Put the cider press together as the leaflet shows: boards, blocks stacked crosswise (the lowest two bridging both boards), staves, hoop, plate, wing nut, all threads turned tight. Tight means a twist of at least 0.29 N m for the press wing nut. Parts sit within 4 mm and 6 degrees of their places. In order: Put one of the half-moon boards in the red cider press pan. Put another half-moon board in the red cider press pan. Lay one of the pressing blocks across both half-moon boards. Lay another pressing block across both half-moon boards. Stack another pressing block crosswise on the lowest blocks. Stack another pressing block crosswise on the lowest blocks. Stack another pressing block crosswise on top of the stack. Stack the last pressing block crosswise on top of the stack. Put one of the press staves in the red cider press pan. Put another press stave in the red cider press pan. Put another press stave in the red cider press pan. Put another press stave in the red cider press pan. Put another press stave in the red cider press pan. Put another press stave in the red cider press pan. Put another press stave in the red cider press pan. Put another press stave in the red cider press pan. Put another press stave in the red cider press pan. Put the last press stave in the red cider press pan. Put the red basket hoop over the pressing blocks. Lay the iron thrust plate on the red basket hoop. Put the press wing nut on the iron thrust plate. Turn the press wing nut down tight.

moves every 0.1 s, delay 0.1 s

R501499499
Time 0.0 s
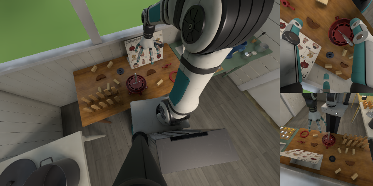C569 R517643383500600500401500487158t500410647i585472647m553573647r447573647l415472647e539532295

R503506502500499500500
R505518506500496500500
R507533511499493500500
R510545515499490500500
R511552518499488500500
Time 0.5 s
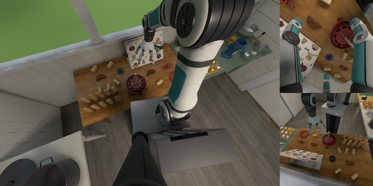C569 R520657388501600499403500477158t500410647i586472647m553573647r447573647l415472647e537536306

R511554519499488500500
R512554519499489500500
R512554519500489500500
R511554519500488500500
R511554519500488500500
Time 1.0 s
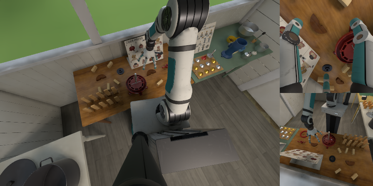C569 R525687398501600496410499456158t500410647i586472647m553573647r447573647l415472647e536552330

R511554519500488500500
R512554519500488500500
R511553518499488500500
R510550518499489500500
R509541515500491500500
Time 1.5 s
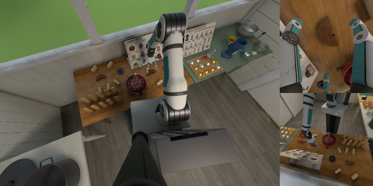C569 R531717408503600493422497437158t500410647i586472647m553573647r447573647l415472647e537575348

R507528510501494500500
R503515505501496500500
R501505501
hold
hold
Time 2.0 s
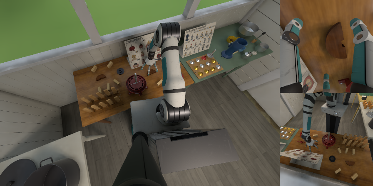C569 R533725411503600493427498432158t500410647i586472647m553573647r447573647l415472647e537583352

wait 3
R501498499
hold
hold
Rt500501500i498501500m499498500r501499500l502501500
Rt500504500r503495501l506502501
Rt500526507m499499500r511485505l517506505
Rt500529507r511485505l518506505
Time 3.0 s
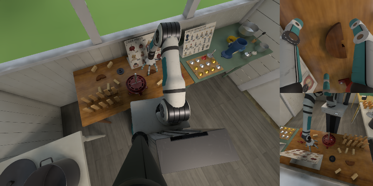C569 R533725411503600493427498432158t500413647i583473647m552571647r449570647l418473647e537582352

Rt500529505r511485504l518506504
Rt500521501r511485502l518506502
Rt500515500r511485501l518506501
Rt500512498r511485500l518506500
Rt500509498r511485499l516505500
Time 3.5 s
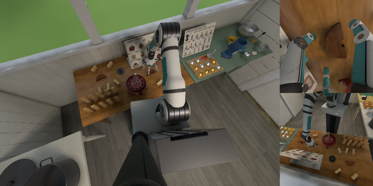C569 R533725411503600493427498432114t500451653i583473647m552571647r466547652l446482652e537582352

Rt500508497r509487498l515505499
Rt500509496r507490498l513504499
Rt500509495r505493497l513504499
Rr504495497l512504498
Rt500503498r503496497l512504498
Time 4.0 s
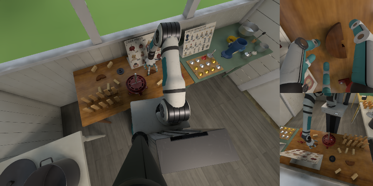C569 R533725411503600493427498432091t500465648i583473647m552571647r478530650l466489651e537582352

Rr503497498l512504498
Rl511504498
Rr501499499l512504497
hold
R501500499
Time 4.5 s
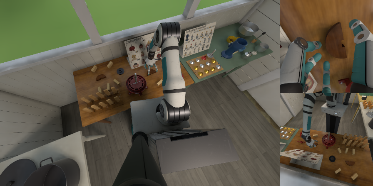C569 R533725411503600493427498432086t500467646i583473647m552571647r481527647l483495648e537582352

R501507499
R502516500
R501520500
R501517500
R501510499
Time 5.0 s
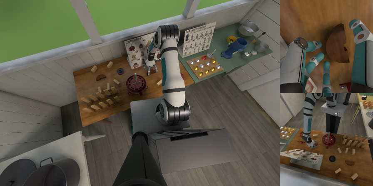C569 R533732411503600493427498432086t500467646i583473647m552571647r481527646l486496647e537589354

hold
hold
Ri497501499m499498499l508502498
Rl512504494
Ri497501500m498497500l512504494
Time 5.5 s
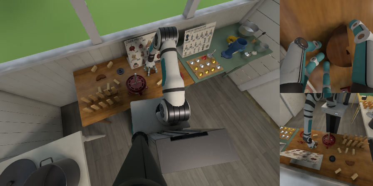C569 R533734411503600493427498432085t500467646i581474646m550569646r481527646l492497645e537589354

Ri494502500m497496500
Ri494502500m496495500l504501497
Rm496495500l502501499
Ri493502500m496494500l503501498
Ri492502501m494493501l505501498
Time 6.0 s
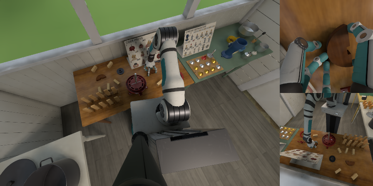C569 R533734411503600493427498432081t500467646i576476646m547565646r481527646l497499642e537589354

R500499499i490502501m493491501l508502496
Ri490501502m492492502l510503495
Ri490500503m491492502l512504492
Rm491493503l513505490
R501498499
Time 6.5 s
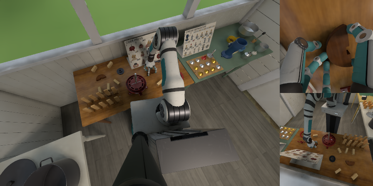C569 R533734411503600493427498432079t500467646i574476647m546562646r481527646l497499643e537589355

R501491499
R499481499500501500500
R492471495500502500500
R483464488499503500500
R472463482498504500500
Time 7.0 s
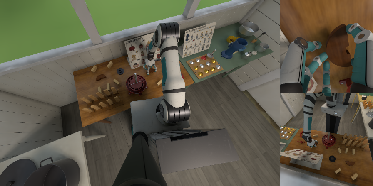C569 R529722409503600493425498434079t500467646i573476647m546562647r481527646l497499643e535579350

R464466477498506500500
R458472472499507500500
R456477469500506500500
R456485465500505500500
R457492463
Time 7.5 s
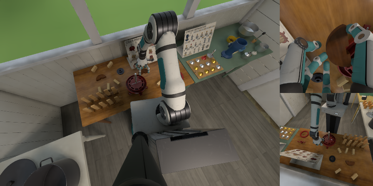C569 R506709394503600493418498443079t500467646i573476647m546562647r481527646l497499643e523565339

R460498462500499501500
R465500463500496501500
R475502470500494500500
R485502480500495500500
R493501490500497501500
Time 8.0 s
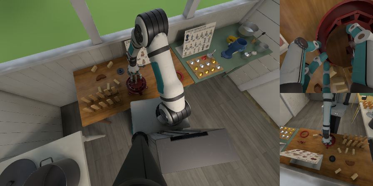C569 R489709378503600493422499438079t500467646i573476647m546562647r481527646l497499643e514561332

hold
hold
hold
R503503496
R504507492499501500500
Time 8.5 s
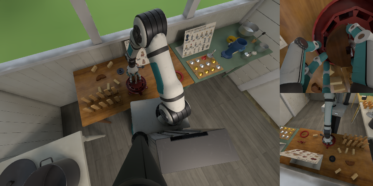C569 R489710377503600493423498437079t500467646i573476647m546562647r481527646l497499643e513561332

R505509491
R504508493
R503504496
R501501498
hold
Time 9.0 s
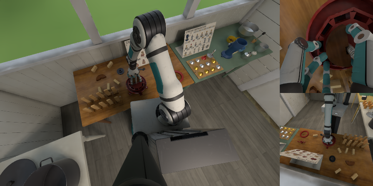C569 R490713374503600493422497437079t500467646i573476647m546562647r481527646l497499643e513563333

hold
Ri503499501m501502501l492497502
Ri500500502m500500502l493498501
Ri498501503m498498503l493498501
R501499499i502499501m500500502l491497502
Ri506498499m503505499l495498502
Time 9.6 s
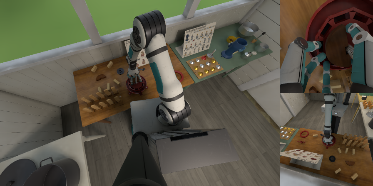C569 R490714374503600492422497437079t500467646i573476650m546562649r481527646l490497644e512563333

Ri509497498m506508498l498499502
Rm506508497
Ri505499498m503505498
hold
hold
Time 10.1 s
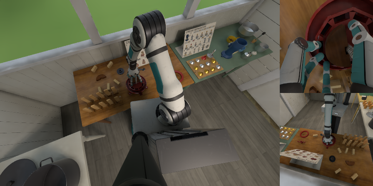C569 R490714374503600492422497437086t500467646i583473647m551571647r481527646l487495646e513563333

R501491501
R500483502
R499479504
R498478507
R496475512l499500500
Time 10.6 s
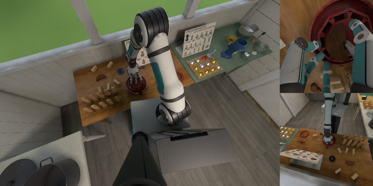C569 R489705376503600493422497437086t500467646i583473647m551571647r481527646l487495646e514558330

R493473516
R488475525
R485480532
R486487529
R490493521
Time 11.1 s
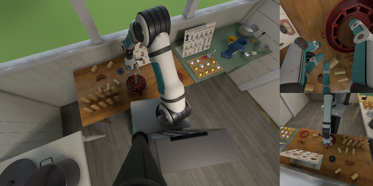C569 R483694390503600492422497438086t500467646i583473647m551571647r481527646l486495646e514559330

R495497510
hold
hold
hold
hold
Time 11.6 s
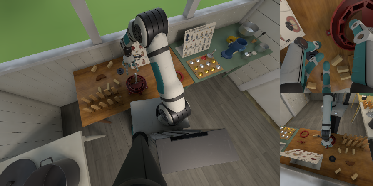C569 R481694393503600492422497437086t500467646i583473647m551571647r481527646l486495646e514561332

B500505502
B499514507
B498524511
B498533515
B497541519
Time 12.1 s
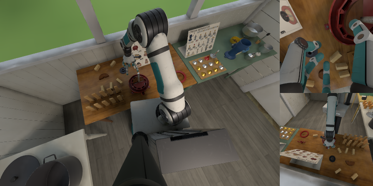C569 R481694392502600492422497437086t500467646i583473647m551571647r481527646l486495646e513561331

B497547523
B496552525
B496556527
B495559528
B495559528
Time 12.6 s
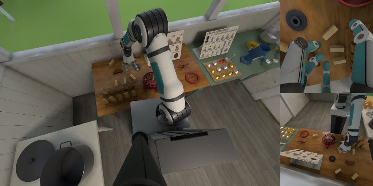C569 R481694392503600492422497437086t500467646i583473647m551571647r481527646l486495646e514561331

B496557527
B496553526
B496549523
B497543520
B498535517
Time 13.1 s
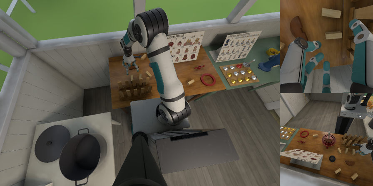C569 R482694393503600493422498437086t500467646i583473647m551571647r481527646l486495646e515560332

B498526513
B499517508
hold
hold
hold
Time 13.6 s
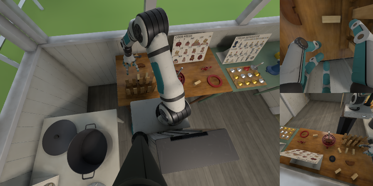C569 R482694393503600492422497437086t500467646i583473647m551571647r481527646l486495646e515560332

hold
hold
hold
hold
hold
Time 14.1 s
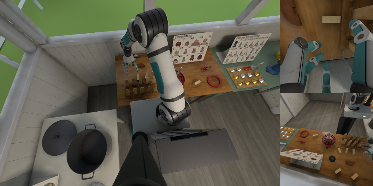C569 R481694393503600492422497437086t500467646i583473647m551571647r481527646l486495646e514561331

hold
R501503499e499505501
R501509499e499511500
R501516499e499518500
R501522499e499523502
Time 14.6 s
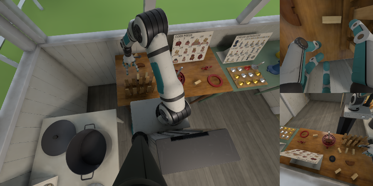C569 R481694393503600492422497437086t500467646i583473647m551571647r481527646l486495646e514561332

R501526499e498525503
R501522499e499523502
R501518499e500521500
R501519499e500522500
R501521499e499523501
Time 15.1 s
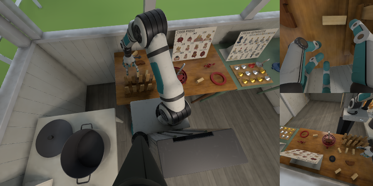C569 R481695392503600492422497437086t500467646i583473647m551571647r481527646l486495646e513561332

R501519500e499521501
R501517500e500519500
R501514499e500518499
R501509499e501514498
hold
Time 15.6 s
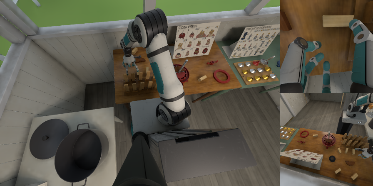C569 R481694393503600492422497437086t500467646i583473647m551571647r481527646l486495646e514561332

hold
hold
hold
hold
R506500510500501500500
R513500523500502500500
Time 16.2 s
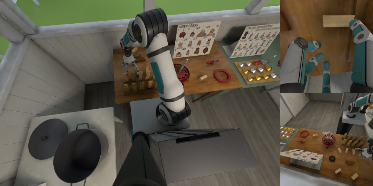C569 R481694393503600492422497438086t500467646i583473647m551571647r481527646l486495646e514561333

R520502536500504500500
R525502546501505500500
R527503550501505500500
R527504551501505500500
R526505548501505500500
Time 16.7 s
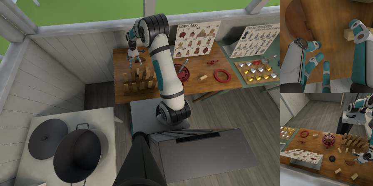C569 R493695416502600492417498444086t500467646i583473647m551571647r481527646l486495646e520574344

R525506544501505501500
R520506533501504501500
R513505520501503500500
R506502509
hold
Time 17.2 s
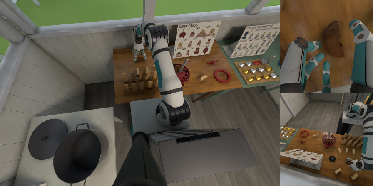C569 R503699434501600493413497450086t500467646i583473647m551571647r481527646l486495646e525587351

hold
R501499499
R501500499
R502508500
R502516501
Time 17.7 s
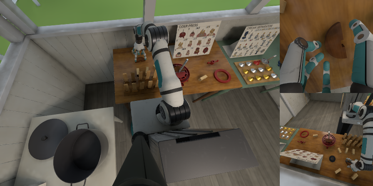C569 R504700434501600493413498450086t500467646i583473647m551571647r481527646l486495646e525588352

R502519500
R502516499500500500500
R501509499
hold
hold
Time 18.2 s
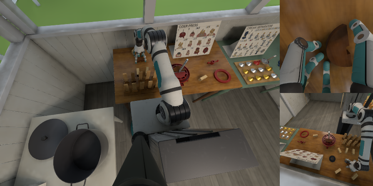C569 R504707435502600493413498450086t500467646i583473647m551571647r481527646l486495646e524593353

hold
Ri497501499m499498499l510503496
hold
Ri497501500m498497500l510503496
Ri494502500m497496500l507502497
Ri494502500m496495500
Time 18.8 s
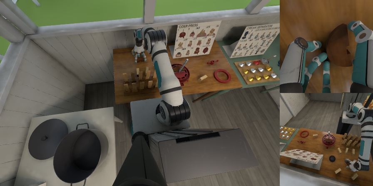C569 R504707435502600493413498450083t500467646i579475646m549568646r481527646l496499642e524593353

Rm496495500
Ri495501500m496495500l504502498
Ri494501501m495494501l506503497
Ri492501501m494493501l508504495
Ri491501502m493492502l510504493
Ri490500502m492492502l512505491
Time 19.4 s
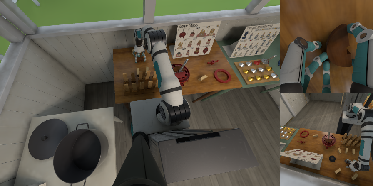C569 R504707435502600493413498450080t500467646i575476646m546563646r481527646l497499643e524593353

Ri490500503m492492503l513505489
R501498499
R502489498
R504480497500503500500
R512475489501515499500
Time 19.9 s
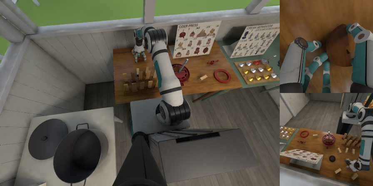C569 R504703434501600493412498452079t500467646i574476647m546562647r481527646l497499642e525589352

R522477479501527498500
R530480472502536498500
R534484469502541498500
R535487467502543498500
R535488466501544498500
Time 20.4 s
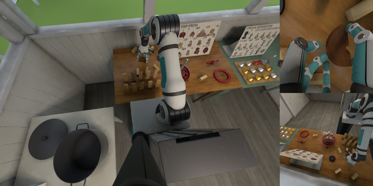C569 R519694420501600497402502517079t500467646i574476647m546562647r481527646l497499642e532567343

R536488465501544498500
R535487465502543499500
R535487466502543499500
R535487467502544499500
R535488469502544500500
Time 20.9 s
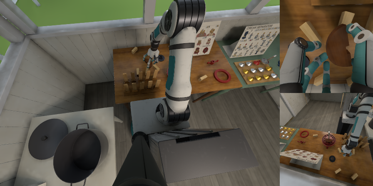C569 R538687401501600500447501585079t500467646i574476647m546562647r481527646l497499642e541551330

R534488469501544500500
R533488469501544500500
R533489468502543500500
R532489465502543501500
R531489462502544501500
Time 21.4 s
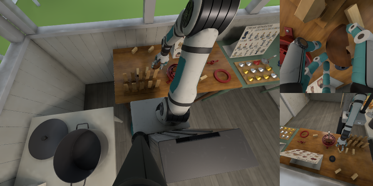C569 R556682384501600503527497596079t500467646i574476647m546562647r481527646l497499642e549541316

R531490457502544501500
R530491452502543502500
R531492449502541502500
R534495449501538502500
R538500458501529502500
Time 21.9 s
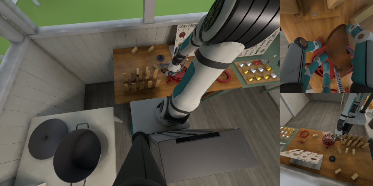C569 R573677358501600506588496547079t500467646i574476647m547562647r481527646l497499642e553533297

R543505470500519502500
R547509488500506502500
R548510504500496501500
R539508512500491499500
R525505512500491499500
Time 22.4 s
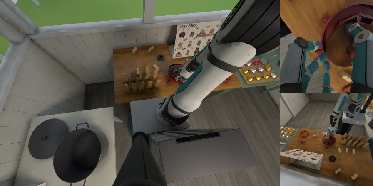C569 R595682352499600507593499538079t500467646i574476647m547562647r481527646l497499642e563536299

R512502507500494499500
R504500502
hold
hold
hold
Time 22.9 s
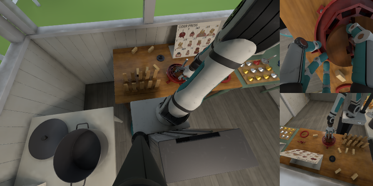C569 R599682354499600507590498543079t500467646i574476647m546562647r481527646l497499642e565537301

hold
R499499500
hold
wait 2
R499505499500501500500
R498510500500502500500
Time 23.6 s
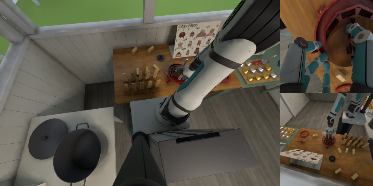C569 R598683355499600507591498542079t500467646i574476647m547562647r481527646l497499642e566537302

R498512500
R499511500
hold
R500501499
hold
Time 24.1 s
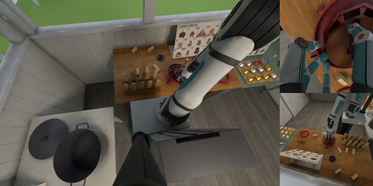C569 R598688355499600507591498541079t500467646i574476647m547562647r481527646l497500642e567539305

hold
Rt500509500i504499500m503504500r505493500l490497504
Rl493498501
Ri503499501l493498501
Ri503499500m503504500l492497502
Rm501503499l492497503
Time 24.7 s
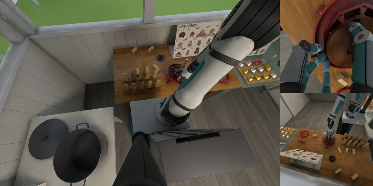C569 R598688355499600507591498541072t500476646i578475648m550566647r486520647l490497643e567539305

Ri501499499m499502499l494498503
Rm498500500l497499502
Rm499500500
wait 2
R500499500505500501500
R500498500509499501500
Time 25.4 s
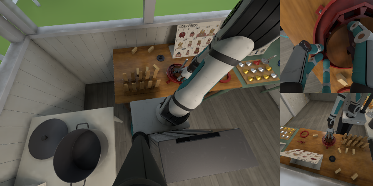C569 R598688355499600508591498541072t500476646i579474647m550568647r486520646l484495646e568539304

R500497499511499501500
R500497499511499502500
R501497499511500502500
R501497500510500501500
R500498502506499500500
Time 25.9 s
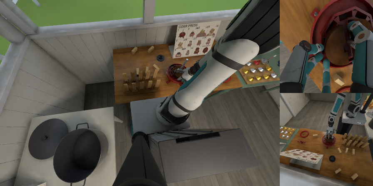C569 R598686355496596528591492541072t500476646i579474647m550568647r486520646l484495646e568537300

R499499505
R498500507
R499500507
R499499507
R499499506
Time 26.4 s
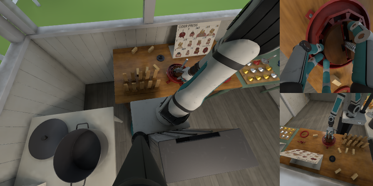C569 R598686359496595531591490541072t500476646i579474647m550568647r486520646l484495646e568538301

hold
hold
R500499500
hold
R500498499
R501493495
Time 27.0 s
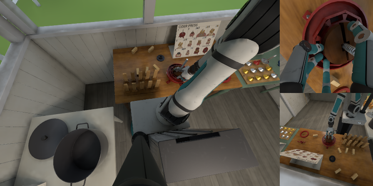C569 R597686360496595531591490541072t500476646i579474647m550568647r486520646l484495646e568538301

R501486492
R501481491
R501478493
R505477495500497500500
R511480496500492498500
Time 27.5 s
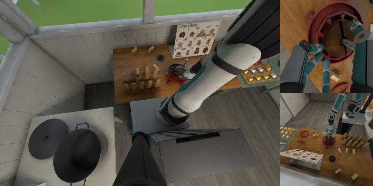C569 R598677357496595531590490542072t500476646i579474647m550568647r486520646l484495646e562533292

R524491499500483495500
R536504501500473493500
R547514503500466491500
R554518505501462490500
R556520506501460490500
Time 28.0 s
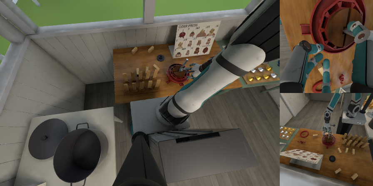C569 R616677357494596529560481577072t500476646i579474647m550568647r486520646l484495646e575539298

R556521506501461490500
R556522506502462490500
R555523507502463491500
R553522507502465492500
R549520507502468493500
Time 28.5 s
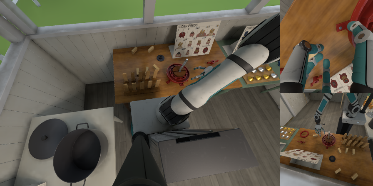C569 R647690360489596525490474596072t500476646i579474647m550568647r486520646l484495646e598557306

R537515505502476494500
R523510503501484495500
R511504501501492497500
hold
hold
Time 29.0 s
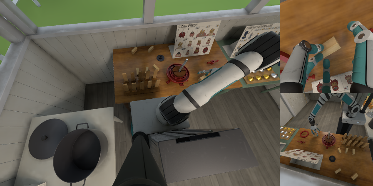C569 R662697362488597523457474586072t500476646i579474647m550568647r486520646l484495646e605566308

hold
hold
hold
R499498500
hold
hold
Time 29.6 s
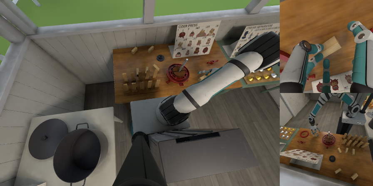C569 R661696362488597523457474586072t500476646i579474647m550568647r486520646l484495646e605566308

hold
R499499499t500511501i488504502m493491502r495506499l493497500
Ri483506504m490487503r495507500
Rt500511501i483506503m491488503r494508500l493497500
Rt500509499i483506502m493490501r493509501l492497500
Ri483506501m495493500r493510501l491497501
Ri483505500m496495499r493510501
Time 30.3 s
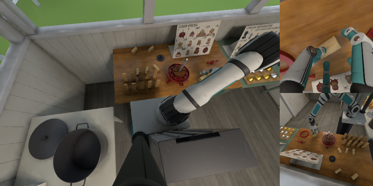C569 R661696362488597523457474586059t500490647i559481650m539554650r479529647l475492646e605566308

Ri483505498m497495498r493510500l495499500
Ri483505498m497496499r493510500
Ri485505497m497495499r494508500
Ri490503497m497496499
Ri494502498
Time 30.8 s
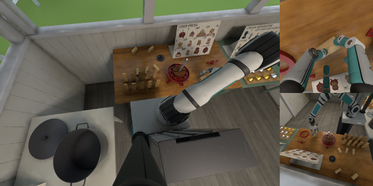C569 R661696362488597523457474586063t500492647i535489648m534547648r469543647l469490646e605566308

hold
R499501499
R499510499
R499519499
R500522498
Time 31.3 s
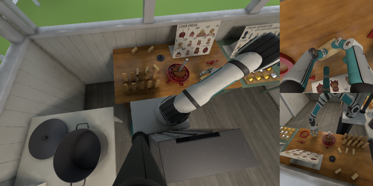C569 R661701362488597523457474586062t500492647i531490647m533544647r468544647l469490646e607568309

R500519497
R500510497
hold
hold
hold
Rt500510493m496495500r503496500
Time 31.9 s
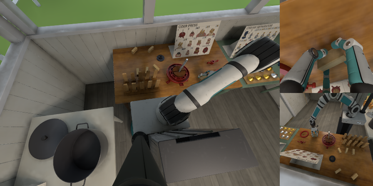C569 R662706361488597523457474586062t500492647i531490647m533544647r468544647l469490646e609572310

Rt500520484
hold
Rt500512489
Rt500512490m498495499r502494499
Rt500514487m497491498r503490498
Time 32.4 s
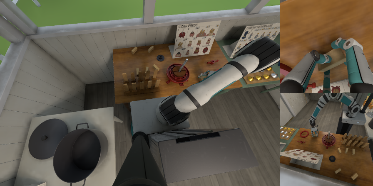C569 R662706361488597523457474586061t500508635i531490647m530544647r470544647l469490646e609572310

Rt500515483m498488497r503488497
Rt500512488m498484497r503484497
Rt500509491m498480497r503481497
Rt500507492m500479497r501480497
hold
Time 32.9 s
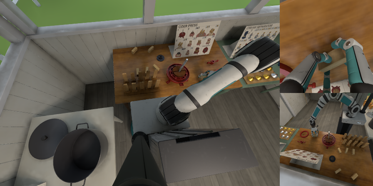C569 R662706361488597523457474586057t500507637i531490647m530542647r470542647l469490646e609572310

hold
R499490500
R498480500500499500500
R490472502499493499500
R479469505499486499500
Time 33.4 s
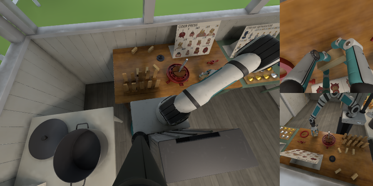C569 R660699361488597522453475585053t500504638i531490647m530539647r470540647l469490646e605567309

R466468509498478499500
R455469512498471498500
R450470513498468499500
R449472513499467500500
R449474514500466501500
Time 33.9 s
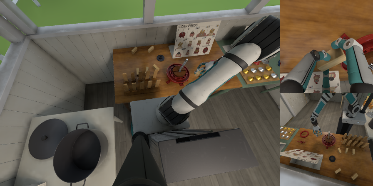C569 R637683368482598511416479550052t500503638i531490647m530539647r470540646l469490646e591554311

R448477514500466502500
R449485513500466503500
R451493512500468503500
R463499510500476503500
R476503506500484502500
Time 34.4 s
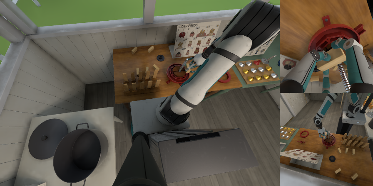C569 R611676375475597498403475495053t500504638i531490647m530539647r470540647l469490646e579549315

R489503502
R496501500501498501500
hold
hold
hold
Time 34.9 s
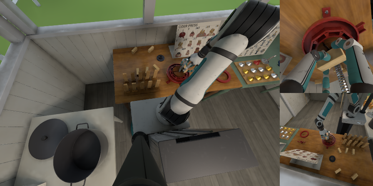C569 R608678376474597497404474488052t500503638i531490647m530539647r470539646l469490646e578550317

hold
R500499498
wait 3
R498502498m498501500r501500500
R496506498500501500500t500508493m499500500
R496508498t500507494
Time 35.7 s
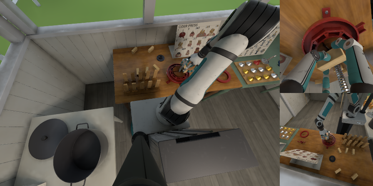C569 R608679375474597497404474488057t500506636i531490647m530542647r470542647l469490646e578550317

R498507498t500504497
hold
R499500499
R499499499
hold
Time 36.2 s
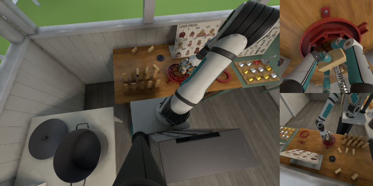C569 R607681375474597497404474489059t500506636i531490647m530543647r470544647l469490646e579551318

Rt500495504m502503500r498503500
hold
Rt500495504m503503500r497502500
Rt500495504m503503500r497502500
Rt500498501r497502500
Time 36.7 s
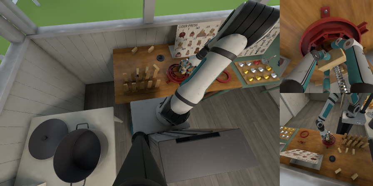C569 R607681375474597497404474489060t500500641i531490647m533547647r467546647l469490646e579551318

Rt500498501m502502500r498503500
Rt500498501m502502500r498502500
Rt500498501m502502500r498502500
Rt500498501
Rt500498501
Rt500498501
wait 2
R500490499t500499501
R500480499t500498502
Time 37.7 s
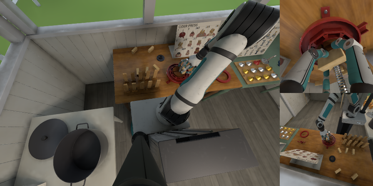C569 R607681375474597497404474489067t500496643i531490647m535549647r464549647l469490646e578550317

R504476499t500496503
R508478500
R513479502
R515482504500498500500
R513487514502492501500
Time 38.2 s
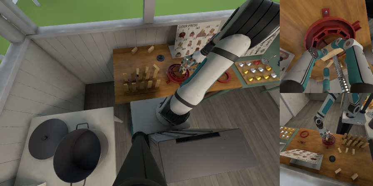C569 R611669376474597497404474489070t500492646i531490647m535549647r464549647l469490646e578547314

R506494527504486501500
R493503541506482501500
R478510549507483500500
R463513546505492500500
R452512539502503499500
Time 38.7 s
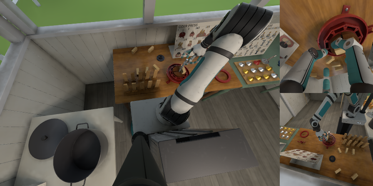C569 R608670396474597498411475462070t500492647i531490647m535549647r464549647l469490646e577556325

R445511531500512499500
R442510526499518500500
R441510524498519500500
R442510525498518500500
R443511526499517500500
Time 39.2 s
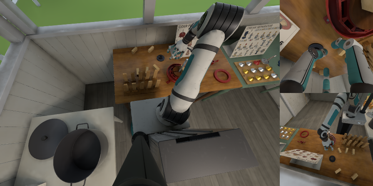C569 R578677413475597503404476487070t500492647i531490647m535549647r464549647l469490646e565558333

R444512527499515500500
R443512528499514500500
R443512528500514500500
R444512526500515501500
R444512526500515501500
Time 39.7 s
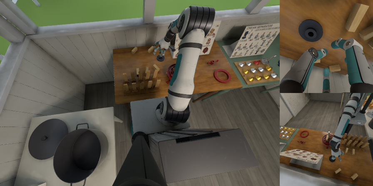C569 R547684429477597507404477515070t500492647i531490647m535549647r464549647l469490646e551565342

R443512526499515501500
R443512526499515501500
R444512525500515502500
R444512525500515502500
R446512525500514501500
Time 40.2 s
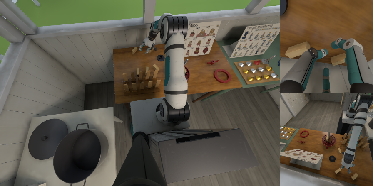C569 R516691444478597512413475542070t500492647i531490647m535549647r464549647l469490646e536579350

R450511524500513501500
R461508518501510501500
R474505511501506501500
R489501505501503501500
R498500502
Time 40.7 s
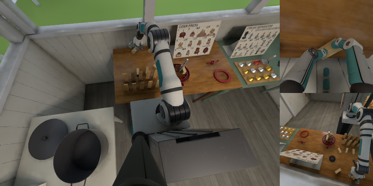C569 R495696455480597515422475558070t500492647i531490647m535549647r464549647l469490646e527593354

R501499500500500501500
hold
hold
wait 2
R502498499
R503498499
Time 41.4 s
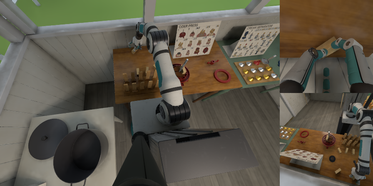C569 R495696455479597515423474558070t500492647i531490647m535549647r464549647l469490646e527593354

hold
hold
hold
R500510499
R500520499501501500500
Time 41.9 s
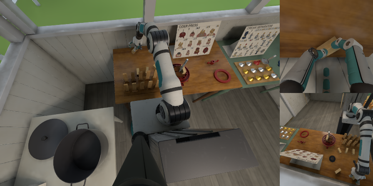C569 R495698455479597515423474558070t500492647i531490647m535549647r464549647l469490646e527594355

R501523498
R503519498
R503511498
hold
hold
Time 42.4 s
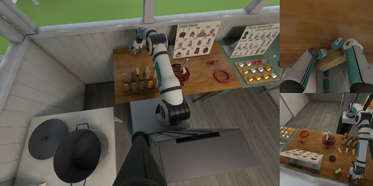C569 R495706455479597516423474558070t500492647i531490647m535549647r464549647l469490646e527599356

hold
Rt500511493m493491500r507491500
Rt500521484
Rt500519485
Rt500512489
Rt500510490m497493499r503493499
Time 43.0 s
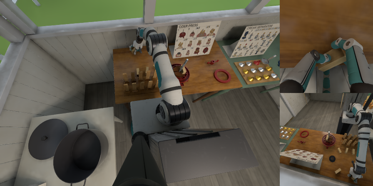C569 R495706455480597516423474558060t500508635i531490647m530544647r469544647l469490646e527599356

Rt500511487m496489498r505489498
Rt500512486m496485497r505485497
Rt500511489m496482497r505482497
Rm497481497r503481497
Rm498480497r502480497
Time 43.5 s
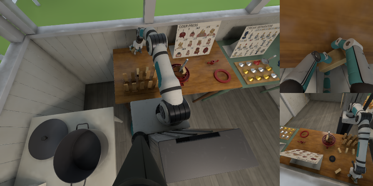C569 R495706455480597516423474558060t500508634i531490647m530544647r470544647l469490646e527599356

hold
hold
R502489499
R504479497499502500500
R512475488497510500500
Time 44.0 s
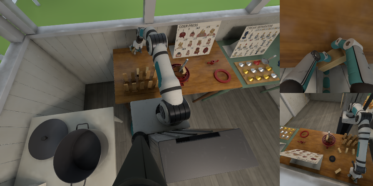C569 R496704454480597516423474559056t500506637i531490647m530541647r470541647l469490646e528595355

R523477477496519499500
R534480467494528499500
R541484460493534499500
R544486457493536498500
R545486457494537497500
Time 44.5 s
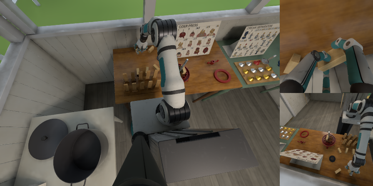C569 R512693439488598515459482589055t500505637i531490647m530541647r470541647l469490646e533571345

R545486457495538497500
R545486457495538497500
R544486456496538497500
R545486457498538497500
R545487457499538496500
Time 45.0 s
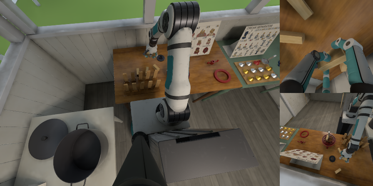C569 R535686415501599511528489596055t500506637i531490647m530541647r470541647l469490646e541553331

R544487456500538496500
R544487457501538496500
R545487457502537495500
R545486457503536495500
R545486458503535495500
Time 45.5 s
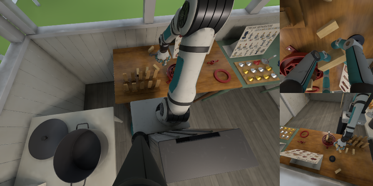C569 R559679391515599508582483554054t500505637i531490647m530540647r470540647l469490646e547541316

R546491461503530495500
R545496466503524495500
R536501476501515496500
R524504485500508497500
R513504494
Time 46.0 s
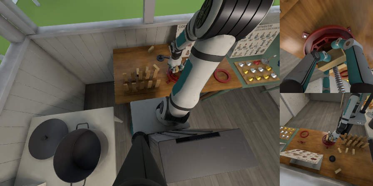C569 R581677373524597504596476513055t500505637i531490647m530541647r470541647l469490646e552537308

R504501498
hold
hold
hold
hold
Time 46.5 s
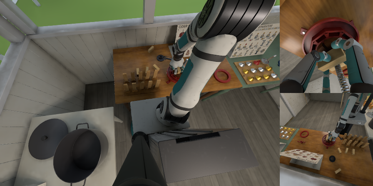C569 R583678372525597503596474512054t500505637i531490647m530540647r470540647l469490646e553537308

hold
R500500499
hold
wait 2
R503503500t500502499m499500500r501500500
R504506501
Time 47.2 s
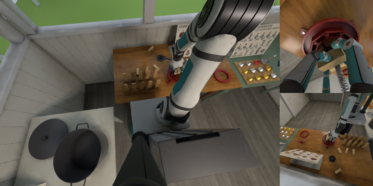C569 R583678373525597503596474512055t500506637i531490647m530541647r470541647l469490646e553538309

R504508500
R503507500m499497499r501497499
R501504499
hold
hold
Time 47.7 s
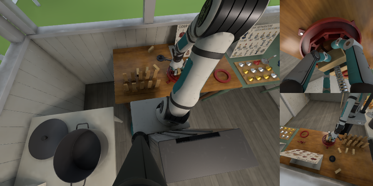C569 R584681373526597503596474512058t500506637i531490647m530543647r470543647l469490646e554539311

hold
Rt500495504m502503500r498503500
hold
Rt500495504
Rt500494504m502503500r498503500
Rm502502500r497502500
Rt500498501m502502500
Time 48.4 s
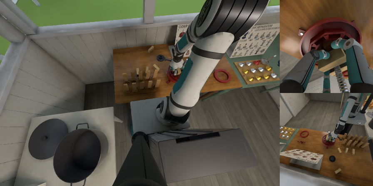C569 R584682373525597503596474512061t500498643i531490647m532546647r468547647l469490646e554539311

Rt500498501m502501500r498501500
Rt500498501m502501500r499501500
hold
Rt500498501
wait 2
R501490499t500497502
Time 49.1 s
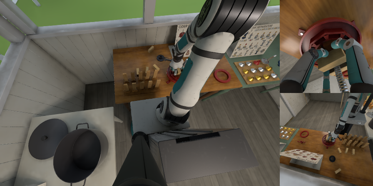C569 R584682373525597503596474512065t500495645i531490647m534547647r466547647l469490646e554539311

R500481499
R497478498500501500500t500497502
R493479498t500499501
R488481498
R484482498
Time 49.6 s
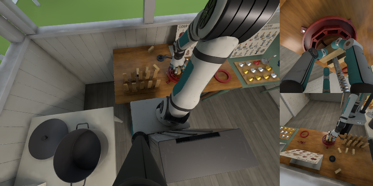C569 R582672373526597503596474511068t500492647i531490647m535548647r466547647l469490646e551535303

R475484501500501500500
R466487507500503500500
R457495516500505500500
R449502523501507501500
R445508524501507501500
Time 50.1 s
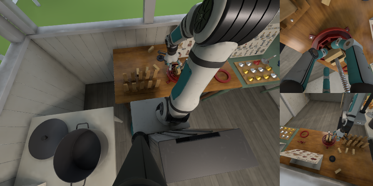C569 R564666378526596502596474506068t500492647i531490647m535548647r466547647l469490646e544535305

R445512521501507501500
R445517516501506501500
R444520511501505501500
R445523505
R446526501500500501500
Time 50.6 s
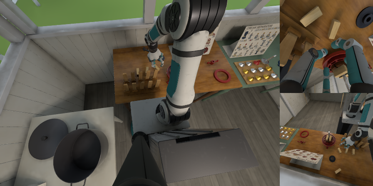C569 R533675387526596500596474494068t500492647i531490647m535548647r466547647l469490646e532543318

R446528498500497501500
R447528496500495501500
R450528494499494501500
R455527493499495501500
R466522495500496500500
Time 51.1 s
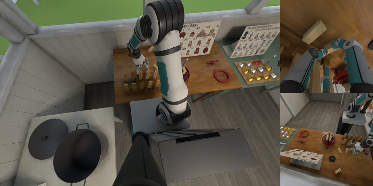C569 R504691386526596501596474501068t500492647i531490647m535548647r466547647l469490646e516554326

R478514497500497501500
R490507498
hold
R501499499500500500500
hold
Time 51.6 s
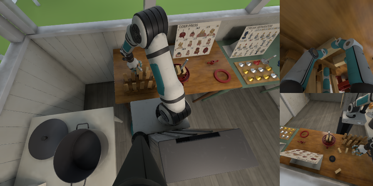C569 R495697385526597501596474505068t500492647i531490647m535548647r466547647l469490646e512558328

hold
R502509499
R502519499500500501500
R500522499
R498519499
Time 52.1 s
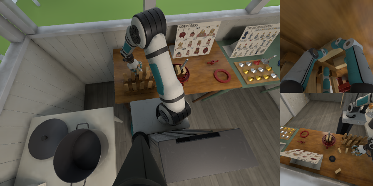C569 R496702385526597501597474505068t500492647i531490647m535548647r466547647l469490646e511561331

R499510499
R500502499
hold
hold
Rt500511493m494492500r505492500
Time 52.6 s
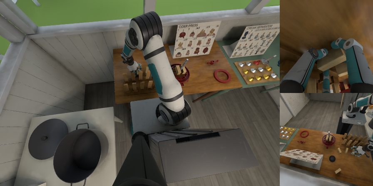C569 R495706385526597501597474505068t500492647i531490647m535548647r466547647l469490646e510563332

Rt500521483
hold
Rt500512488
Rt500511489m497494499r504494499
Rt500513486m496490498r505490498
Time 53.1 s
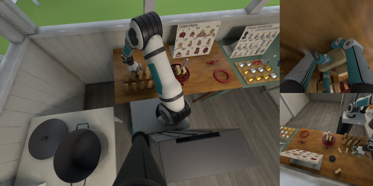C569 R495706385526597501597474505061t500508635i531490647m530545647r469545647l469490646e510563332

Rt500515484m496486498r506486498
Rt500513487m496483497r506483497
Rt500512488m497481497r504481497
Rt500511489m498480497r502480497
hold
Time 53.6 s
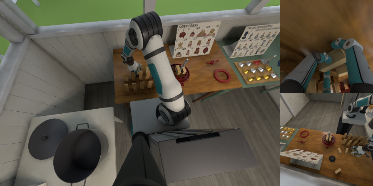C569 R495706385526597501597474505061t500508635i531490647m530544647r470544647l469490646e510563332

hold
R501489499
R504479500
R515473502501505501500
R529472504500511502500
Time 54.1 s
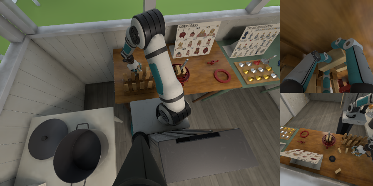C569 R498699385525597501597475502057t500506636i531490647m530542647r470542647l469490646e513558329

R544475507500517503500
R555479510500520503500
R560481509499522502500
R560481508499522502500
R559481508499522501500
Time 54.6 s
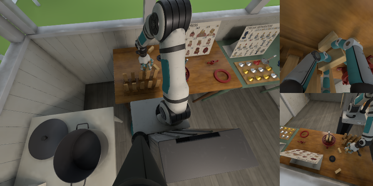C569 R526688389518598492592480466057t500507637i531490647m530542647r470542647l469490646e531551327

R559480507499522501500
R559478506499522501500
R559477504499521500500
R558476503498521499500
R558477502498521499500
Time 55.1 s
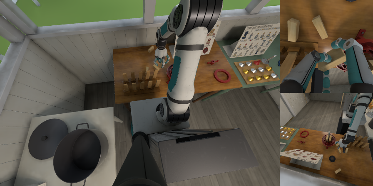C569 R557676392512598483571480432057t500506637i531490647m530542647r470542647l469490646e547547325

R559478501498522499500
R559480498498524498500
R557486493498528497500
R552493490498530496500
R539500489498526496500
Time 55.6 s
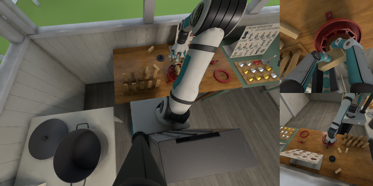C569 R588668389504597476529476407057t500506637i531490647m530542647r470542647l469490646e561549324

R524504491499518497500
R510503495500509498500
R502500498
hold
hold
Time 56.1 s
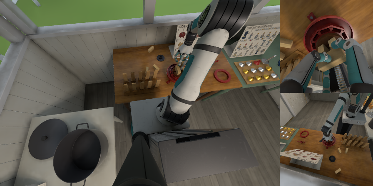C569 R594669387503597475512475404057t500506637i531490647m530541647r470542647l469490646e564549324

hold
hold
hold
R499499499
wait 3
R500503498t500501499m499499500r501499500
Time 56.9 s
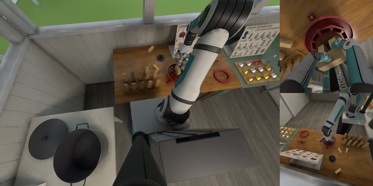C569 R594669387503597475512475404057t500507636i531490647m530542647r470542647l469490646e564549324

R500506497499500500500
R500508497
R500507498
Rt500503498
R500500498
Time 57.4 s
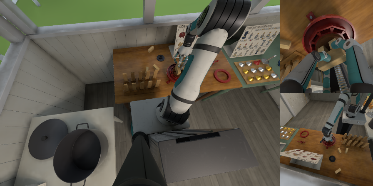C569 R594672386503596474512474404057t500506637i531490647m530543647r470543647l469490646e564551326

hold
hold
Rt500495504m502503500r498503500
hold
Rt500495504m503503500r497503500
Rt500495504m503503500r497502500
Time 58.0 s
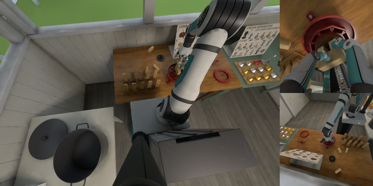C569 R594672386503596474512474404058t500502640i531490647m532545647r469545647l469490646e564551326

Rt500498501r498502500
Rt500498501r498502500
Rt500498501m501501500
Rt500498501
Rt500498501m501501499r499501499
Rt500498501
Rt500498501
Rm502502500r499501500
R500498499t500498501r499501500
R500490499m501501500
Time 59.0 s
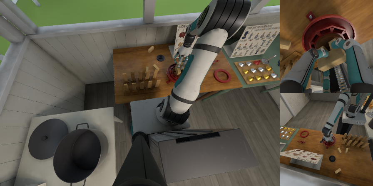C569 R594672386503596474512474404068t500495644i531490647m536549647r465549647l469490646e564551325

R500481500t500498501
R499476504t500497502
R498477508
R497479513500499500500
R495482516500498500500
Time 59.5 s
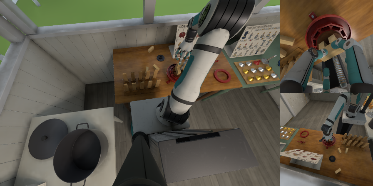C569 R593661390503597474513474404070t500492647i531490647m536549647r465549647l469490646e563548323

R485490515501492500500
R472500510502485501500
R456513503502477502500
R445523498502471502500
R441528495503470502500
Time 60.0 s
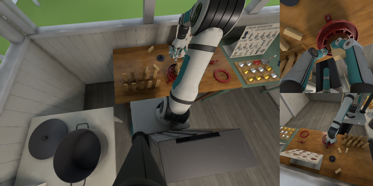C569 R575665395509597478544477414070t500492647i531490647m536549647r464549647l469490646e554547324

R441529494503470501500
R441529494502471500500
R442529493501472500500
R442530492500472500500
R443531492500472499500
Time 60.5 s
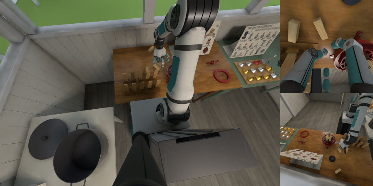C569 R543681392519598488584478450070t500492647i531490647m536549647r464549647l469490646e539549327

R445531493500474498500
R449529493500476498500
R461523494499481499500
R475516496499488499500
R489508498500494500500
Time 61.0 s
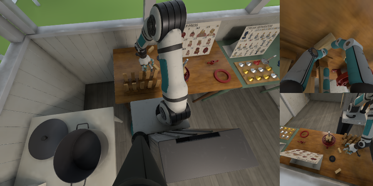C569 R519695390526596496595473486070t500492647i531490647m536549647r464549647l469490646e524556331

hold
hold
hold
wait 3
R502499500
hold
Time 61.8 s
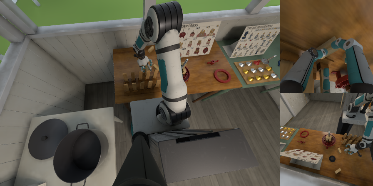C569 R518696390526597496596474488070t500492647i531490647m536549647r464549647l469490646e524556332

hold
hold
R501510499
R501520499
R500523499
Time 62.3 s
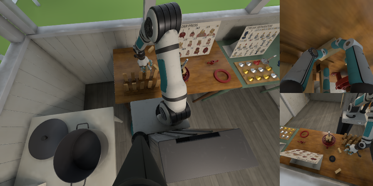C569 R519701390526597496596474488070t500492647i531490647m536549647r464549647l469490646e523559334

R499519500
R499511500
hold
hold
hold
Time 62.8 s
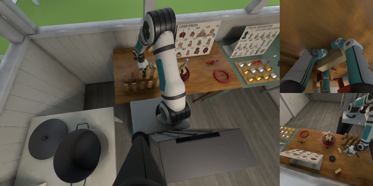C569 R518706390526597496596474488070t500492647i531490647m536549647r464549647l469490646e522562337

Rt500511493m493490500r507490500
Rt500521484
Rr506492500
Rt500512489
Rt500511490m496494499r503494499
Rt500512486m495490498r504489498
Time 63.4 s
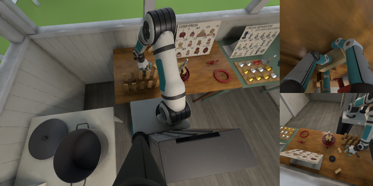C569 R518706390526597496596474488061t500508635i531490647m531544647r470544647l469490646e522562337

Rt500513485m494485497r505485497
Rt500511489m495482497r505482497
Rm497481497r503481497
Rt500510490m499480497r502480497
hold
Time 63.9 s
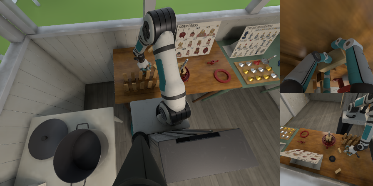C569 R518706390526597496596474488059t500507636i531490647m530543647r470543647l469490646e522562337

hold
R501489499
R503477499500499501500
R514463500500496502500
R527455501500492503500
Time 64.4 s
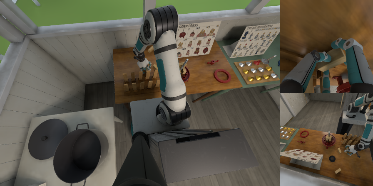C569 R519700390525597497596475489056t500506636i531490647m530541647r470541647l469490646e525556332

R538452501499489504500
R545454498498485505500
R549458493499482505500
R551462487500479504500
R551471478501476504500
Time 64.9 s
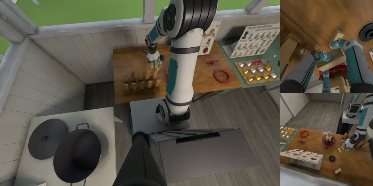C569 R541676388517599502597483516054t500505637i531490647m530540647r470540647l469490646e541540313

R550480470502474504500
R547487465502475502500
R543491464503476501500
R539494467503477501500
R535495471503478500500
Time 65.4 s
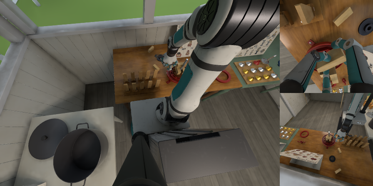C569 R566667372508599512581487557055t500505637i531490647m530540647r470541647l469490646e549532292

R533496474502478499500
R532497477502478499500
R530498483503476498500
R528499488503474497500
R527500491503473496500
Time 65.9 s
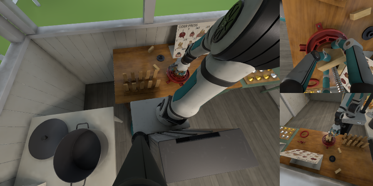C569 R583666360502598520549482585054t500505637i531490647m530540647r470540647l469490646e551530285

R526502496503471496500
R525504502503470495500
R522505506503472495500
R517506507502477496500
R511505506502484497500
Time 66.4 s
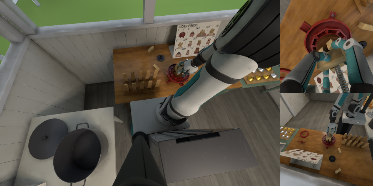C569 R596668360497597525499475597055t500505637i531490647m530540647r470540647l469490646e558532290

R505502503501492498500
hold
R499499499
hold
hold
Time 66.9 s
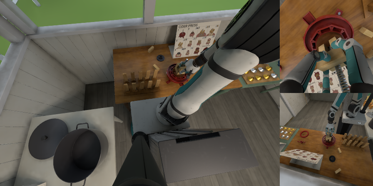C569 R598669361496597526488474596054t500505637i531490647m530540647r470540647l469490646e559532291

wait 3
R499503502t500502499m499500500r501500500
R498507504
R499509503500499500500
R500508501m499497499r501497499
R500504500t500502498
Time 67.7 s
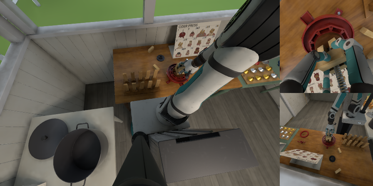C569 R597672362496597525487474596056t500505638i531490647m530542647r470543647l469490646e561533294

hold
hold
Rt500495504m502503500r498503500
Rt500495504
hold
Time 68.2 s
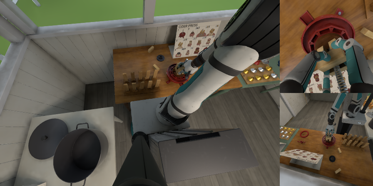C569 R597672363496597526487474596056t500503639i531490647m530543647r470544647l469490646e561534294

R500500500t500498501m502503500r498503500
Rt500498501m502502500r498502500
Rt500498501r498501500
Rt500498501
Rt500498501
Rt500498501
Rt500498501
Rt500498501
Rt500498501
R500498499t500501499
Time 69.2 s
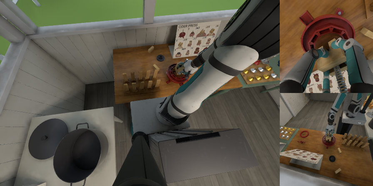C569 R597673363496597526487474596063t500496643i531490647m533546647r467546647l469490646e561534294

R500490499
R500481499
R501478495t500499501
R501478491t500496504
R501480486t500495504
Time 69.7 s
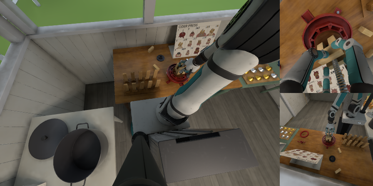C569 R597665361496597526487474596062t500496643i531490647m533546647r467546647l469490646e556531287

R500482483500501500500
R490486482500503501500t500499500
R477491484500504501500t500501499
R463499494501505501500t500500501
R454507507501504502500t500499501
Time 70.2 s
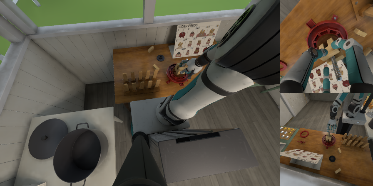C569 R590658354497596526492473596064t500493646i531490647m533546647r467546647l469490646e547529275

R456513524500499502500
R463516540499493501500
R471517551499489500500
R477518557500487499500
R479519559500487500500
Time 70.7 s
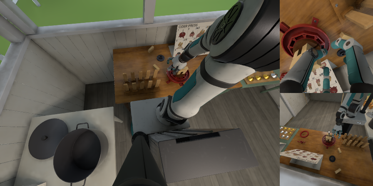C569 R570665372494597525483474595065t500492647i531490647m533546647r467546647l469490646e551532293

R479519559500487500500
R479520558501487500500
R479520558501487500500
R480520558501487500500
R481521558501487500500
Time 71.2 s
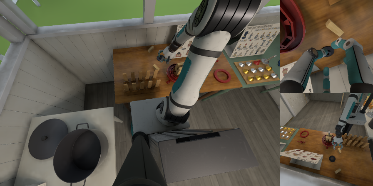C569 R559676404490597522461476589065t500492647i531490647m533546647r467546647l469490646e553545322

R481521558501487500500
R481521559501486500500
R481520559501486501500
R481520558501487501500
R483519554502488500500
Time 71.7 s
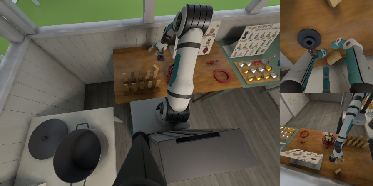C569 R548688436484597518440476576065t500492647i531490647m533546647r467546647l469490646e551569345

R484518550502489500500
R487515540502491501500
R491511528502493501500
R496505516
R499501505501499500500
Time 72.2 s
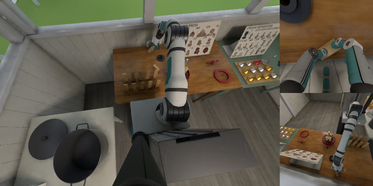C569 R541696457481597517428474565065t500492647i531490647m533546647r467546647l469490646e549591355

hold
R501499499
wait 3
R501499499
hold
R501499499
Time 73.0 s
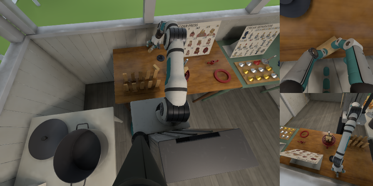C569 R541696458481597517428474565065t500492647i531490647m533546647r467546647l469490646e549591355

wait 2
R500509498
R500520497
R501523497
R502519497
R502510498
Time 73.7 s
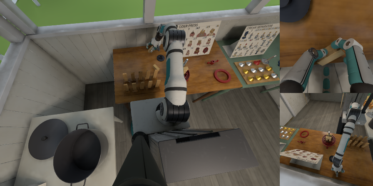C569 R541704457481597517428474565065t500492647i531490647m533546647r467546647l469490646e549596356

hold
hold
hold
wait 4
Rt500520485m496493500r505493500
Rt500521484
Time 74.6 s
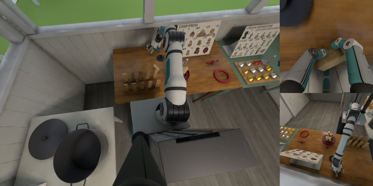C569 R542706457481597517428474565062t500495645i531490647m533546647r467545647l469490646e549596357

Rm496494500r504494500
Rt500509491m497495500r503495500
Rt500510491m495491499r505491499
Rt500512486m494487498r506487498
Rm493484497r506484497
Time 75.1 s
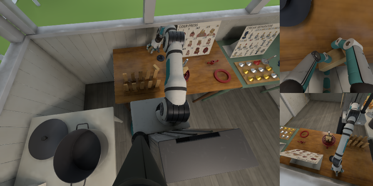C569 R542706457481597517428474565061t500508635i531490647m530545647r470545647l469490646e549596357

Rt500511490m494483497r505483497
Rt500510490m496482497r504482497
hold
hold
R500489498500499500500
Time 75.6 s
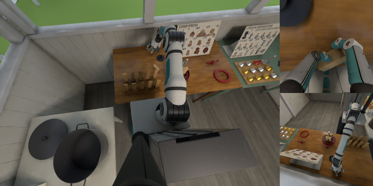C569 R542706457481597517428474565057t500506636i531490647m530542647r470542647l469490646e549596357

R503478496500498500500
R513470489501495500500
R524469479501490499500
R534469470500485499500
R542471465500482499500
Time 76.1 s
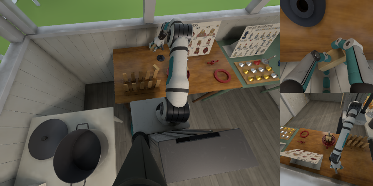C569 R551692449480597515419475553056t500506637i531490647m530542647r470542647l469490646e554581351

R545472463500481499500
R544472462500481499500
R544472462501481499500
R544472462501480499500
R544473461500480499500
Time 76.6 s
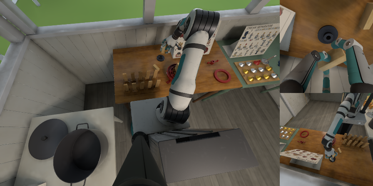C569 R574677428477597510405475520056t500506637i531490647m530541647r470541647l469490646e564563338

R544473462500480499500
R544473462501480500500
R545474462502479500500
R545475461502478500500
R544476460501479500500
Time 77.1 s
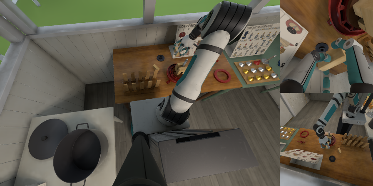C569 R598663407475597503405476482056t500506637i531490647m530541647r470541647l469490646e572553325

R540480456500483500500
R533485452499488500500
R519494451497499500500
R505502453495510500500
R495505464494515500500
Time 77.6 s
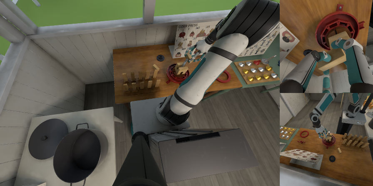C569 R611658382474597498407474473055t500505637i531490647m530541647r470541647l469490646e575546313

R492505476495515499500
R494503488496510499500
hold
hold
hold
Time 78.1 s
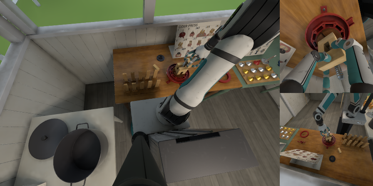C569 R609660376474597497404474488056t500506637i531490647m530541647r470541647l469490646e573543310

R498503499t500503498m499498500r501498500
R496507499500499500500t500502499m499499500r501499500
R496508499t500503498
R497507499
R498505499
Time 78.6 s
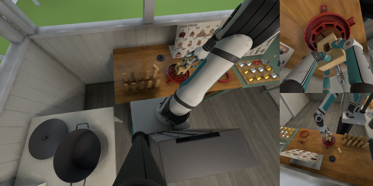C569 R608663376474597496404474487057t500505638i531490647m530543647r470543647l469490646e574544311

Rt500503497
hold
hold
R500499498t500495504m502503500r498503500
Rm503503500r497503500
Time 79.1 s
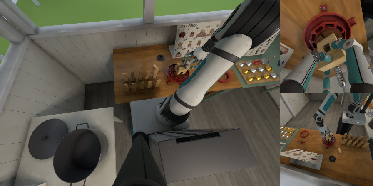C569 R607664376474597496404474487058t500505637i531490647m530543647r470543647l469490646e574544311

Rt500495504
Rt500495504m503502500r497503500
Rt500497502m502502500
Rm502502500r498502500
Rt500498501m502502500
Rt500498501r498501500
Rt500498501m501502500
Rt500498501r499501500
Rt500499500m501502499r499501499
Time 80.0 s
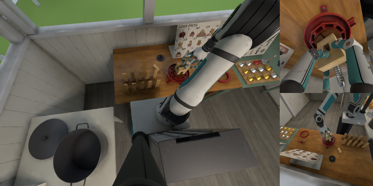C569 R607664376474597496404474487067t500496644i531490647m535549647r465548647l469490646e574544311

Rr499501499
R500498499t500499501r499501499
R500490499t500498502
R500481499t500497503r500501500
R504477500t500497502
R508477500
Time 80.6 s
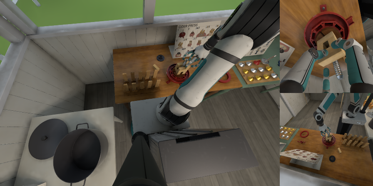C569 R608657376474597496404474487070t500493646i531490647m536550646r464549646l469490646e572543309

R513479501
R514480502500502500500
R502477503498509499500
R486474503496517497500
R469477504495526494500
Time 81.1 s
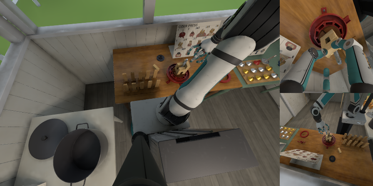C569 R610645377476597497403476501071t500492647i531490647m536550646r464550646l469490646e570540306

R457483505494533493500
R454494506494536493500
R457507507496537493500
R460517508497537494500
R463525507499537495500
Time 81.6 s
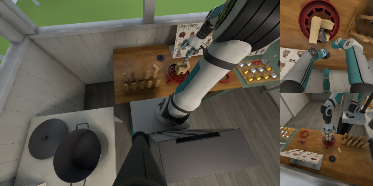C569 R588645382488599500423491563071t500492647i531490647m536550646r464550646l469490646e558535300

R465531508500537495500
R467533507501536495500
R468534507502535495500
R470534506503534496500
R472532506503533497500
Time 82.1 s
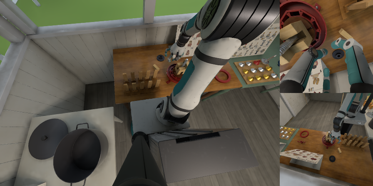C569 R570663387500600506479494598071t500492647i531490647m536550646r464550646l469490646e552536306

R473530505504531497500
R474529505505530497500
R475528505505529498500
R477528505505528499500
R478527505506528499500
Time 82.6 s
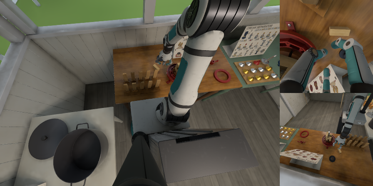C569 R556680391510599511533486593071t500492647i531490647m536550646r464550646l469490646e547541317

R478525505506527499500
R479524505506526499500
R480524504507525499500
R483521504506522499500
R486516503505518500500
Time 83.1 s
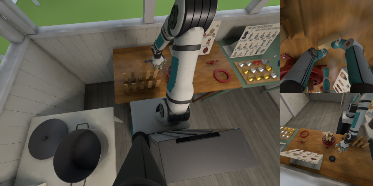C569 R545694394519597515571476566071t500492647i531490647m536550646r464550646l469490646e539549327

R492509501504510500500
hold
R501499499
R501499500500500501500
hold
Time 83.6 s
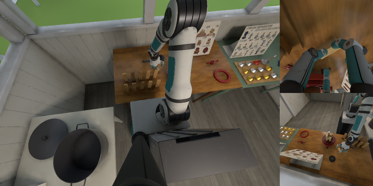C569 R543696395520597516577474558071t500492647i531490647m536550646r464550646l469490646e537550329

hold
hold
hold
R502499499
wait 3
R501510499
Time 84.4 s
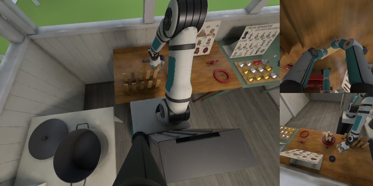C569 R543696395520597516577474559071t500492647i531490647m536550646r464550646l469490646e537550329

R502521499500499499500
R501524498
R499519498500499500500
R499510498
hold
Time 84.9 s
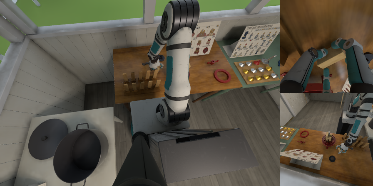C569 R543706394521597516576474560071t500492647i531490647m536550646r464550646l469490646e536557335

hold
hold
Rt500511493m494491500r507490500
Rt500521484m493490500
Rt500519485
Rt500512488
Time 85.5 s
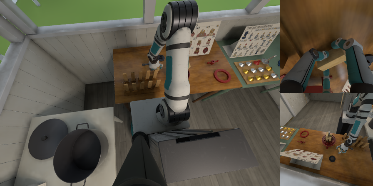C569 R543706394521597516576474560058t500505637i531490647m531543646r469543647l469490646e536556335

Rt500510490m496493500r503494500
Rt500512487m494488499r505489499
Rt500513485m494485499r506485498
Rt500512488m495483497r505482497
Rt500511489m496481497r504481497
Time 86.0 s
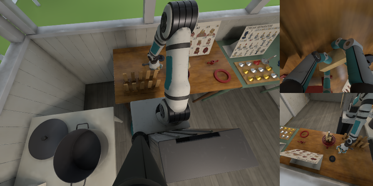C569 R543706394521597516576474560062t500509633i531490647m530545647r470545647l469490646e536556335

Rt500510490m498480497r502480497
hold
hold
R501491499
R502480498500501500500
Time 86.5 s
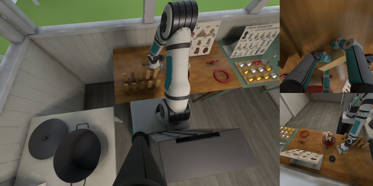C569 R543706394521597516576474560057t500507636i531490647m531542647r469542647l469490646e537556334

R508466494500505501500
R516457488500509501500
R524453484500512500500
R530454481500515500500
R534454481500515500500
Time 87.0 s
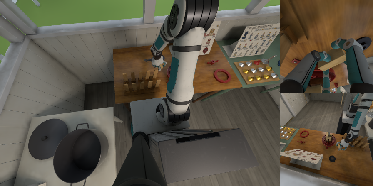C569 R550685389522597513584474548055t500505637i531490647m531541647r469541647l469490646e542542317

R536454481499515500500
R537456480499515499500
R538459480499514499500
R540468481499514499500
R541479482499513499500
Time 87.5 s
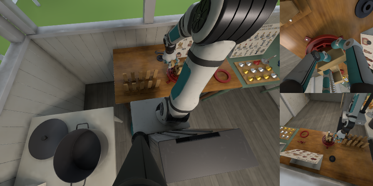C569 R570662378525597507594474523056t500506637i531490647m531541647r469541647l469490646e548533297

R534492486500509500500
R524501490500505500500
R513502494
hold
hold
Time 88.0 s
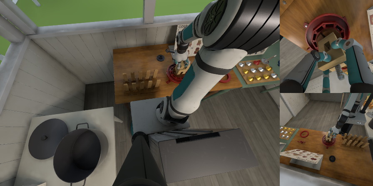C569 R583659372525597503596475512055t500505637i531490647m531541647r469541647l469490646e550532295

R500500500
Rt500503498m499500500r502499500
R502503500t500502499r501500500
R504507500
R504509501m499498499r500498499
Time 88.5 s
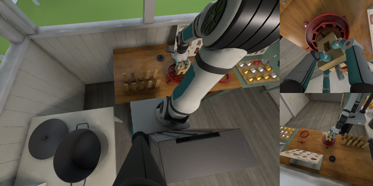C569 R583661373526597503596474512057t500505637i531490647m530542648r470542648l469490646e550533296

R503508500t500502498
R502504499500499499500
hold
R500500499500500500500
hold
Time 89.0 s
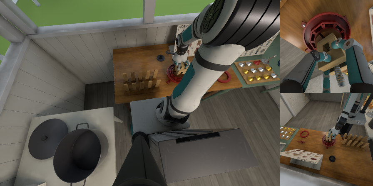C569 R584663373526596503595473513058t500506636i531490647m530543647r469543647l469490646e551533298

Rt500495504m502503500r498503500
hold
hold
Rt500498501m502503500r498503500
Rt500498501m502502500r498502500
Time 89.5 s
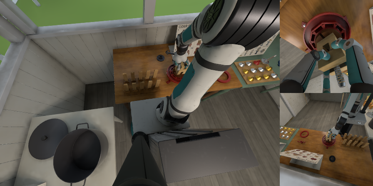C569 R584663373526596503596474513061t500500641i531490647m533547647r466547647l469490646e551533298

Rt500498501m502502500r498502500
Rt500498501m502501500
Rt500498501
Rt500498501
Rt500498501
Rt500498501
Rt500498501
hold
R500498499t500501500
R500490499
R500482499t500501500
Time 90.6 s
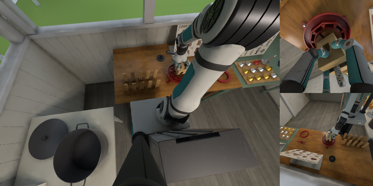C569 R584662373526596503596474513064t500497643i531490647m534547647r466547647l469490646e550533297

R497478498t500498502
R492478498t500495504
R487479498
R483481497
R475484496498499502500t500500499
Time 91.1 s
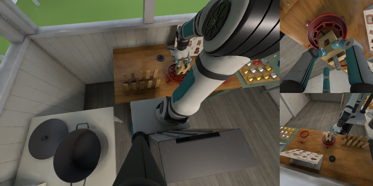C569 R579651372526596503596473513067t500492647i531490647m534548647r466547647l469490646e547531288

R465490496496498504500t500501500
R456504496493497507500t500499501
R449518496490496510500t500499501
R449528497489495512500
R453531497489495513500
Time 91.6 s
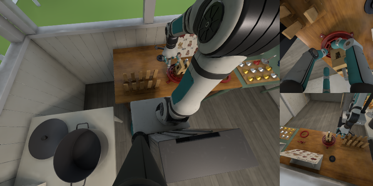C569 R554655370513599491597489522067t500492647i531490647m535548647r466547647l469490646e545532294

R464525498492496511500
R477517498495497507500
R489508498497498504500
hold
hold
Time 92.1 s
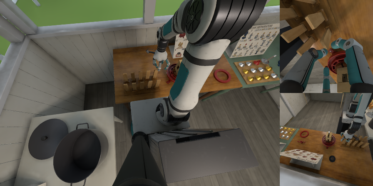C569 R542663369503598482596502527067t500492647i531490647m535548647r466547647l469490646e543535303

hold
Rt500496502i504499501m501502500r498502500l496498502
R501500499t500476507i525492505m506508501r494508501l481494505
Rt500452508i553483500m512516501r488516501l454485502
Rt500433501i571477485m516521500r487518501l432478488
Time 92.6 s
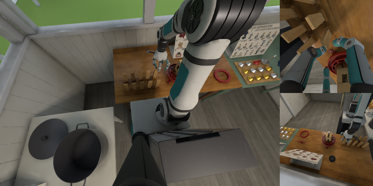C569 R542663369503598482596502527093t500470654i552483652m540555648r460554648l452484651e543535303

Rt500441494i554482482m511516499r487518499l441481483
Rt500461491m508511498l460487480
Ri513496491l482494487
Ri507498495l490497492
Ri505498496l495498496
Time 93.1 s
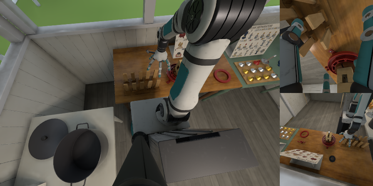C569 R542663369503598482596502527158t500410647i608465633m553572647r447572647l390464631e543535303

Rt500505501i504499496m497496501r502497501l499499498
Rt500523506m489485505r511485505l498499498
Rm489485505l499500498
Rt500520504m489485504r511485504l500500499
Rt500512501m489485502r511485502l501501500
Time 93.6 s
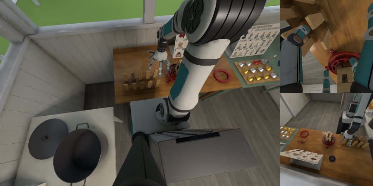C569 R542663369503598482596502527126t500431652i612464629m542558651r457559652l388463629e543535303

Rt500509500m489485502r511485502l501500501
Rt500508499m489485500r511485500
Rt500508498m489485499r511485499
Rt500510497m489485498r511485498
Rt500511496m489485497r511485497
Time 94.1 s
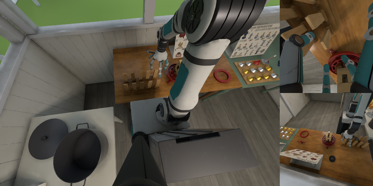C569 R542663369503598482596502527080t500446651i612464629m526536652r473537652l388463630e543535303

Rt500511496m490486496r510486497
Rm490487496r509487496
Rm493490497r508489497
R501505499r506492497
R501514499501500501500m498497499
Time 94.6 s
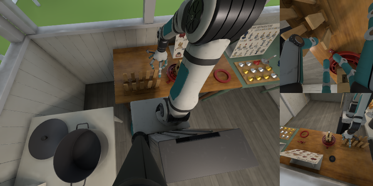C569 R542664369503598482596502527044t500457647i612464629m514519647r486519647l389463630e543535304

R501520498
R501520499r501499500
R501515499
hold
hold
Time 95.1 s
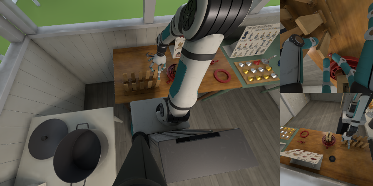C569 R542673369502598483596503527041t500457647i612464629m513518647r488517647l389463630e543538309

hold
Rt500511500r504494500
hold
Rt500509500r504494500
Rr505494499
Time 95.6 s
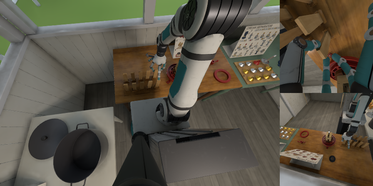C569 R542673369502599483596503527031t500467647i612464629m513518647r491512647l389463630e543537309

Rr504494499
Rt500502500r504494499
Rt500504499r504493499
Rt500506498r504491497
R500500499t500508497r506488494
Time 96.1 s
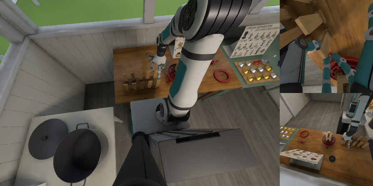C569 R542673369502599483596503527029t500466647i612464629m513518647r494509649l389463630e543537309

Rt500509496r506486492
hold
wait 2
R501490499
R501480499
R502473499
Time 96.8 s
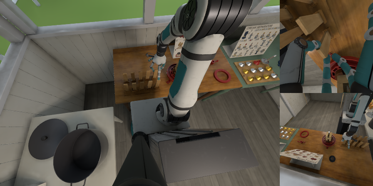C569 R542670369502599483596503527028t500466647i612464629m513518647r495508648l389463630e543536306

R504470501500498500500
R515470506501490500500
R528472512502481500500
R543478519503471500500
R553484524503464499500
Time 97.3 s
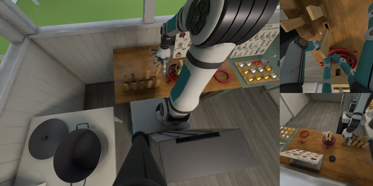C569 R551655373505599486589502546028t500466647i612464629m513518647r496509648l389463630e546533299

R557491525502462497500
R554497524502463497500
R542502518501471497500
R528504511501481497500
R514503505501490498500
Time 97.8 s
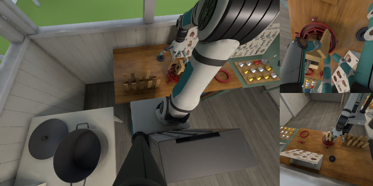C569 R577653385515599495545498589028t500466647i612464629m513518647r496509648l389463630e551536304

hold
R500499499500500499500
hold
hold
hold
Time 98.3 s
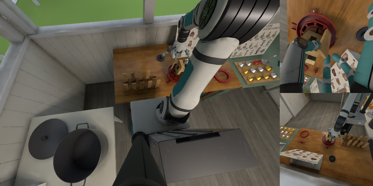C569 R580653386516599496540497592028t500466647i612464629m513518647r496509648l389463630e552536305

hold
R505500498498502501500
R508501498497503502500
R506502499498502501500
R503503499
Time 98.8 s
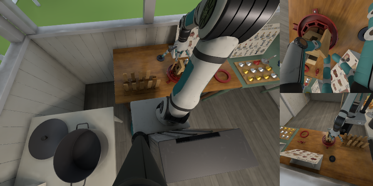C569 R582654385515599493542500591028t500466647i612464629m513518647r496509648l389463630e553537306

R501503499
R500504499
R500506499
R500508499
R501509499
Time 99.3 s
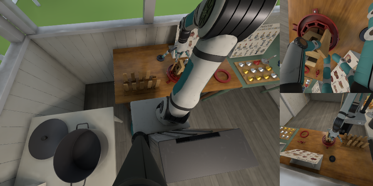C569 R582657386515599493543500590028t500466647i612464629m513518647r496509648l389463630e553538308

R501508499
R500506499
R500505499
R500503499
hold
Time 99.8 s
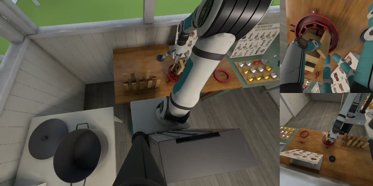C569 R582661385515599493543500590028t500466647i612464629m513518647r496509648l389463630e554539310

hold
Rt500490500r496506501
Rt500483499
Rt500483499
Rt500491500r495506501
Rt500503500r495505500
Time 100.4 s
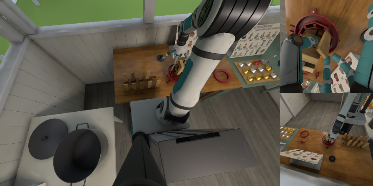C569 R582661385515599493543500590043t500450646i612464629m513518647r493514649l389463630e554539310

Rt500507501r495504500
Rt500507500r497502499
Rr499500498
Rt500502500r500499498
hold
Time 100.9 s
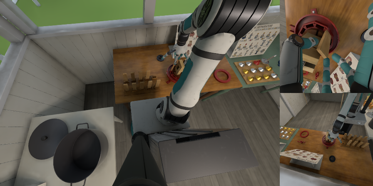C569 R582661385515599493543500590041t500457647i612464629m513518647r488516647l389463630e554539310

hold
R500490500
R498481500500501500500
R491477499500503500500
R482479497500506501500
R467488491500513501500
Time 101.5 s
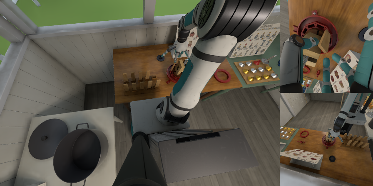C569 R578653385514599492547500588041t500457647i612464629m513518647r488516647l389463630e551536306

R454498484500520501500
R446505480500524501500
R443509477500525502500
R443512477499526502500
R444514477499526501500
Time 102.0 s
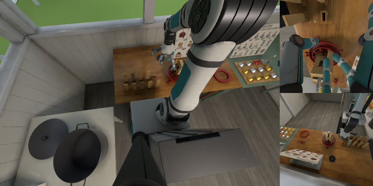C569 R549656376508599487580501560041t500457647i612464629m513518647r488516647l389463630e544534301

R446516478498525501500
R451518479498523501500
R466523485499517501500
R481527491499510501500
R492525497
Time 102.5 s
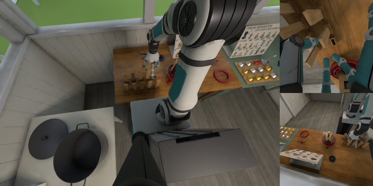C569 R526667367503598483596502528041t500457647i612464629m513518647r488516647l389463630e538536305

R498520499500501501500
R501511499
hold
hold
hold
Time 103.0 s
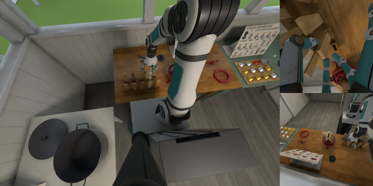C569 R525673367502598483596502527041t500457647i612464629m513518647r488516647l389463630e537537308

R501499499t500510500r504494500
hold
Rr504494500
Rr505493499
Rt500502500r505493499
Rt500503500
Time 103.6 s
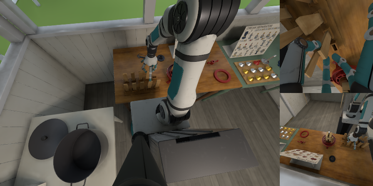C569 R525673367502598483596503527030t500466647i612464629m513518647r493510648l389463630e537537308

Rt500505499r505492497
Rt500507498r507489494
Rt500509497r508485491
Rt500511495r506486491
hold
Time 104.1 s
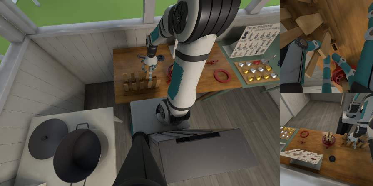C569 R525673367502598483596502527028t500466647i612464629m513518647r496508648l389463630e537537308

hold
R501489499
R501479499
R503473499501498501500
R506471499501495501500
R518473498502484502500
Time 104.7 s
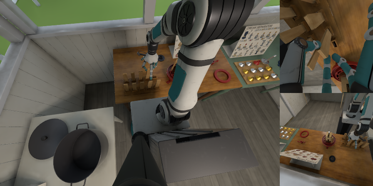C569 R526662367502599484595503530028t500466647i612464629m513518647r497509648l389463630e539534301

R532479496504471503500
R540485495505464503500
R543489495505460502500
R543491495505459501500
R542493495504460500500
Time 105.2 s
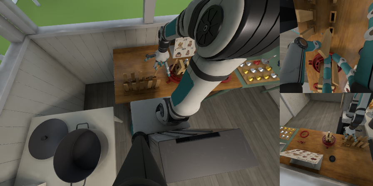C569 R547655365504600495556502583028t500466647i612464629m513518647r497509648l389463630e544530287

R540495495504461499500
R538496496504461498500
R537496497504462497500
R535497497503462496500
R532497497503462496500
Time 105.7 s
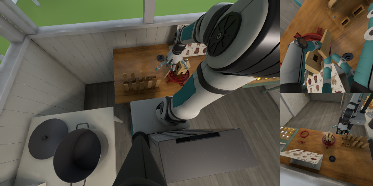C569 R567652363507600507485495599028t500466647i612464629m513518647r497509648l389463630e546529279

R529499497502461495500
R526501498502461494500
R520502500501466495500
R513502500500475496500
R507501500500485497500
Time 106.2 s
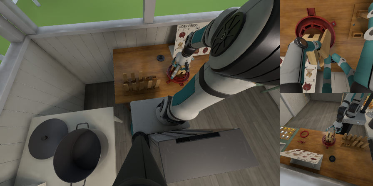C569 R579653362508599514429496570028t500466647i612464629m513518647r497509647l389463630e546529278

hold
hold
hold
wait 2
R500500500
hold
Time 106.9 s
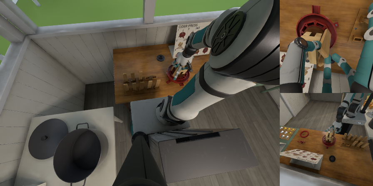C569 R580653362509599514425497566028t500466647i612464629m513518647r497509647l389463630e547529278

hold
hold
R503500504499502499500
R505500507498503499500
R504501506498502500500
R501503502499501500500
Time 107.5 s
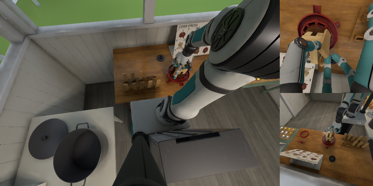C569 R581654364510599512427499568028t500466647i612464629m513518647r497509647l389463630e548530281

R500504500
R500505499
R501506499
R501508499
R500508499
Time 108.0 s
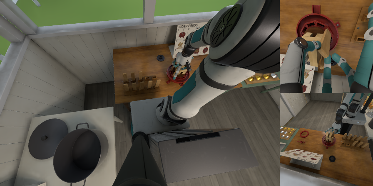C569 R581657365510599512427499569028t500466647i612464629m513518647r497509647l389463630e549530284

R500508500
R500507499
R500506499
R501503500
hold
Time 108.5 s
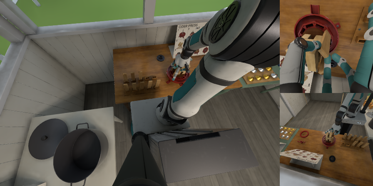C569 R581661365510599512427499569028t500466647i612464629m513518647r498509647l389463630e550530286

hold
R500499499
Rt500493500r496506501
Rt500487500
Rt500483500r496506501
Rt500490500r495506501
Rt500501500r494505500
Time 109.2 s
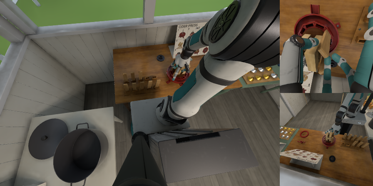C569 R581661365510599512427499569041t500453647i612464629m513518647r494514648l389463630e550530286

Rt500506500r495503500
Rr497500499
hold
Rr499499499
hold
hold
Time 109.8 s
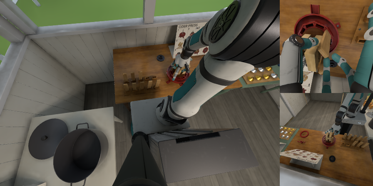C569 R581661365510599512427499569041t500457647i612464629m513518647r488516647l389463630e550530286

R500491499
R498482498500501500500
R493477496500507501500
R486478494500514502500
R479485495500525503500
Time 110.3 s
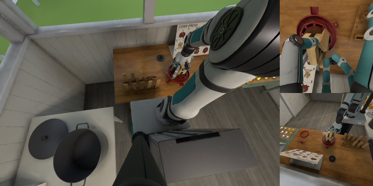C569 R578652363510599511435498576041t500457647i612464629m513518647r488516647l389463630e546529279

R472493497500534504500
R467499499499537504500
R464503500498537504500
R460506501498537503500
R455507501498537503500
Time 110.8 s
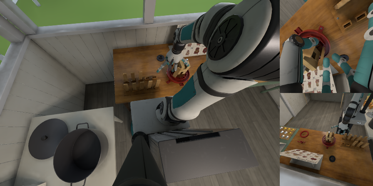C569 R559652363509600503498497600041t500457647i612464629m513518647r488516647l389463630e545529279

R451508501497537503500
R449510502497537502500
R449511502497538501500
R449511502497540501500
R449512501496540500500
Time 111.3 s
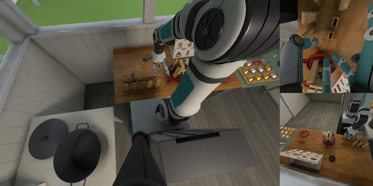C569 R531657364506600492565502576041t500457647i612464629m513518647r488516647l389463630e541531290

R449513502496539499500
R451516502496537498500
R464521501497528498500
R479524500498517499500
R492522500
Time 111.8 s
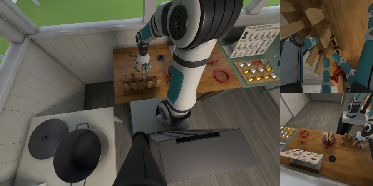C569 R509667365504598483596502529041t500457647i612464629m513518647r488516647l389463630e533536305

R499518500500502501500
R501511499
hold
hold
hold
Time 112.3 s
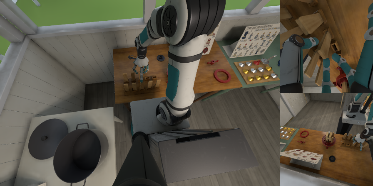C569 R508673365503598483596502527041t500457647i612464629m513518647r488516647l389463630e531538308

hold
hold
R502499500
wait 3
Rt500510500r505494500
hold
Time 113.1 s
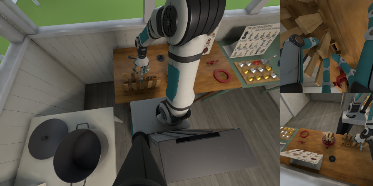C569 R509673365502599483596502527039t500459647i612464629m513518647r489516647l389463630e531538308

Rt500509500r504494500
Rr505493499
Rr505493498
Rt500503499r504493498
Rt500505499r505491497
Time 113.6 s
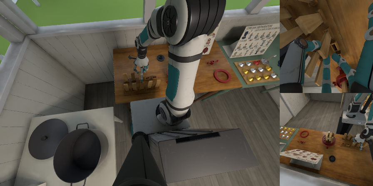C569 R509673365502599483596502527029t500465647i612464629m513518647r494509648l389463630e531538308

Rt500507498r505489495
R501499499t500509497r506486492
Rt500511496r505486492
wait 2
R501489499
R502480499
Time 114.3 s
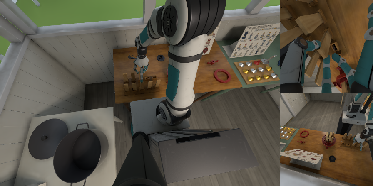C569 R509672365503598483596502527028t500466647i612464629m513518647r495508648l389463630e532538307

R503474500
R507473502500501500500
R520476508500505500500
R536481514501510500500
R549487520502513499500
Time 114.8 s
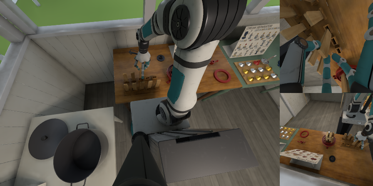C569 R515660367501599484598502522028t500466647i612464629m513518647r496508648l389463630e537534301

R557490523502515498500
R559491525501516499500
R559491525501516499500
R560492525502516498500
R560492525502516498500
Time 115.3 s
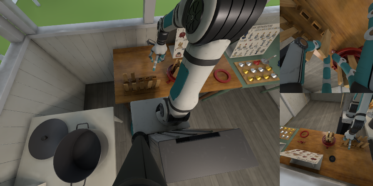C569 R545654380498599486600501493028t500466647i612464629m513518647r496508648l389463630e546536305

R560493524502516498500
R560493523502516498500
R561492521501516499500
R562492518501516499500
R563495512501516499500
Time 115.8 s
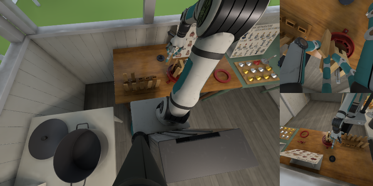C569 R578650392496599489593500463028t500466647i612464629m513518647r496508648l389463630e558541313

R563497505500516499500
R559501493498516500500
R551506484497514500500
R534508480497511500500
R518507481497507501500
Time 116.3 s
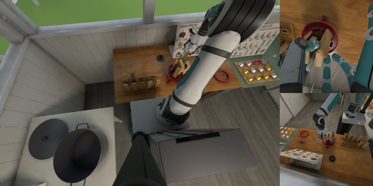C569 R609652390492599488578498438028t500466647i612464629m513518647r496508648l389463630e570546316

R507504487498504500500
hold
R499499499
hold
hold
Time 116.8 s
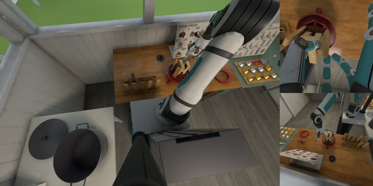C569 R612653386491599486575497434028t500466647i612464629m513518647r496508648l389463630e571546316

hold
R499499499
R498499499
hold
hold
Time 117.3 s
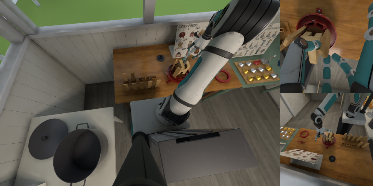C569 R612653386491599486575497434028t500466647i612464629m513518647r496508648l389463630e571546316

hold
R499500494501501502500
R498501491503503504500
R499501493
R499502497
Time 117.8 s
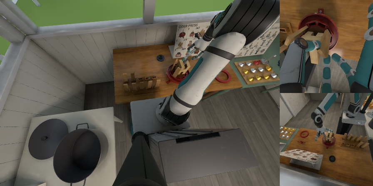C569 R611654384488599489573501432028t500466647i612464629m513518647r496508648l389463630e571545314

R499503499
R500504499
R500506499
R500508499
R500508499
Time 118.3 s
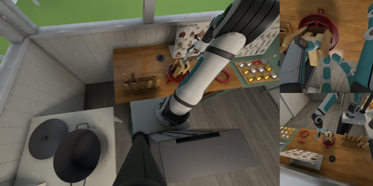C569 R611657384488599488573501432028t500466647i612464629m513518647r496508648l389463630e572546315

R500508499
R499507499
R499505499
R500502499
hold
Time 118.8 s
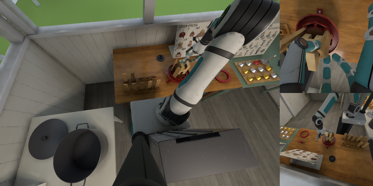C569 R611661384488599488573501432028t500466647i612464629m513518647r496508648l389463630e572547316

hold
hold
Rt500487500r496506501
Rt500483499
hold
Rt500493499r495506501
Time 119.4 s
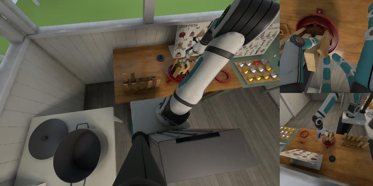C569 R611661384488599489573501432041t500451647i612464629m513518647r493513649l389463630e572547316

Rt500503500r495506500
Rt500507500r495504500
Rr498501499
Rt500504500r499499498
hold
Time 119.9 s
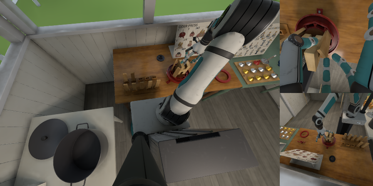C569 R611661384488599489573501432042t500456647i612464629m513518647r488517648l389463630e572547316

Rr500500499
hold
hold
R500490499
R500481500
R496477504500498500500
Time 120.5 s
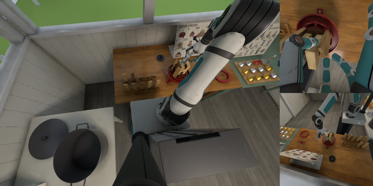C569 R611657384488599489573501432041t500457647i612464629m513518647r488516647l389463630e572546315

R488478507500494500500
R472483509501488500500
R455489509501484501500
R443495504501482501500
R440499498501482500500
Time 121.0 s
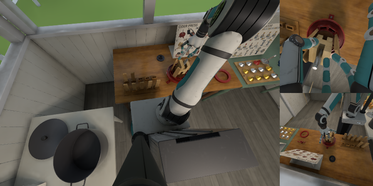C569 R593650389490599487587502451041t500457647i612464629m513518647r488516647l389463630e563542313

R440503490500484500500
R441505485500486501500
R442506482500488501500
R442506481500488501500
R442507481500488501500
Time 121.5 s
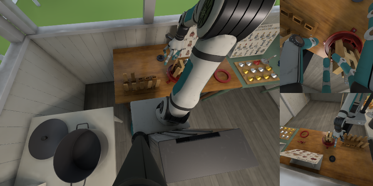C569 R560653382494599485597502476041t500457647i612464629m513518647r488516647l389463630e550536306

R442507482500488500500
R442507483500487500500
R442507482500487501500
R443508481500488502500
R443508481500488501500
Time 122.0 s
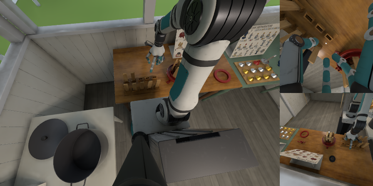C569 R528657373498599484600502500041t500457647i612464629m513518647r488516647l389463630e540534302

R443508482499488501500
R443507482499488501500
R445508483499488501500
R450510484499489501500
R464516488499492502500
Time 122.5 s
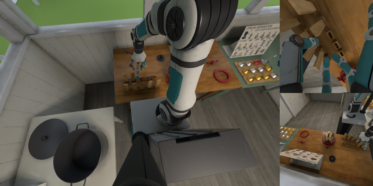C569 R498663364503599483597501523041t500457647i612464629m513518647r488516647l389463630e530536303

R479520493500496502500
R491521497500498501500
R498518499
R501510500
hold
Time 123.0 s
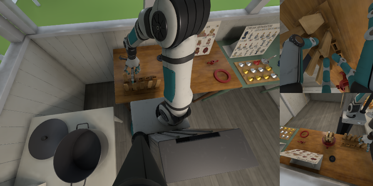C569 R491672362502598483596503528041t500457647i612464629m513518647r488516647l389463630e525540308

R502499499
hold
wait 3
R502499500
hold
hold
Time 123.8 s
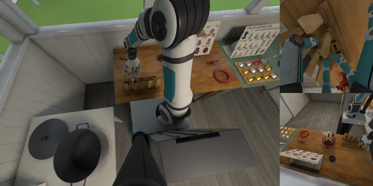C569 R492672363502598483596503528041t500457647i612464629m513518647r488516647l389463630e525539308

hold
Rt500510500r504494500
hold
Rr504494500
Rr505494499
Rt500502500r505494499
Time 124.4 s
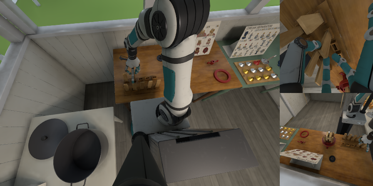C569 R492672363502598483596503528031t500466647i612464629m513518647r492511647l389463630e525539308

Rt500503500r504494499
Rt500505499r503493499
Rt500507498r504490496
Rt500509497r506487493
Rt500510496r506485491
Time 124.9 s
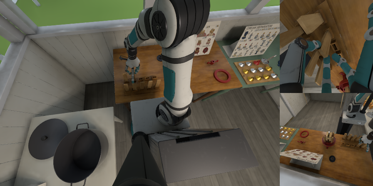C569 R492672363502598483596503528028t500466647i612464629m513518647r495509649l389463630e525539308

hold
hold
R501489499t500502499r501496497
R502479499t500503499r499496498
R504473499500501500500t500505498r498496498
R509473498500504500500t500508497r498494496
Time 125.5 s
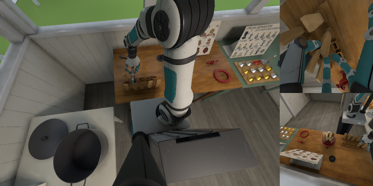C569 R492667362502598483596503527029t500465647i612464629m513518647r494509648l389463630e528537304

R525474496500513499500t500510496r500491495
R543476493501522498500t500510496r503488493
R556479491501528497500
R562482490501531497500
R564484490500533496500
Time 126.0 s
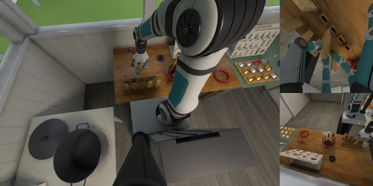C569 R512654359499599484600500491029t500468646i612464629m513518647r492510648l389463630e539531289

R564484489500534496500
R564485489500534496500
R565486488500534496500
R565487488499534496500
R565489488499535497500
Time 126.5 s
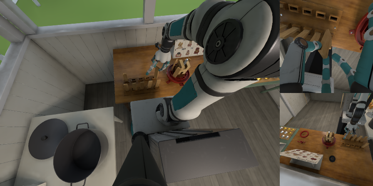C569 R546646353494599487574495433029t500468646i612464629m513518647r492510648l389463630e545529275

R566492489499535497500
R567494491499535497500
R567497495500536497500
R567500499500536498500
R566504506500536499500
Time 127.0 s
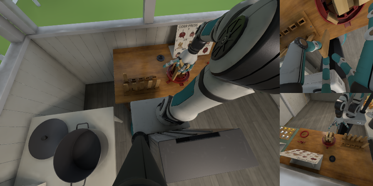C569 R582643348489599492515493401029t500468646i612464629m513518647r492510648l389463630e548529277

R564508514500536500500
R555513523501531501500
R544518529503523502500
R527520528504512501500
R512518521503504501500
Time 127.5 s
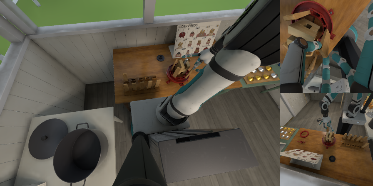C569 R611649358483599501462495408029t500468646i612464629m513518647r492510648l389463630e564534294

R503510512
hold
hold
R499499499501500499500
hold
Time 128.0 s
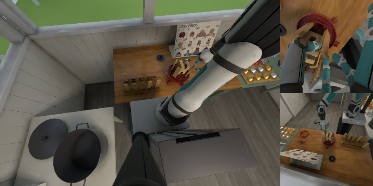C569 R612653362483598503460496408029t500468646i612464629m513518647r492510648l389463630e566536296

hold
hold
hold
hold
hold
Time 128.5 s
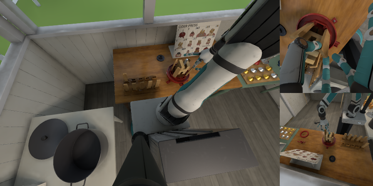C569 R612653362483599504460497408029t500468646i612464629m513518647r492510648l389463630e566535296

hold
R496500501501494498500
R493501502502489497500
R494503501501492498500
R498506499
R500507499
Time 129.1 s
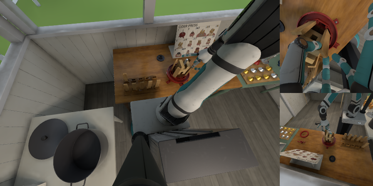C569 R610654363486599503470499405029t500468646i612464629m513518647r492510648l389463630e565535296

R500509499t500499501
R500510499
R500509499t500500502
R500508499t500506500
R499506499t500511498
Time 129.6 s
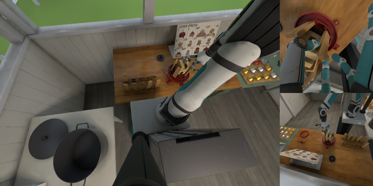C569 R610659363486599504470499405030t500462649i612464629m513518647r493505646l389463630e567536298

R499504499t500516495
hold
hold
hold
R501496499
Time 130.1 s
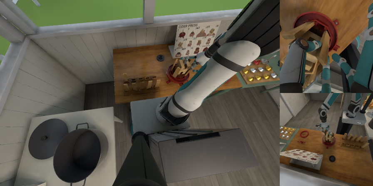C569 R610660363486599504470499405029t500466648i612464629m513518647r493509647l389463630e567537299

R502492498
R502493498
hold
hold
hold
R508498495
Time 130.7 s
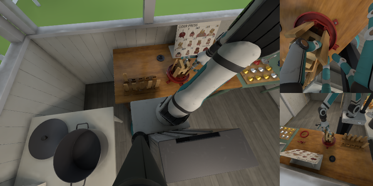C569 R611658363486599503470499405029t500467648i612464629m513518647r493509647l389463630e567536298

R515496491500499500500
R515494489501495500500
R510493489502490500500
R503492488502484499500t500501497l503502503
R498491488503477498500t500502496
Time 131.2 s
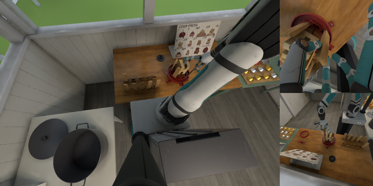C569 R617656358485599504481501402029t500467648i612464629m513518647r493509647l387463628e567535295

R492489488505468498500t500503494
R487488486506461498500t500508494l501500500
R484487487506458498500t500513495l500500499
R483488488505458497500t500516497
R482491489505458497500
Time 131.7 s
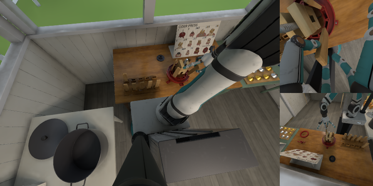C569 R611650351487599504546509412029t500465644i612464629m513518647r493507647l390464630e559532287

R482492491505457498500
R481493493505457498500
R480494495506457498500
R479496497506457498500
R478498499505457497500
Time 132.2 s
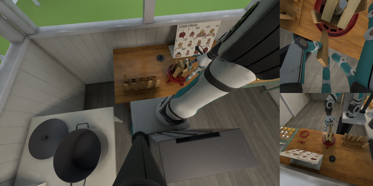C569 R600646348489599505596511475029t500468646i612464629m513518647r492510648l391465631e550529279

R477500500505457497500
R476501501505457497500
R476502503505457497500
R476503504504458497500
R475503505504458497500
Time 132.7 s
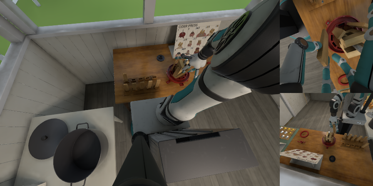C569 R587647349492600506584504554029t500468646i612464629m513518647r492510648l391465631e546529274

R474504506505457497500
R473505506505457497500
R473505506504457497500
R473506507504457496500
R472507508504458496500
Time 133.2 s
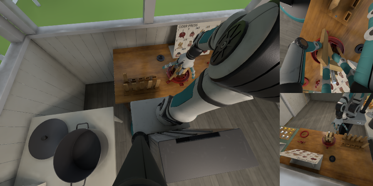C569 R573650353494600507517494598029t500468646i612464629m513518647r492510648l391465631e544529271

R472508507504458497500
R473509508504457497500
R474510508503457496500
R474511508503457496500
R474512509503457496500
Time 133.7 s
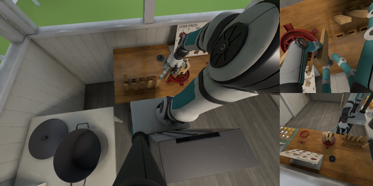C569 R557655358495599509439490579029t500468646i612464629m513518647r492510648l391465631e545529275

R474513509503458497500
R475514509503458497500
R476515509504457497500
R477515509504458497500
R478515509503462497500
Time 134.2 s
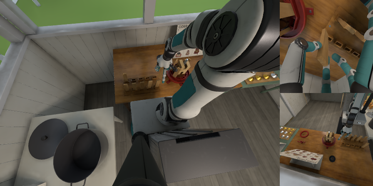C569 R543663363495599510401494509029t500468646i612464629m513518647r492510648l391465631e545530285

R483511507502471498500
R489507504502480499500
R495503501501490499500
hold
hold
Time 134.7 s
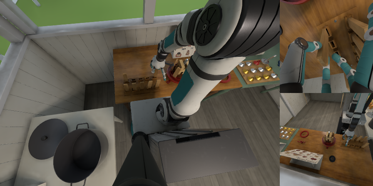C569 R536668366495599510405498469029t500468646i612464629m513518647r492510648l391465631e543531290

hold
R501499499501500501500
R502500499500500502500
R503502499499499505500
R504504500499498506500
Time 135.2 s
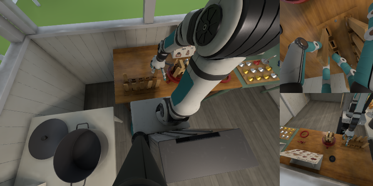C569 R537668366492599510405496469029t500468646i612464629m513518647r492510648l391465631e544531291

R504505501499497506500
R502506500499498504500
R501508500
R501510499
R501511499
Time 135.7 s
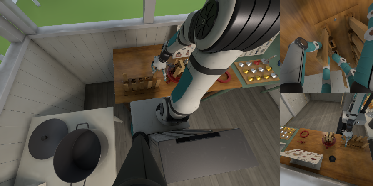C569 R537672366485598508407488466029t500468646i612464629m513518647r492510648l391465631e545532296

R501511499
R500510500
R500507499
hold
hold
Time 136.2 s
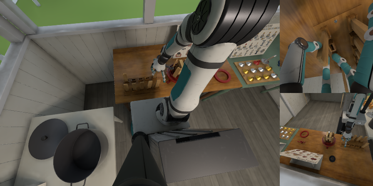C569 R537678366485598508407489466029t500468646i612464629m513518647r492510648l391465631e545534300

hold
hold
Rt500487500r496506500
Rt500483500
Rt500484499r496506500
R501500500t500492500r497505501
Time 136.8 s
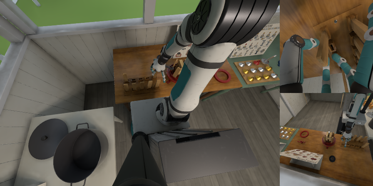C569 R537678366485598509407489466042t500454646i612464629m513518647r489515648l391465631e545534300

Rt500502501r499501500
Rt500505501r500500499
R501499499
hold
Rt500501500
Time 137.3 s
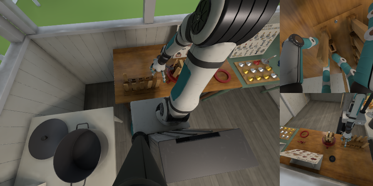C569 R537678366485598509407489466041t500457646i612464629m513518647r488516647l391465631e545534300

hold
hold
R501490499
R500480499
R498473499
R494471499499502500500
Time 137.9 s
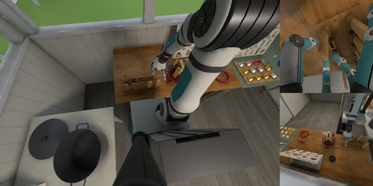C569 R537671366485598509407489466041t500457646i612464629m513518647r488516647l391465631e545532294

R482471499497505498500
R467474498495508497500
R452483496493509497500
R442493496492509496500
R437499495492508496500
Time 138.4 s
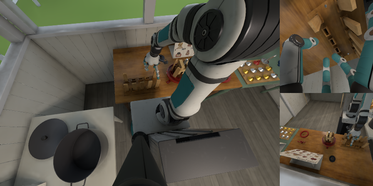C569 R517660365492600501402492481041t500457646i612464629m513518647r488516647l391465631e540531290

R437502494492508497500
R437503494493509497500
R437504494493509497500
R440507493493508496500
R446511493494507496500
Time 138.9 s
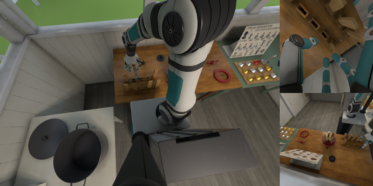C569 R482662362500599488400499497041t500457646i612464629m513518647r488516647l391465631e526536302

R459513494495505498500
R474512495497503499500
R489506497499502500500
R498501498
hold
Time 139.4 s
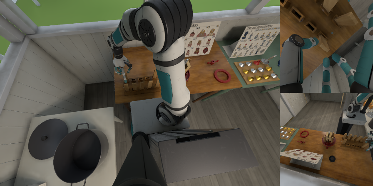C569 R469666360502599484400503503041t500457646i612464629m513518647r488516647l391465631e517541307

hold
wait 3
R502499499
hold
hold
hold
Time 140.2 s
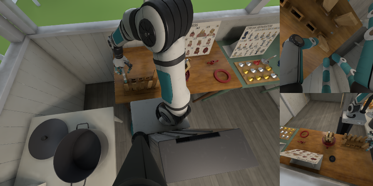C569 R470667360502599484400502503041t500457646i612464629m513517647r487517647l391465631e518541307

Rm499498500r499502500
hold
hold
Rm499499500
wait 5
R501506499499500500500
R500513500
R500514500
R500511499
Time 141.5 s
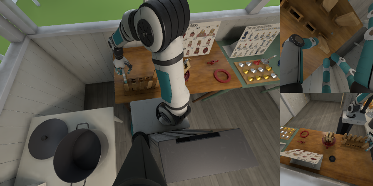C569 R469670360502598483400502503040t500457646i612464629m512516647r487518647l391465631e516543309

R501506498
R501501499
hold
hold
Rt500510500m495494500
hold
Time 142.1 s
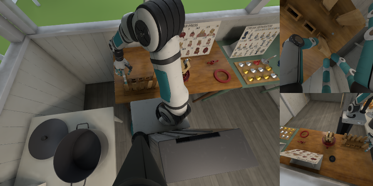C569 R469673360502598483400502503039t500459647i612464629m511516647r487518647l391465631e515544310

Rm495494500
Rm495493499
Rt500502500m495492498
Rt500504500
Rt500506499m495490496
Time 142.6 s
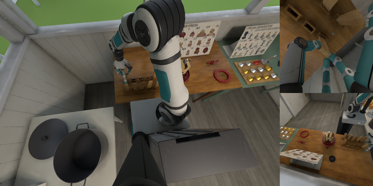C569 R469673360502598483400502503029t500465647i612464629m506509648r487518647l391465631e515544310

Rt500509498m494488493
Rt500510497m493485491
Rt500512496m494485491
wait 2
R501490499
R502481499
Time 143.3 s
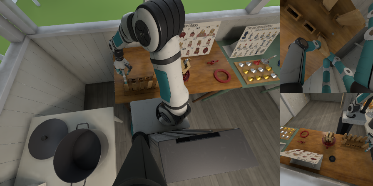C569 R469671360502598482400502503028t500466648i612464629m505508648r487518647l391465631e516543309

R503475499500501500500
R507474499500502500500
R522478499501508499500
R539484498502514498500
R553489497503519498500
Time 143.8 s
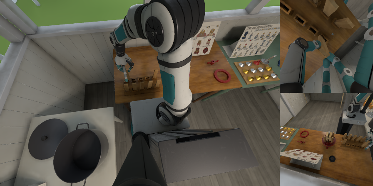C569 R478660360501599484401503514027t500466648i612464629m504509648r487518647l391465631e524537302

R561493496503522498500
R564494496503523498500
R564494497503523498500
R564494497502522498500
R564494496502522498500
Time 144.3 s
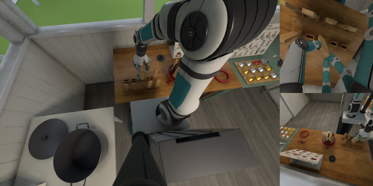C569 R512657358498599489416504554027t500466648i612464629m504509648r487518647l391465631e539531289

R564493496503523498500
R564493496502524498500
R564494495502524498500
R564495495502524499500
R564495495502525499500
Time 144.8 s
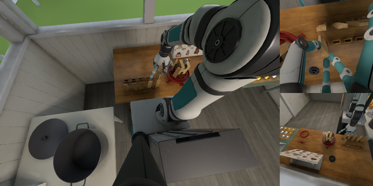C569 R546654355495600495448502586027t500466648i612464629m504509648r487518647l391465631e545529277

R564494495501526499500
R564494495501526499500
R564494496501526500500
R564494498501526500500
R564495502501526500500
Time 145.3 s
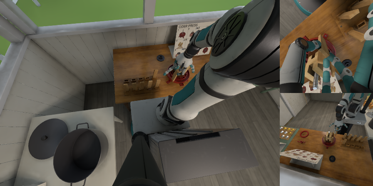C569 R581651352493600501495499600027t500466648i612464629m504509648r487518647l391465631e548529278

R564496507501527501500
R562499513502528502500
R555503521502527503500
R545506527502526504500
R529508528502521503500
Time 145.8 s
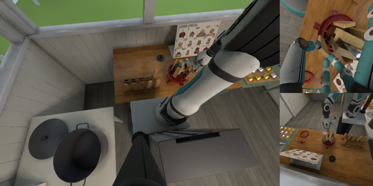C569 R611651360489599508545498589027t500466648i612464629m504509648r487518647l391465631e562533292

R514508523502514502500
R504504513502507501500
hold
hold
hold
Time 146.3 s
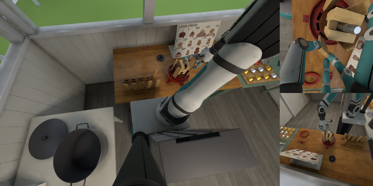C569 R615654367488599512557497582027t500466648i612464629m503509648r487518647l391465631e566535296

hold
hold
R499500500
R498499500
hold
R499499499
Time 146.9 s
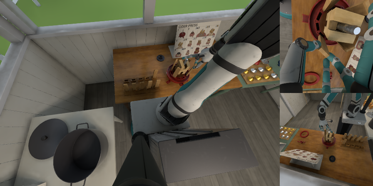C569 R614654367488599512557497582027t500466648i612464629m503509648r487518647l391465631e566535296

hold
hold
R498500502497497502500
R495500505495495503500
R496501504497496502500
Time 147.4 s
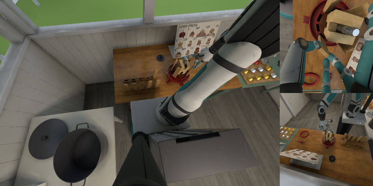C569 R613654368485599507553502585027t500466648i612464629m503509648r487518647l391465631e567536298

R499503500
R500503499
R500504499
R500506499
R500508499
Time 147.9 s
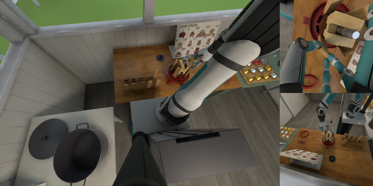C569 R613657368485599507552502585027t500466648i612464629m503509648r487518647l391465631e568537300

R500508499
R500508499
R500507499
R500505499
R499503499
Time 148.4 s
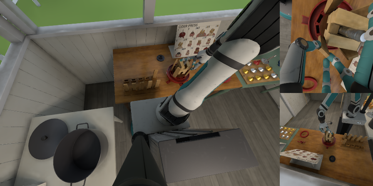C569 R613661368484599507552502585027t500466648i612464629m503509648r487518647l391465631e570538301

hold
hold
R500499499
Rt500490500m504506501
Rt500483500
Rt500483499
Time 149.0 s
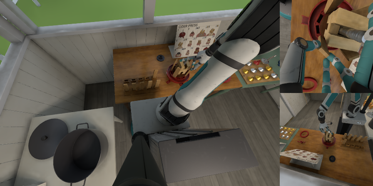C569 R613661368484599507552502585034t500459648i612464629m505511648r487518647l391465631e570538302

Rt500490499m505506501
Rt500502499m505505500
Rt500507500
Rt500507500m503501499
Rm501500499
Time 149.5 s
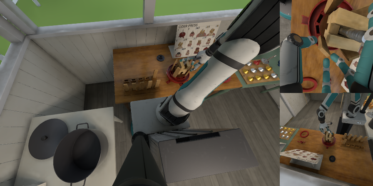C569 R613661368485599507552502585042t500455647i612464629m511517648r487518647l391465631e570538302

Rt500502500
hold
hold
hold
R501490499
R501481497
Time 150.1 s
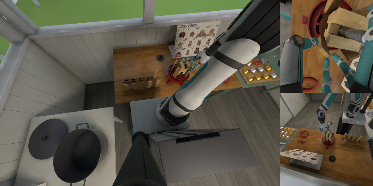C569 R613661368484599507552503585040t500457647i612464629m511517647r487518647l391465631e569538301

R496477493
R489477488
R473481480500498499500
R457487475500497498500
R445493475500496498500
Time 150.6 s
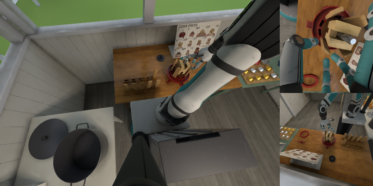C569 R605650362486599507551502586040t500457647i612464629m511517647r487518647l391465631e558532289

R441498478500494498500
R440503483500492498500
R439506487499491499500
R438508490499490499500
R438508491499490499500
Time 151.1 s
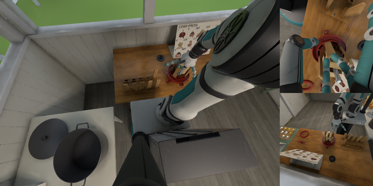C569 R572651353490599505539500592040t500457647i612464629m511517647r487518647l391465631e545529273

R438508490499491499500
R439507489500491499500
R439507489500491499500
R439507489500491499500
R438508489499490499500
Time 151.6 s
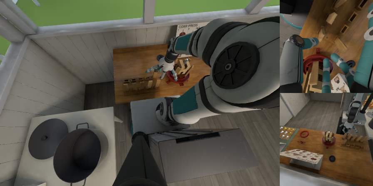C569 R538655348494600502522499597040t500457647i612464629m511517647r487518647l391465631e545529267

R438508489499490499500
R439508489500491500500
R439508488500491500500
R439508488499490500500
R439509487499490500500
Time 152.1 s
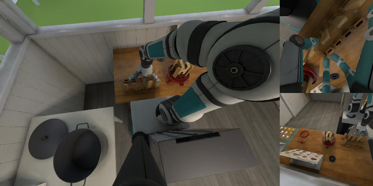C569 R505660341498600501504499600040t500457647i612464629m511517647r487518647l391465631e542529276

R441510487499491499500
R445510487499492499500
R458508489499493500500
R472506492500495501500
R486503497
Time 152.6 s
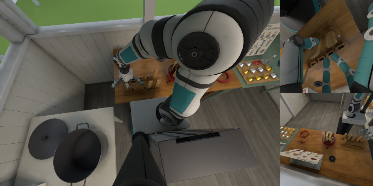C569 R478665335501600500489500599040t500457647i612464629m511517647r487518647l391465631e530531285

hold
hold
hold
hold
hold
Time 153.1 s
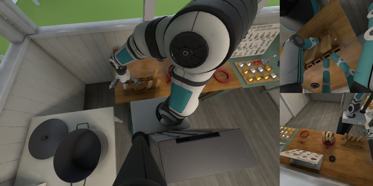C569 R475666335500600500488500599040t500457647i612464629m511517647r487518647l391465631e529531286

hold
R502499500
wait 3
Rt500513502r501499500
hold
Rt500515501
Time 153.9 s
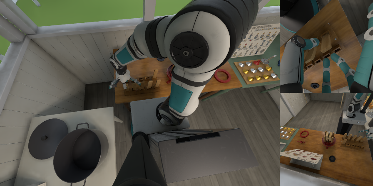C569 R475666335500600500488500599034t500466649i612464629m511517647r488517647l391465631e529531286

Rt500514498
hold
hold
hold
hold
hold
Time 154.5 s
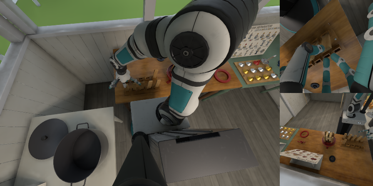C569 R475666335500600500488500599025t500480647i612464629m511517647r488517647l391465631e529531286

R501506499499499500500t500501500i499500501m500499500r501499500l499499500
R501513498
R501515499
R501512500i500500501l499500500
Rl498500499
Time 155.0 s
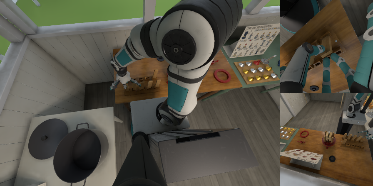C569 R475672335500600499487501599023t500480647i611464630m511516647r489516647l389464630e526533289

R501501499i501500499
Ri501500499
hold
Rt500502500m498497500r501498500
Rt500505500m496495500r503495500
Rt500506500
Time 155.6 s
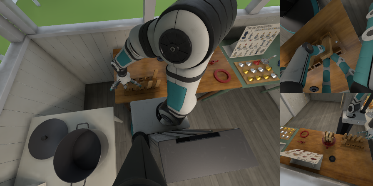C569 R475672334500600499487501599021t500481647i613464629m511515647r489515647l387464629e525533289

Rt500506499m496494499r503495499
Rt500506499m496494499r504495499
Rt500501499m499498499r501498499
Rt500512493i497501503m494491493r506491494l501500501
Rt500522485i494502505m488483486r511484487l504501504
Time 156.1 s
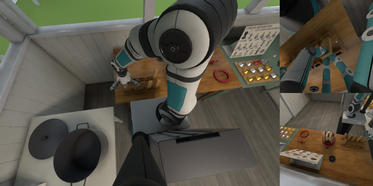C569 R475672334500600499487501599010t500486647i613464629m507510647r492510647l387464629e525533289

R501498500t500530477m484477480r515479481l507502506
R501490500t500528478i494502505m485478481l507502506
R501481500i494502505r514480483l506502505
R502475501500499500500t500527479i494502505l506502505
R504474504501497500500t500527480i494502504r513479483l506502505
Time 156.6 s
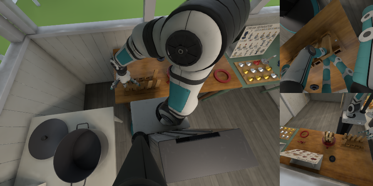C569 R475665335500600499487501599007t500488645i604467637m506510646r494510646l396466637e530531286

R512477514501489501500i494502504m486478481
R524482524501480501500i493502504
R539487528500475501500i493502504
R551492527500472500500i493502504m487478482
R559494520501474499500i493502504
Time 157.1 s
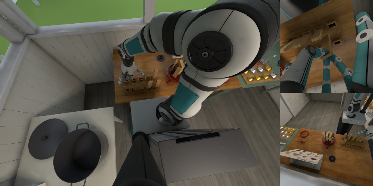C569 R491657346498600500452499587007t500488646i594469643m506510646r494510646l400468640e538530281

R562494514500477499500
R563494511500478499500
R563495511500477499500
R563495512500477499500
R563495514500477499500
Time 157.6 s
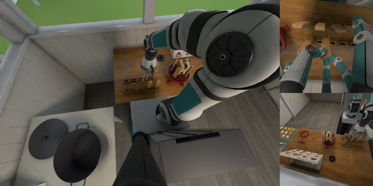C569 R525654353498600499419499559007t500488646i589471645m506510646r494510646l400468640e544529275

R562495517500476499500
R562496518500476498500m487477481r512479483
R561496521501476498500
R559496524501475499500
R557498525501475499500
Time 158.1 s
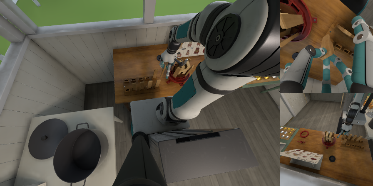C569 R558651364499600499401499516007t500488646i589471645m506510646r494510645l400468640e546530282

R553501525501477499500
R541503520501482499500
R527504513501488499500
R513503506501494499500
Rm488477481
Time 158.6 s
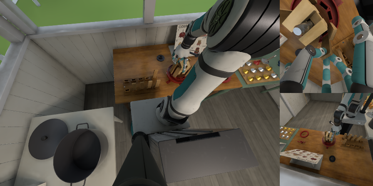C569 R577653372499600499401499487007t500488646i589471645m506510646r494510645l400468640e551532293

hold
R500499499
hold
hold
R503500499
R506502499500500499500m489476481r511478483
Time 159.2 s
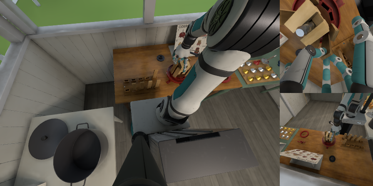C569 R578653372500600500401500487007t500488646i589471645m506509646r494510645l400468640e552532293

R505503499
R502503499
R500503499
R500504499
R500506499
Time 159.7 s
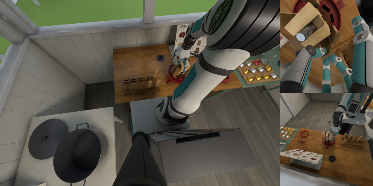C569 R579655372501600500401501487007t500488646i589471645m506509646r494509645l400468640e552532294

R501508499
R500508499501500499500
R500507499501500497500
R499505499501500494500
R498504499502500491500
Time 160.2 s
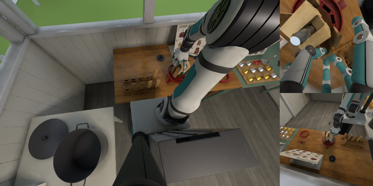C569 R578660372505600500401505487007t500488646i589471645m506509646r494509645l400468640e552533296

R497504498502500488500
R497503498501500488500t500528479m489477482r510479484
R499501500501500492500
hold
R502500499
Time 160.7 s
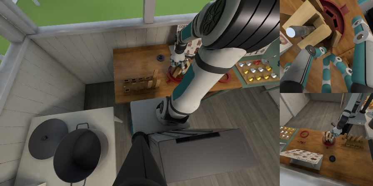C569 R578661372520598502403520487007t500487647i589471645m506509646r494509645l400468640e550532295

Rt500529477m490477483r509479485
Rt500513491i508497495m499494495r501496496l494498495
Rt500491499i511496493m504506500r496506500
Rt500489498i512496492
Rt500489499i512496492m504506500r496506500l495498495
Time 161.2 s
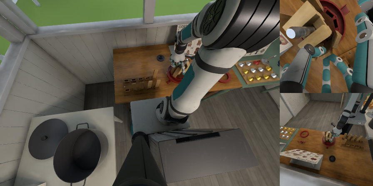C569 R578661372520598502403521487016t500481645i598468640m508512645r491512644l395466636e549533296

Rt500495501i511497491m504506500r496506500l494498494
Rt500503502i510497492m505506501r496506501l494498494
Rt500506502m503504502r497504502
Rr499502502
Rt500503500m500500501r500500501
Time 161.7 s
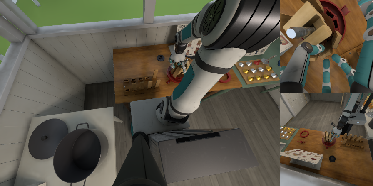C569 R578661372521598502403521487028t500481647i611464630m513519647r486519646l389464630e549532296

hold
hold
R499490499t500499500i502499499m499498500r500499500l499500500
R497480499500501500500t500500499m500499499r499500500
R491474498501505501500t500499500m499498500r502497500l500500501
R484475496502512502500m499498500l499500500
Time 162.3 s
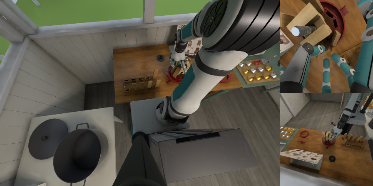C569 R577656372521598502403521489026t500481646i614463628m512517646r487518646l387464629e548531291

R476482496504525504500
R470492495506536506500r501499500
R466501495506542507500
R466505495505544507500
R467509496504545507500
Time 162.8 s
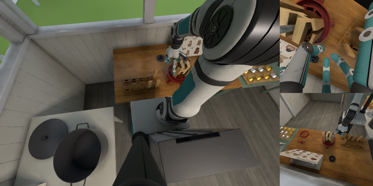C569 R561650370513599502413511547023t500481647i613463629m512516647r489516646l388464630e545530286

R468513495503545507500
R468518495502544507500
R471522496501542506500
R478529497501533505500
R486534498501522504500
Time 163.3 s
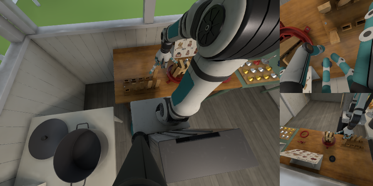C569 R544660368503600500474501597023t500481647i613463629m512516647r489516646l388464630e544531292

R494530498500511503500
R499522499
R501511499
hold
hold
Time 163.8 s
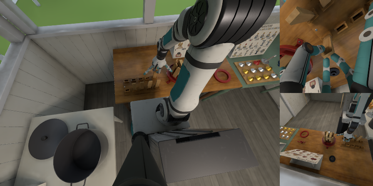C569 R541672368500600500488500599023t500481647i613463629m512516647r489516646l388464630e543534300

hold
hold
Rt500504500m498497500r502498500
Rt500505500m497496500r503496500
Rt500506500m497496500
Rt500506500m497496500r503496500
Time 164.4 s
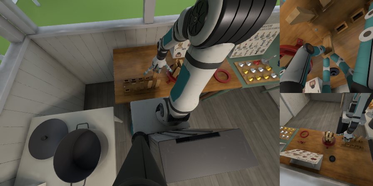C569 R541672368500600500488500599017t500484647i613463629m510513647r490514647l388464630e543534300

Rt500506500m497496500r503496500
Rt500501500m499499500r502497500
Rt500511493i498501502m494491494r506491494l501500501
Rt500522484i496502504m488483486r511483487l504501503
Rt500530476i493503506m485477480r515478480l507502506
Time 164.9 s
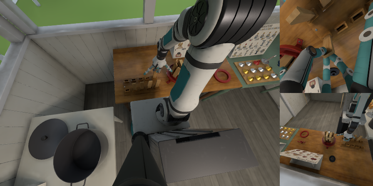C569 R541672368500600500488500599009t500488647i612464630m507511646r493511646l389464631e543534300

Ri493502506r513479482l507502506
R501494500t500528478i494502505m486478482r513479482l506502505
R501485500i494502505l506502505
R501476500i494502505m487478482
R502472500r513478482l504501503
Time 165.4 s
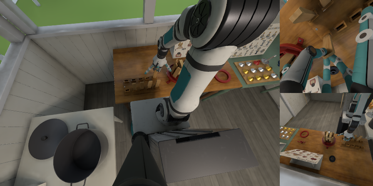C569 R541666368500600500488500599007t500489646i602467638m506511646r494511646l398467638e544532295

R510472506500498500500
R523474517500495499500
R535479528500494499500
R545485536500492500500m488477483r511478483
R552489539501492500500
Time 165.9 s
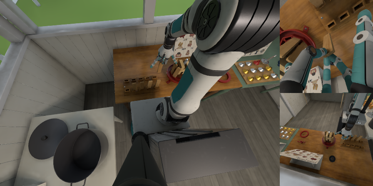C569 R555654379500600500479500598007t500489646i600468640m506511646r495511646l400468640e547533296

R555492538501494500500
R555495531501494499500
R555497523500493499500t500528479m489476482r510477483
R547499511500491500500
R535501498500489500500
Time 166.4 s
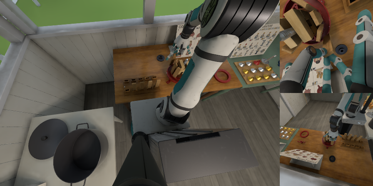C569 R584652393499600500465500594007t500489646i600468640m506510646r494510646l400468640e557539309

R520502493500491499500
R508501495
hold
Rm490476482
hold
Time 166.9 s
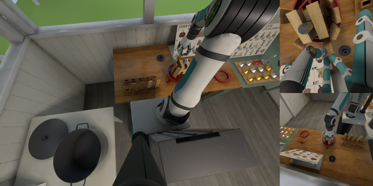C569 R589653392500600500458500591007t500489646i600468640m506510646r494510646l400468640e558539309

Rm491476482r509476482
hold
R499499498
hold
hold
hold
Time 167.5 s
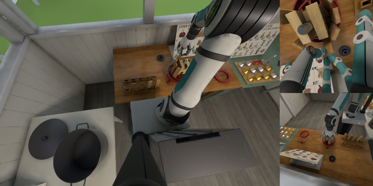C569 R589653392500600500458500591007t500489646i600468640m506510646r494510645l400468640e558539309

R502499497499500501500m492476483r508476483
R504499495
R503500496499500501500
R501502497
R500504499
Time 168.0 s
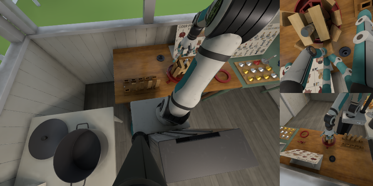C569 R590653390499600498458501591007t500489646i600468640m506510646r494510645l400468640e559539309

R500505499
R500506499
R501507499t500528478m493475483r507476483
R500507499499500499500
R500507500497500499500
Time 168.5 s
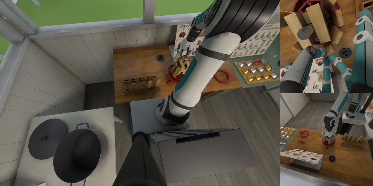C569 R590657390499600497458502591007t500489646i600468640m506510646r494510645l400468640e559540311

R499505501494500497500
R499504501491500495500
R499503501488500494500t500529478m494476484r506477485
R499503502488500494500
R499502501492500496500
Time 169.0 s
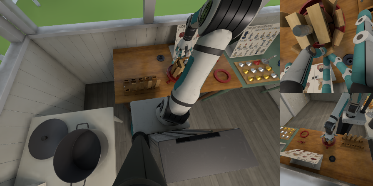C569 R590660391507598480459521589007t500487647i600468640m506509646r494509645l400468640e559545320

hold
hold
Rt500515489i506498495m501495496r499496496l494498495
Rt500490498m504506500r496506500
Rl494498495
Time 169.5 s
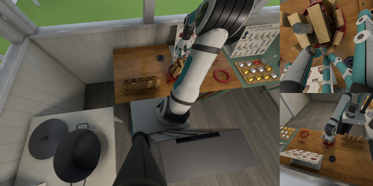C569 R590660391509597478459524588010t500487646i603467638m507511645r493511644l399467639e559546321

Rt500490498i505498495m505506500r495506500l494498495
Rt500494502i505498495m505506500r495506500
Rt500501502i506498494m504505501r496505501l494498495
Rt500504502r497503502l494498495
Rm501501502r499501502l494498495
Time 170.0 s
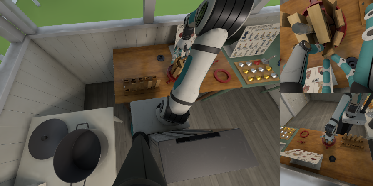C569 R590660391509597477459524588028t500479647i610464631m513518646r487519645l396466637e559546322

Rt500503500m500500501l494498495
Rl494498495
Rl494498495
Rl495498495
R500498499l495498495
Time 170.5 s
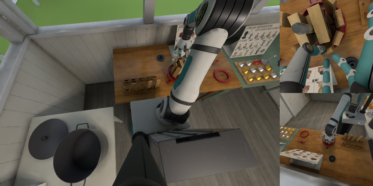C569 R590660391509597477459524588027t500481647i611464629m513519647r487519646l389464630e559546321

R500491499l496499496
R500483500l498500498
R499475502l498500498
R498471503l496499496
R499473500
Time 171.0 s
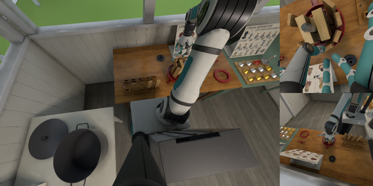C569 R589650392509597478459524588027t500481647i611464629m513519647r487519646l385463628e558544318

R501479497l497499496
R501487497l499499499
hold
Rl498499497
Rl498500498
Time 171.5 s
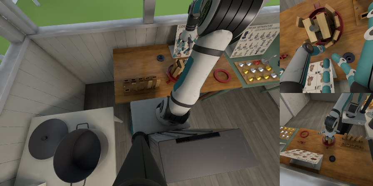C569 R589645392509597477459524588027t500481647i611464629m513519647r487519646l384462626e558542316

Rl498500498
Rl497499497 B498495500
Rl498499498 B495485500
Rl500500499 B492474499
B489465499
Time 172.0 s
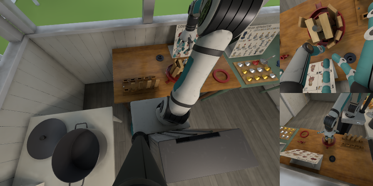C569 R590644392509597477459524588027t500481647i611464629m513519647r487519646l383462624e559542316

Rl500500499 B486457499
Rl497499496 B484451498
Rl495498495 B483447498
B482445498
B482445499
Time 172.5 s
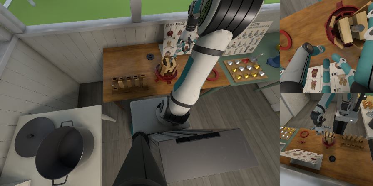C569 R589645392509597477459524588027t500481647i611464629m513519647r487519646l384462626e558542316

Rl498499498 B483447499
B484452498
B486458498
Rl501500501 B489466499
Rl501501501 B492475499
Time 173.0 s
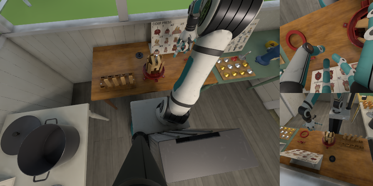C569 R589645392508597477459524588027t500481647i611464629m513519647r487519646l382461624e557543317

B495485500
Rl501501501
Rl503501502
Rl504501503
Rl504501503
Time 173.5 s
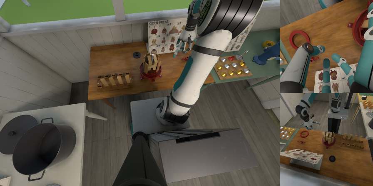C569 R589645392509597477459524588027t500481647i611464629m513519647r487519646l387463628e558542316

hold
hold
hold
R487499493500492502500t500499500i501500500l498499500
R471500487500484504500m498497500r502497500
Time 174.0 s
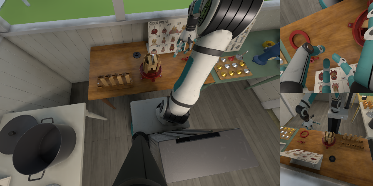C569 R587645391508597478455524586027t500481647i612464629m513519647r487519646l388464629e556542315

R456499480500475506500t500503499m498497499r502498499l499500500
R446500475500469508500t500499500m500499500r500499500
R441500473500467508500t500501500m500499500r500499500
R441501473500466508500t500498501r500499501
R441502475500466508500t500499500m499499500
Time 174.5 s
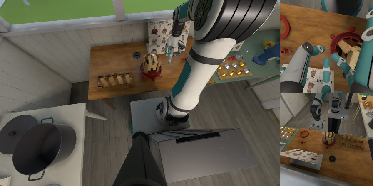C569 R558645379508598483413515547024t500481647i612464629m512516646r488517647l387464629e547534301

R440503477500467508500r501499500
R440504478500468507500
R440505479501468507500
R439507480501469506500
R439508482500470506500
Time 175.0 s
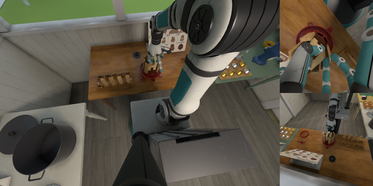C569 R525648368506599488401504487023t500480646i612464629m511515646r488516647l387464629e540531292

R439508484500470506500
R439509485501470505500
R438510485501471505500
R438510484501471505500
R439510484501471505500
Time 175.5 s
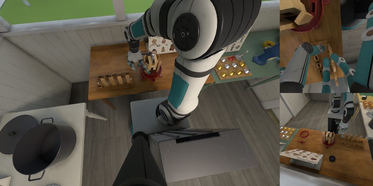C569 R490654360504600492423498436023t500480646i612464629m511515646r488516647l387464629e531533294

R439509485502471504500
R439509485502470504500
R438509484501470504500
R438509484502470504500
R439510485502471503500
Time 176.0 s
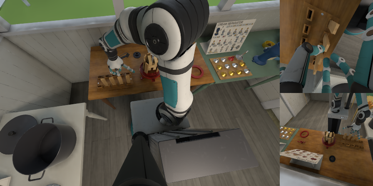C569 R456659352502600496471497404023t500480646i612464629m511515646r488516647l387464629e517538298

R441512486502472502500
R444513488502474502500
R457512492502481502500
R472509495501488502500
R487504498500494502500
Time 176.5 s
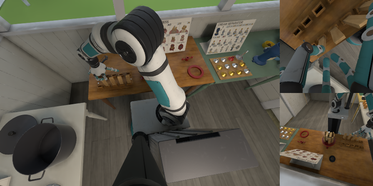C569 R431666347501600500512500401023t500480646i612464629m511515646r488516647l387464629e501546300

hold
hold
hold
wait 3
R502499500
hold
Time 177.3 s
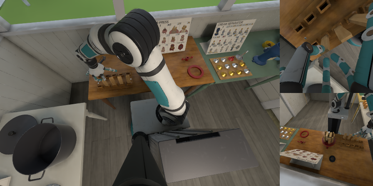C569 R429666347500600500513500401023t500480646i612464629m511515646r488516647l387464629e501546301

hold
hold
R500505499
R500511498
R500513498
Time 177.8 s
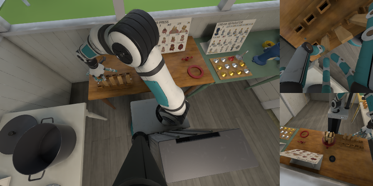C569 R429669347500600500513500401023t500480646i612464629m511515646r488516647l387464629e500547301

R501511499
hold
R502500499
hold
R501499499
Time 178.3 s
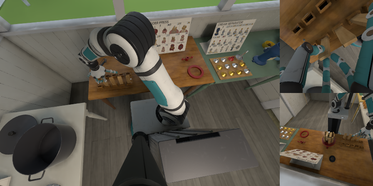C569 R429672347500600500513500401023t500480646i612464629m511515646r488516647l387464629e499548302

Rt500501500m499499500r501498500
Rt500505500m497497500r503496500
Rr503496500
Rt500505500m497496500r503496500
Rt500505500m498496500r503495500
Rt500505500m498496500r503495500
Rt500499500r501499499
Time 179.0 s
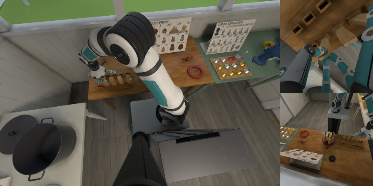C569 R429672347500600500513500401012t500486647i612464629m508512647r492511648l387464629e499549302

Rt500511493i498501502m494492494r507491493l502501502
Rt500522484i495502505m489484487r512483486l506502505
Rt500530477i494502505m485479481r515478481
R501497499i494502505l506502505
R501490499t500528479i494502505m487480483l506502505
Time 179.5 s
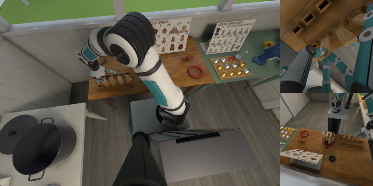C569 R429672347500600500513500401007t500488646i608465634m506510645r494509646l392465633e499548302

R501481499i494502505l506502505
R502475500i494502504l506502504
R504474503501500500500i494502504l507502504
R511475513501499500500i495501503l507502504
R520479522501499501500i494502504r513479482l507502504
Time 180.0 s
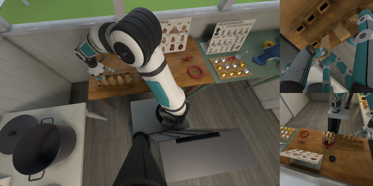C569 R430661349500600501514501401007t500488646i599468640m506510645r494510646l401468640e504544300

R535485526502501501500l507502504
R548490524r513479483l507502503
R556492517501503500500
R561493509500504500500
R563494505500504499500
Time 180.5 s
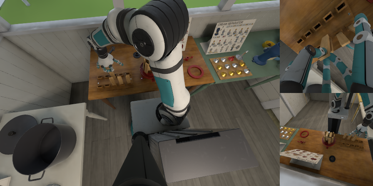C569 R454655360499600502511503401007t500488646i594470644m506510645r494509646l411471645e519537297

R562495504500504499500
R562495504500505499500m488479483r512478483l500500501
R562495504500505499500
R563495502499504499500
R563495499499503499500
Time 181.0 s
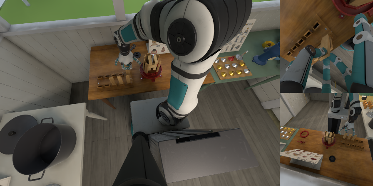C569 R487653362499600502502502400007t500488646i594470644m506510645r494509646l410471645e534531289

R563495498499504499500
R562496499499505498500
R559498504499507498500
R553500510499509499500
R539502514500509499500
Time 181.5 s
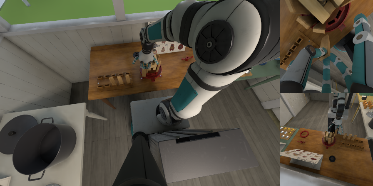C569 R520651363500600500492500400007t500488646i594470644m506510645r494509646l411471645e542530282

R524503515500508499500
R511502510500505499500m489479483r511478483
hold
hold
R501499499501500500500
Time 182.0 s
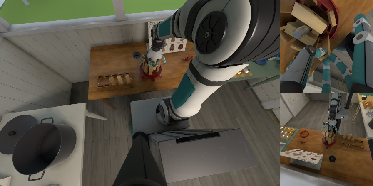C569 R529652367500600500482500402007t500488646i594470644m506509645r494509646l411471645e542530286

hold
hold
R501502503500499501500
R502504506500498502500
R502504504
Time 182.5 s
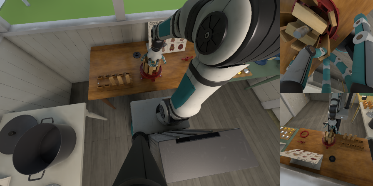C569 R529653368499600500483500401007t500488646i594470644m506509645r494509646l411471645e542530287

R501502501
R501503499r510478483
R501505499
R501506500
R501507500501500500500
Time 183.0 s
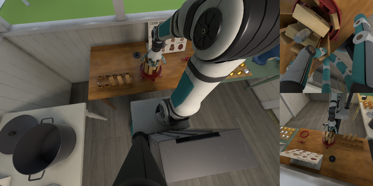C569 R529656369499600500484500401007t500488646i594470644m506509645r494509646l411471645e542531289

R501508499502500500500
R501507498503500500500
R501505497507500499500m490478484
R501504497511500498500
R501503496514500498500r509478484
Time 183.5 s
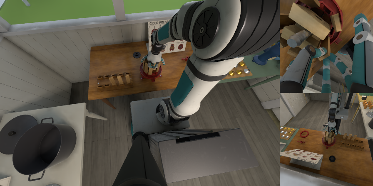C569 R529660369500600508484508402007t500488646i594470644m506509645r494509645l411471645e542530287

R500503496514500498500
R500501498510500498500
R501500500
Rt500530476m491479484r508479485
hold
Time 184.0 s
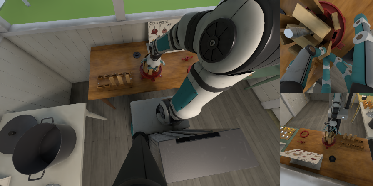C569 R529661368503597524485524404007t500486647i594470644m506509645r494508645l411471645e542530282

Rt500514490i506498495m500496496r500496496l493498495
Rt500491499m504506500r496506500l489496493
Rt500489499i507497494l487496492
Rt500487500i511496492m505506500r495506500l486495491
Rt500494502i512496491m505506500r496506500l488496491
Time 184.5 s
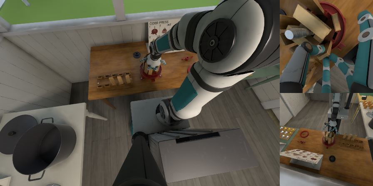C569 R529661369503597524485524404022t500476646i601467638m509514644r490513645l398467638e542530281

Rt500503501i510497492m505506501r496506501l490497492
Rt500507501m503504502r498504502
Rt500507500m501501502l497499497
Rr500500501
hold
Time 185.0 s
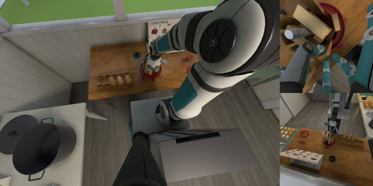C569 R529661368503597524485524404026t500481647i611464630m513518646r487519646l389464630e542530281

hold
hold
R500490498t500499499i502499499m499498500r502498500l498499499
R499481497500501501500t500501498m499499499r501499499l499500500
R495477494499506502500t500499500i500500501m499498500r502498500
R488479491499512503500i500500501l501500501
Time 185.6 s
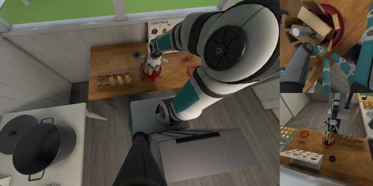C569 R528654367503597524481524405023t500482646i613463629m512517646r488517646l387463629e544529275

R476487490498522505500m499499501
R466496491497531507500
R462501492497535508500
R461503491497537508500
R461503491498538508500
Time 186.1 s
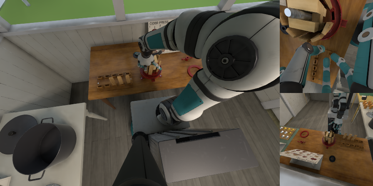C569 R510652362503598519430515430023t500481647i612464630m511516647r489516646l387463629e542529277

R460504491498539508500
R459504492497540508500
R459505492497540508500
R458505491497541507500
R457505490496543506500
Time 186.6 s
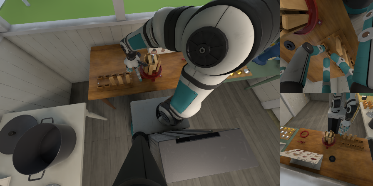C569 R487655358502599513400502498023t500481647i612464630m511516647r489516646l387463629e534531285

R456505491496543506500
R455506491497543505500
R455507491497544505500
R456507491496544504500
R456507491496543503500
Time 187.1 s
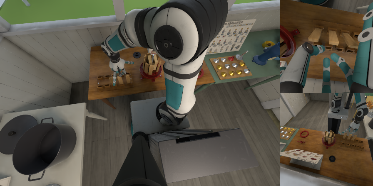C569 R462658353501600505431497572023t500481647i612464630m511516647r489516646l387463629e521535294

R457508491497543503500
R462511492497539502500
R473518493498528502500
R483523496499517501500
R493521498499508501500
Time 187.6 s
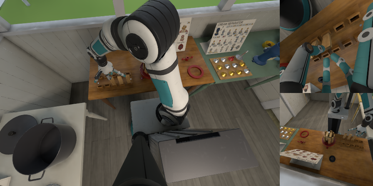C569 R443667350501600500485500599023t500481647i612464630m511516647r489516646l387463629e508542300

R499516499
R502508499
R502502499
hold
hold
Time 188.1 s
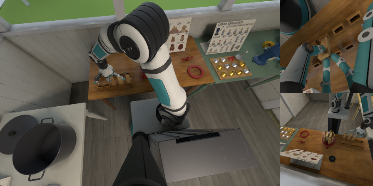C569 R443672350500600499486501599023t500481647i611464630m511516647r489516646l387463629e506544302

Rt500503500m499498500r501498500
Rt500505500m497496500r502496500
Rt500505500m497496500
Rt500505500m497496500r503496500
Rt500505500m497495500r503496500
Rt500502500m497495500r503496500
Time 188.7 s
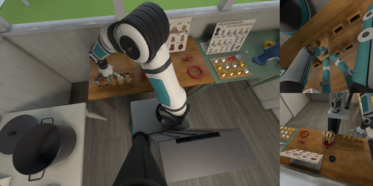C569 R443672350500600500486500599013t500486647i612464630m509512647r491512647l387463629e506544302

Rt500503498m498497498r501498499
Rt500515490i499500501m492489491r507490492l502501502
Rt500526481i496501503m487482484r512483485l505502505
Rt500529477i493502506m485478481r514479482l506502505
R501496499t500528478i493502506m486479482r513480483l506502505
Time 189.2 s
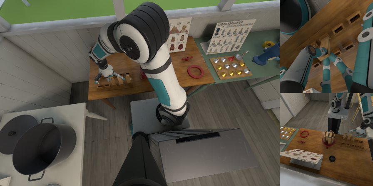C569 R443672350500600499486501599008t500488646i609464633m506510646r493510645l390464632e506544302

R501488499t500527479i494502505l506502505
R501480500i494502505m487478482l506502505
R502475501l506502505
R505475505
R513478515501498500500
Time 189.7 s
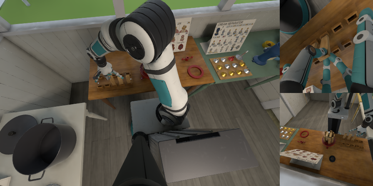C569 R443664350500600500486500599007t500489645i600467640m506510646r494510645l399467639e510541299

R522482527501496500500
R533488537501496500500
R540492543501496500500t500527480m488478482r512479484
R544493542
R547493539501498500500
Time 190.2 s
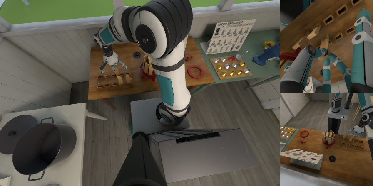C569 R459657368499600501480499598007t500489646i599467641m506510646r494510645l400467640e518539303

R548493537
R548493537501499499500
R548494538
R549495538
R549495537501502499500m489477482r511479483
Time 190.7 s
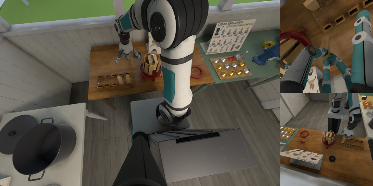C569 R485654389500600501478499598007t500489646i599467641m506510646r494510645l400467640e527540310

R549496535502504499500
R550496534502507500500
R552496532501511500500
R555496527500514499500
R553496519500515499500
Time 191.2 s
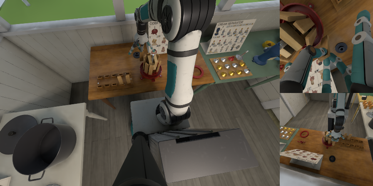C569 R513652408500600503491497600007t500488646i599467641m506510646r494510645l400467640e535543318

R546499506500515500500
R536500494499514500500m489477482r510478484
R523502485498511500500
R512503483498507501500
R504501489499504500500
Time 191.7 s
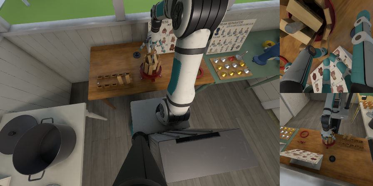C569 R532653407500600500516500599007t500488646i599467641m506510646r493510645l400467640e541542316

hold
hold
R501502496500499500500
R501503493
R501503495500499501500m490476482r509478484
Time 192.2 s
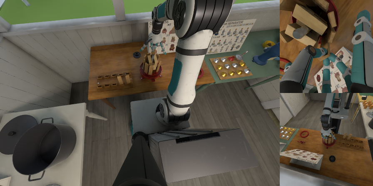C569 R533654404500600499517501598007t500488646i599467641m506510646r493510645l400467640e541541315

R501502498
R501503499
R501505499
R501507499
R501507499
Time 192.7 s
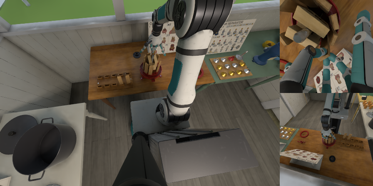C569 R533656404499600499517501599007t500488646i599467641m506510646r493510645l400467640e541542317

R501507499499500500500
R501507500497500500500
R501505501493500501500
R501504502489500502500
R502503503487500503500
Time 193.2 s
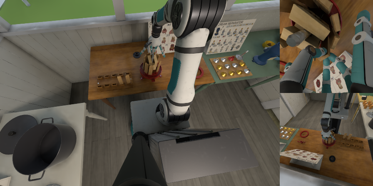C569 R533660404499600492517509598007t500488646i599468641m506509646r493509645l400467640e541546323

R502503502487500503500t500528478m491476482
R501502500491500501500
Rm492477483r508479485
hold
hold
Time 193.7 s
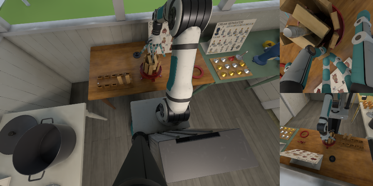C569 R533661404496597477516523596007t500486647i599468641m506509645r493509645l400467640e541551329

Rt500514491i506498495m500495496r500497497l494498495
Rt500491499m504506500r496506500
Rt500490498
Rt500490498i506498495m505506500r495506500l494498495
Rt500495501m505506500r495506500l495498495
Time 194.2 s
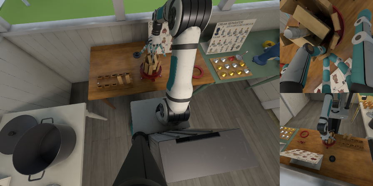C569 R533661404496597477516524596019t500479645i600467640m509513645r491513644l395466636e541551329

Rt500502502m504506501r496506501l495498494
Rt500505502i506498495m503504502r498503502l496499495
Rm501501502l497499497
Rt500503500i506498495m500500501
Ri506498495
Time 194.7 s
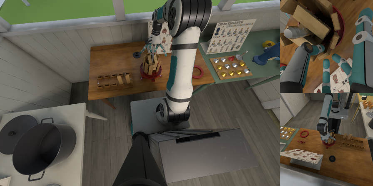C569 R533661404496597476516524596027t500481647i602466638m514519646r486518646l390464630e541551330

Ri506498495r500500501
Ri506498495
R501497499t500499499i508498493m499499500l498500500
R501490500t500499500r501499500
R500481500t500503498m498498499r502497498
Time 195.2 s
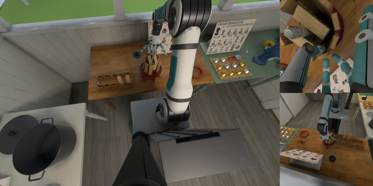C569 R533660404496597476516524596027t500481646i608465633m513518646r486518647l387463629e541551329

R496476499t500500501m500499500r501499500
R490477496501499500500t500501499m499499499r501499499
R476484484503498500500t500504498i501499499m497496498r503496498l503501503
R462492471504497500500t500499500i504499496m499499500r501499500l501500500
R453497462504496500500i503499497l500499500
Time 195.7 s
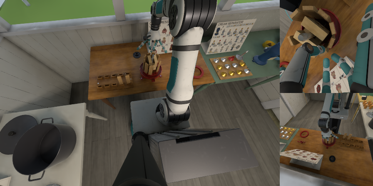C569 R525651400497598479514521597020t500484645i610464632m511515645r489515645l388464630e537544320

R450500459505496501500m501501502l499499499
R450504459505495501500i503499497
R450506459505494500500
R450508458505493500500
R451510458505493501500
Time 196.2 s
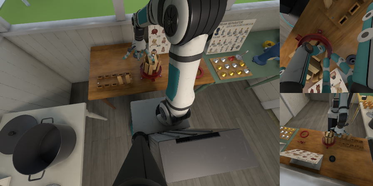C569 R497653379499599489505511599023t500481646i612464630m512516647r488516646l387463629e530537304

R452511459504492501500
R452512459504492501500
R452513460504493501500
R456515462504493501500
R468520472503494500500
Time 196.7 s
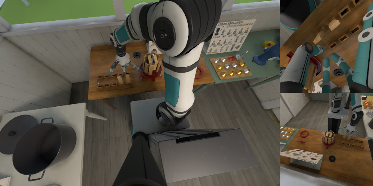C569 R469660358500600498490502600023t500481646i612464630m512516647r488516646l387463629e522536297

R481524483502497500500
R492524493501499501500
R498520498
R501511499
hold
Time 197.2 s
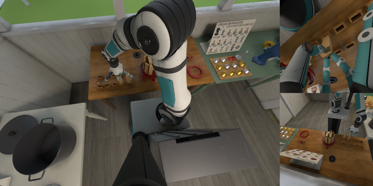C569 R461672352500600500486500599023t500481646i612464630m512516647r488516646l387463629e515539300

hold
hold
Rt500501500i501500499m499498499r500499500
Rt500504500m497495499r502497500
hold
Rt500504500m497496500r503497500
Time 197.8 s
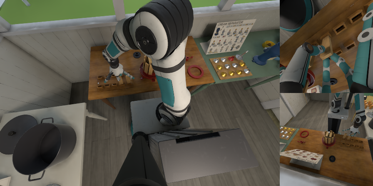C569 R461672352500600500486500599019t500483646i611464631m510514646r489515646l387463629e515539300

Rt500504500i502499498m497497500r503497500
Rt500504500m497497500r503497500
Rt500499500m500501500r503496500
Rt500501499m499499499r500499499
Rt500512493i499500501m494490494r505492494l501501501
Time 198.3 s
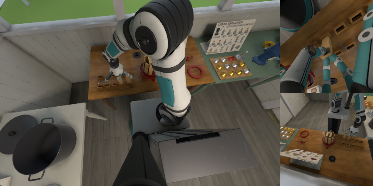C569 R461672352500600500486500599012t500485647i612464630m508512647r492511647l387463629e515539300

Rt500524485i496501503m488483487r510485488l504502504
R501497500t500529478i493502506m485478481r514479482l507503506
R501489500r514480483l506502505
R502480499t500527479i494502505l506502505
R503475497500501500500t500526480i494502505l506502505
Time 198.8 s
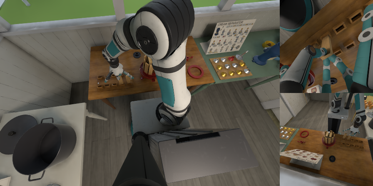C569 R461669352500600500486500599007t500489645i606465635m506510646r494510645l394466635e517538298

R506473495499504500500i494502505l506502505
R519474489498513500500
R535476484498523500500
R550480486498528500500
R559485494498528499500
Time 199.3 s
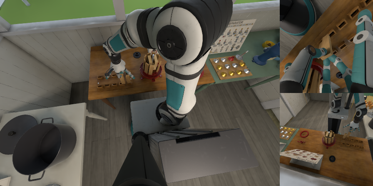C569 R472656347499600498511502599007t500489645i600467640m506510646r494510645l400468640e531531287

R562487505498525499500m487478482
R562488513500521498500
R562489517501519497500
R563489518500518497500
R563489517500519498500
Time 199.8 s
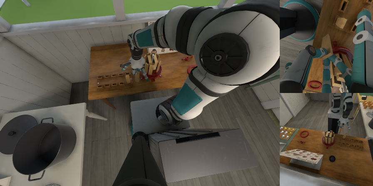C569 R505649351500600497552502585007t500489645i600467640m506510646r494510645l400468640e543529276

R563490517501520498500
R563491518501520497500m488477482r512479483
R563492521501520497500
R560493527502520498500
R556497532502520498500
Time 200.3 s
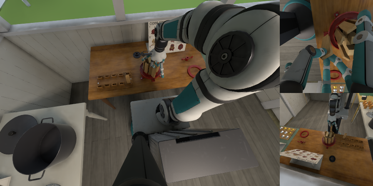C569 R539644361501600498580500560007t500489645i600468640m506510646r494510645l400468640e544529276

R545503539501519498500
R531509545501518499500
R512514546502517499500
R496517542502517500500
R485515530501515501500
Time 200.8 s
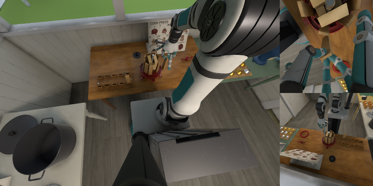C569 R555649382501600500596499528007t500489645i600468640m506510646r494510645l400468640e547533298

R482511517500512501500
R488505507501507501500
hold
hold
hold
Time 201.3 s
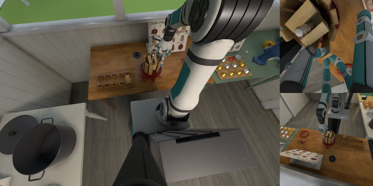C569 R550653389500600500599500514007t500489645i600468640m506510646r494510645l400468640e546535303

R497501499501499500500
R494503499
R496503499
R499503499m489476482r511479484
R500504499
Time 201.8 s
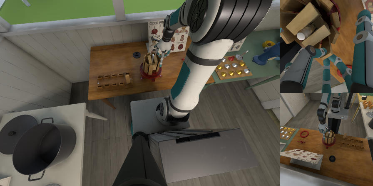C569 R548654389500600501599500514007t500489645i600468640m506510646r494510645l400468640e546535303

R501505499
R501506499
R501507499
R501507499500500501500
R501507499500500503500
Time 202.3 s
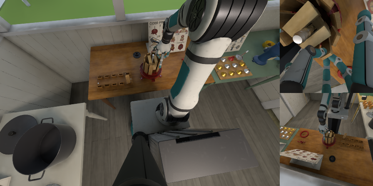C569 R548658389499600501599500514007t500489645i600468640m506510646r494510645l400468640e546536306

R502505499500500506500
R503504500499500509500
R504503500498500512500
R504503500498500513500
R502502499499500509500
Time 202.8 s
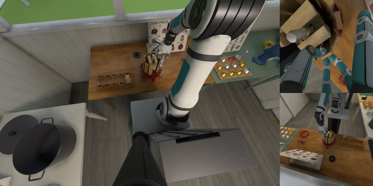C569 R549661389484599499598516514007t500487646i600468640m506509645r494509645l400468640e549538309

Rm490477482r511481485
hold
hold
Rt500512491i506498495m498494495r501497496l494498495
Rt500491499m504506500r496506500
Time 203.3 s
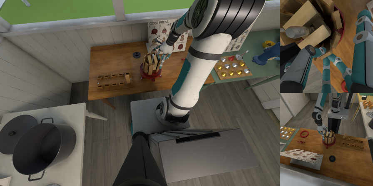C569 R549661389480598498597520514007t500487646i600468640m506509645r494509645l400468640e550538310

Rt500489498l494498495
Rt500488499i505498495m504506500r496506500l494498495
Rt500495502i506498494m505506500r495506500
Rt500503502i506498494m505506501r496505501l494498495
Rt500507502m503504502l494498495
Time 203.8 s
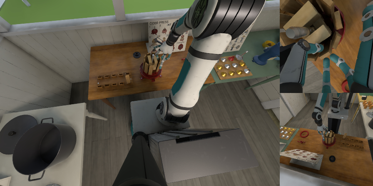C569 R549661389479598498597521514026t500475646i608465633m511516644r488516644l397467638e550538310

Rm501502502r499501502l494498495
Rm500500501l494498495
Rl494498495
Rr500500501l494498495
Rr500500501l495498495
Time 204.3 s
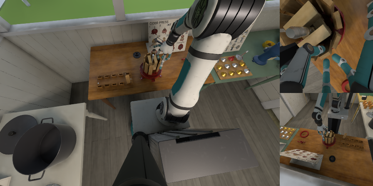C569 R549661389479598498597521514026t500482647i611464630m513519646r487518646l390465632e550538310

Rl495498495
hold
hold
Rl498499498
Rl498499498
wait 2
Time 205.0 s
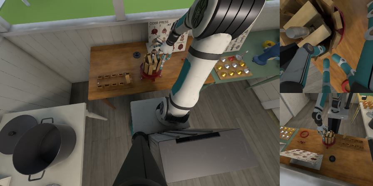C569 R549661389479598498597521514026t500482647i611464630m513519646r486519647l384462626e550538310

R501490499t500498500i502500500m499498501r502497500l503501503
R501481498m498497501
R501477495500499499500t500499500i501500500
R498478490501497499500
R486482479502493499500
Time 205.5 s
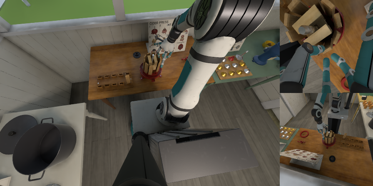C569 R548653387480598499597520516023t500481647i613463629m511516647r488516647l389463630e549535303

R473488468503489497500
R461495462504483496500
R454500461504478496500
R450503465504473496500
R448506469504468496500
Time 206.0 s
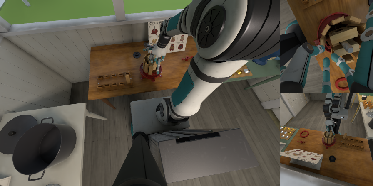C569 R527650369488599500586510550023t500481647i613464629m511516647r488516647l389464631e543530286

R446509475504464496500
R445512479503461497500
R444514483502459497500
R444516485502458497500
R446517486501459497500
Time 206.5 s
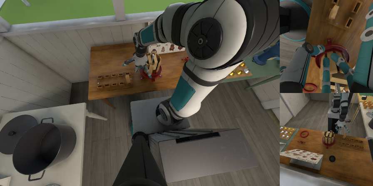C569 R496657358496600500529501596023t500481647i613464629m511516647r488516647l389464631e536531288

R451518487501463497500
R464522490500473498500
R479524494500484499500
R492522498500493500500
R499518499500498501500
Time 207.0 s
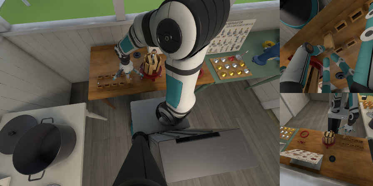C569 R480669354501600500486500599023t500481647i613464629m511516647r488516647l389464631e525535297

R502511499
hold
R501499500
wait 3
Rt500504500m498496500r502497500
Rt500505500m497495500r503496500
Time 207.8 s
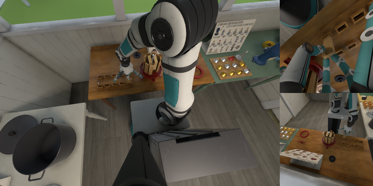C569 R480672354500600500486500599022t500481647i613464629m511516647r488516647l389464631e523536299

Rt500506500r503496500
Rt500506500m496495499r504495500
Rt500506499m496495499r504495499
Rt500502499m499498499r501498499
Rt500512492i497501502m494490493r506491493l500501500
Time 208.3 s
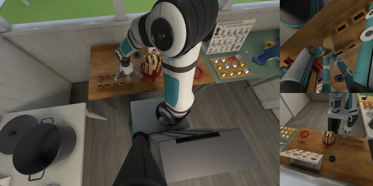C569 R480672354500600500486500599011t500487648i613464629m508511648r492511648l389464631e523536299

Rt500523483i494502505m488482485r511483486l503501502
Rt500530477i494502505m484477480r515478481l505502505
Rt500528478i494502505m485478481l506502505
R501494499i494502505m486478482l505501504
R501485499i494502505r513479483l504501503
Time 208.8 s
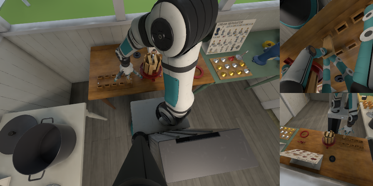C569 R480672354500600500486500599007t500489646i606466635m506510646r494510646l395466637e524536298

R501476499500501500500t500527479i494502504l503501502
R503472499500503500500i494502504l502501502
R510472499500511500500i493502504m487477481
R522474499500525500500i493502504l502501501
R531478499500536499500i493502504r513478482l501500501
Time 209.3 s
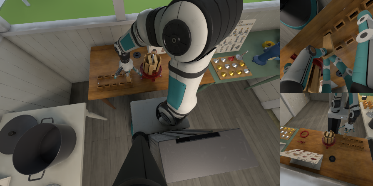C569 R483659354500600500499500600007t500489646i597469641m506510646r494510646l400468640e532532289

R535482500501542499500
R536485500501544499500i496501502m488477482
R537486500501545500500
R537487500501545500500
R537488500501544499500
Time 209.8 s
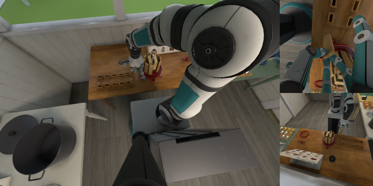C569 R501650354501600501572499569007t500489646i590470645m506510646r494510646l402468641e541529278

R537489501501544499500
R537490501501545499500i499501500m488476482r512478483
R536492502501545500500
R536495503501545500500
R535498507500545500500
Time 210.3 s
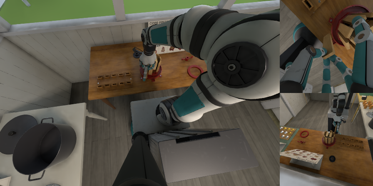C569 R521646355502600502600499491007t500489646i589471645m506510646r494510646l402468641e545529270

R534503512500544500500
R530509518500544500500
R524514524500543500500
R516515525500536501500m489476481r511477482
R508512522500526501500
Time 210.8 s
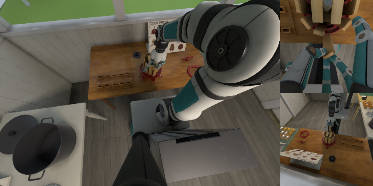C569 R537650364501600500561499421007t500489646i589471645m506510646r494510646l402468641e544530282

R503507514500515500500
R501502506501506500500
hold
hold
hold
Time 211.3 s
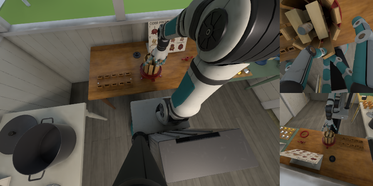C569 R538653369500600500544500410007t500489646i589471645m506510646r494510646l402468641e543530286

R499502501
R497504504
R498504503
R500503501
R501504499501500500500m490475482r510477483
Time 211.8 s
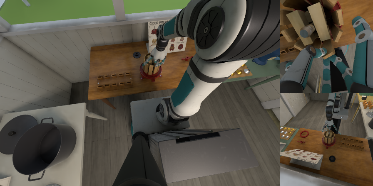C569 R537654370500600500544500410007t500489646i589471645m506510646r494510646l402468641e543531288

R501505499
R501506499
R501507499
R501508499501500500500
R501507499503500501500
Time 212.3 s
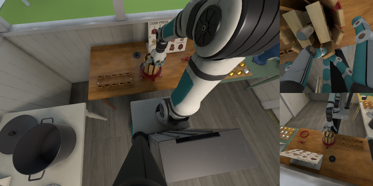C569 R537658370500600501544501410007t500488646i589471645m506510646r493510646l402468641e543531290

R502505498506500503500
R502504497510500505500
R502503496513500507500
R502503496513500507500
R502501498509500504500m491476482r509478484
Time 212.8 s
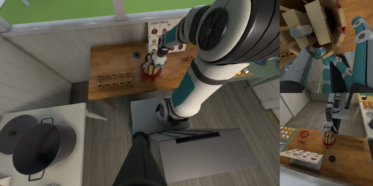C569 R537661369492598517543518412007t500487647i589471645m506509646r494509645l402468641e544530283

R501500500504500502500
Rt500530477m492477483r508479485
hold
Rt500514490i507497496m500495495r500496496l494498495
Rt500491499i514495491m504506500r496506500
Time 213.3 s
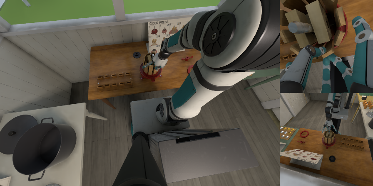C569 R537661369490597522543524413007t500486647i589471645m506508646r494508645l402468641e544530282

Rt500489498i515495491
Rt500488499i514495490m505506500r495506500l494498495
R501500499500500500500t500494502i512496491m505506500r495506500
Rt500503502m504506501r496506501
Rt500507502m503504502r498504502l494498495
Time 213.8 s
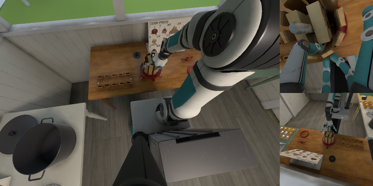C569 R537661369490597522543524413027t500474646i609465632m512516644r488516644l400467640e544530282

Rt500507500
Ri500500499m500500501r500500501l494498495
Rl494498495
Rl494498495
Rl494498495
Rl494498495
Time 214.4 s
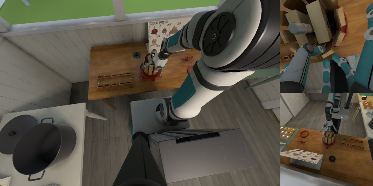C569 R537662369490597522543524413026t500482647i609464631m513518646r487518646l397466638e544530282

R501498499l494498495
R501489498l494498495
R502481498l494498495
R509478497500499500500l494498495
R519481496499497499500l494498495
R535492500499495498500l495498495
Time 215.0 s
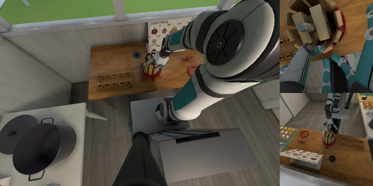C569 R540654368490597522544524413026t500482647i609464631m513518646r487518646l390464632e545529275

R550505505499492497500l495499495
R558516508498491497500l496499496
R561522510497492497500l499500498
R561526511497494496500l501500500
R559529512497495496500
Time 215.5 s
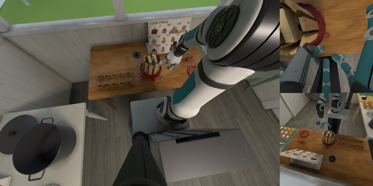C569 R568660371491598517557519420026t500482647i609464631m513518646r487518646l386463628e551531291

R558530512497496497500l502501502
R559529513497496497500
R559529513497497497500
R558529512497498497500
R558529512497498497500
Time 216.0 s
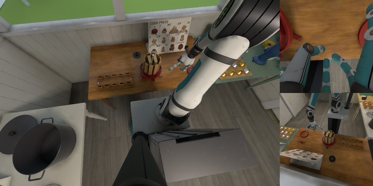C569 R600676377494599510563511423026t500482647i609464631m513518646r487518646l388464629e569543311

R558529512497497497500
R558530513497497497500
R557530513497497497500
R556529512497497497500
R553526511497497497500
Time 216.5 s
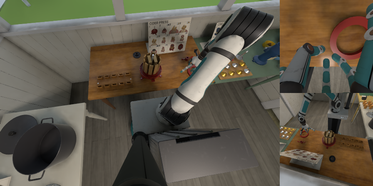C569 R632692383497600503567504426026t500482647i609464631m513518646r487518646l388464630e588562324

R541520509
R527514506499499498500
R512506502
R503501500
hold
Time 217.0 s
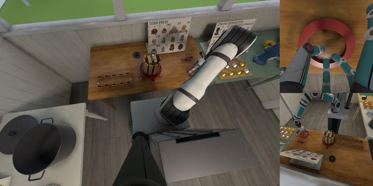C569 R648701386499600499569500428026t500482647i609464631m513518646r487518646l388464630e595573328

hold
hold
R499499500
R498498500
hold
hold
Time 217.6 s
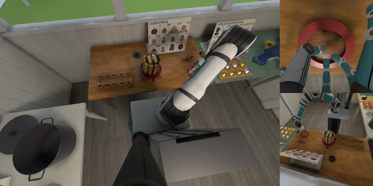C569 R648701387500600500569500428026t500482647i609464631m513518646r487518646l388464630e595573328

hold
Rt500489498i489504509m504506499r495506499l505501504
Rt500484501m508511503r492512503l515505511
Rt500472506i489504509m510514505r490514505l515505511
Rt500472504i491503506m510514504r490514504l513504509
Rt500472502m511515503r489514503
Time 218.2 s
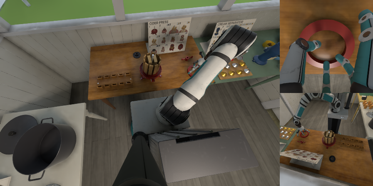C569 R648701387500600500569500428065t500456651i598468640m522531650r477531650l402468640e595573328

Rt500471499m511515502r489515502
Rt500471496m511515501r489515501
Rt500475496m511515500r489515500
Rt500481495m511515498r489515498
Rt500487497m511515498r489515498
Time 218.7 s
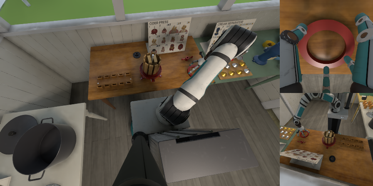C569 R648701387500600500569500428127t500416647i595469642m538553652r461553651l406469642e595573328

Rt500490497m511515496r489515496
Rt500492497m511515495r489515495
Rt500492497m511515494r490515494
Rt500493498m509513494r491512495
Rt500497499m507510495r494509496
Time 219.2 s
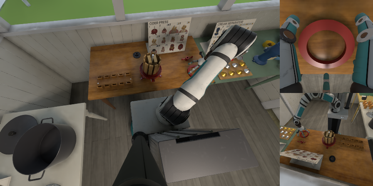C569 R648701387500600500569500428158t500401642i595470642m554574645r446574645l406469642e595573328

Rr496506497
Rr498503498
R499500499
R499506499
R499513498
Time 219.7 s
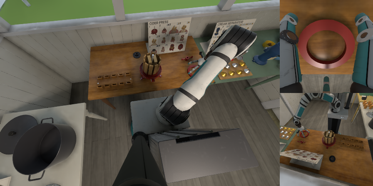C569 R648702387500600500569500428158t500401642i595470642m558580642r442580642l406469642e595574328

R500516498
R500514498
R499508499
hold
R499499499
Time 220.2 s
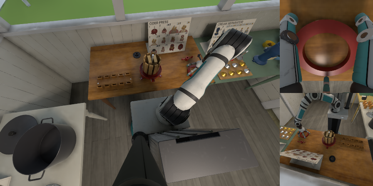C569 R647708386500600500569500428158t500401642i595470642m558580642r442580642l406469642e597577330

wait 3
Rt500498499i491503504m495493504r506492504l508503503
Rt500506502m495493503
Rt500502501r505492503l508503503
Rt500503501i494502502m497495501r504494501l507502502
Rt500502501i495501501m496495501r504495501l507502502
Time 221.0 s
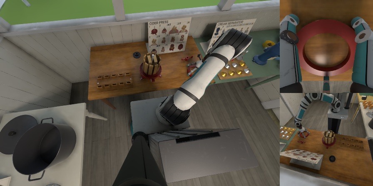C569 R647708386500600500569500428158t500404643i586472646m553573645r448572646l413472645e597577330

Ri495501501m496495501r504495501l506502501
Rt500504501i496501500m496494501r506492502l506502501
Rt500505501i495502500m494493501r507491502l506502501
Rt500506501m493491502l508503501
Rt500507502i494503501m490490503l508503502
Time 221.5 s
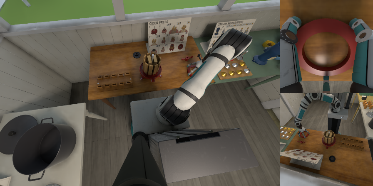C569 R647708386500600500569500428157t500409645i584472645m550568645r450567646l418473645e597577330

Rt500506501i493503502m488487503r505495502l509504502
Rt500506502m487487504
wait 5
R499488499
R497477498
R485466499
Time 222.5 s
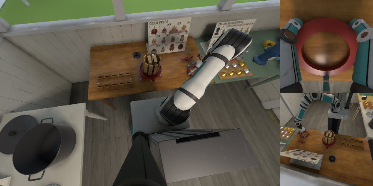C569 R647706386500600500569500428155t500411645i583472645m548568646r450567646l418472645e595574328

R470461498501501501500
R456460498
R448462498500501502500
R445463498
R445463498499502502500
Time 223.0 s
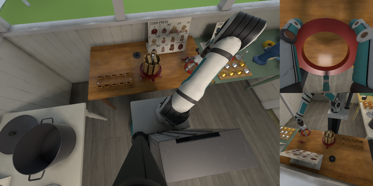C569 R627686386499600501568502427155t500411645i583473645m548568646r450567646l418472645e580555322

R445463498500502502500
R445463498500501502500
R445464498500501502500
R444465498499502502500
R444465498499502503500
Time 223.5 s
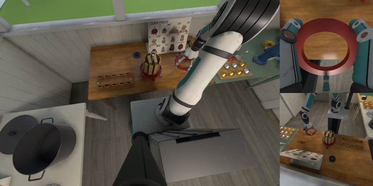C569 R597667386497600501566503425155t500411645i583473645m548568646r450567646l418472645e562541311

R444465498
R445464498500501502500
R445463498500501503500
R445464498
R444468499499501502500
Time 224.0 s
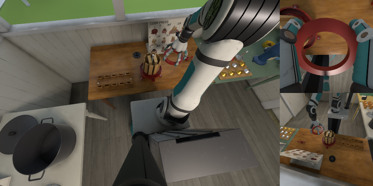C569 R567649386493600501564505424155t500411645i583473645m548568646r450567646l418472645e550533298

R444480499499501501500
R446494499500501499500
R450513498500502497500
R457526499500502496500
R470528500499501497500
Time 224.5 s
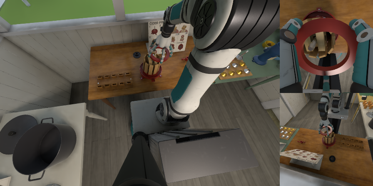C569 R538647386497600500562502422155t500410645i583473645m548568646r450567646l418472645e543533298

R482521500500501498500
R493510499
R499502498
hold
R501498499500500500500
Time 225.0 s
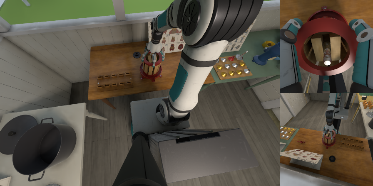C569 R530655386500600500561500421155t500410645i583473645m548568646r450567646l418472645e541534302

hold
hold
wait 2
R502498499
R503498500
hold
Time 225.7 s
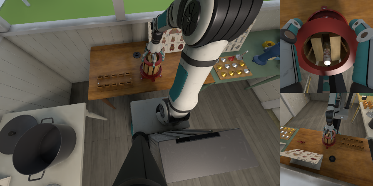C569 R531655386500600500561500421155t500410645i583473645m548568646r450567646l418472645e541535302

hold
hold
R502503499
R504507499
R504509499
R502508499
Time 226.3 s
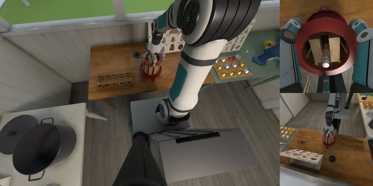C569 R532658386500600500561500421155t500410645i583473645m548568646r450567646l418472645e541535304

R501505499
hold
hold
Rt500489496i510497497m504505499r496505499l490497497
Ri512496495m504506499r496506499l488496495
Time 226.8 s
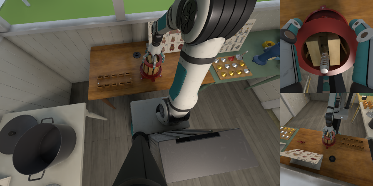C569 R532660386500600500561500421156t500409645i584472645m548568646r450568646l417472645e541536305

Ri514495493m504506498r496506498l486495493
R501500499t500495498i505499498m504506498r496505498l494498497
Rt500502501i499501502m504504499r497504499l501501502
Rt500504503i495502504m503502500r499503500l504502504
Rt500505503m502501500r499502500l504502504
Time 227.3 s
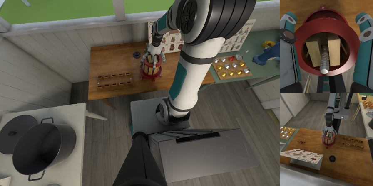C569 R532660386500600500561500421158t500401642i593470642m555577644r444576644l407469642e541536305

Ri497501502
Rt500502501
Rt500501500
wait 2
R500489499
R500479500
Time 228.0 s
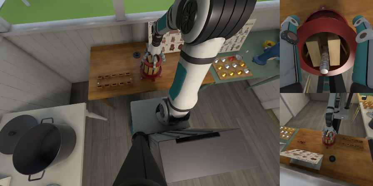C569 R532658386500600500561500421158t500405644i590471644m556577644r444577644l409470644e541535304

R498475505500501500500
R494477514499503500500
R486483531497506500500
R478491547497509499500
R473501556497511499500
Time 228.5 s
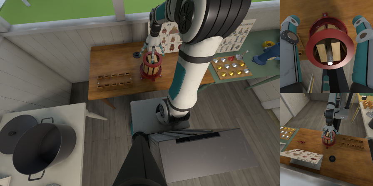C569 R526648399501600497554497416158t500405644i590471644m556577644r444577644l409470644e538539311

R472509558497510499500
R473519555498508499500
R475528551500506500500
R476537545501502500500
R476544539502497501500
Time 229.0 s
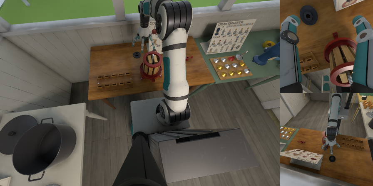C569 R511661428502600493543493410158t500405644i590471644m556577644r444577644l409470644e530563339

R477551532503492501500
R479556525504489501500
R481558519504489502500
R483555516504490502500
R487543511504492502500
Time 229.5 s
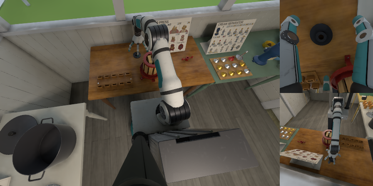C569 R500690442501600497558497418158t500405644i590471644m556577644r444577644l409470644e524589352

R492529506503495501500
R497513502502497501500
hold
hold
Rt500492495i507498496m496495502r504494503l492498495
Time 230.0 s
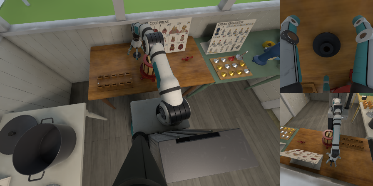C569 R497698444500600500562500421158t500405644i590471644m556577644r444577644l409470644e522595354

Rt500506502i515495491m493490504r507491504l486496491
Ri516495490m489485506r511485506l485495491
Rt500528511i514495490m489485505r511485505l486495490
Rt500528509i509497492m489485504r511485504l491497492
Rt500529507i506498495m489485503r511485503
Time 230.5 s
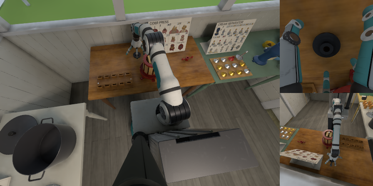C569 R497699444500600500562500421133t500424651i608465632m543560650r456560650l392465632e522595354

Rt500519503m489485502r511485502l497499497
Rt500514501m489485501r511485501
Rt500511499m489485499r511485499
Rt500510499m491488499r509488499
Rt500510497m494491498r507491498
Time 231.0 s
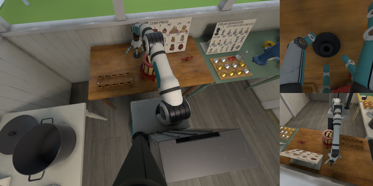C569 R497699444500600500562500421081t500449653i612464629m528538652r472538652l389464629e522595354

Rt500511496m495493498r505493498
R501501499t500520493m491487495r510487495l499500500
R501507500t500513495m494492496r506491496
R501514500501501500500t500506497m497496497r503495497
R501516499r500500499
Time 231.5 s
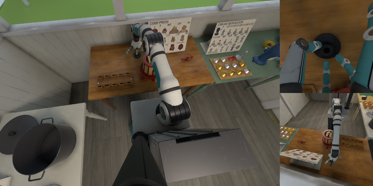C569 R497702444500600500561500421047t500469647i612464629m519526647r481525647l387464629e522598354

R501513499
R501508499
hold
hold
Rt500501500i501500500m499499500r501499500
Rt500505500m497496500r503496500
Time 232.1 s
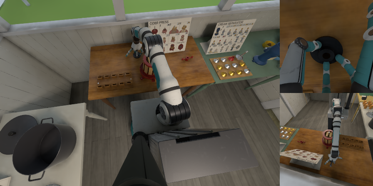C569 R497706444500600500561500421049t500467646i612464629m519527646r481526646l387464629e522600355

hold
Rt500505500
Rt500505500m497496500r503496500
Rt500505500
Rt500505500m497496500r503496500
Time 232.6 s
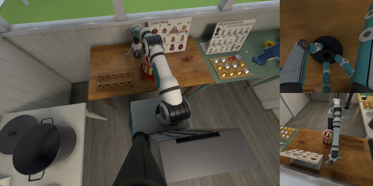C569 R497706445500600501561500421038t500474647i613463629m516522646r484522646l387464629e522600355

Rt500505497m498496498r503496498
Rt500516491i497501502m491488493r509488493l504501504
Rt500526483i495502505m486480486r514480486l506502505
R501498499t500529481i494502505m485479485r515479485l506502505
R501489499t500528482i494502505l506502505
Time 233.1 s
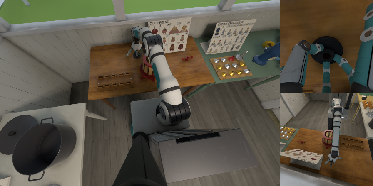C569 R497706444500600500561500421033t500476646i609465633m514520646r486520646l393465634e522600355

R502477497i494502505l506502505
R506461491500501500500t500527483i494502505m486478486l506502505
R510450483500502500500i494502504l506502504
R514444476500503500500i495502504l506502504
R517444471499504500500
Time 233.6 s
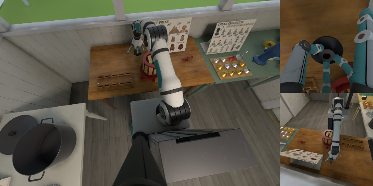C569 R501686438500600501559500419032t500476645i600468640m514521646r486520645l401468640e525579348

R519445469499504500500i496501502l505502503
R519446468499503500500i499500500
R519446468499502500500
R520447467499502499500i498501501l503501502
R522450464i495501503m486478485l503501501
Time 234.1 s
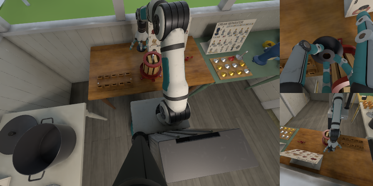C569 R511658421500600500554500416032t500477645i598468641m514521646r486520645l406470643e531552329

R524454461499499500500
R527460457499497500500
R529467453499496500500i498501501l503501501
R530479452499496500500
R529490454499496500500
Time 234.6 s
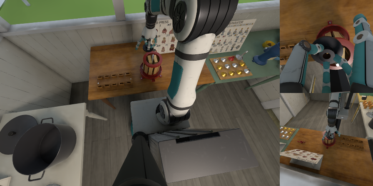C569 R524640397500600500558500419032t500477645i592470644m514521646r486520645l410471645e539536305

R522500464500497500500
R515506476500498500500
R508505488i499500500m487477485
hold
hold
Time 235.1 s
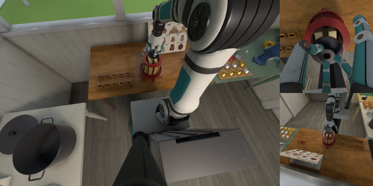C569 R531642386500600500561500421032t500477645i591470644m514521646r486520645l411471645e542532295

R501501500i498501501
R502506500
R502508500
R502509500
R501513499
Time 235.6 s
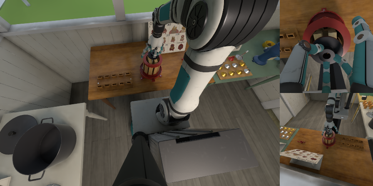C569 R531645386500600500561500421032t500476645i589471645m514521646r486520645l411471645e542533298

R501517499
R502518499
R502514499
R502507499
hold
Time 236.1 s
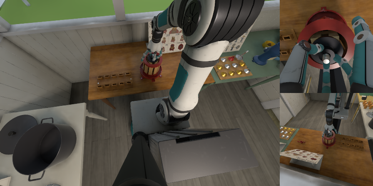C569 R531654386500600500561500421032t500476645i589471645m514521646r486520645l411471645e541534302

hold
Rt500510494i508497495m497494496r503496497l493497496
Rt500486499i512496493m504506499r496506499l486495492
Rt500488498i513496492l485495491
Rt500489497i512496492m505506498r496506498l487496491
R501500499t500495501i510497492m506507501r494508501l490497492
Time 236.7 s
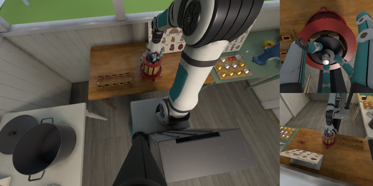C569 R531654386500600500561500421046t500466644i600468639m517525644r483524644l398467638e541534302

Rt500500503i509497492m503504502r497504502l492497493
Rm501502502
Rt500502502m500499502
Rt500502501i502499498m499498501r500499501
Rt500503501
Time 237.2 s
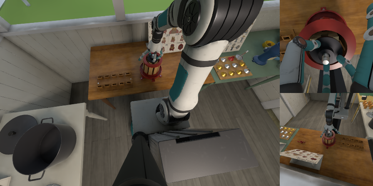C569 R531654386500600500561500421054t500465647i611464630m521529646r479529646l389464630e541534302

Rt500504500
Rm500498500
R501499498t500501500i502500499m499499500r501499500l498500499
R501492499t500502499m499498499r501498499
R501482499t500499500m499499500r502498500l499500500
R501477499i500500501
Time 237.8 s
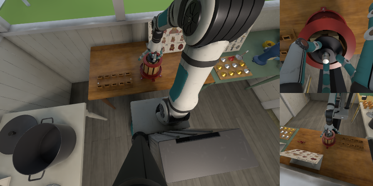C569 R531652386500600500561500421049t500469646i613464628m519527646r480527646l387463629e541534300

R501476499t500499500
R504477501
R510480503499502501500
R523491509500505501500
R535505515500508501500
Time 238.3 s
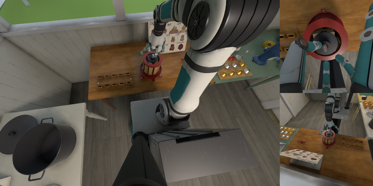C569 R534640388499600500559500419048t500468646i613464629m519526647r481526647l387464629e543533297

R545515520500512501500
R551520522500514501500
R553521523500514500500
R554522523500514500500
R553523522500512500500
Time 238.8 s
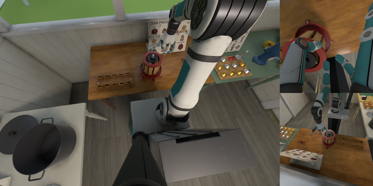C569 R560650399498600499539500408048t500468646i613464629m519526647r481526647l387464629e551539312

R552525522500510500500
R550528521501507499500
R550530520501504499500
R549530519501502499500
R549531519
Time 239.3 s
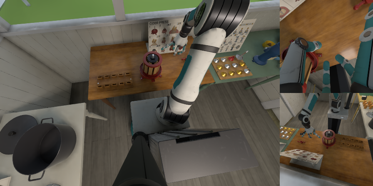C569 R588665410497600499525500403048t500468646i613464629m519526647r481526647l387464629e564553328

R548532518
R548532518501500498500
R548532519
R548532519
R547531518500501499500
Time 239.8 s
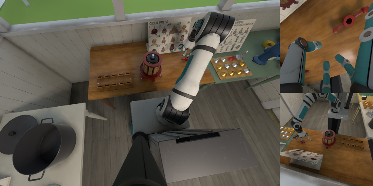C569 R615683420498600500524500403048t500468646i613464629m519526647r481526647l387464629e579575340

R543528516
R532521513501500498500
R521514508
R509506504
hold
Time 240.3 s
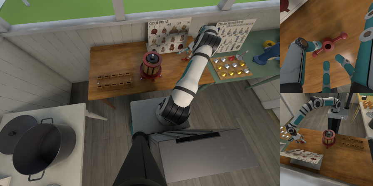C569 R633695427499600499523499403048t500468646i613464629m519526647r481526647l387464629e586594345

hold
R499498499
hold
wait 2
R498498500
hold
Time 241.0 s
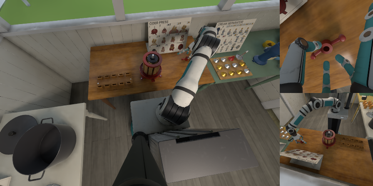C569 R633695427500600500524500403048t500468646i613464629m519526647r481526647l387464629e586594345

hold
hold
R499509498
R499519497500501500500
R499522497
R500519498
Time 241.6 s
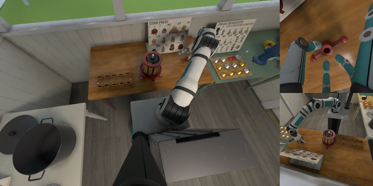C569 R633701427500600499523500403048t500468646i613464629m519526647r481526647l387464629e587598346

R500510499
R499503499
hold
R499498499
Rt500501500m499499500r501499500
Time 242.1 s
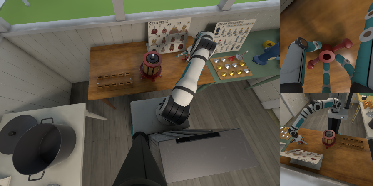C569 R633705427500600500523500403048t500468646i613464629m519526647r481526647l387464629e587600346

Rt500504500m497496500r503496500
hold
Rt500504500m497496500r503496500
Rt500504500m497496500r503496500
Rt500504500m497496500r503496500
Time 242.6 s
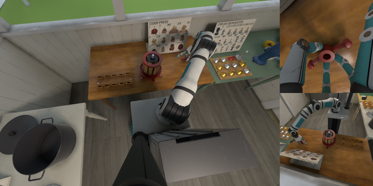C569 R633705427500600500523500403039t500472646i613464629m516522647r484522647l387464629e587600346

Rt500504500m499498500r503496500
Rt500499500m500500499r501498500
Rt500511495i499500501m493491495r506492495l501500501
Rt500521488i496501504m487483489r511484489l504501504
R499497499t500521488i493502506r511484489l507502506
R499488499i493502506m488483490r511485490l507502506
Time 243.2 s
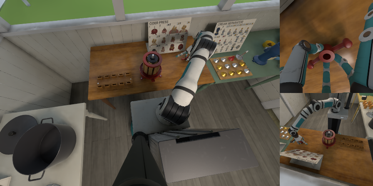C569 R633705427500600500523500403032t500476646i611464631m515520646r486518646l389464631e587599346

R497477498501499500500t500521488i494502505m488483489r513485490l506502505
R485468493501492500500t500524486i494502505m486480488r514483488l506502505
R470462487500484500500t500526484i494502505m485479486r516481486l506502505
R458460482500477500500t500527483m484478485r516480485
R452463479500473500500m484477484
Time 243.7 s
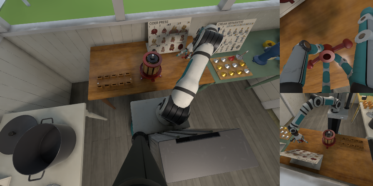C569 R624691423500600501539500408031t500477645i602467639m515520646r487518646l399467639e580578341

R450464478499471500500
R449464478499471500500
R449464478500472501500
R449464479500472501500
R449463479499471501500
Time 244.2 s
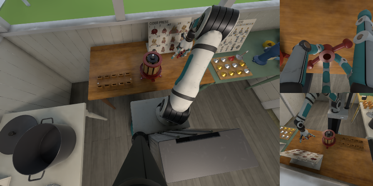C569 R597672412500600501581501441031t500477645i600468640m515520646r487518646l400468640e565554329

R449464478499471501500
R450465478500471500500
R450465479500471500500m483478484r517481485
R449464479499471501500
R449465479499471501500
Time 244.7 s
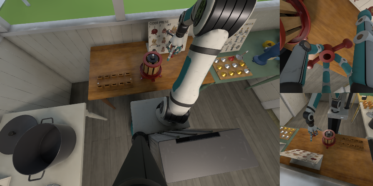C569 R569654401500600501600500492031t500477645i600468640m515520646r487518646l400468640e551539312

R449466478500471501500
R449467478500471501500
R449474478499471500500
R450483478499472500500
R461493482499478500500
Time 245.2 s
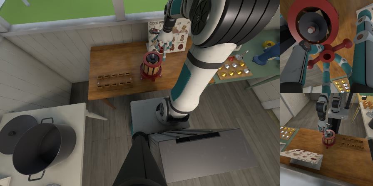C569 R541638390500600500589500546031t500477645i600468640m515520646r487518646l400468640e543533296

R474500488500486501500
R488502494500493501500
R497499498
hold
hold
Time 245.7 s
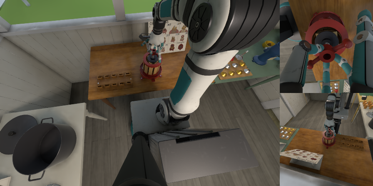C569 R531638386500600500579500561031t500477645i600468640m515520646r487518646l400468640e542532294

hold
hold
R502499499r518482485
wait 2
R502498499
hold
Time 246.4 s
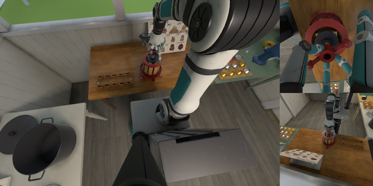C569 R531639386500600500579500561031t500477645i600468640m515520646r487518646l400468640e542532294

hold
R502502499501500501500
R503507498502500501500
R503508498
R502507499
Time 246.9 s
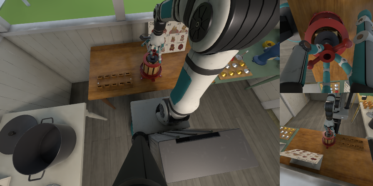C569 R532641386499600502579500561031t500477645i600468640m515520646r487518646l400468640e542532294

R501504500
R501500499500503500500m481478483r517482486
R501500499500521500500
R501500499500540500500
R501500500500549500500
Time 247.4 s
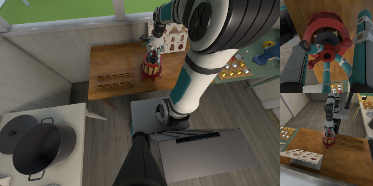C569 R531643386500600502590499543030t500477646i600468640m516519646r488518645l400468640e542532295

R501500500500551500500
R501500500500551500500
R501500500500551500500
R502500501500551500500
R502500501500547500500
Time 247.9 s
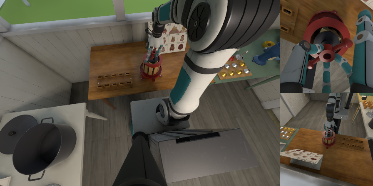C569 R531643386502600501587499451030t500476646i600468640m515519646r488518645l400468640e542532296

R502500500500529500500
R503500500500511500500
hold
hold
Rt500510494i506498495m494493495r504497497l495498496
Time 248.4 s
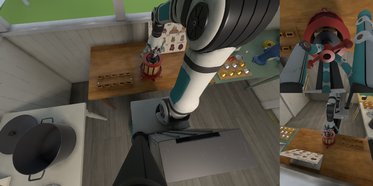C569 R531643386502600501564499423030t500477646i600468640m515520646r487518646l400468640e542533296

Rt500486499m504506499r496506499
Rt500489497r496506499l496499497
Rt500489497i505498495m505506499r496507499l500500499
R500500499t500494501i505498494m506508501r495508500
R500500499t500499503i506498494m503504501r496506501l502501501
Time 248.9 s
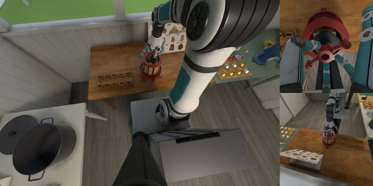C569 R531643386502600501564499423050t500464643i607465634m519526645r482525644l398467638e541533296

Rt500501503r497504502l505502502
Rm500500501r499501502
Rt500502501
Rt500501501
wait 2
R501487499
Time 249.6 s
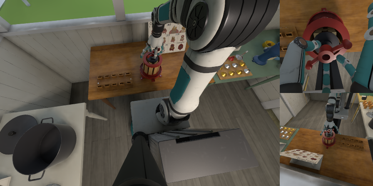C569 R531643386502600501564499423053t500466647i611464630m521528647r480528647l403469640e541533296

R501476499501498500500
R501480500501489500500
R500491502502479500500
R500497503502473500500
R500497503503471500500
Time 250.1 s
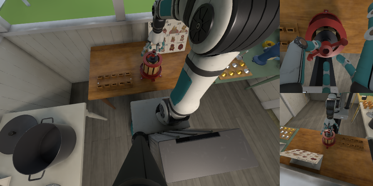C569 R531636387502600503579501439053t500466647i611464630m521528647r480528647l403469640e542532293

R501496504503471500500
R501496503503472499500
R500497503504472498500
R500497503504471498500
R500496503503471498500
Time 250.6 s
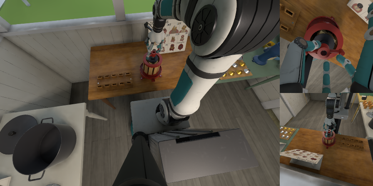C569 R530635390501600510599500489053t500466647i611464630m521528647r480528647l403469640e542531291

R501496503503472498500
R501496504504472498500
R500497503504471497500
R500497503504471496500
R500496503504472496500
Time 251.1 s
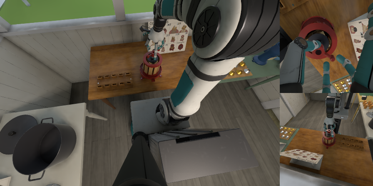C569 R530633392499599516590494543053t500466647i611464630m521528647r480528647l403469640e542531289

R500496503504472496500
R501496503504472496500
R501497503504472495500
R500497504504472494500
R500497504504472494500
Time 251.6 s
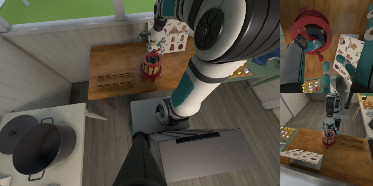C569 R530632395498598522554483582053t500466647i611464630m521528647r480528647l403469640e542530288

R500496503504472494500
R501496503505472494500
R500496503505472494500
R500497503504472493500
R501497504505473492500
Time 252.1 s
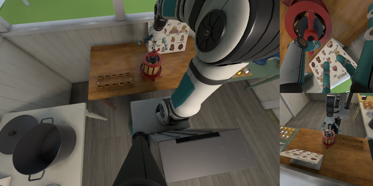C569 R529630397496596528502472596053t500466647i611464630m521528647r480528647l403469640e543530286

R501496504505473492500
R500496503505472492500
R500497503505473492500
R501497503505473491500
R501496503505473491500
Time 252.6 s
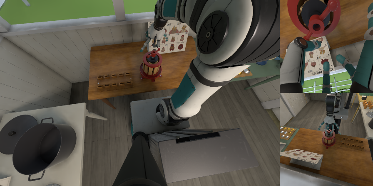C569 R529629400495594534450468580053t500466647i611464630m521528647r480528647l403469640e543530285

R500496503505473491500
R500497503505473490500
R500497503505474490500
R500496503506474490500
R501497504506475490500
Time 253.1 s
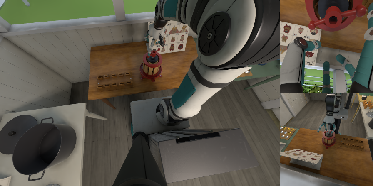C569 R528627402493592539412476541053t500466647i611464630m521528647r480528647l403469640e543530284

R501502503505479491500
R501507502503484493500
R501514500502491496500
R501518499
R501513499
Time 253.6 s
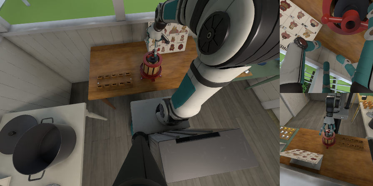C569 R528631404493590543402486512053t500466647i611464630m521528647r480528647l403469640e543530286

hold
hold
hold
R490499500
R480499503
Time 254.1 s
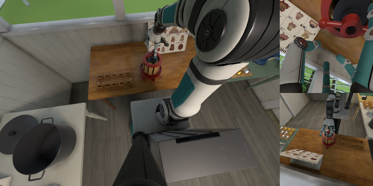C569 R526634404493590543402486512053t500466647i611464630m521528647r480528647l403469640e542530287

R476500512
R478500522
R488500532
R502500537i499503501
R520500531i498503502
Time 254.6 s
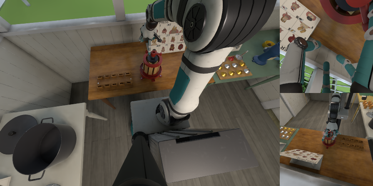C569 R519634417493590543402487512053t500466647i612464629m521528647r480528647l403469640e540534300

R534500519i497503503
R539500500i497500502
R536499483i496496502
R523499468i498492499
R507500461i501489497
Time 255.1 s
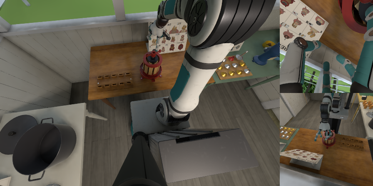C569 R535634415492590543402486512053t500466647i606465633m521528647r480528647l403469640e543533296

R487501464i504491494
R472501474i506496495
R464501492i508504495
R464500509499500500500i508508496
R474501526i506508498
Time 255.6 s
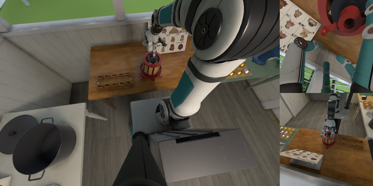C569 R521635407493590543402487512053t500466647i613459627m521528647r480528647l403469640e541531291

R489500536i502510501
R508500536i499511503
R525500529i498508503
R536500513i496501504
R539500496i492492504
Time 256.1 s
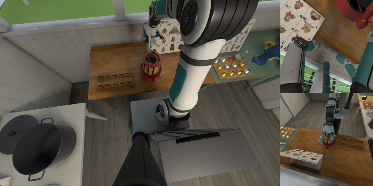C569 R527636421493590542402486513053t500466647i615473628m521528647r480528647l403469640e541535303

R532500477i493492503
R520500465i494491501
R500499461i496490499
R483501465i503489496
R469501480i504494496
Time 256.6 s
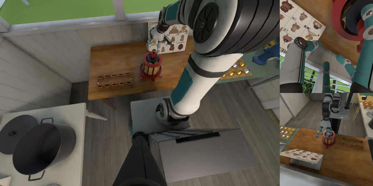C569 R532636406493590544402486512053t500466647i603458633m521528647r480528647l403469640e543531289

R462501497i507503497
R467500515i510508495
R477500530
R496500536i506508498
R513500536i500510502
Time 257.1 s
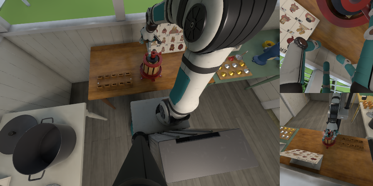C569 R518636415493590542402487512053t500466647i617463625m521528647r480528647l403469640e540534299

R529500524i498509503
R539500509i497503503
R538500489i493495504
R530500473i492492504
R512500463i493492503
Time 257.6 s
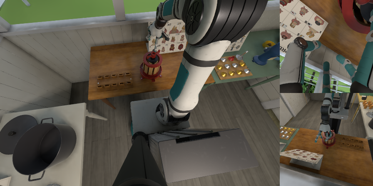C569 R535637416493590543402486513053t500466647i610468631m521528647r480528647l403469640e543533298

R495500461i496491500
R477501470i502489496
R466501483i505492495
R463501503i507501496
R468500520i509508496
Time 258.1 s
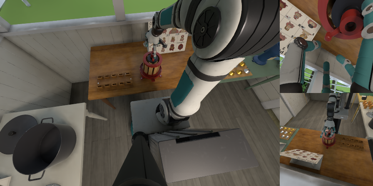C569 R522637406493590543402487512053t500466647i608455629m521528647r480528647l403469640e541531291

R483500533i507508497
R501500538i504509499
R520500532i501510501
R533500521i498510503
R536500505i496505503
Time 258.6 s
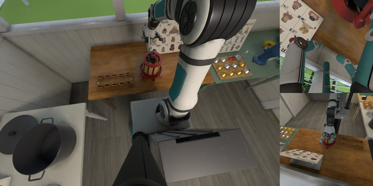C569 R526638422493590542402486512053t500466647i615471628m521528647r480528647l403469640e541535304

R532500491i493496504
R523499484i495491502
R515500483i500489499
R508500490i502489496
R503499496i503489495
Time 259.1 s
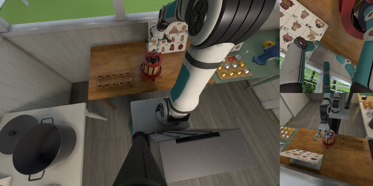C569 R536638416493590543402486512053t500466647i608464632m521528647r480528647l403469640e544534299

Ri504491494
Ri505497495
Ri507504496
Ri507508497
Ri505509498
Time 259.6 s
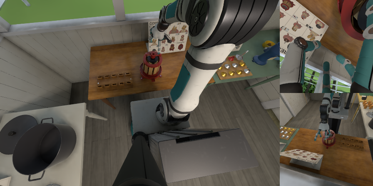C569 R536638416493590543402486512053t500466647i612460628m521528647r480528647l403469640e544533299

R500496498t500499500i500503501l485495490
R500486498500499500500i499501501
R500480495499496498500i498499502
R500488487496488494500i499499501l495498496
R500499480493480490500i500499500
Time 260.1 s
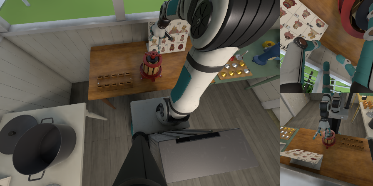C569 R536633413493591540400491503054t500465647i612464629m521528647r480528647l388464630e544532296

R499504476491475489500
R499505474491474489500
R499505474491474490500
R499504474491473492500
R499504474490473493500
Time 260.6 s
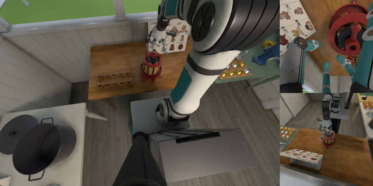C569 R535636400496598521411506456054t500465647i612463629m521528647r480528647l387463629e543532294

R499505474490473494500
R499505474490473495500
R499504475490474496500
R499503480492478497500
R500503486494485498500
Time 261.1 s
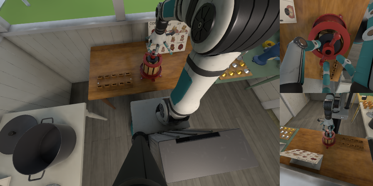C569 R533639386499600503443502418054t500465647i612463629m521528647r480528647l387463629e542532293

R501501492497493500500
R501500497499498500500
hold
hold
R500507499500505501500
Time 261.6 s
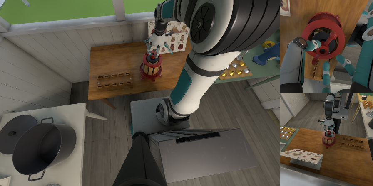C569 R533639384500600500448500415054t500465647i612463629m521528647r480528647l387463629e542532293

R500515499500509501500
R500519499500506500500
R500517499501505500500
R499511499501520500500
R498503498500537500500
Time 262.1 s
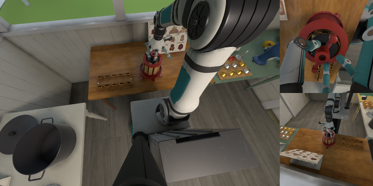C569 R533648384500600500431500427054t500465647i612463629m521528647r480528647l387463629e542533297

R497499497499544500500
R497499498500546500500
R497499500500546500500r498500500
R497499500500546500500
R497500501500546500500
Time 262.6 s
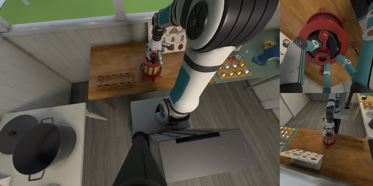C569 R530648384500600500400500505054t500465647i612463629m521528647r481529646l387463629e541533297

R497500502500545500500r497499500
R498499502500539500500
R499499501500531500500
R500499501500523500500r496499501
R501499501500518501500
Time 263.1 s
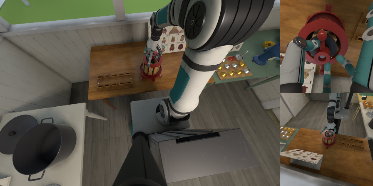C569 R529648385500600500424500565054t500463647i612463629m521528647r483530646l387463629e541533298

R502499500500514501500t500502500r493498501
R502500500500511500500t500503499r492498500
R501500499500507500500r491498501
Rt500504499
Rr488498501
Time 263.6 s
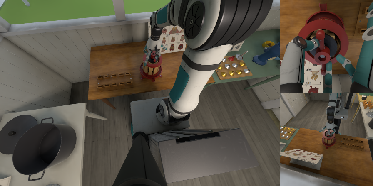C569 R529648385500600501434500575055t500463647i612463629m521528647r487531646l387463629e541533298

Rt500505499r487497501
R502499499499501501500t500505498r486497501
R502499499499491501500r485496501
R502498498500482501500t500505498r485496501
R503489498500485500500r486496500
R503478499500492500500r490497500
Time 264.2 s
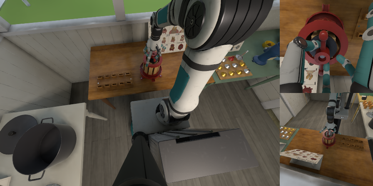C569 R529647385500600500421500562054t500467646i612463629m521528647r476528647l387463629e541533297

R502468496501495500500t500498501
R503463491500496500500t500497501r501499500
R503462486r508502500
R503465484r509502500
R502473486r508502500
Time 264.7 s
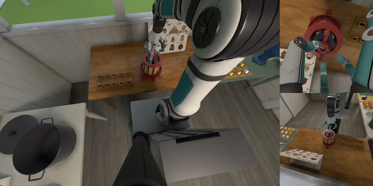C569 R530630381500600500417500555055t500466646i612463629m521528647r473527647l387463629e543530285

R502481490
R502490495
hold
hold
hold
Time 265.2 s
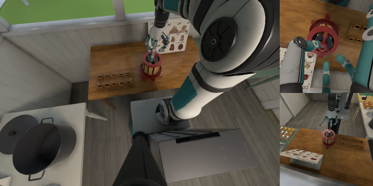C569 R530623377500600500417500556054t500466646i612463629m521528647r479528647l387463629e543529281

hold
hold
hold
hold
hold
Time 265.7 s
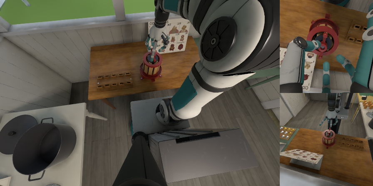C569 R530623377500600500417500556054t500466646i612463629m521528647r479528647l387463629e543529281

hold
hold
hold
hold
hold
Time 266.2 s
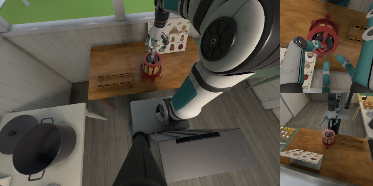C569 R530623377500600500417500556054t500466646i612463629m521528647r479528647l387463629e543529281

done
